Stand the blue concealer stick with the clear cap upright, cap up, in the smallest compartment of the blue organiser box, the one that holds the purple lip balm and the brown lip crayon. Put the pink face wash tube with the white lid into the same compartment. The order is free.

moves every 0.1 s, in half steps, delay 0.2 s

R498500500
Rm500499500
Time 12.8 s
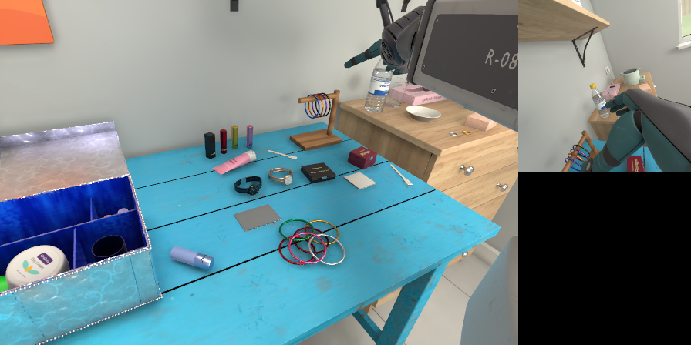C532 R566535434463551578588493547093t515490622i521603619m504605623r487605619l472601598e560513355

Ri498500500m500485501r500493502l500498501
Ri496500500m500461494r500464501l501481507
Ri495500500m501442477r501442485l504457503
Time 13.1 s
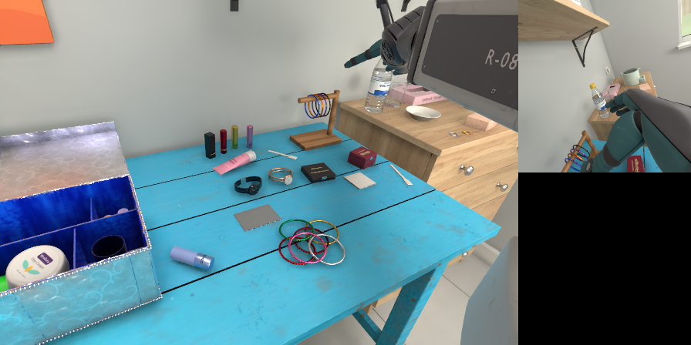C532 R566535434463551578588493547093t515490622i521603619m504602623r487604620l472601599e560513355

Rm502448466r503439464l509440482
Rm502470470r504461461l509451468
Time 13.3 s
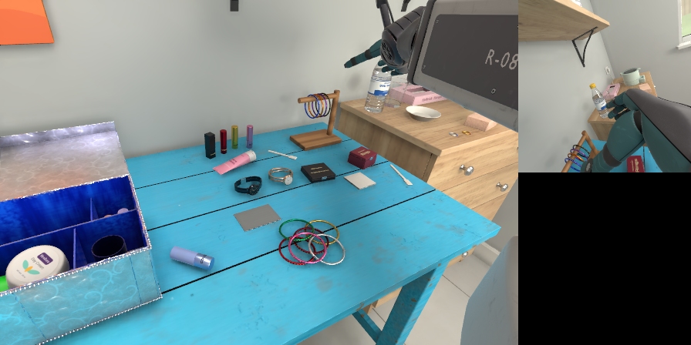C532 R566535434463551578588493547080t515490622i518603619m504567618r487571621l473582605e560513355

Ri499500500m501489483r503483472l507474470
Rm501497493l503492483
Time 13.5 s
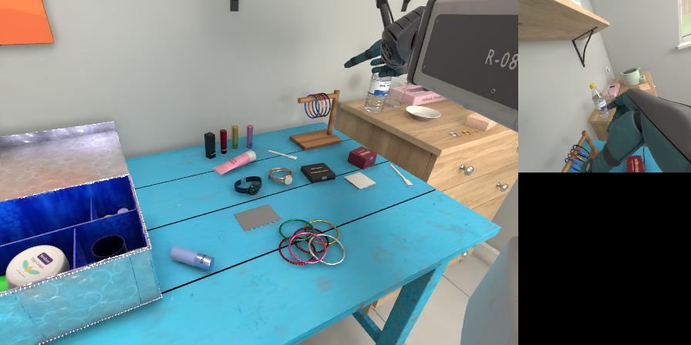C532 R566535434463551578588493547066t515490622i516603619m506539594r490536592l479540588e560513355

Rr500499494
R490498497498494492500t500504500i500497501l501499497
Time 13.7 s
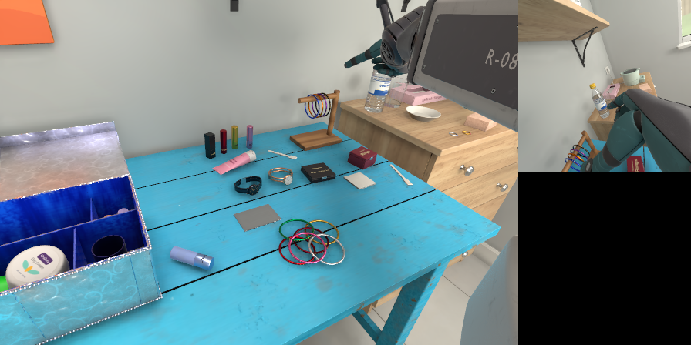C532 R566535434463551578588493547065t515490622i516603619m506537588r491532581l481533573e560513355

R476500495495484480500t500508500i500494502r500500498l501500499
R463500492492474472500t500510500i500491503
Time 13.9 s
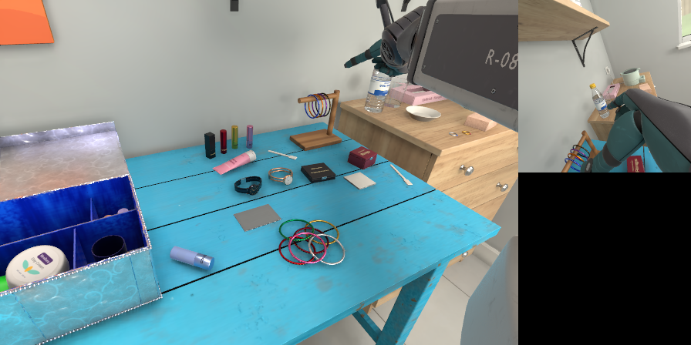C532 R565535434463552577587491548064t515491622i516603619m506536587r491532579l481532571e560512355

R455500490490468465500t500511500i499490503
R451500491490466461500t500511500i499489502
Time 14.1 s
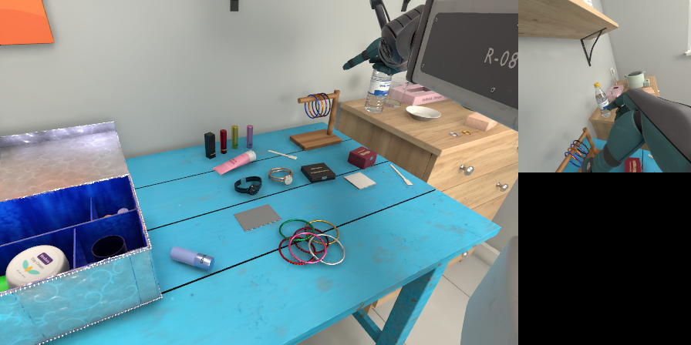C532 R562536433461558571581484557055t515497622i516598620m506536587r491532578l482532571e559512355

R449502491490466461500t500511500i500489502
R449502491488464461500t500510500i500489501
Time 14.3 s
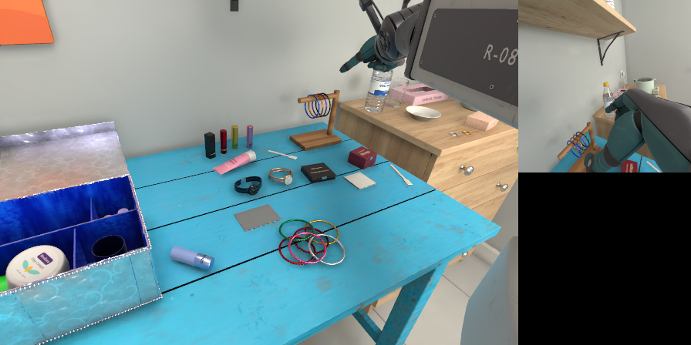C532 R557536431462567564570475567045t515504622i515591622m506536587r491532578l482532571e558510354

R449502489488464461500t500507500i500495501
R449502489488464461500t500506500i500496500
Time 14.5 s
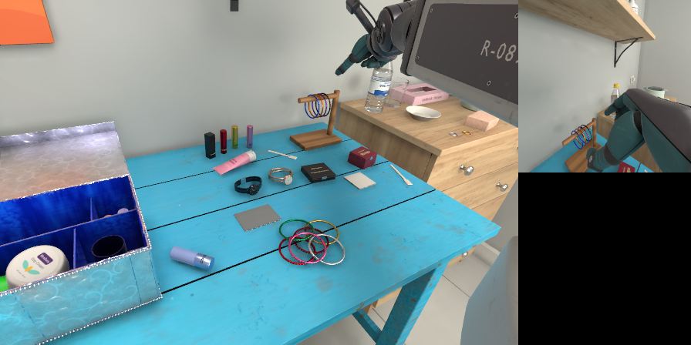C532 R551537430465575556556469577035t515510622i515584623m507536587r491532578l482532571e556509354

R449502489488464461500t500504500i500496500
R449502487490464461500t500496500
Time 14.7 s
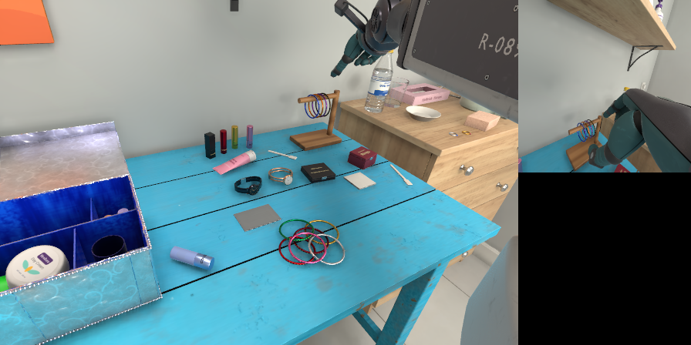C532 R546537428470582548541466585030t515514622i515582623m507536587r491532578l482532571e554507355

R447504485490464461500t501507498i501485499m500499497r500499497l501500498
R447504483488464461500t500499500i500499500m499500500r500500499l501500500
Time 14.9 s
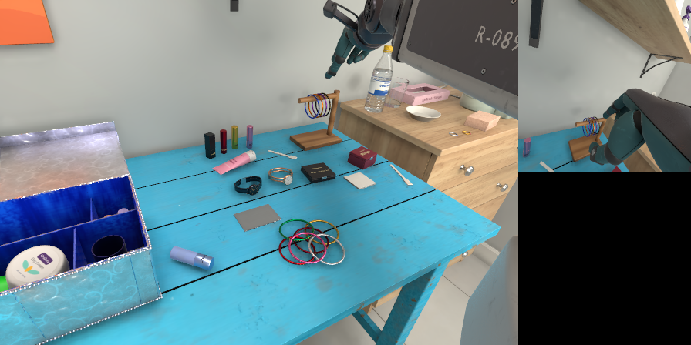C532 R541538427476588541523464590028t515515622i515579623m507536587r491532578l482532571e551505356

R447504481488464461500t500502500m500500501
R447506477492462466500t499500500r500500501l500500501
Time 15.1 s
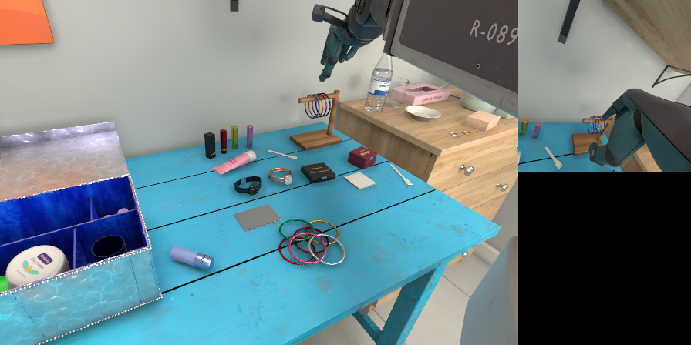C532 R536539425485593534505466594021t516518621i516571623m506536585r491531577l482532569e547502356

R446508473499456476500t500501500
R446508469501450484500
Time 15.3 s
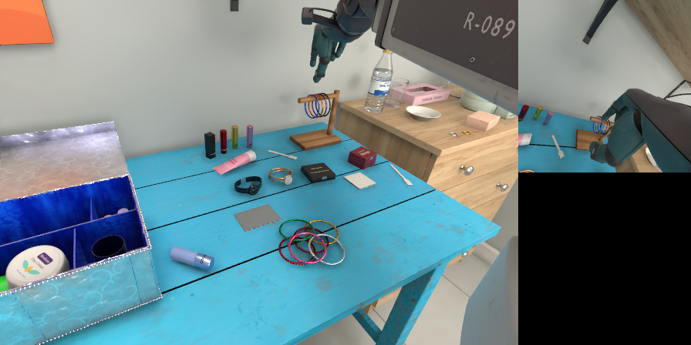C532 R530539422493595530488470594025t515517622i515577623m506536587r491532578l482532570e544501357

R446508465503448488500
R446510461503446488500
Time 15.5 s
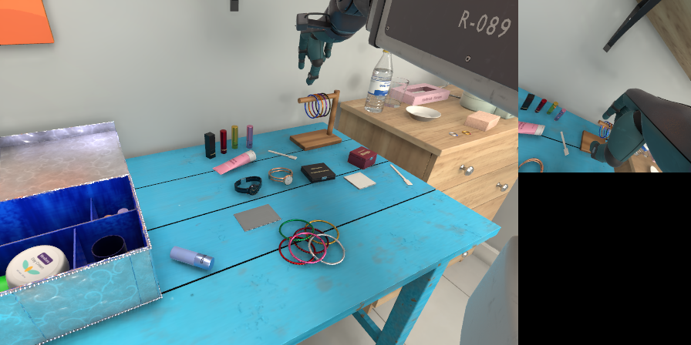C532 R525540419495596529468471590025t515517622i515577623m507536587r491531578l482532570e543501355

R446510457503446488500
R446512457503448490500
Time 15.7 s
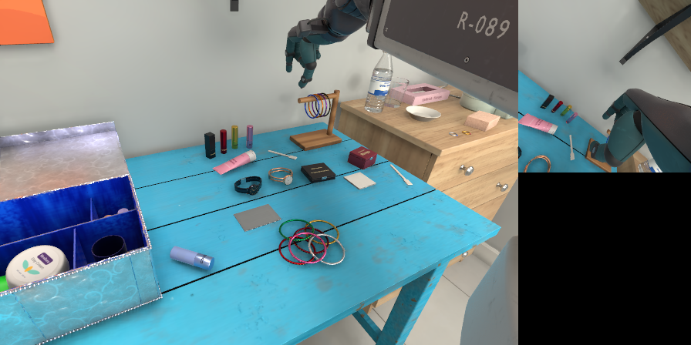C532 R519541414494595529449472581025t515517622i515577623m507536587r491531578l482532570e542502354

R445512455503448490500
R445512455501448490500
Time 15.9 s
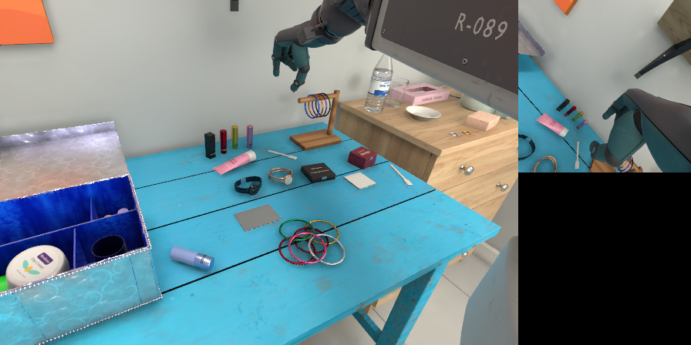C532 R513542410492595529433473569025t515517622i515577623m507536587r491531578l482532570e542502353

R445514455501448490500
R445516455501446488500
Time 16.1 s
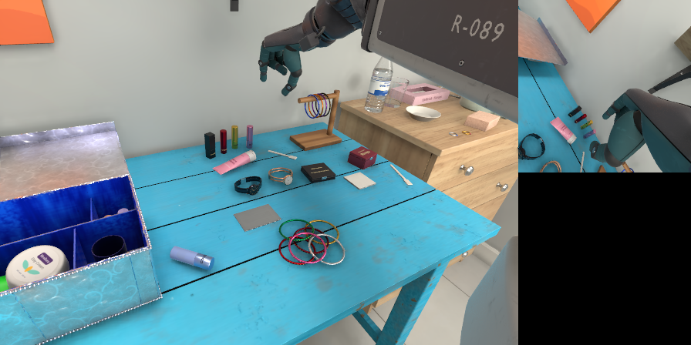C532 R507544404491595529419476554025t515517622i515577623m507536587r491531578l482532570e540502353

R447518453501446488500
R451522449503448490500
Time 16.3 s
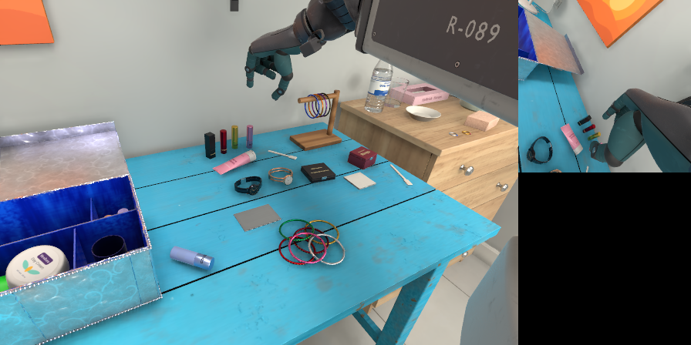C532 R501545399489595528409479536025t515517622i515577623m507536587r491531578l482532570e537503354

R455526446506448492500
R457532444506448494500
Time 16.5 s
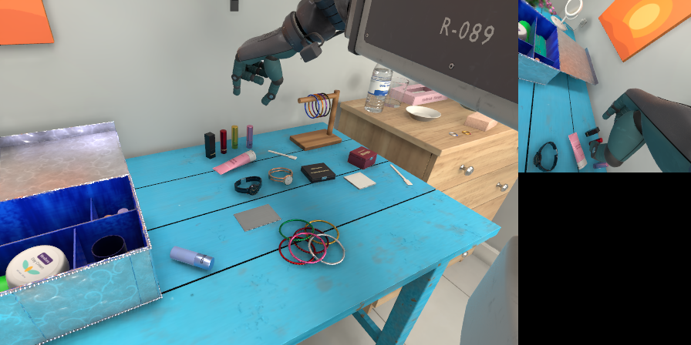C532 R495548394488595528403483517025t515517622i515577623m507536587r491531578l482532570e534504354

R459538442506448498500
R463542440508446500500
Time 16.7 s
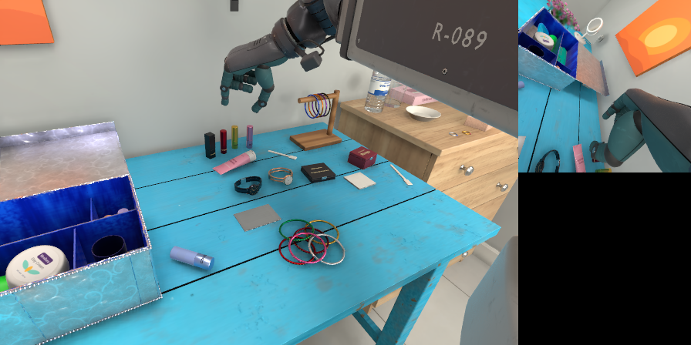C532 R491551388485595528401485497025t515517622i515577623m507536587r491531578l482532570e532506354

R466546436508446500500
R468548434508448498500
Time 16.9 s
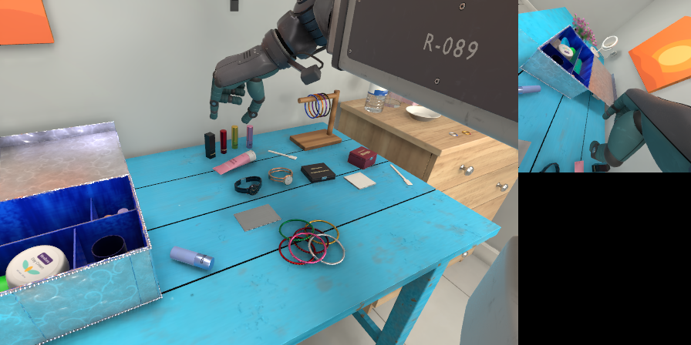C532 R486555381480594528404486476025t515517622i515577623m507536587r491531578l482532570e529509353

R468550434508448498500
R468550436508446498500
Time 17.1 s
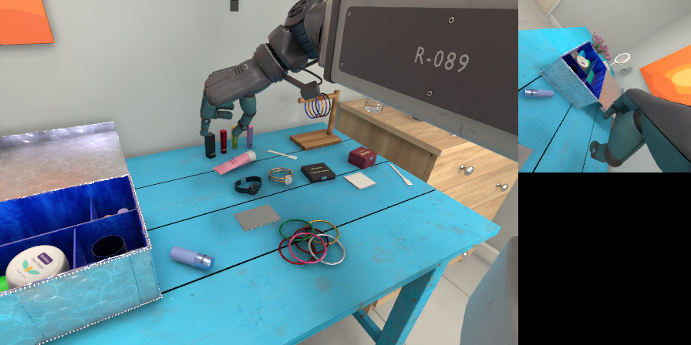C532 R483560374475593526411488457025t515517622i515577623m507536587r491531578l482532570e526513352

R468552436508446498500
R470550438510448499500
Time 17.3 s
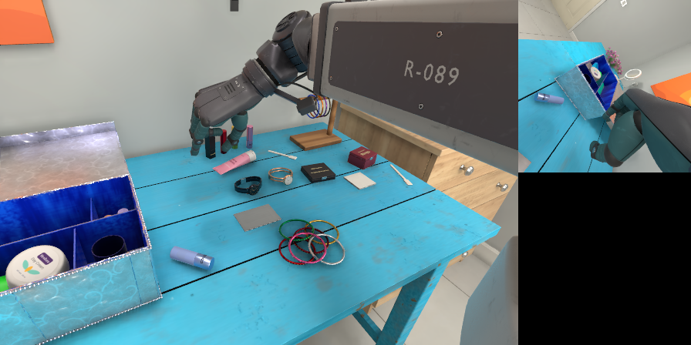C532 R479566366470592524421490439025t515517622i515577623m507536587r491531578l482532570e522517351

R471548442510448499500
R473542449508448498500
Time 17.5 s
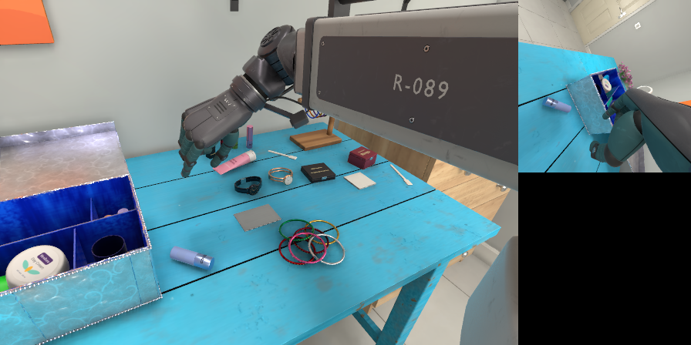C532 R476571359466591522435493424025t515517622i515577623m507536587r491531578l482532570e518521349

R478536459508448498500
R480542463506460498500
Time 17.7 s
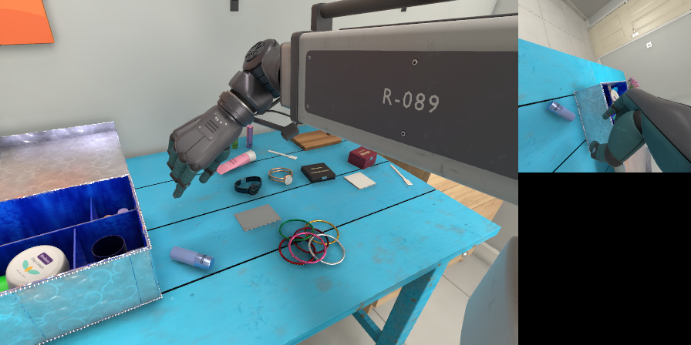C532 R473576353462591518451497413025t515517622i515577623m507536587r491531578l482532570e513524348

R480552463502480498500
R484552471
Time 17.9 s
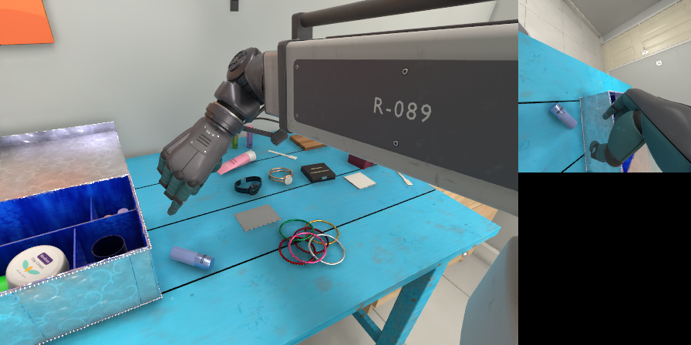C532 R471580349460590514466500406025t515517622i515577623m507536587r491531578l482532570e508528348

R493548486500500500500
R498532498
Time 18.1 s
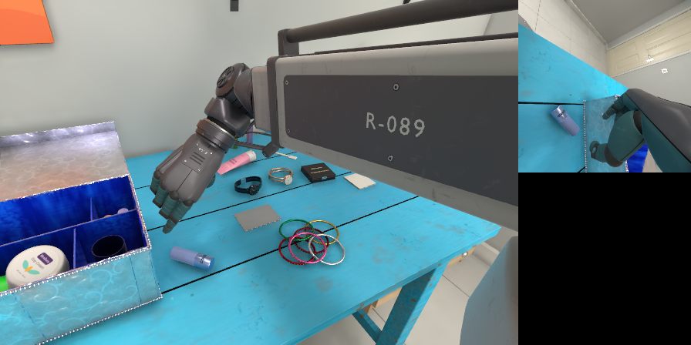C532 R469586345460591513469500405025t515517622i515577623m507536587r491531578l482532570e506532345

R500514502
hold
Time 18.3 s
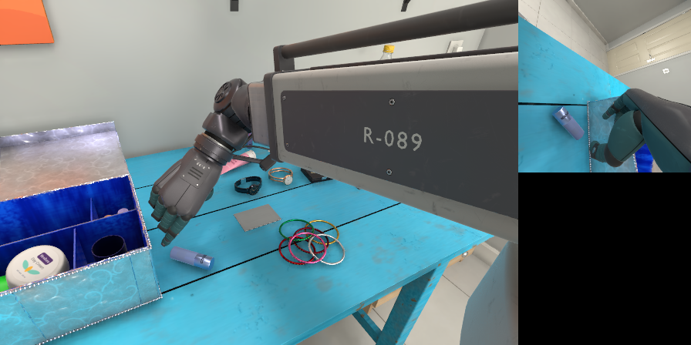C532 R469590345460590513469500405025t515517622i515577623m507536587r491531578l482532570e506536345

hold
hold
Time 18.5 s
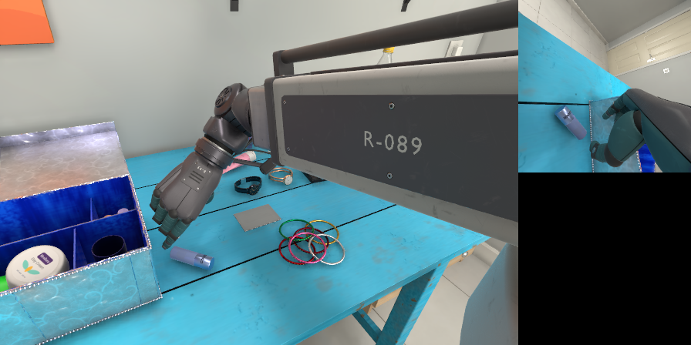C532 R469590345460591513469500405025t515517622i515577623m507536587r491531578l482532570e507536345

hold
hold
R496500500
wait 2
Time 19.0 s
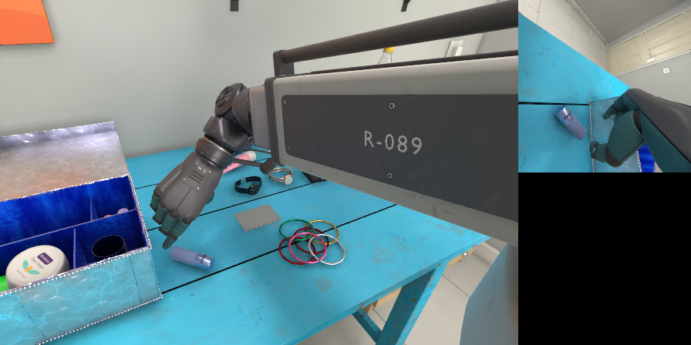C532 R469590345460591513469500405025t515517622i515577623m507536587r491531578l482532570e506536345

R498504502
R496520506t500503500i500496500
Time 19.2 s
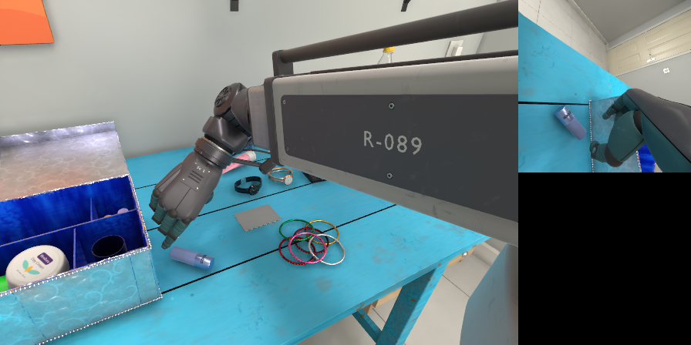C532 R469590345460591513469500405025t515517622i515577623m507536587r491531578l482532570e506536345

R494538508t500504500i500495500m500500499r500500499
R494546508t501514497i501486498m500499497r500499496l501500498
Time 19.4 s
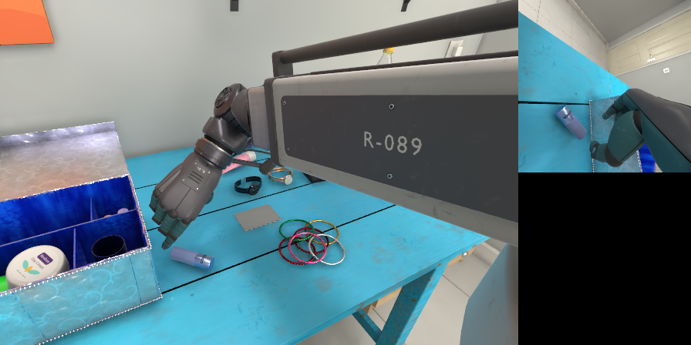C532 R469592345460591513469500405024t515518622i515577623m507536587r491531578l482532570e506537346

R494544504t500501500i500499500m499500500r500500499l501500500
R496536502t500504499i500495499m499500500
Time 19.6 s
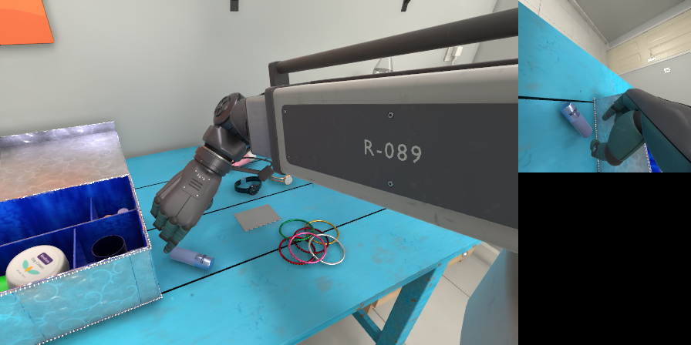C532 R468597346460591513469500405016t515522621i516571623m507536586r491531577l482532570e505542347

R498528502t499495502i499506501m500501502r500500501
R498514500
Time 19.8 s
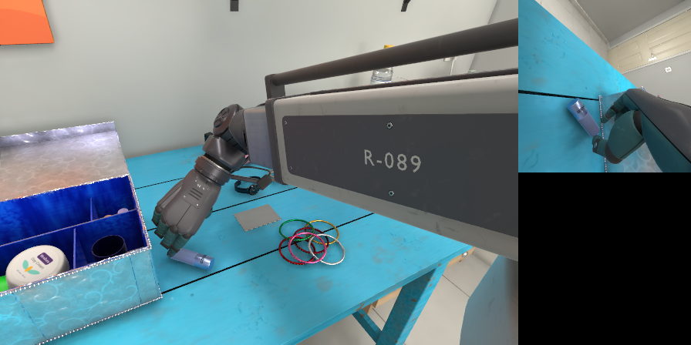C532 R468601347460591513469500405014t515524621i516570623m506536586r492531577l482532570e505545347

Rt500497501
R500500500t500499500
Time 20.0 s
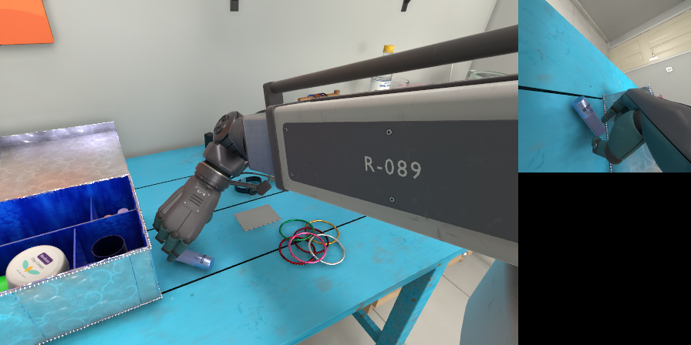C532 R468603347460591513469500405017t515522622i515572623m506536587r492531578l482532570e505547347

hold
hold
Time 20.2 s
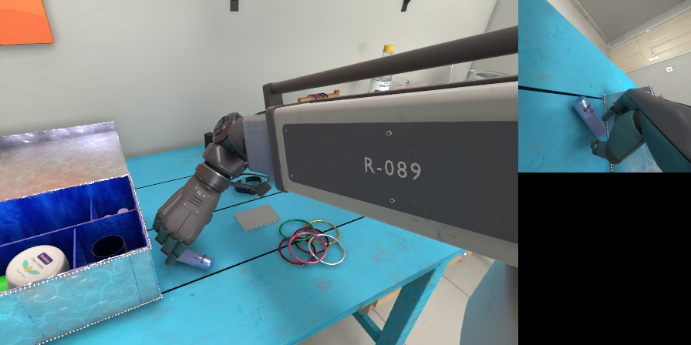C532 R468603347460591513469500405019t515522622i515574623m506537587r492531578l482532570e505547347

hold
R498502500
R498506500
R498510500
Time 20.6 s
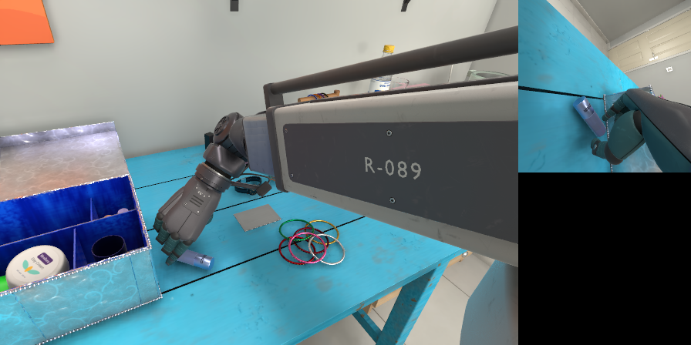C532 R468603347460591513469500405019t515522622i515574623m506537587r492531578l482532570e505547347

R498510500
R498510500
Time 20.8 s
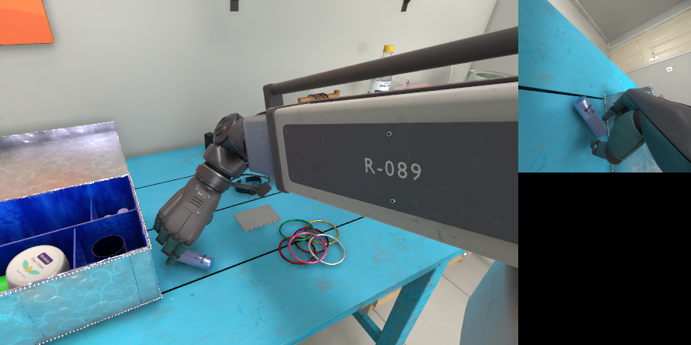C532 R468604347460591513469500405019t515522622i515574623m506537587r492531578l482532570e505548347

R498510502
R498510502
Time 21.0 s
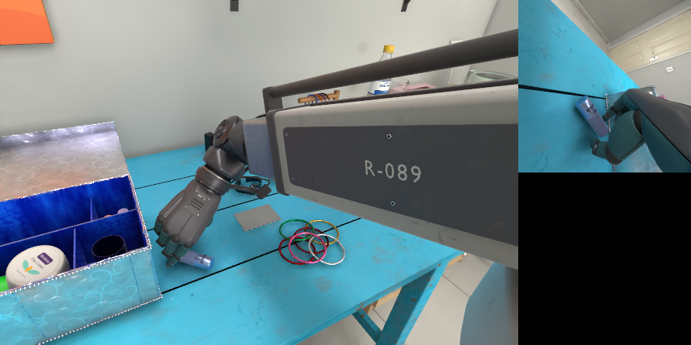C532 R468605346460591513469500405019t515522622i515574623m506537587r492531578l482532570e505549347

R498500500
hold
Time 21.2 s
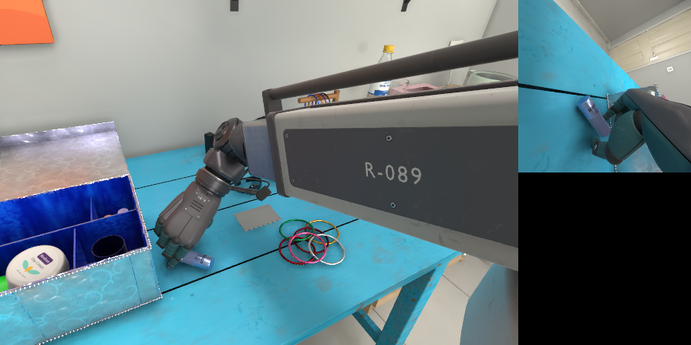C532 R468606347460591513468500405018t514522622i515574623m506537587r492531578l482532570e505549347

hold
hold
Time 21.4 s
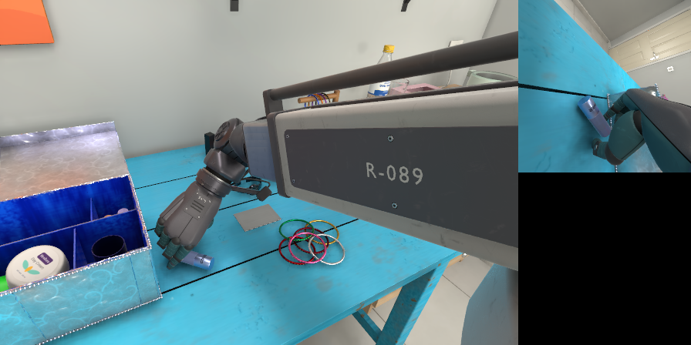C532 R468606346460591514468500405019t515522622i515574623m506537587r492531578l482532570e505549347

hold
hold
R498498500t500503500i500495500
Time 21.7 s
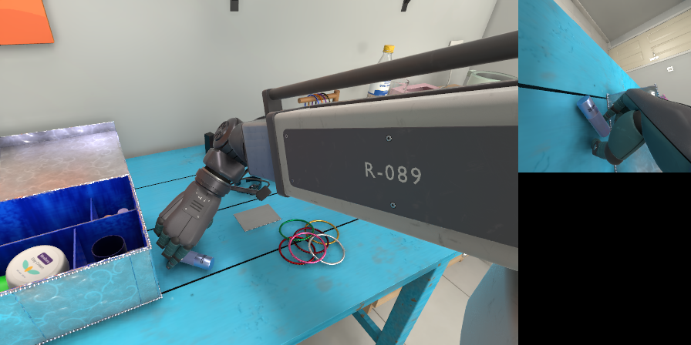C532 R468606346460591513469500405019t515522622i515574623m506537587r492531578l482532570e505549347

Ri500493500m500500499
Rt501511498i501486498m500499497r500500498l501500499
Rt502518495i503481496m500498496r500499496l501499497
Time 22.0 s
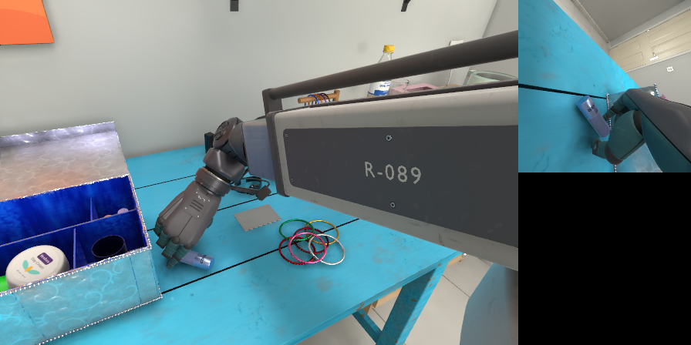C532 R468605346460591513469500405015t515523622i515570623m506537587r492531578l482532570e505548347

R498500502t500501500i500503500m500500501r499500500l500501501
Rt500498501i499507501r500500501l500501502
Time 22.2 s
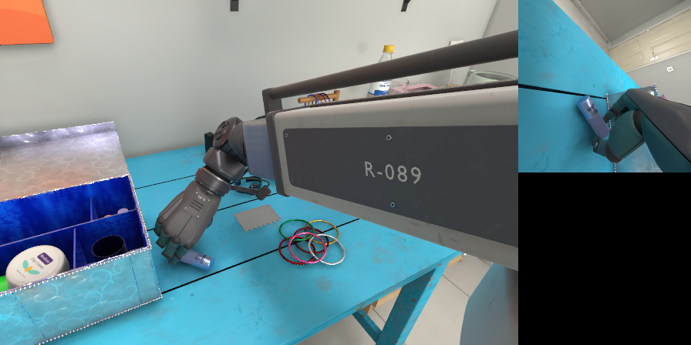C532 R468605346460591513469500405007t515528621i516563622m506536585r492531577l482532569e505548347

R498500500i499507501
hold
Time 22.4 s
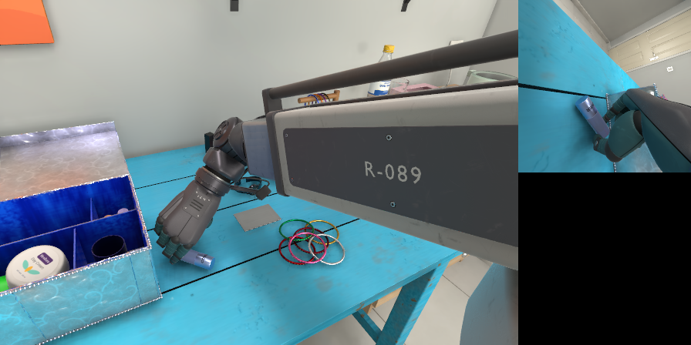C532 R468605347460591513469500405009t515527621i516567623m506536586r491531577l482532569e505548348

Rt500502500i500498500
Rt500506500i501493499
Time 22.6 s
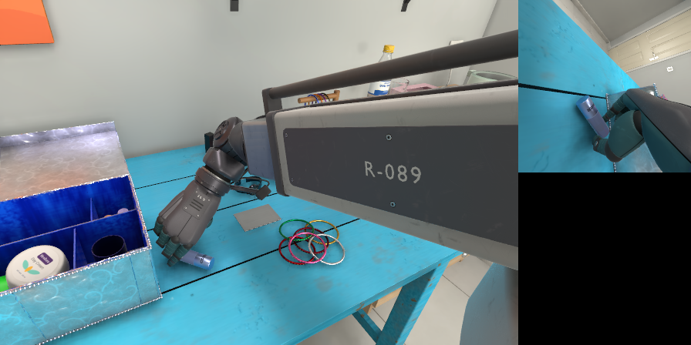C532 R468605347460591513469500405012t515526622i515571623m506536587r492531578l482532570e505548347

Ri501492499
Rt500505500i500495499
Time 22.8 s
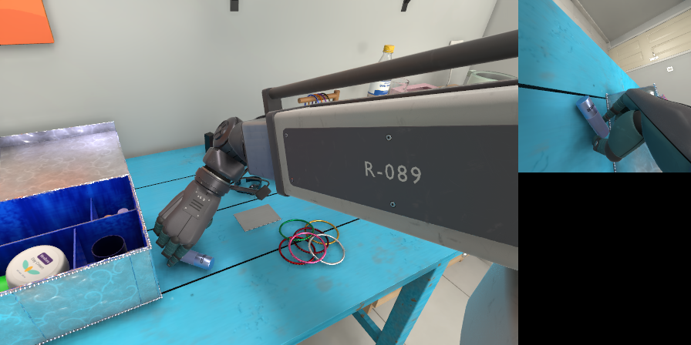C532 R468605347460591513469500405009t515528622i515568623m506536587r492531578l482532570e505548347

Rt500502499i500499500m500500499r500500499l501500500
Rm500499497r500500498l501500499
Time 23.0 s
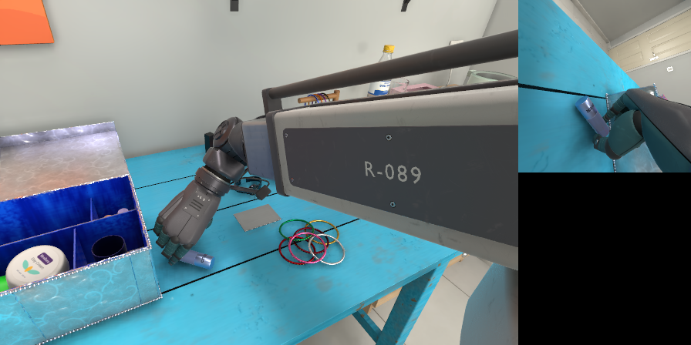C532 R468605347460591513469500405007t515529623i516566623m506536587r492531578l482532570e505548347

Rr500499497l501500498
Rt500503499m500499497r500499497
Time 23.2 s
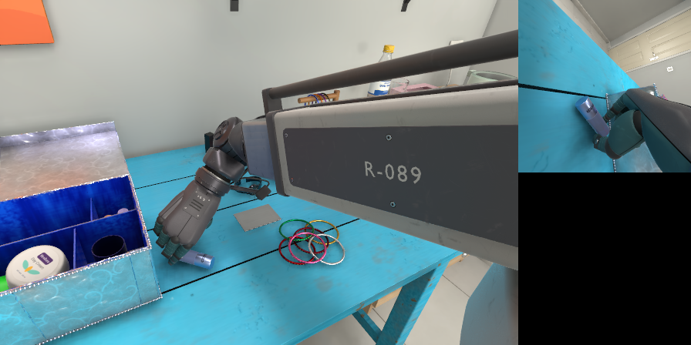C532 R468605347460591513469500405007t515529622i515567623m506536586r492531578l482532570e505548347

hold
hold
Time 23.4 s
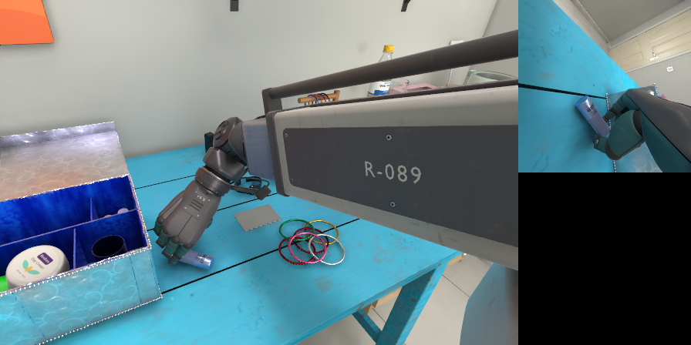C532 R468605347460591513469500405007t515530622i515567623m506535584r492531576l482532568e505548347

hold
hold
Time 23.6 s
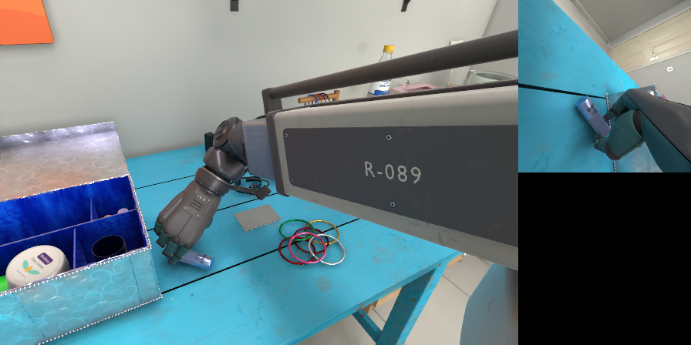C532 R468605347460591513469500405006t515530622i515567623m506535583r492530575l482532568e505548347

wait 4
R500486500
R500470500
R504464498
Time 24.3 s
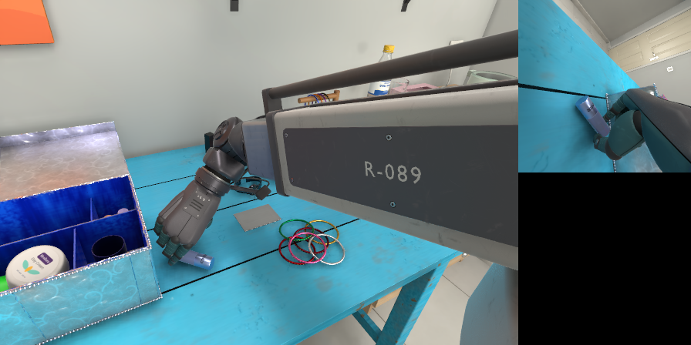C532 R468605347460591513469500405006t515530622i515567623m506535583r492530575l482532568e505547347

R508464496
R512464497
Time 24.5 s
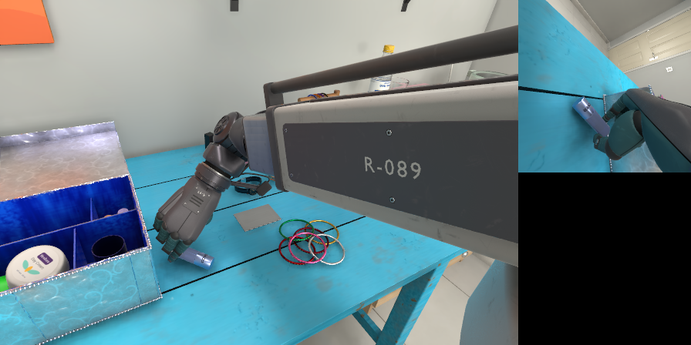C532 R468601346460591513469500405006t515530622i515567623m506535583r492530575l482532568e506544347

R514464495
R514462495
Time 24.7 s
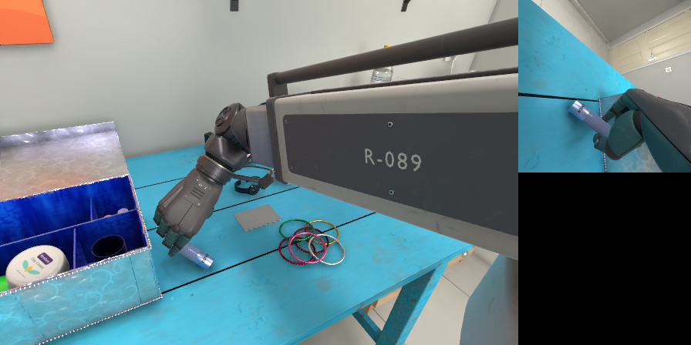C532 R469597346460591513468500405006t515530622i515567623m506535583r492530575l482532568e507540346

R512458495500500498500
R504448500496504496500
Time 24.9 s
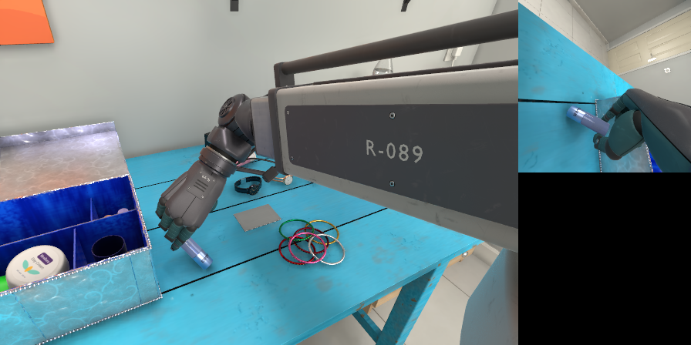C532 R471593345460591513469500405006t515530622i515567623m506535583r492530575l482532568e509537345

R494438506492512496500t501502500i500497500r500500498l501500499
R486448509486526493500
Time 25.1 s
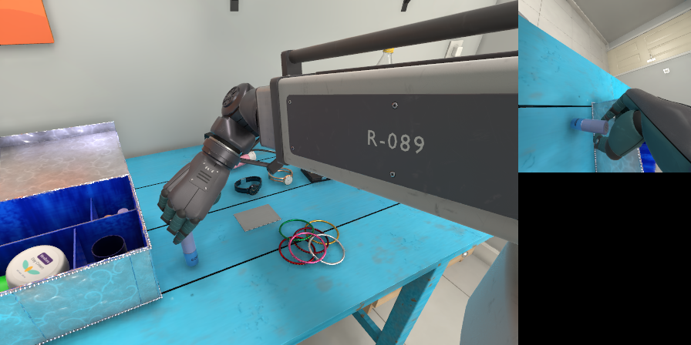C532 R473588345461591513468500405006t515530622i515567623m506535583r492530575l482532568e509532345

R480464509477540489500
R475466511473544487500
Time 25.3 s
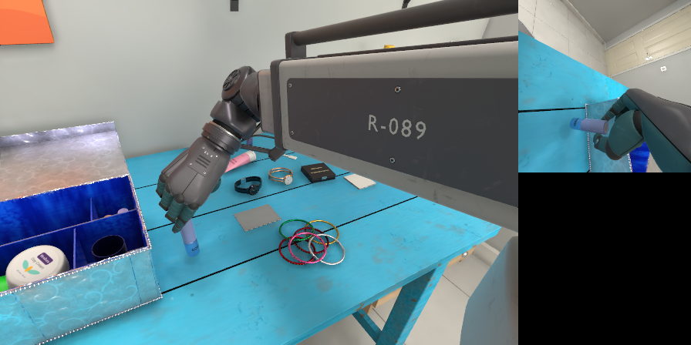C532 R472581346463592512462497407006t515530622i515567623m506535583r492531575l482532567e509527345

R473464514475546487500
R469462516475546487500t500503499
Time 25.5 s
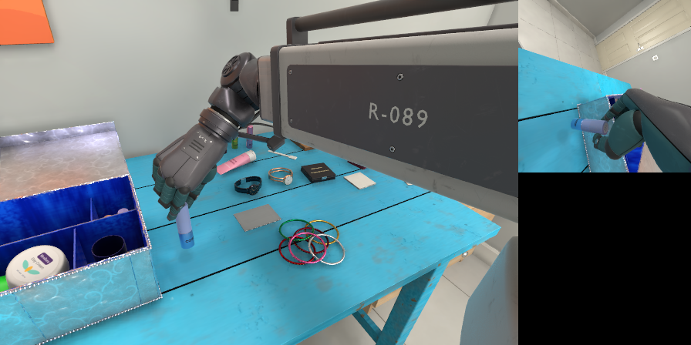C532 R470577347469595509447491416006t516530622i515566623m506535583r492531574l482532567e508525346

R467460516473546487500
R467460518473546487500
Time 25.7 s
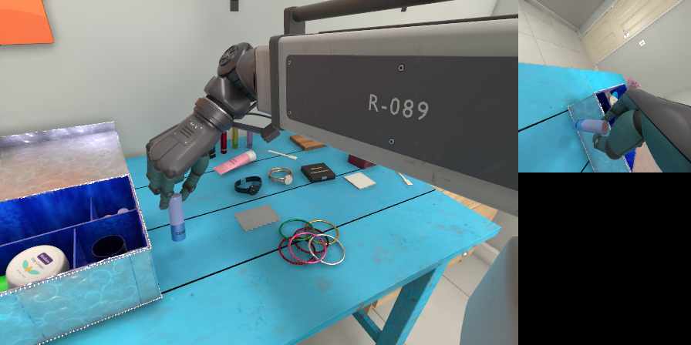C532 R467573348476597505433487427006t516530622i515566623m506535583r492531574l482532567e507522347

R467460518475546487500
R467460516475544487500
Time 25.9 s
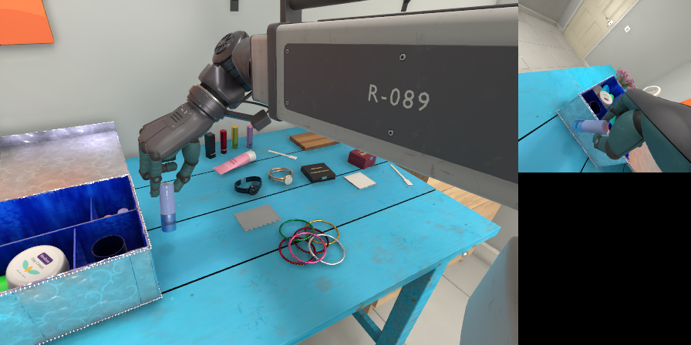C532 R464568350481598498421484442006t516530622i515566623m506535583r492531574l482532567e505519348

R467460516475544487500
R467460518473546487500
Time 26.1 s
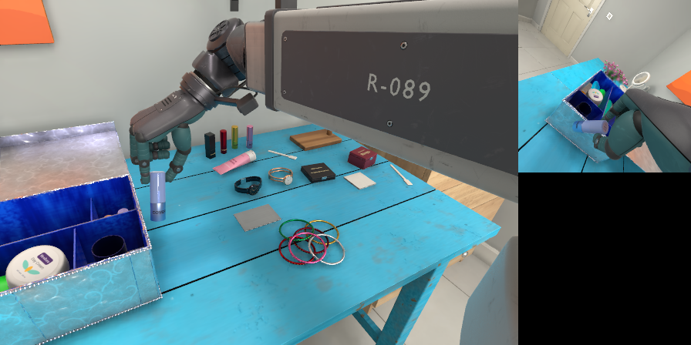C532 R461564351486599492411483458006t515530622i515566623m506535583r492531574l482532567e503515349

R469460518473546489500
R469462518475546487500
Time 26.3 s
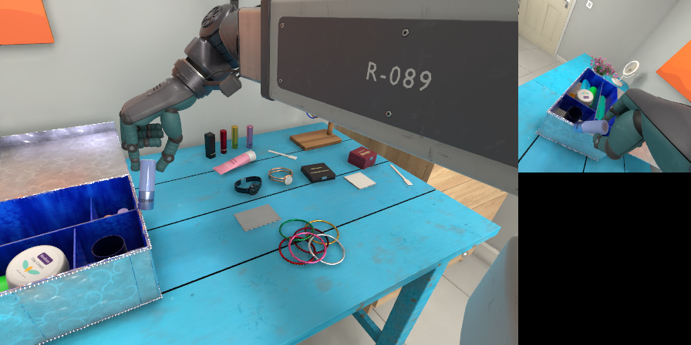C532 R457559353489598484404485475006t515530622i515566623m506535583r492531574l482532567e501512350

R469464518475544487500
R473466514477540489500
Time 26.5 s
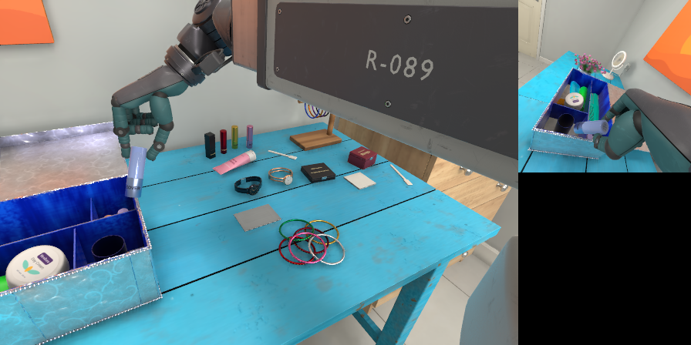C532 R454555355490597477401488494006t515530622i515566623m506535583r492531574l482532567e499508350

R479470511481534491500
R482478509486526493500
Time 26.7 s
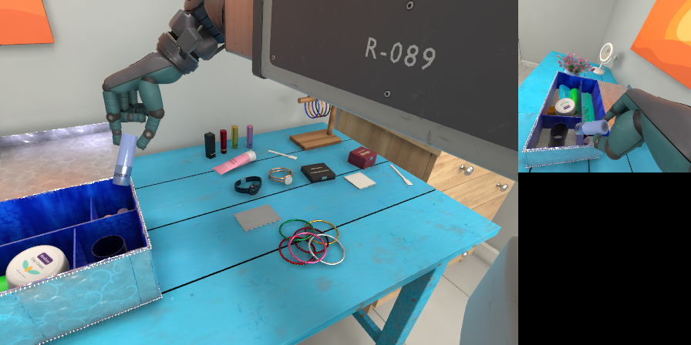C532 R451551356490595469401493511006t515530622i515566623m506535583r492531574l482532567e497505351

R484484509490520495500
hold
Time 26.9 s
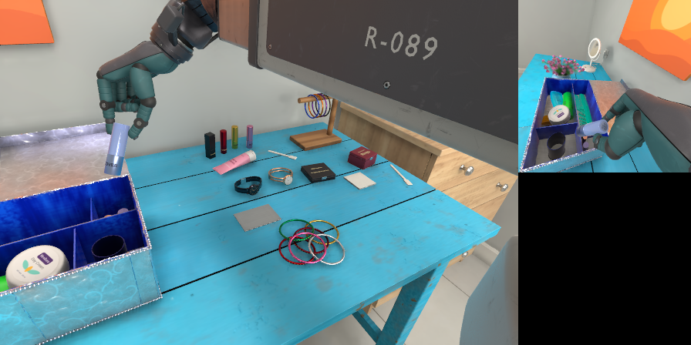C532 R449548357489593464403498523006t515530622i515566623m506535583r492531574l482532567e495503351

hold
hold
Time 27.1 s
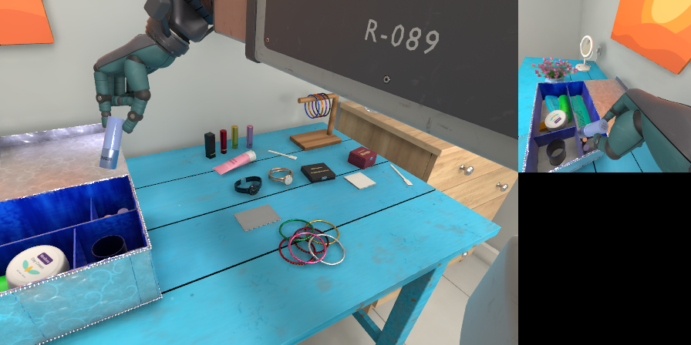C532 R447546358489592462404500529006t515530622i515566623m506535583r492531574l482532567e494502351

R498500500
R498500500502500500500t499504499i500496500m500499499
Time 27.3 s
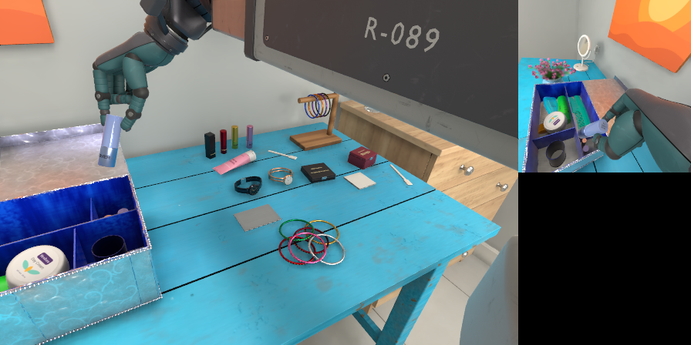C532 R447546358489592462404500529006t515530622i515566623m506535583r492531574l482532567e494502351

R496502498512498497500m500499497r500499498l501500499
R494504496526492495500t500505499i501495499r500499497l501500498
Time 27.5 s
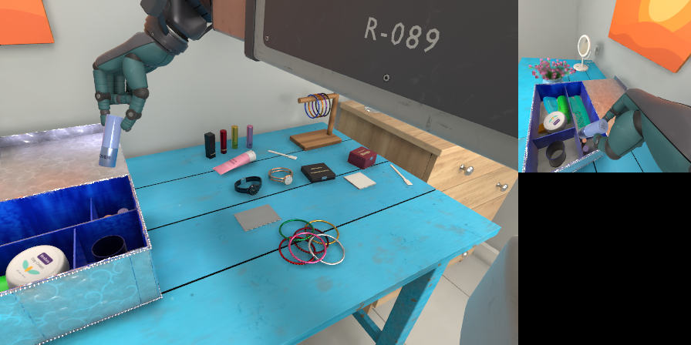C532 R447546358489592462404500529006t515530622i515566623m506535583r492531574l482532567e494502351

R492504494538488492500m500499497r500499496
R488506493546488491500
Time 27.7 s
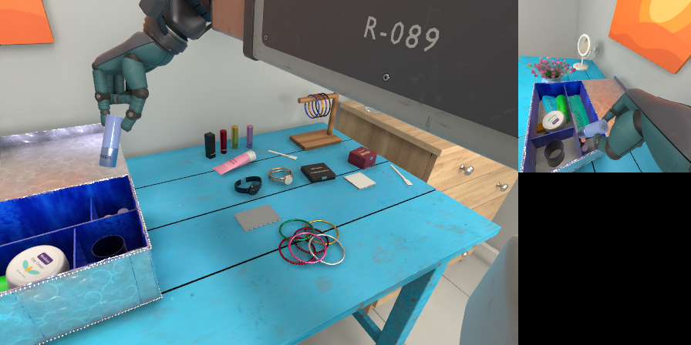C532 R447546358490594468404500528005t514530622i515565623m506534581r492530574l483532566e493501348

R487508491550486491500
R489508491552486491500
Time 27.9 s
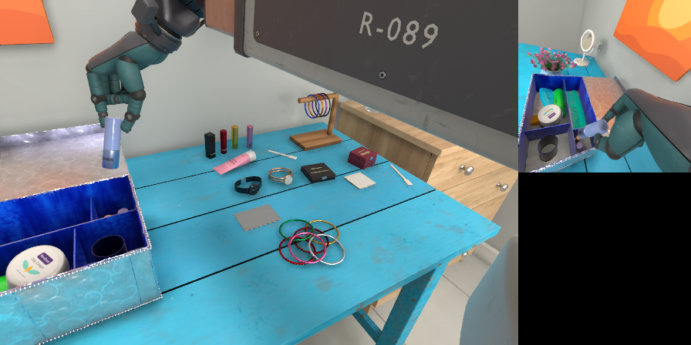C532 R446547358495598483403499523004t515530622i516565623m507534580r492530572l483532564e491500342

R490510493552486491500
R490512493550484491500
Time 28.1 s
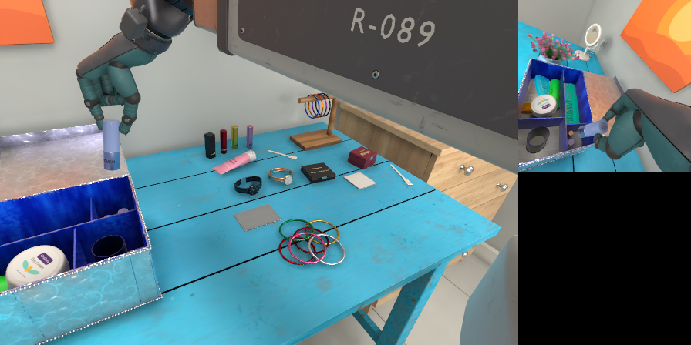C532 R445548357498600502402498517004t515530622i516565622m507534579r492530571l483532564e490500335

R490512495538474494500
R490514497524464497500
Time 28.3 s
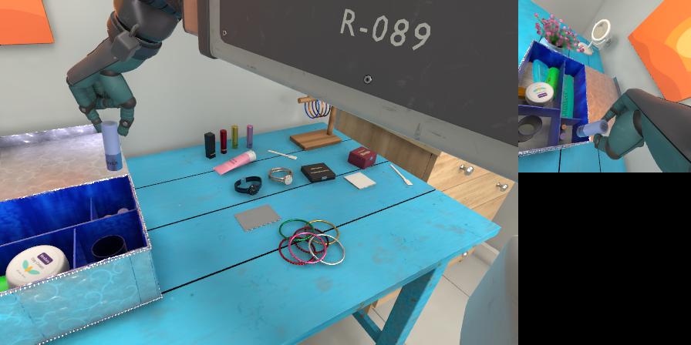C532 R444549357501598521401498511004t515530622i516565622m507534579r492530571l483532564e489501328

R492516498514456499500
R492516500506450502500
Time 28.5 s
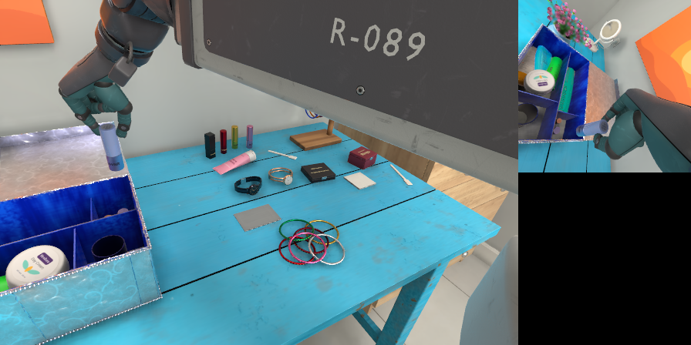C532 R443550357500594533400500500004t515530622i516565622m507534579r492530571l483532564e489503326

R492516502502446502500
R490516503502446500500
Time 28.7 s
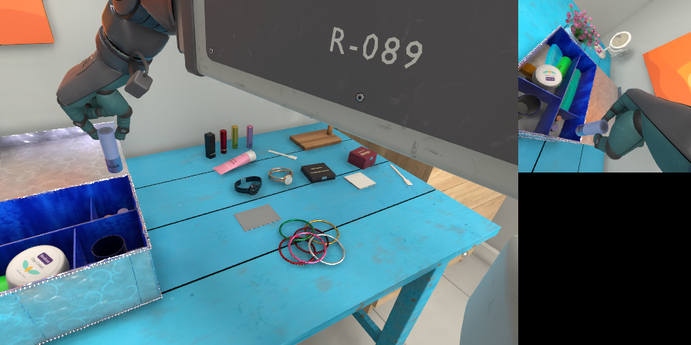C532 R443552357494593537402500482004t515530622i516565622m507534579r492530571l483532564e490505330

R488514501500446500500t501506498m500500499l501500500
R488510503500446498500i500495499m500500498r499500498l501500499
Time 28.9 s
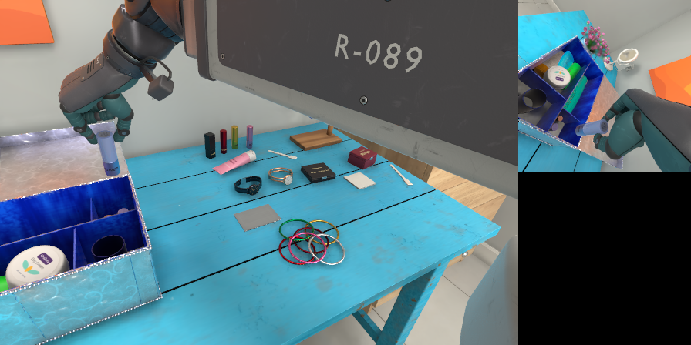C532 R441554357485592536407500462004t515530622i516565622m507534579r492530571l483532564e489506335

R488508503498446496500t502507498r499500497
R488508503498446496500i500494499m500500498l501500499
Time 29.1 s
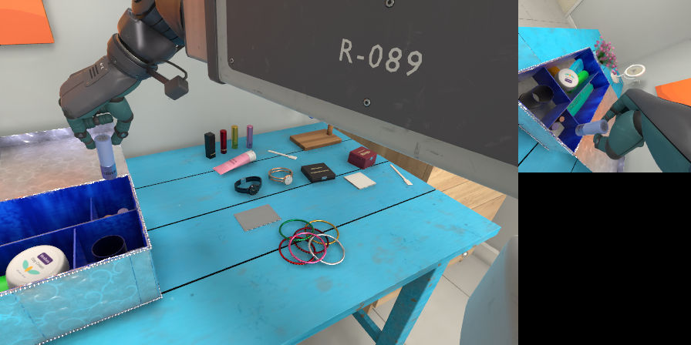C532 R440555357478592532417500444004t515531622i516565622m507534579r492529571l483531564e487507341

R486506505498446494500i501494499r500500497
R486506505496446494500
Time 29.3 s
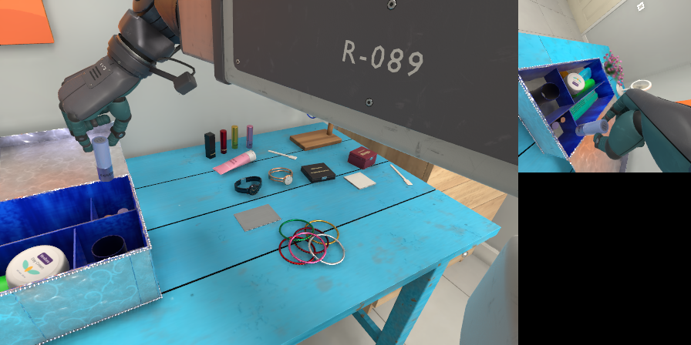C532 R439556357473593527430501428004t515531622i515566622m507534578r492529570l483531563e484507348

R484504503496448494500
R484504503498448494500
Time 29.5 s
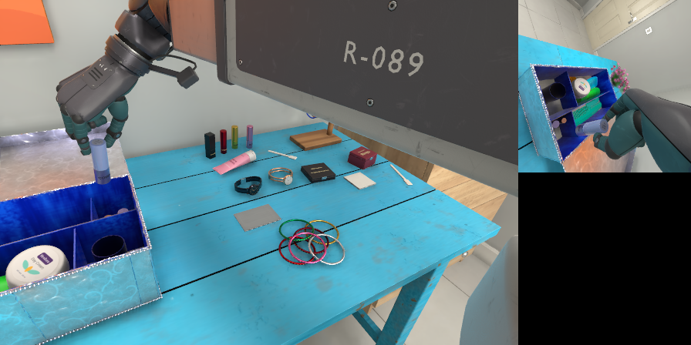C532 R437557357470593521447502415004t516531622i515566623m507534577r492529569l483531562e478508354

R486504503498452494500
R488504503498460494500
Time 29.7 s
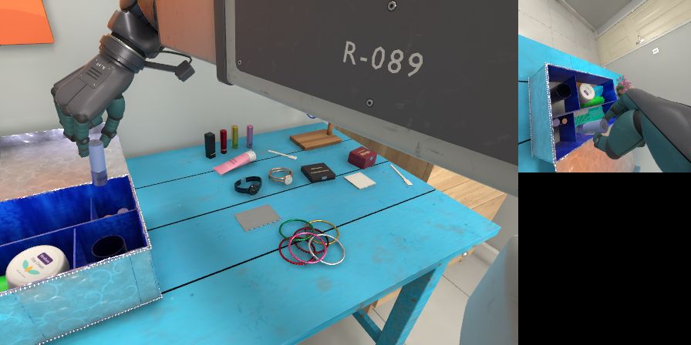C532 R436557357468594513465501406004t516531622i515566623m507534577r492529569l483531562e472508359

R490502503498468496500t500506498m500499499l501500500
R492502502498476496500
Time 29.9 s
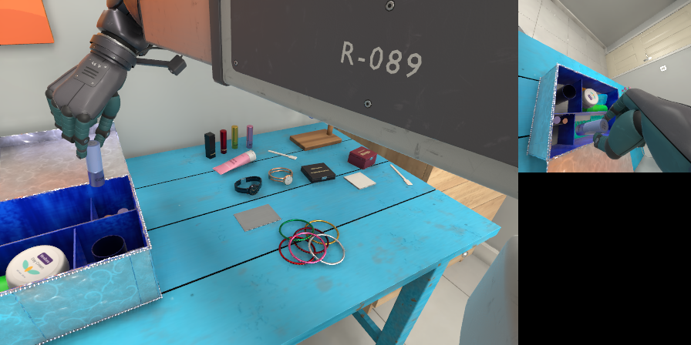C532 R434558357468595507482501402004t516531622i515566623m507534577r492529569l483531562e467508363

R494502500500488498500t499505499i500495500
Rt500504499m500500501r499500500l501500501
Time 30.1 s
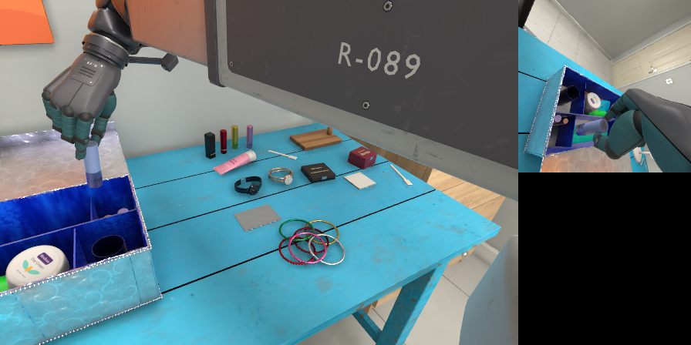C532 R434558357469595503493501400004t516531622i515566623m507534576r492529569l483531562e463508365

hold
Rl501500502
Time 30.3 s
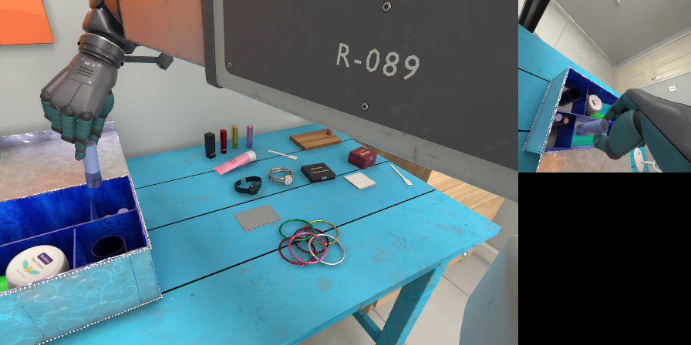C532 R433558357469595502496501400003t515531622i515566623m507533576r492529569l483531562e462508365

hold
hold
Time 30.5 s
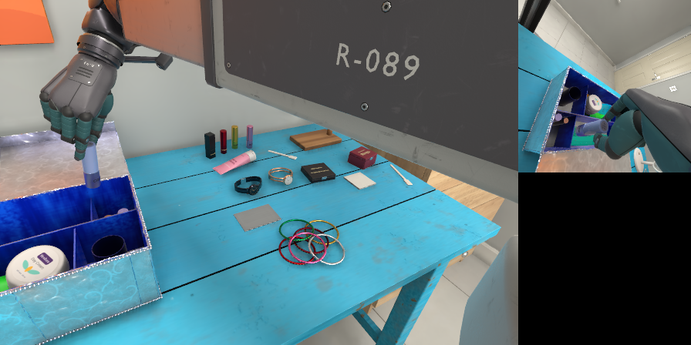C532 R433558357469595502496501400004t515531622i515565623m507533577r492529569l483531562e462508365

hold
R500518504498498494500
R500538506497498490500
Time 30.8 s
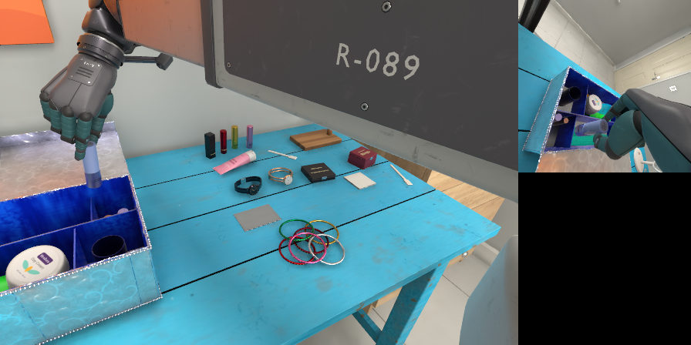C532 R433558357469595502496501400004t515530622i515565623m507533577r492529570l482531563e463508365

R500556504498498492500
R500564500
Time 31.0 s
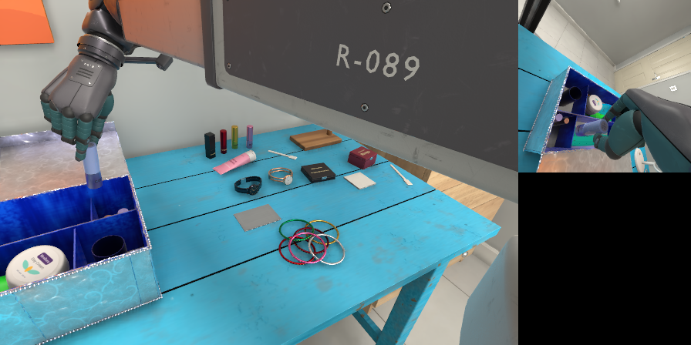C532 R433561357472596501497500400004t515530622i515565623m507533577r492529570l482531563e461512366

R498566498
R498564496
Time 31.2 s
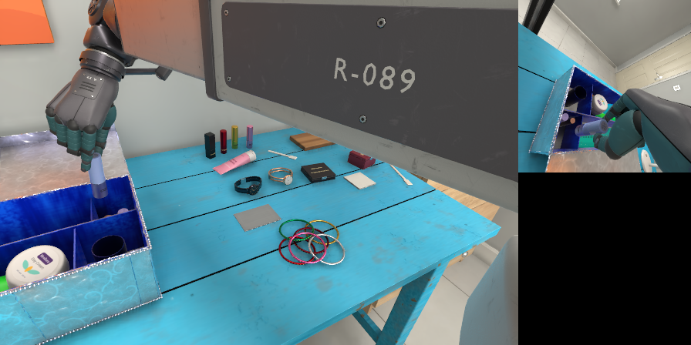C532 R434567358474597500497499400004t515530622i515565623m507533577r492529570l482531563e460518367

R500564496
R500560498
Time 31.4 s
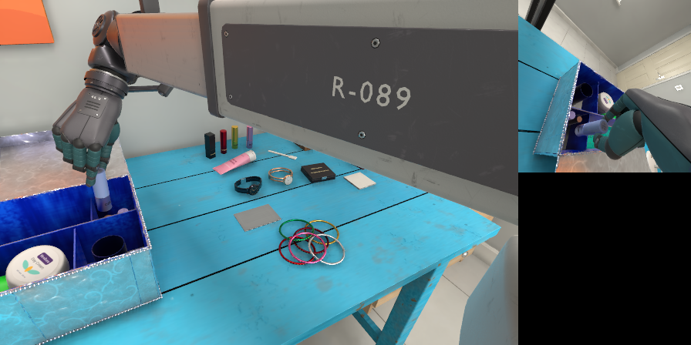C532 R433575357474597500497499400004t515530622i515565623m507533577r492529570l482531563e460524367

R500548500t500506498m500500501r500500499
R500534498
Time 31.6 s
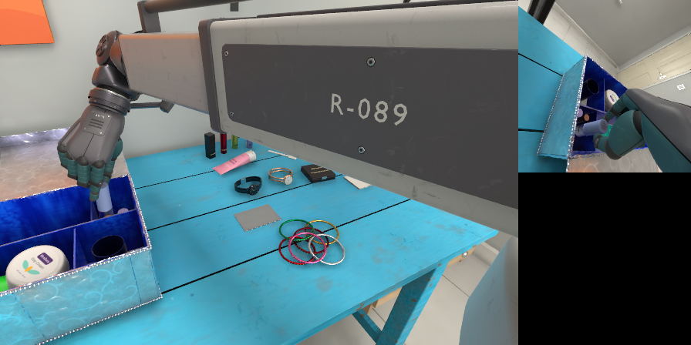C532 R434582357474597500497499400004t515530622i515565623m507533577r492529570l482531563e460530366

R500518498t500505499
hold
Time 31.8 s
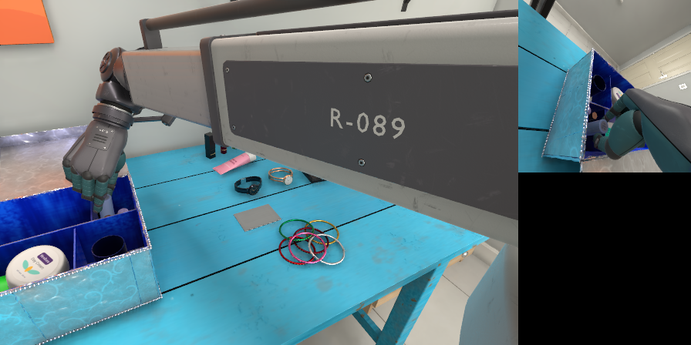C532 R434587357474596500498499400004t515531622i515565623m507533578r492529570l483531563e460533366

hold
hold
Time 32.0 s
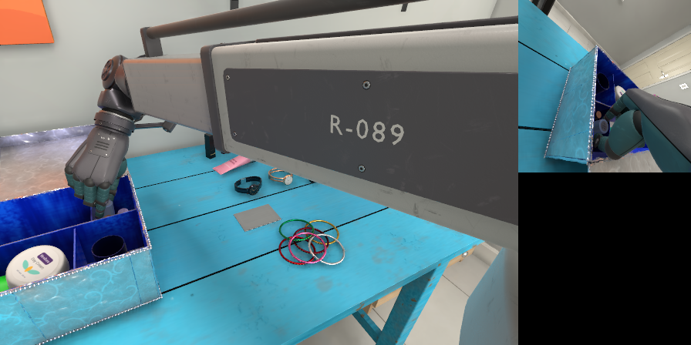C532 R434588357474596500498499400004t515530622i515565623m507533578r492529570l483531563e460534366

R498502500
R498506500
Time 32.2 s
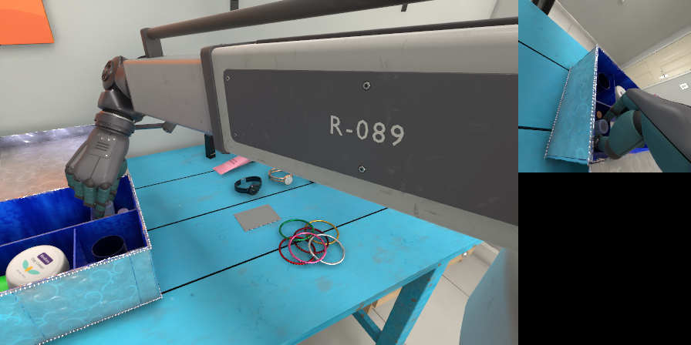C532 R434588357474596500498499400004t515530622i515565623m507533578r492529570l483531563e460534366

R498508500
R500508500
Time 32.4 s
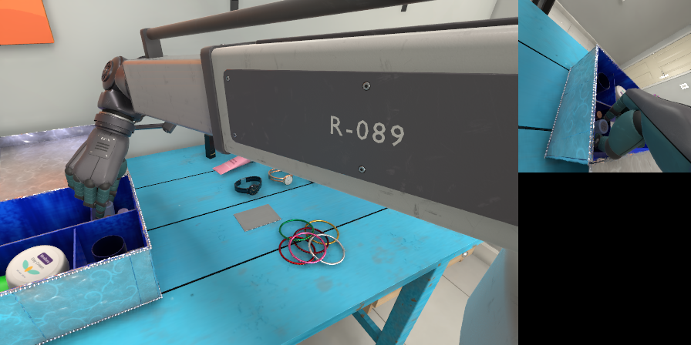C532 R434589357474597500498499400004t515530622i515565623m507533578r492529570l483531563e460534366

R500510500
R498510500
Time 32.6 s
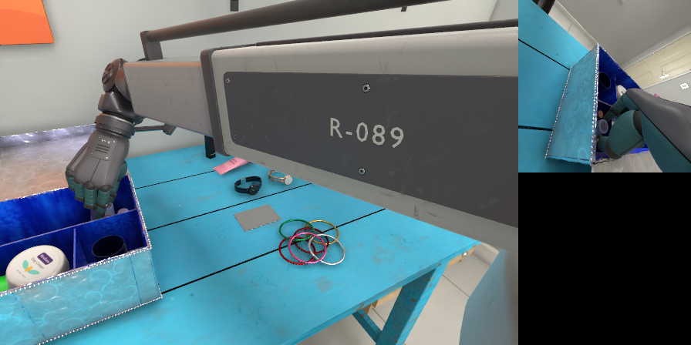C532 R434590356474597500498499400004t515530622i515565623m507533578r492529570l483531563e460535366

R498508500
R500498502
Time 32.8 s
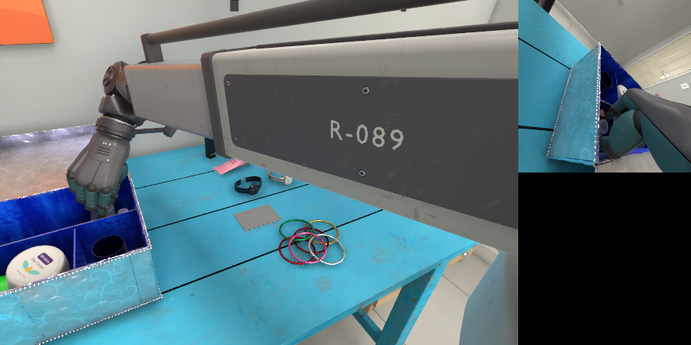C532 R434591356474596500497499400004t515530622i515565623m507533578r492529570l483531563e460536366

R498498502
hold
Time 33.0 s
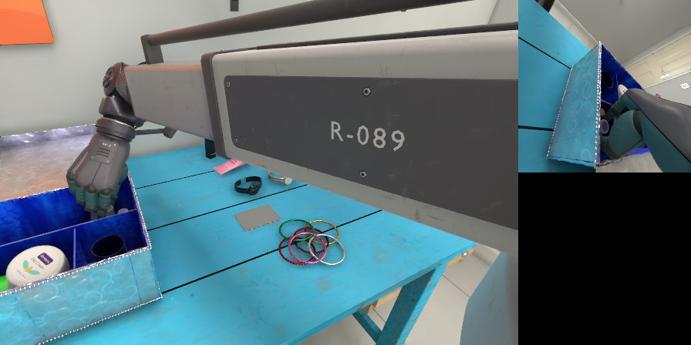C532 R434590356474596500497499400004t515530622i515565623m507533578r492529570l483531563e460536366

hold
hold
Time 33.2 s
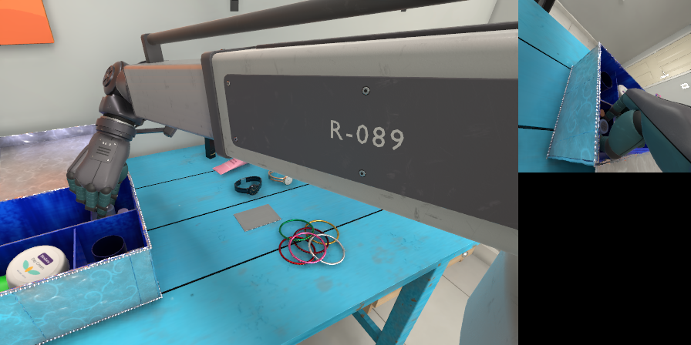C532 R434590357474596500497499400004t515530622i515565623m507533578r492529570l483531563e460536366

hold
Rt500497500i500501500
hold
Rt500497500i500501500
Rt500496500i500501500
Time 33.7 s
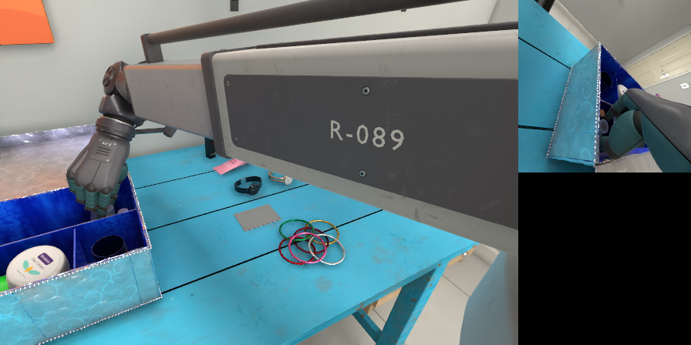C532 R434590356474596500497499400005t515529622i515566623m507533578r492529570l483531563e460536366

hold
Rt499496500i499502500
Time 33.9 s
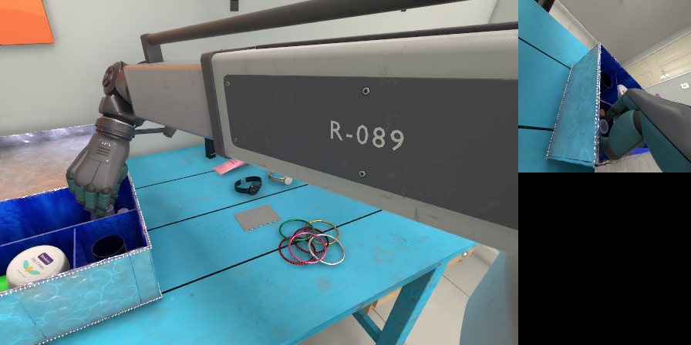C532 R434590356474596500497499400006t515529622i515566623m507533578r492529570l483531563e460536366

Rt499496500i499503500
hold
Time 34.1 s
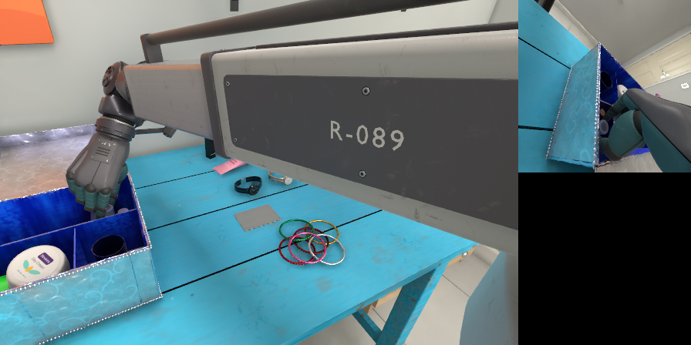C532 R434590356474596500497500400008t515527622i515567623m507533578r492529570l483531563e460536366

Ri500501500
Rt499499500i500499500
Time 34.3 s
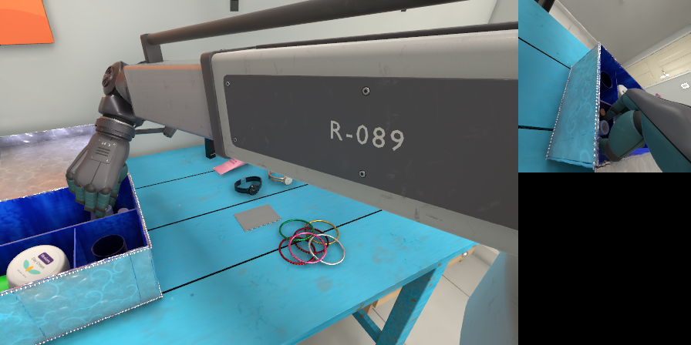C532 R434590356474596500497500400010t515526622i515568623m507533578r492529570l483531563e460536366

Rt499500500
Rt500501500
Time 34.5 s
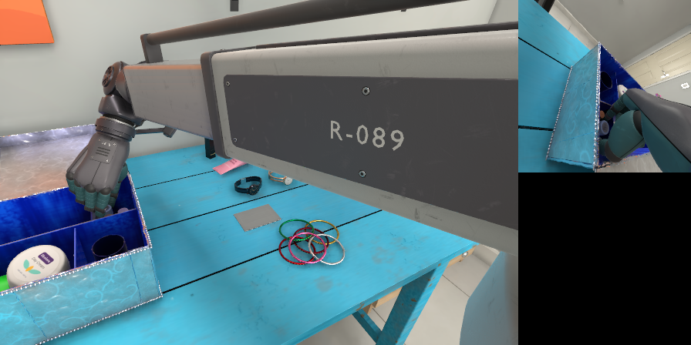C532 R434590356474596500497500400011t515525622i515568623m507533578r492529570l483531563e460536366

Rt501502500i500501500
R498496502t501498500i500503500m500501504r500501504l500501504
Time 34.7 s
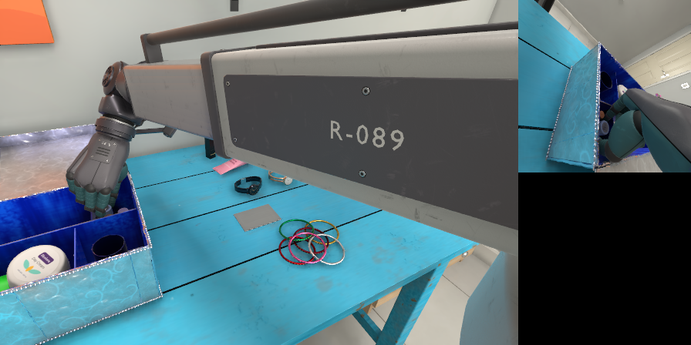C532 R434590356474596500497500400010t514526622i515568623m507533578r492529570l483531563e460536366

R498472502t501495500i500505500
R500442500m500501504
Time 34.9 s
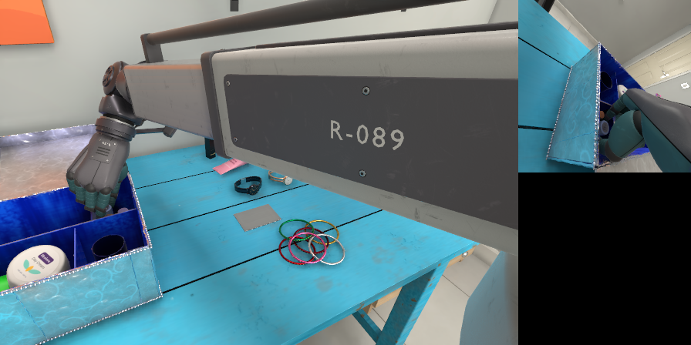C532 R434590357474596500497500400009t515527622i515568623m507533578r492529570l483531563e460535366

R504420504m500501503r499501503l500501502
R509412512500502500500m500501503r499501503l500501502
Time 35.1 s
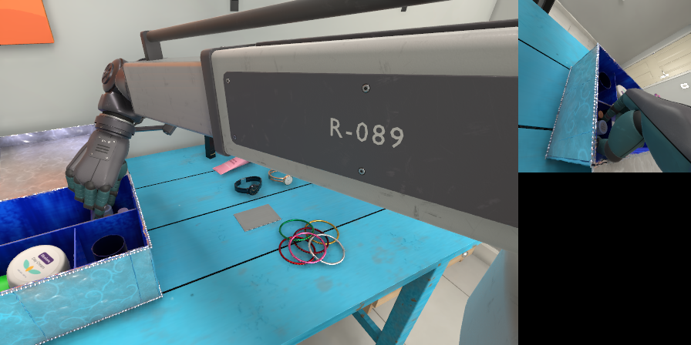C532 R433586357474596500497499400013t516524622i515571623m507534582r492530574l482532566e460530366

R519436525500514502500t499500500m500501503l500501502
R532466538500528506500t500501500m499501503r500500502l500500502
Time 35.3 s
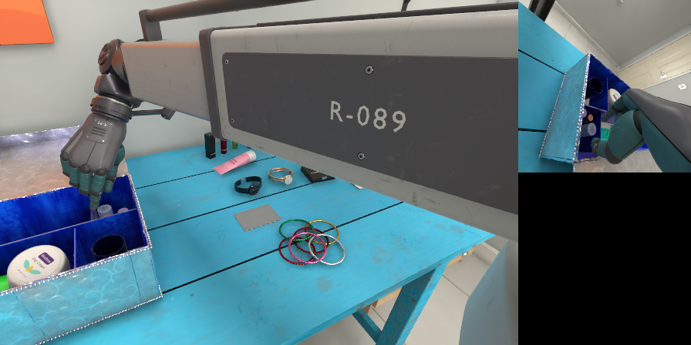C532 R434577357474596500497500400017t515522622i515572623m507535583r491531575l482532567e461522367

R537486544498540508500r500500501
R537494544501548510500
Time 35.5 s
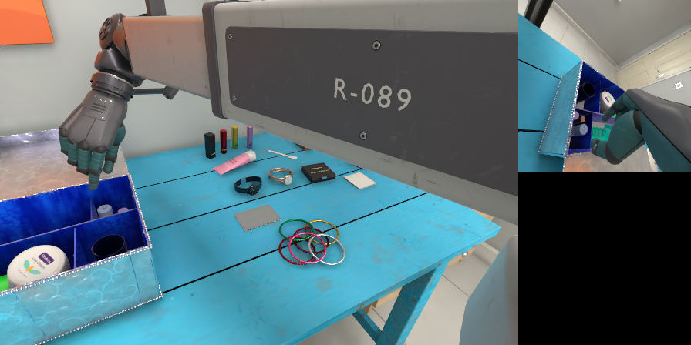C532 R437570361473596503490500401017t515522622i515573623m507535585r491531577l482532568e468518369

R539498548501552510500l500500502
R545498554501552512500
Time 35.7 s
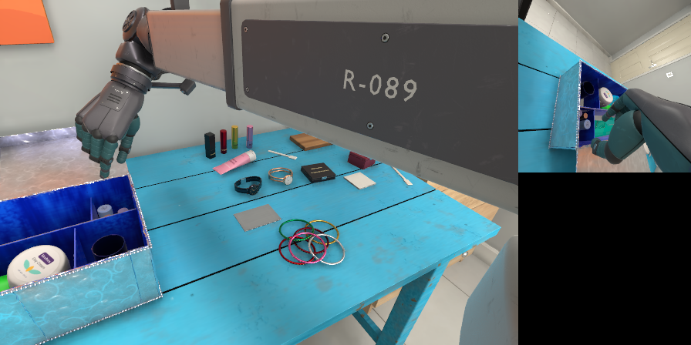C532 R441569366470595507474499404017t515523622i515573623m506536586r491531578l482532569e477518370

R547500557503552512500
R547500555503552510500
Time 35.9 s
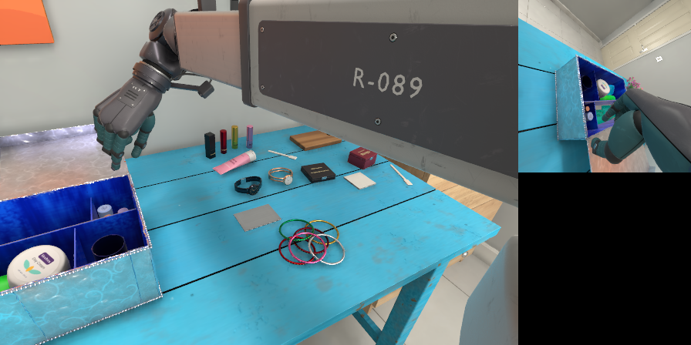C532 R445569372468594513455497411017t515523622i515573623m506536587r491531578l482532570e486519371

R545500556501552510500
R545500558503552510500
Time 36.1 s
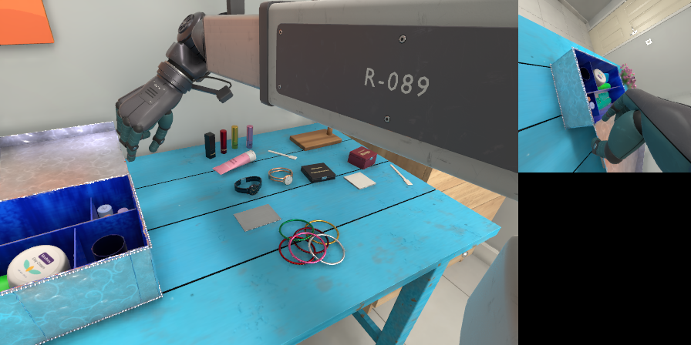C532 R451569378468592520439496421017t515523622i515573623m506536587r491531578l481532570e495519370

R545500558503552510500
R545502558501552510500
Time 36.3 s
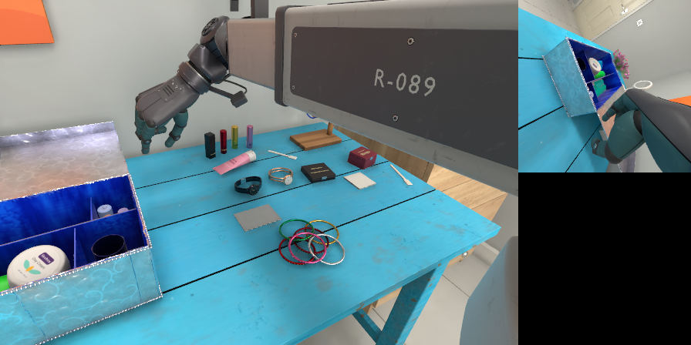C532 R456569385469591526424493435017t515523622i515573623m506536587r491531578l481532570e503520370

R545506558497550510500
R543508558492546508500
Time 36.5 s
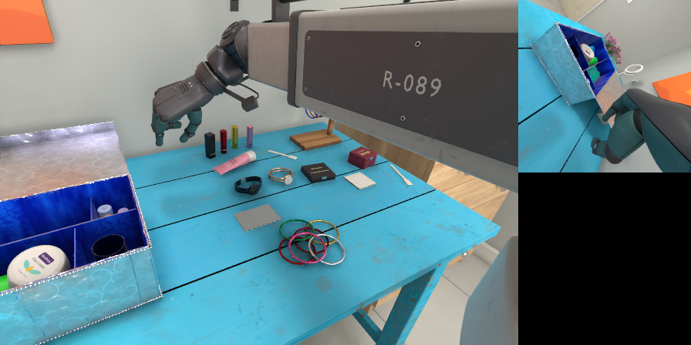C532 R461569391471590532413490451017t515523622i515573623m506536587r491531578l481532570e509522369

R539508556480542507500
R537508554470540506500
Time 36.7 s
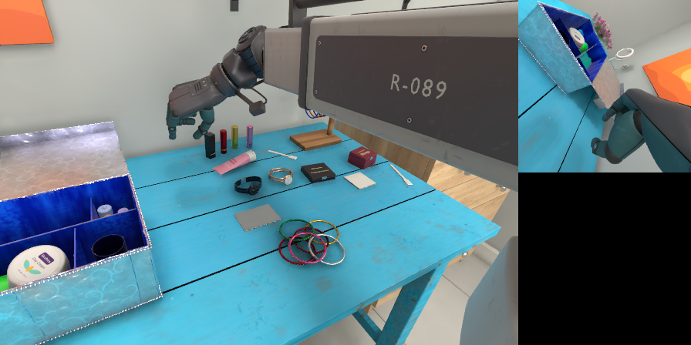C532 R467569398474590535406485468017t515523622i515573623m506536587r491531578l481532570e514523370

R539510556466538506500
R539512554464538506500
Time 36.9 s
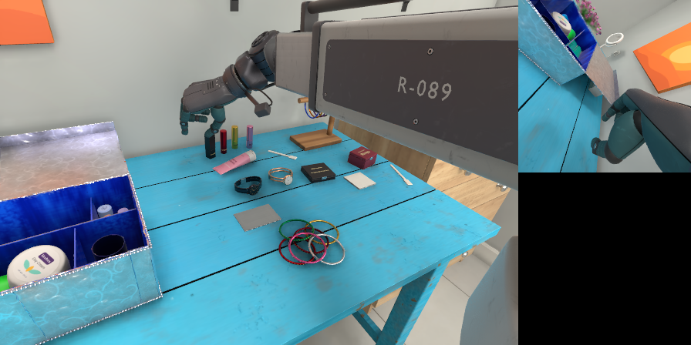C532 R471570404476592531403480485017t515523622i515573623m506536587r491531578l481532570e518524374

R539514554464538506500
R537514554464538506500
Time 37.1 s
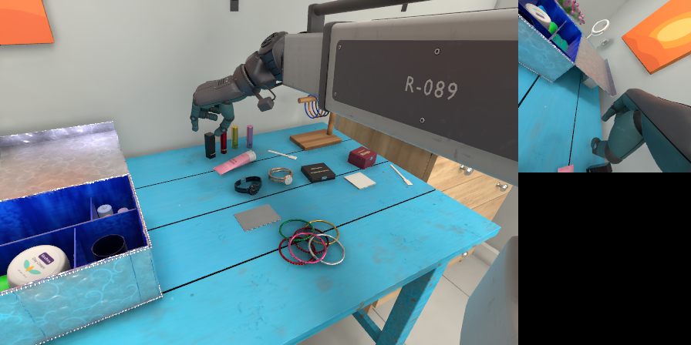C532 R476571410478595521403477502017t515523622i515573623m506536587r491531578l481532570e522525380

R537516556464536506500
R539516556464536506500
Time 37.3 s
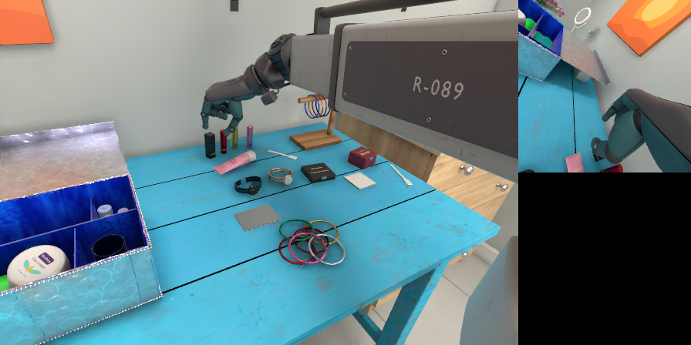C532 R480573415478597511405476519017t515523622i515573623m506536587r491531578l481532570e525527386

R539514554466538506500
R539514552466538506500
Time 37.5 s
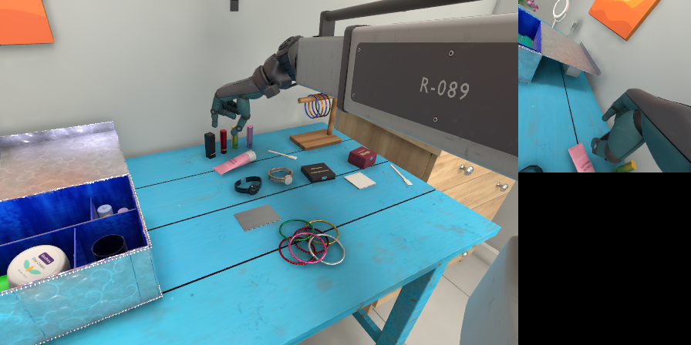C532 R485575421476597500409478536017t515523622i515573623m506536587r491531578l481532570e529529392

R537516548464538506500
R533516544464538508500
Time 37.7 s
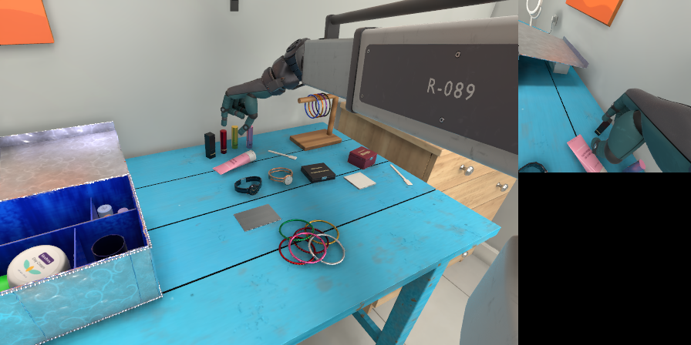C532 R489577427473596491416481551017t515523622i515573623m506536587r491531578l481532570e533530397

R528514538464538508500
R524516533468534506500
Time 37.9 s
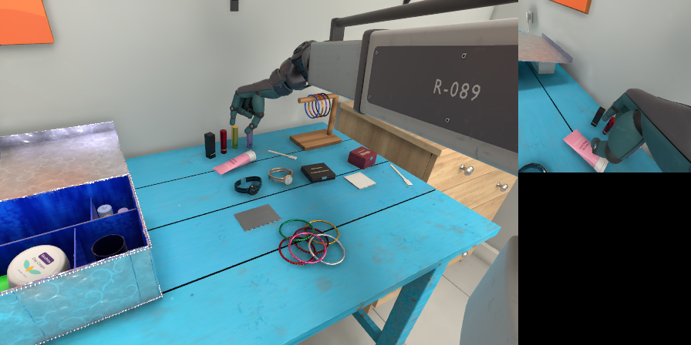C532 R493578432468593481425488565017t515523622i515573623m506536587r491531578l481532570e536532402

R526526535478524503500
R526536535490512501500
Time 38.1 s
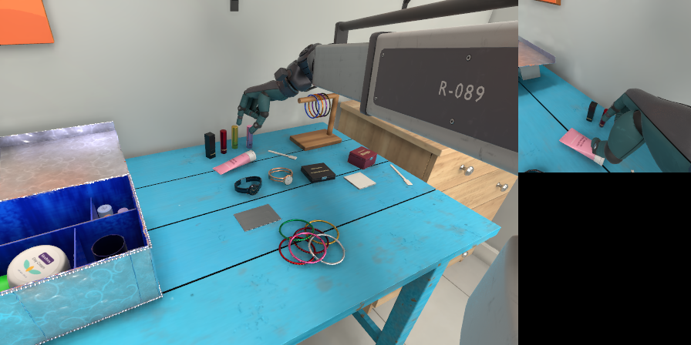C532 R496580436462589474435495576017t515523622i515573623m506536587r491531578l481532570e539534406

R515540521
R502538506
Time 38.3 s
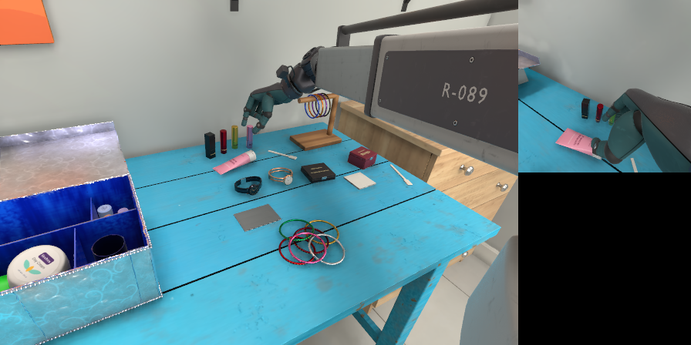C532 R499583439459586470441500581017t515523622i515573623m506536587r491531578l481532570e541537410

R498524500
hold
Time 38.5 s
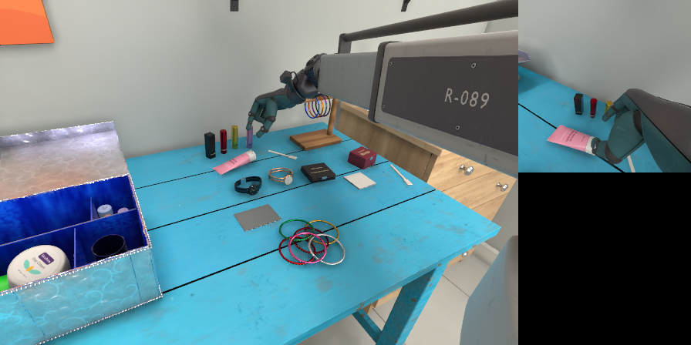C532 R501588441459586470442500581017t515523622i515573623m506536587r491531578l481532570e542541411

hold
hold
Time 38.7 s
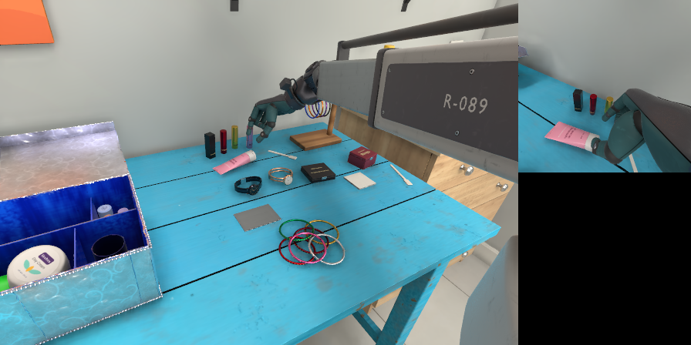C532 R500590441459586470441500581017t515523622i515573623m506536587r491531578l481532570e542542411

hold
hold
hold
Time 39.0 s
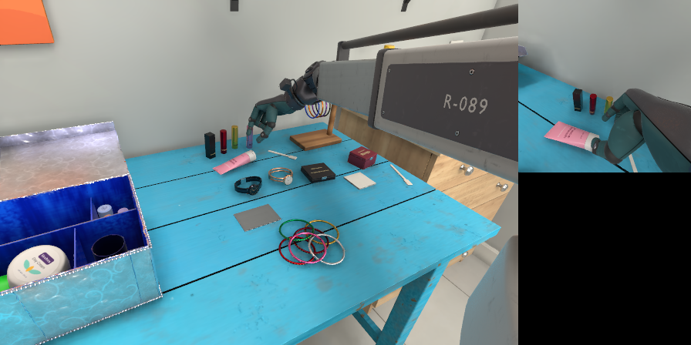C532 R501590441460587471441500581017t515523622i515573623m506536587r491531578l481532570e542542411

R498498498
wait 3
R492522492500498500500t500499500i500501500
R487544485500496500500
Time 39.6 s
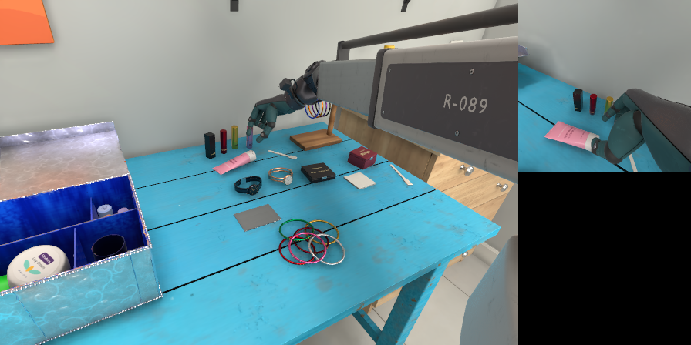C532 R501589441460587471441500581017t515523622i515573623m506536587r491531578l481532570e542542411

R487552485
R489550487500498500500t500499500
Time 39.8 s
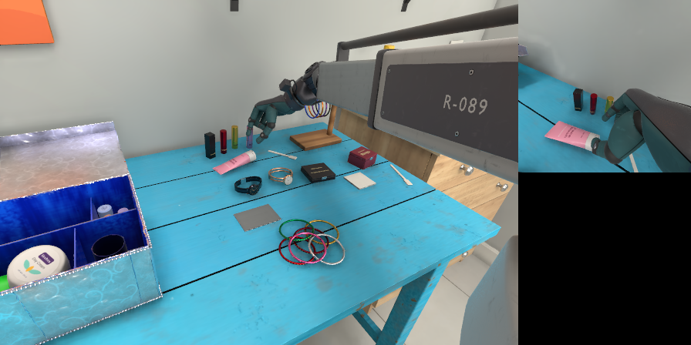C532 R500593440460587470441500580017t515522622i515573623m506536587r491531578l481532570e541546410

R492542492
R496532496
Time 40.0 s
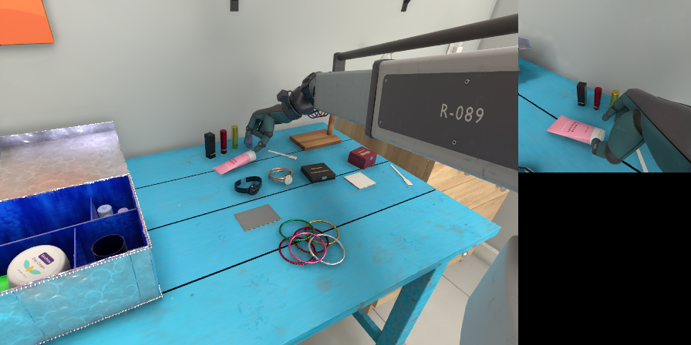C532 R499598439460587470440500580018t515522622i515573623m506536587r491531578l481532570e540551409

R498518500
hold
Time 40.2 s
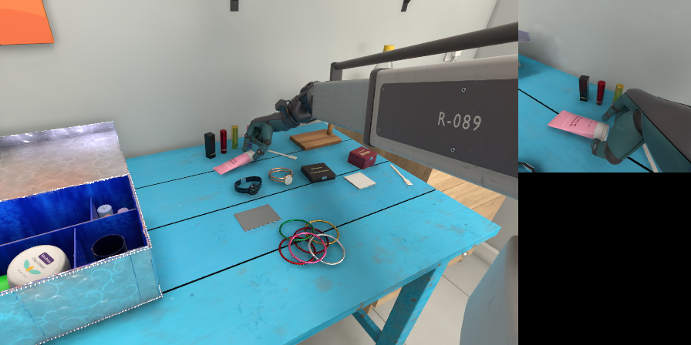C532 R498603438460586470440500580018t515522622i515573623m506536587r491531578l481532570e540554409

hold
hold
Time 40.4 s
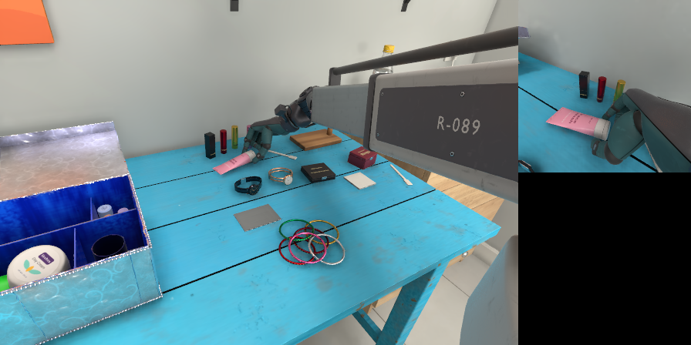C532 R498604438460586470440500580018t515522622i515573623m506536587r491531578l481532570e540555409

Rt500504500i500498500
Rt500505500i500497500
Rt500505500i500497500
Rt500505500
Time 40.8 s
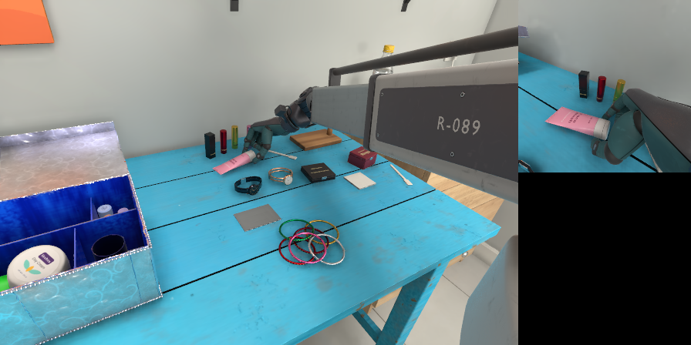C532 R498604438460586470440500580016t515523622i515573623m506536587r491531578l481532570e540555409

Rt500500499i500501500
Rt500503499i500498500m500500498r500500498l501500499
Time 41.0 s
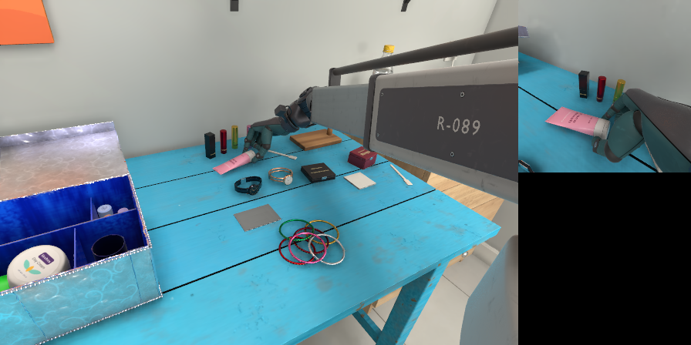C532 R498604438460586470440500580013t515526622i515571623m506536587r491531578l481532570e540555409

Rt500502499i500497500m501499497r500499496l501500497
Rt500503500m501499496
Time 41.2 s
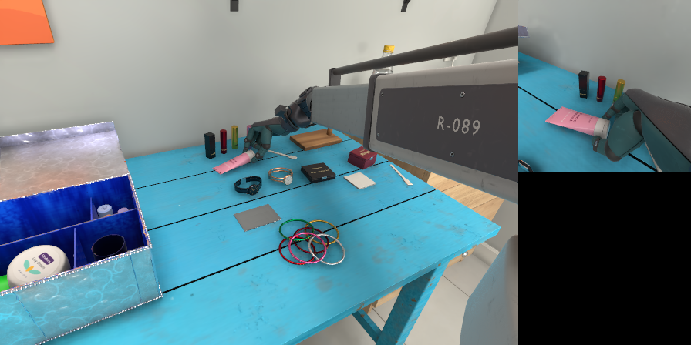C532 R498604438460586470440500580013t515526622i515572623m506536587r491531578l481532570e540555409

Rt500503500m500499496r500499496l501500497
Rt500504499i500496499m500499497r500499496
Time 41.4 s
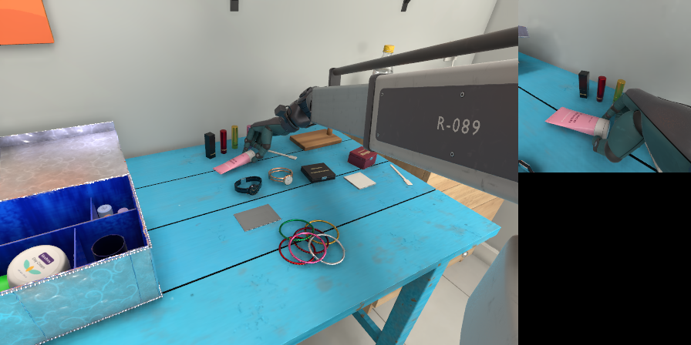C532 R498604438460586470440500580012t515526622i515571623m506535585r491531576l482532568e540555409

Rt500505499m500499498
hold
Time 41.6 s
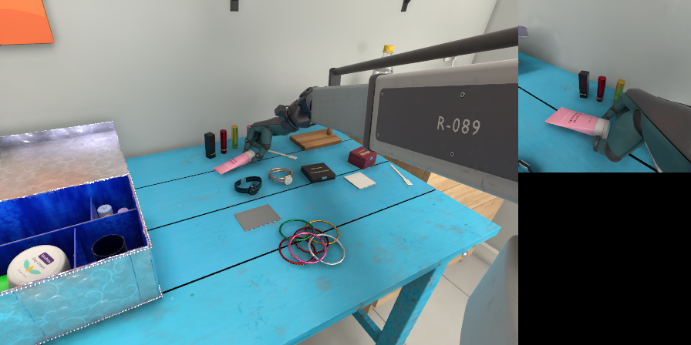C532 R498604438460586470440500580011t515527622i515571623m506535582r491530574l482532566e540555409

Rl501500500
hold
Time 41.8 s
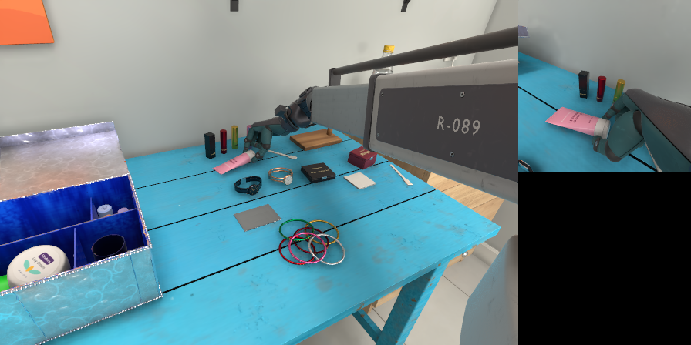C532 R498604438460586470440500580011t515527622i515571623m507534581r491530573l482532565e540555409

hold
R496484498
R496466496
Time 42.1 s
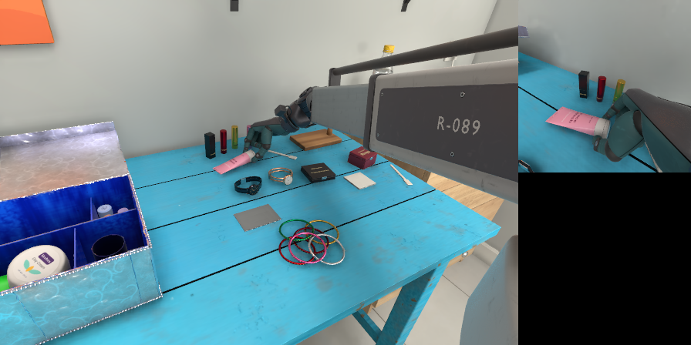C532 R498604438460586470440500580011t515527622i515571623m507534581r491530573l482531565e540555409

R492454494
R488448493
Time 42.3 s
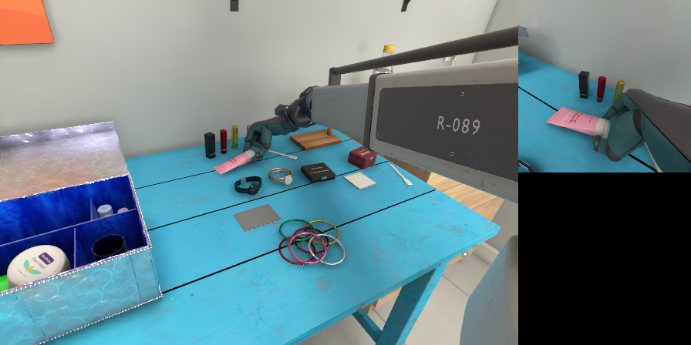C532 R498602438460586470440500580011t515527622i515571623m507534581r491530573l482531565e540552409

R485446489
R483446489
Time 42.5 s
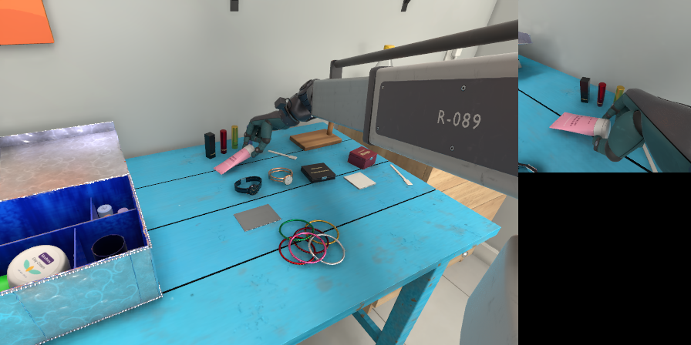C532 R497597437460587470440500580011t515527622i515571623m507534581r491530573l482531565e539547408

R481448487
R481448487
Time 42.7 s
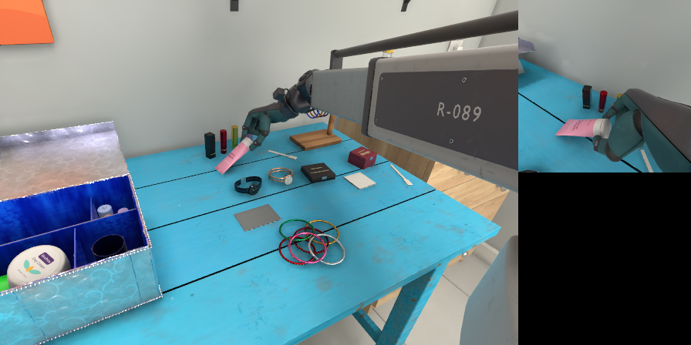C532 R496591436460587470440500580011t515527622i515571623m507534581r491530573l482531565e537541406

R477444483
R473438477
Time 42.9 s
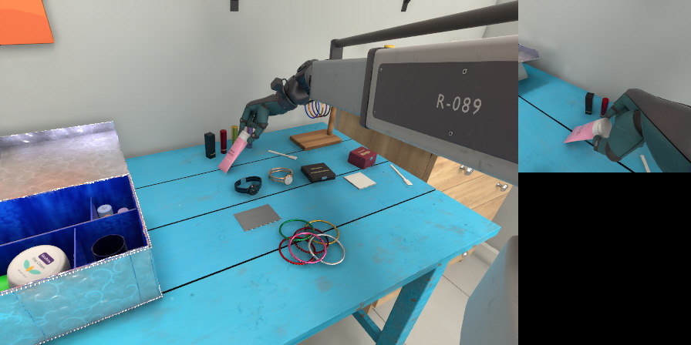C532 R494585435460587470440500580011t515527622i515571623m507534581r491530573l482531565e536537405

R464430464504498500500
R455426450510498501500
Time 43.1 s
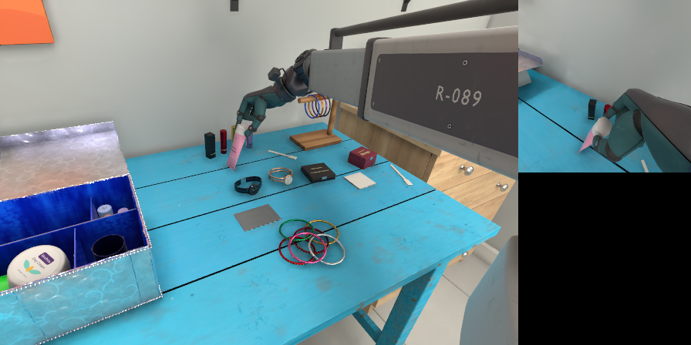C532 R491579433460587470440500580011t515527622i515571623m507534581r491530573l482531565e533531402

R448432437516498503500
R446438427522496505500
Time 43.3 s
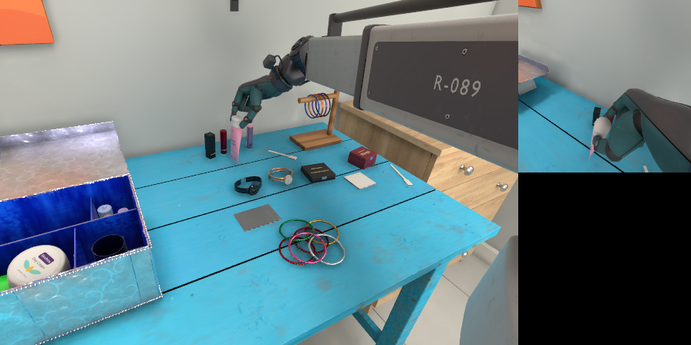C532 R487571428461587472439498579010t515527622i515571623m507534581r491530573l482531565e530524396

R444444423526496507500
R444446423524498507500
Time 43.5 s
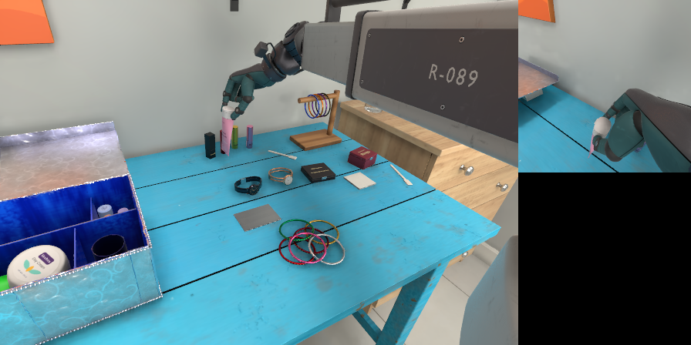C532 R482564421460589478438492578010t515527622i515571623m507534581r491530573l482531565e526519386

R446448423524496505500
R443450421522496505500
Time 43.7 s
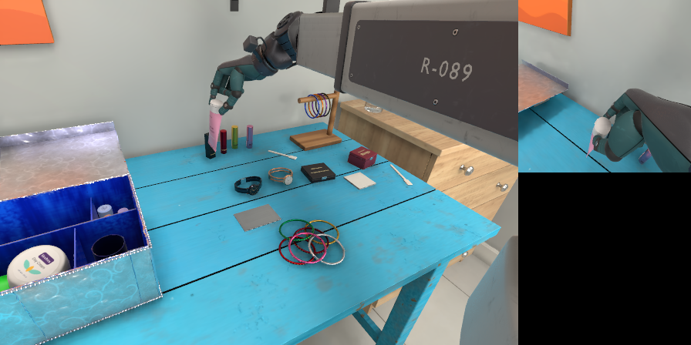C532 R476557413458590486438482576010t515527622i515571623m507534581r491530573l482531565e522515374

R441458419518496501500
R439470417510496495500
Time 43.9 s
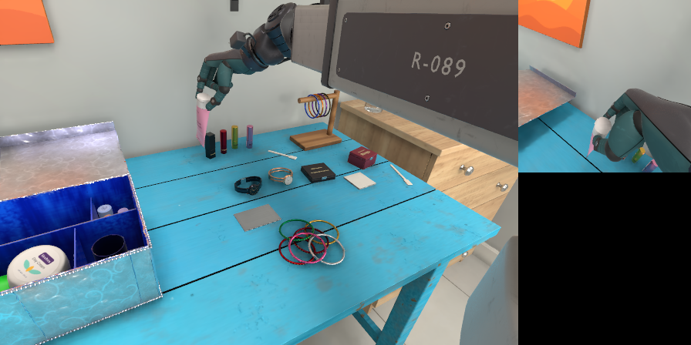C532 R470552405457590494437474573010t515527622i515571623m507534581r491530573l482531565e518512363

R435484417499494486500
R431494418491492480500
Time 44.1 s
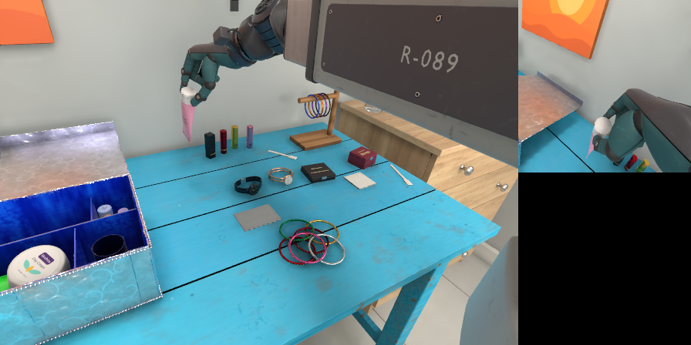C532 R464547396457590499436471571010t515527622i515571623m507534581r491530573l482531565e513509354

R433502420487492479500
R435504419487494479500
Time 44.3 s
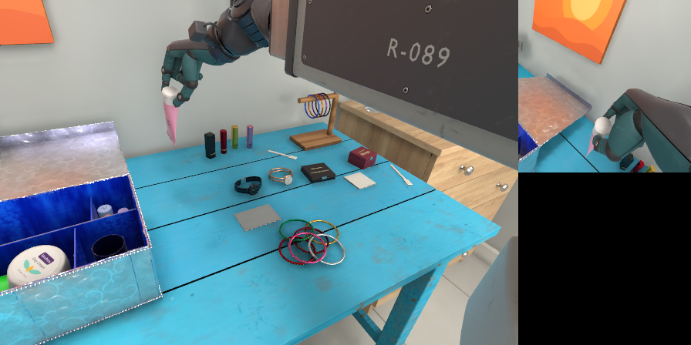C532 R457546387463593497433476570010t515527622i515571623m507534581r491530573l482531565e506506348

R440504427489494481500
R448502437489494483500
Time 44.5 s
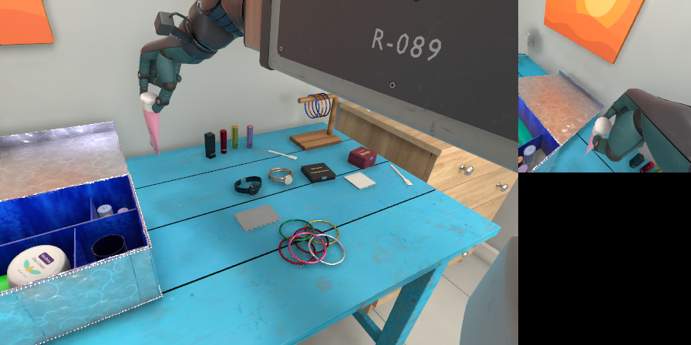C532 R450547377471595492429485569010t515527622i515571623m507534581r491530573l482531565e498504343

R459502450491496486500
R470502464493496490500
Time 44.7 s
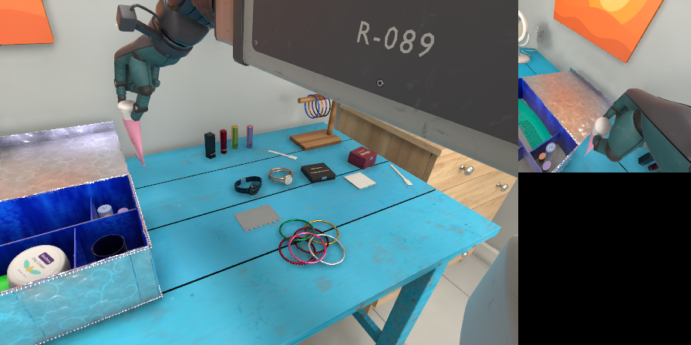C532 R444547369478597487427493568010t515527622i515571623m507534581r491530573l482531565e491502339

R483500481496498494500
hold
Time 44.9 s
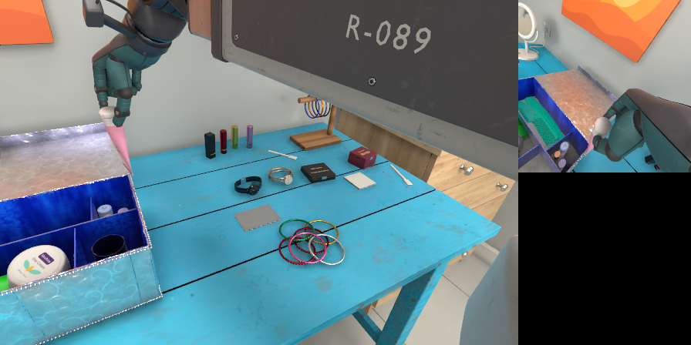C532 R440547364483597485426498567010t515527622i515571623m507534581r491530573l482531565e487501337

R498500500
hold
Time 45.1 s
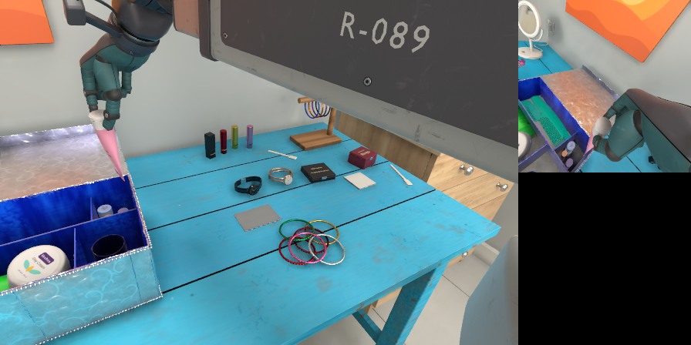C532 R439547363485597483426500567010t515527622i515571623m507534581r491530573l482531565e486500336

hold
hold
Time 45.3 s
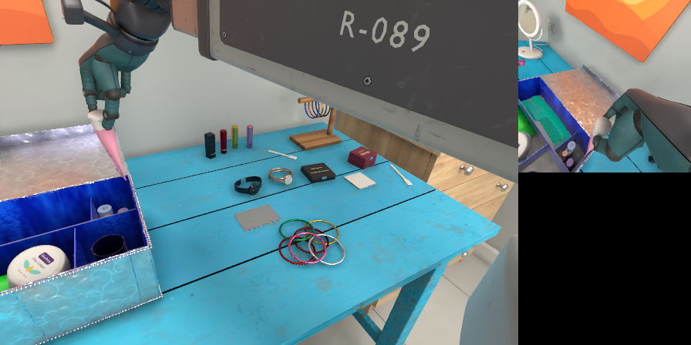C532 R439547363485597483426500567010t515527622i515571623m507534581r491530573l482531565e486500336

hold
R500502502
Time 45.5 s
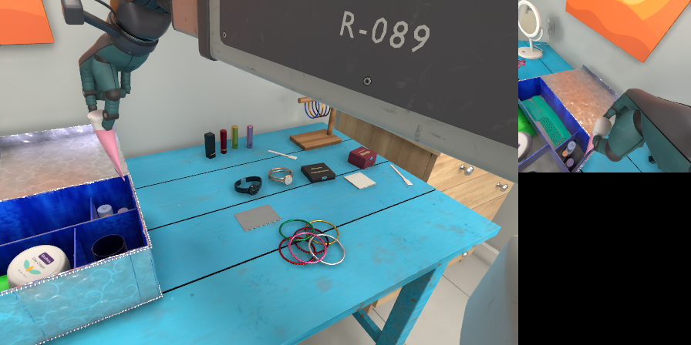C532 R439547362485597483426500567010t515527622i515571623m507534581r491530573l482531565e486500336

hold
hold
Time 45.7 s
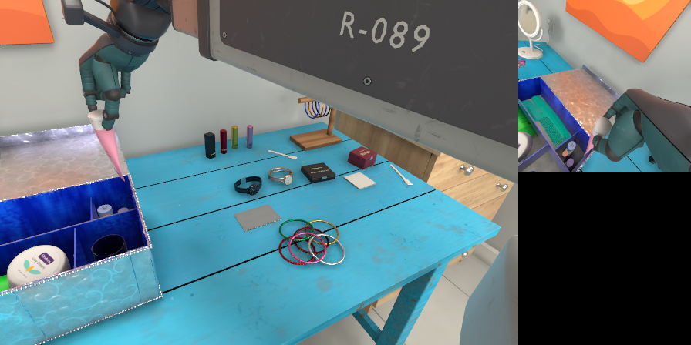C532 R439547363485597483426500567010t515527622i515571623m507534581r491530573l482531565e486500336

hold
R502500500494498508500t501506499i501494500m500500498r500500498l501500500
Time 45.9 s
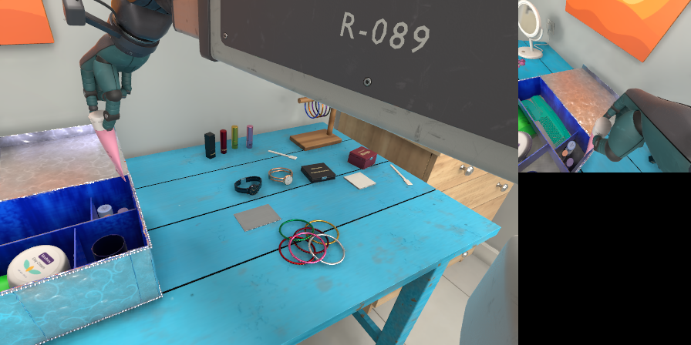C532 R439548363485597483426500567010t515527622i515571623m507534581r491530573l482531565e487500337

R508504498491498519500t501507498m500499497r500500497l501500499
R510520497491498519500m500499497r500500496l501500498
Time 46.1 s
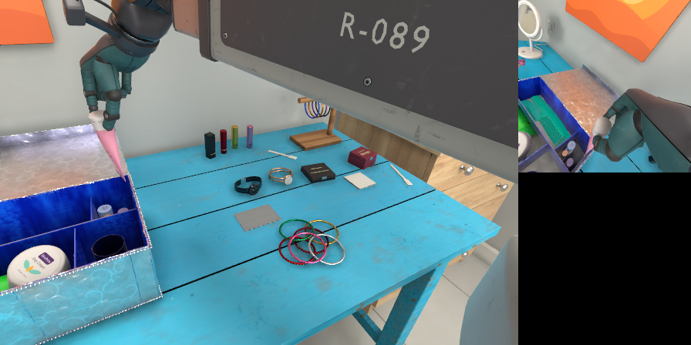C532 R439548362483597481425499566010t515527622i515571623m507534581r491530573l482531565e488501337

R506540498493498514500m500499497
R502556500496498508500r500500497l501500499
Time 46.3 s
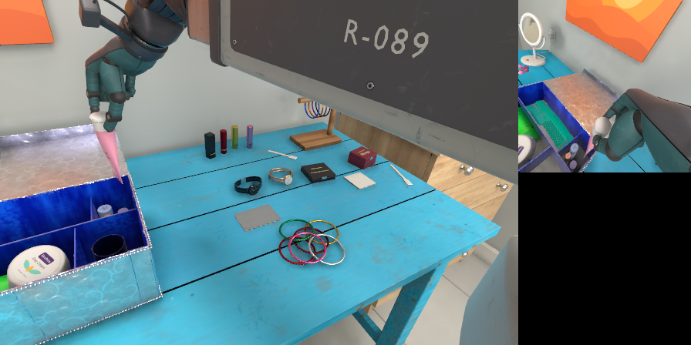C532 R440549362476594478425496566009t515528622i515571623m507533578r492530571l482531564e491504338

R500564500
R498566500r500500498
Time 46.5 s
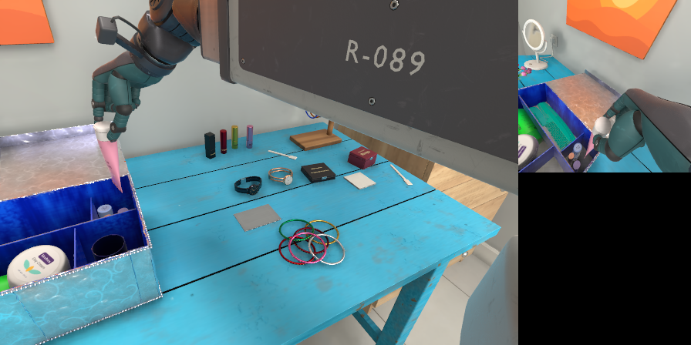C532 R441555362473593476425494565009t515528622i515571623m507533577r492530570l482531562e493510338

R498566500r500500498l501500500
R500562498
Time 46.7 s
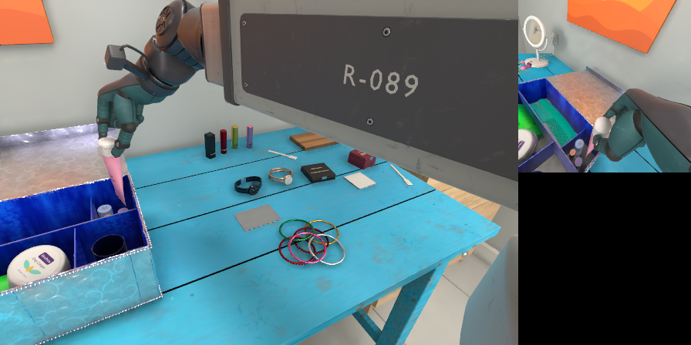C532 R441563362472593476425494565009t515528622i515571623m507533577r492530569l483531562e493516339

R500558498
R500548500
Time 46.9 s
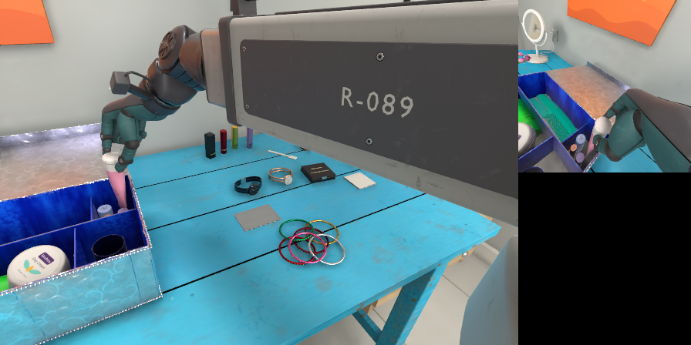C532 R441570361472593476424494565009t515528622i515571623m507533577r492530569l483531562e493522339

R498534500
R498518500
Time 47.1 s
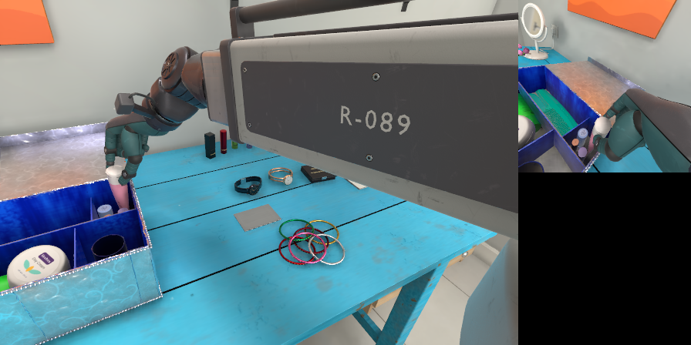C532 R441575361472593476424494565009t515528622i515571623m507533576r492530569l483531562e493526339

hold
hold
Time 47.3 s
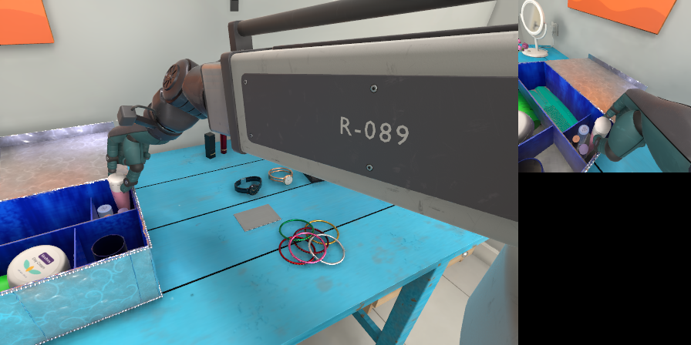C532 R441578361472593476425494565009t515528622i515571623m507533576r492530569l483531562e493528339

hold
R500502502
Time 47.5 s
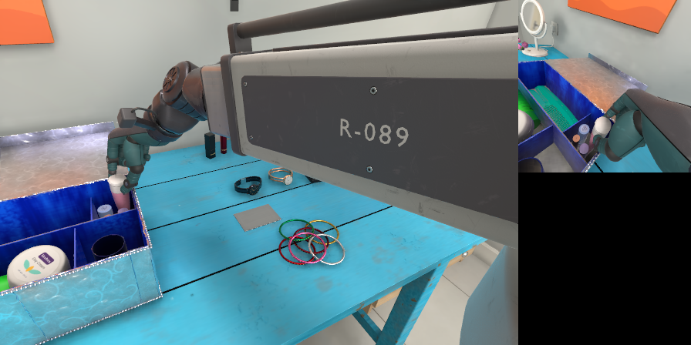C532 R441578361472593476425494565009t515528622i515571623m507533576r492530569l483531562e493528339

R500506502
R498508500
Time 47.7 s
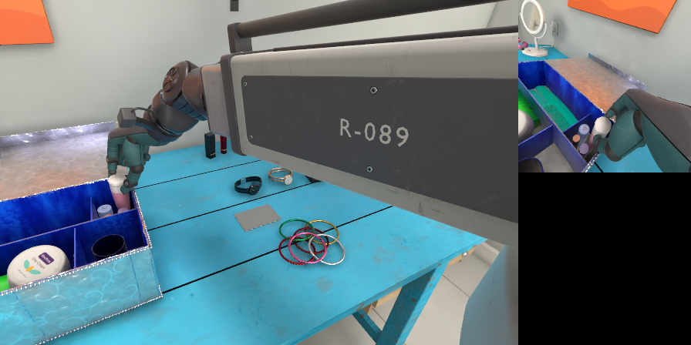C532 R441578361472593476425494565009t515528622i515571623m507533576r492530569l483531562e493528339

R498510500
R498510500
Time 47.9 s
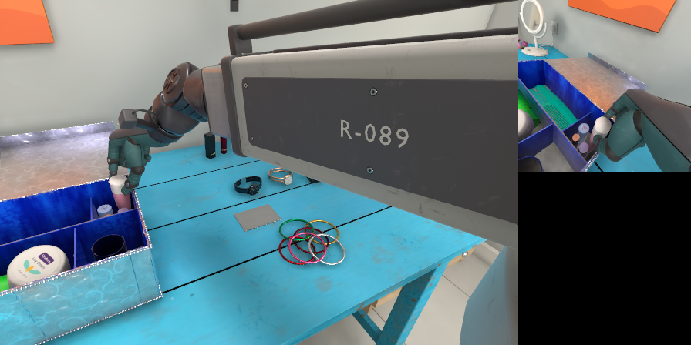C532 R441579361472593476425494565009t515528622i515571623m507533576r492530569l483531562e493529339

R498510500
R498498500t499504499i500495499
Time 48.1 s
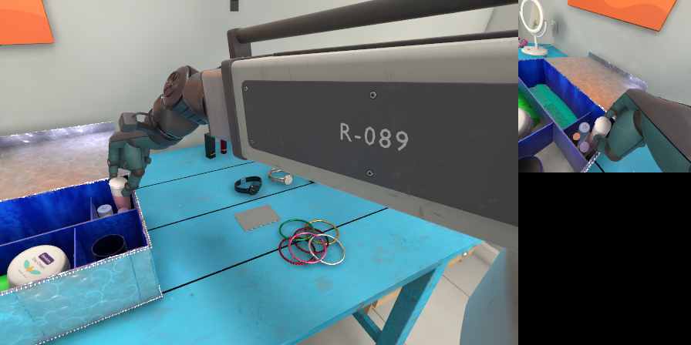C532 R441580361472593476425494565009t516528622i515571623m507533576r492530569l483531562e493530339

Rm500500501r499500500l501500501
Ri500494499
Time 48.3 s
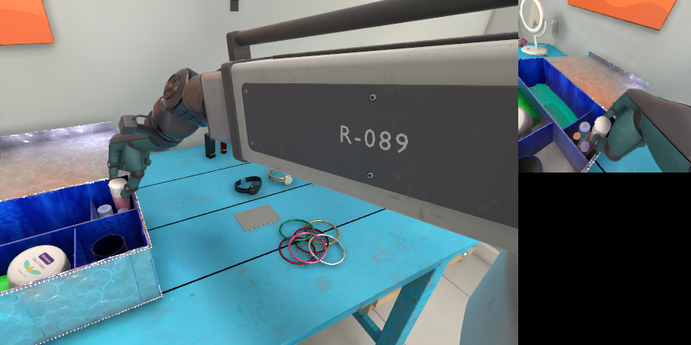C532 R441580361473593476425494565009t516528622i515572623m507533576r492530569l483531562e493530339

Rl501500502
hold
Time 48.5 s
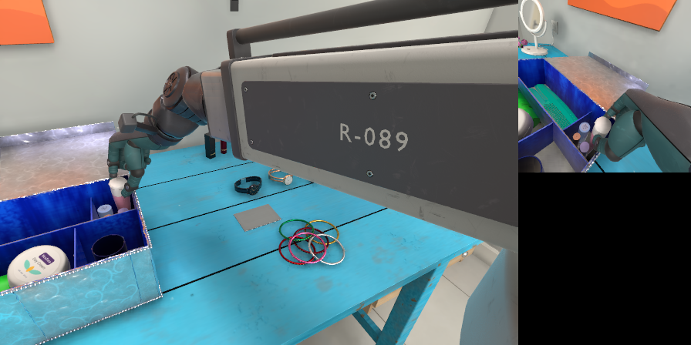C532 R441579361473593476425494565009t515528622i515571623m507533577r492530570l483531562e493530339

hold
Rt499496500i500502500
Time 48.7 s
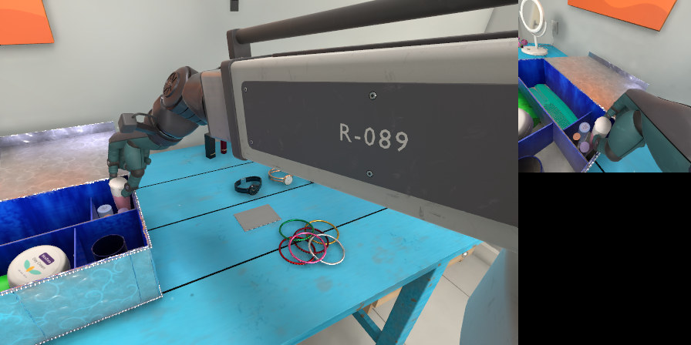C532 R441579361473593476425494565009t515528622i515571623m507533577r492530570l483531563e493530339

Ri500501500r500500499
Rt499495500i500501500
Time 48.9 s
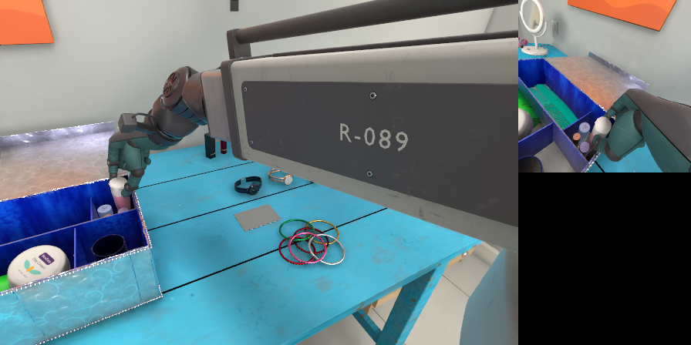C532 R441579361473593476425494565010t515527622i515572623m507533577r492530570l483531563e493530339

Rt499494500i500502500m500501501
Ri499502500
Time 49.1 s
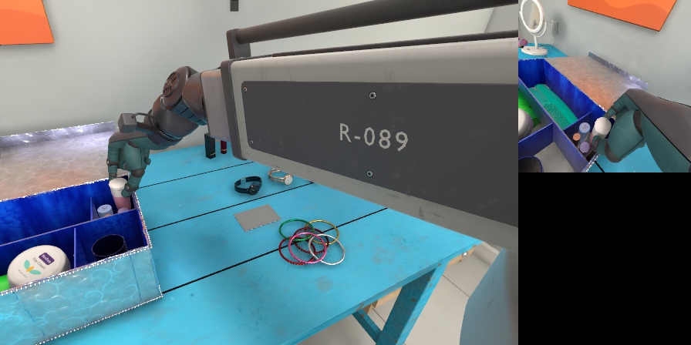C532 R441579361473593476425494565012t515526621i515573623m507533577r492530570l483531563e493530339

Ri499502500
Rt498497501i499502500
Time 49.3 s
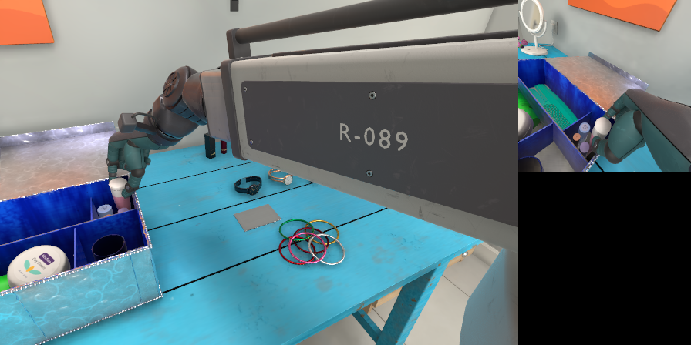C532 R441579361473593476425494565015t516524621i515574623m507534578r492530570l483531563e493530339

Rt498499501
Rt498501501
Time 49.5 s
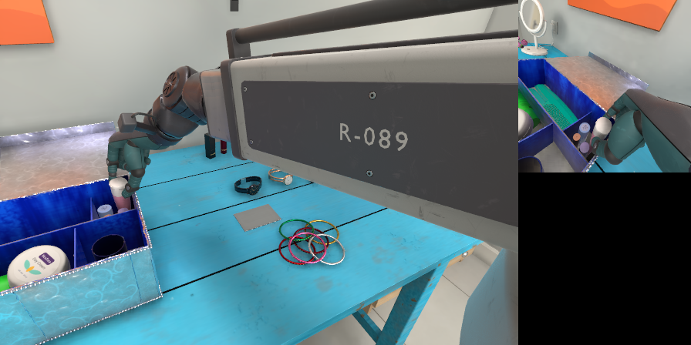C532 R441579361473593476425494565016t516524621i514575623m507534578r492530570l483531563e493530339

hold
hold
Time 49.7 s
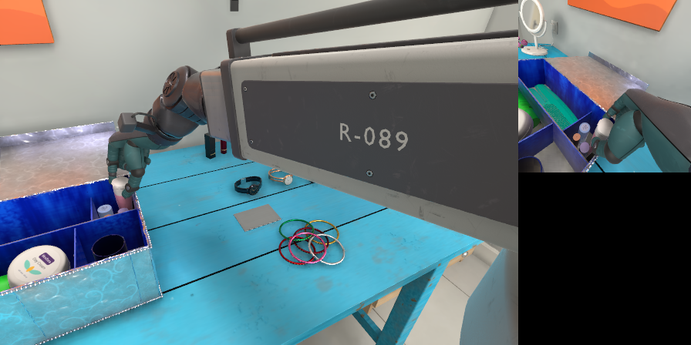C532 R441579361473593476425494565016t516524622i514576623m507534578r492530570l483531563e493529339

hold
R500482502t499495500i501499500m499501504r500501503l500501504
R498462502t499494499
R496442502500500502500t500495500r500501503
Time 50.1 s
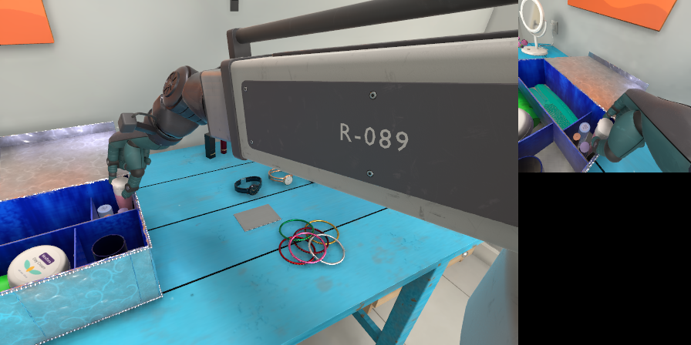C532 R441579361473593476425494565015t515525622i514576623m507534579r492530570l483531563e493528339

R492430504504500506500t500498500m500501503r499501503l500501502
R490430509515500517500m500501503r499501503l500501502
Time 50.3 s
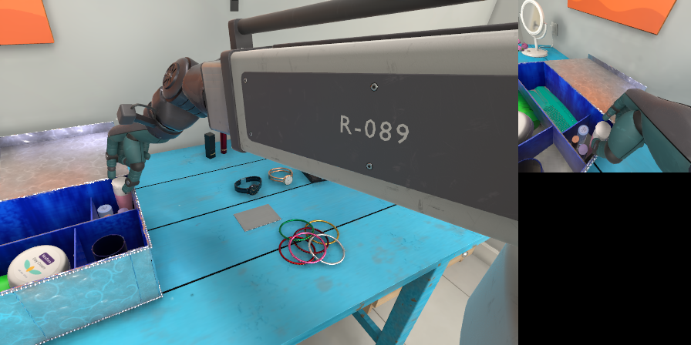C532 R441574362472593476425494565020t515520622i515575623m506535582r492530573l482532566e493523339

R487436511524500527500t500501500m500501503l500501502
R485442513526500529500m500501503r500500502l500500502
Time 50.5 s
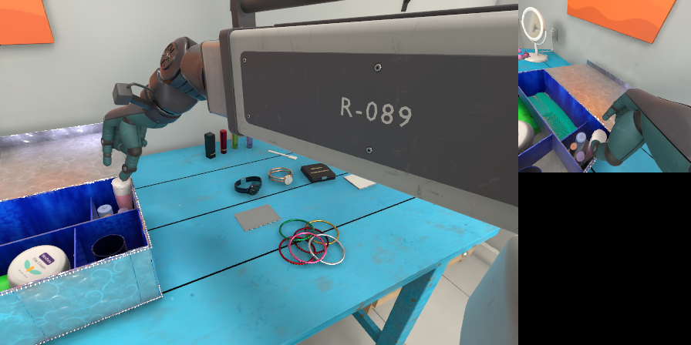C532 R440565362469593479425490565021t515519622i515575623m506535583r491531575l482532567e494519337

R487448513522502527500
R489458511517502521500
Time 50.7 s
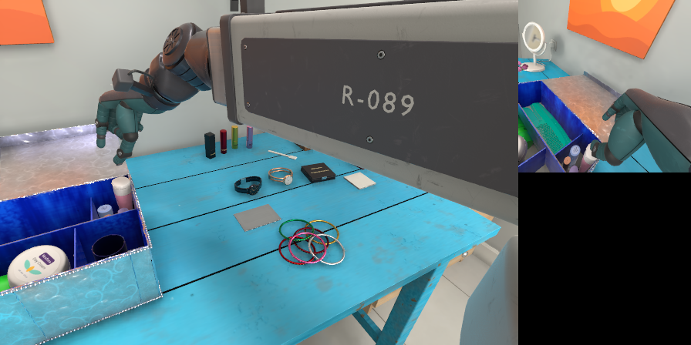C532 R438558364460591488427476563021t515519622i515575623m506536585r491531577l482533568e496517335

R490470509513500515500l500500502
R494484506509500510500
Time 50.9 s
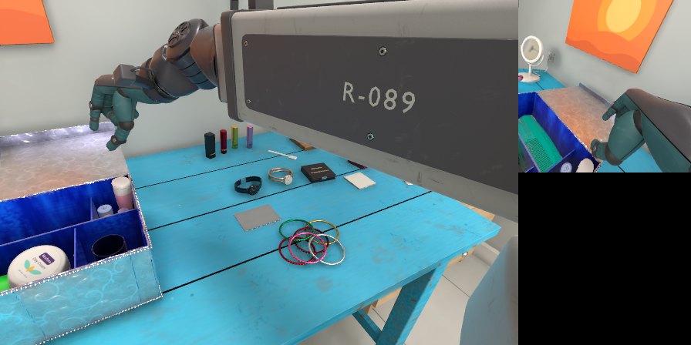C532 R437553365451587495430464562021t515520622i515575623m506536586r491531578l482532569e498517334

hold
R498502500
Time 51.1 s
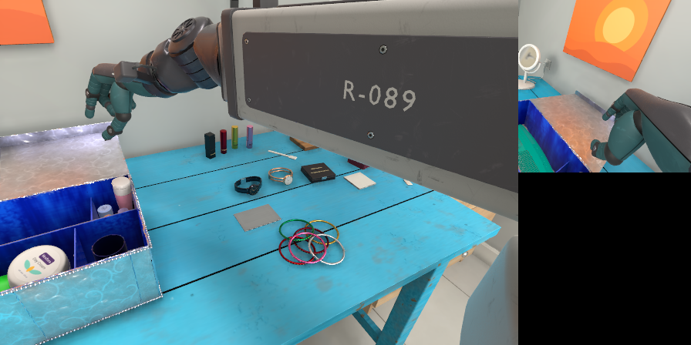C532 R436550366447585499431458560021t515520622i515575623m506536586r491531578l482532570e498517334

hold
hold
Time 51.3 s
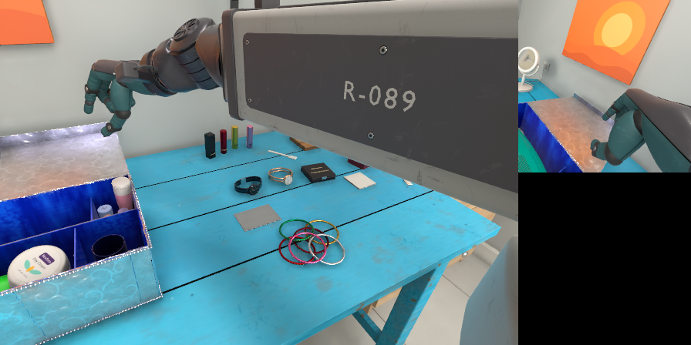C532 R436549366447585500432457559021t515520622i515575623m506536586r491531578l481532570e498517333

hold
hold
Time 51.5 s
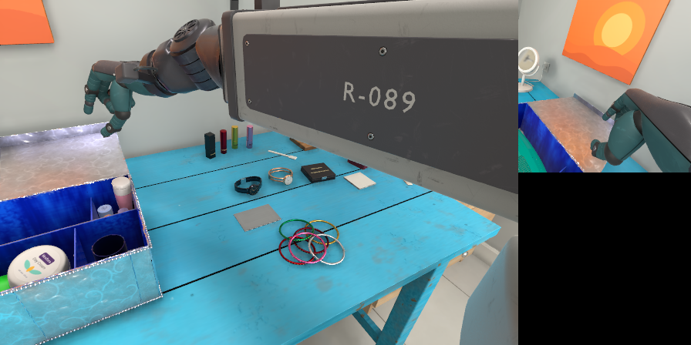C532 R436549366446584500432457559021t515520622i515575623m506536586r491531578l481532570e498517333

hold
hold
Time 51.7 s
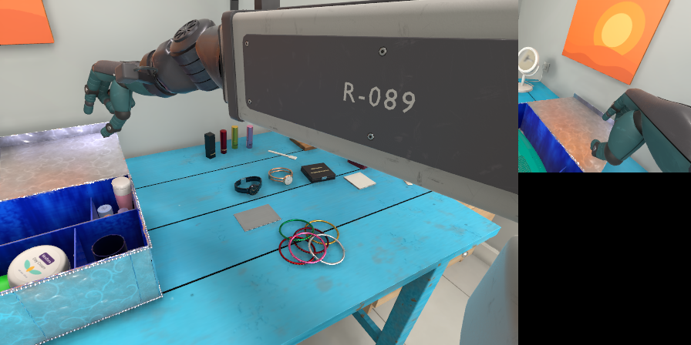C532 R436549366446584500432457559021t515520622i515575623m506536586r491531578l481532570e498517333

hold
hold
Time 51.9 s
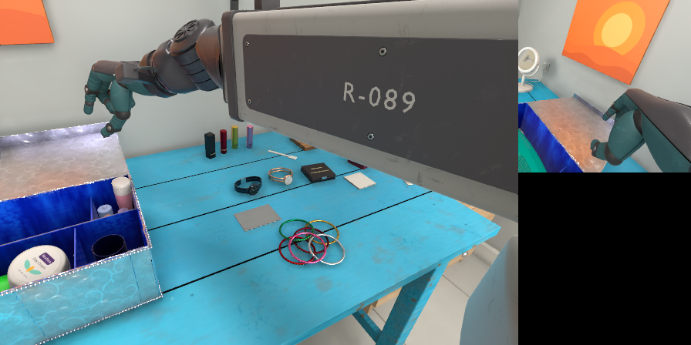C532 R436550366446584500432457559021t515520622i515575623m506536586r491531578l481532570e498517333

hold
hold
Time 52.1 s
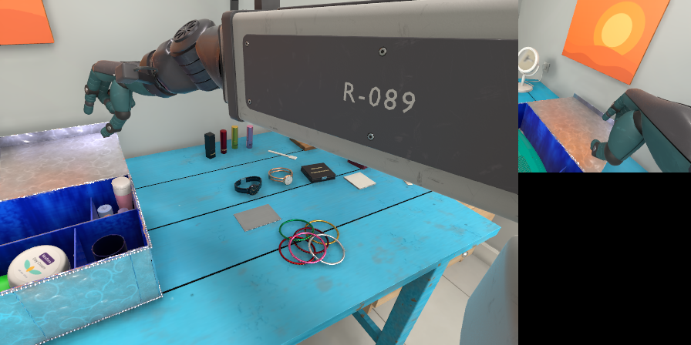C532 R436550366446584500432457559021t515520622i515575623m506536586r491531578l481532570e498517333

done
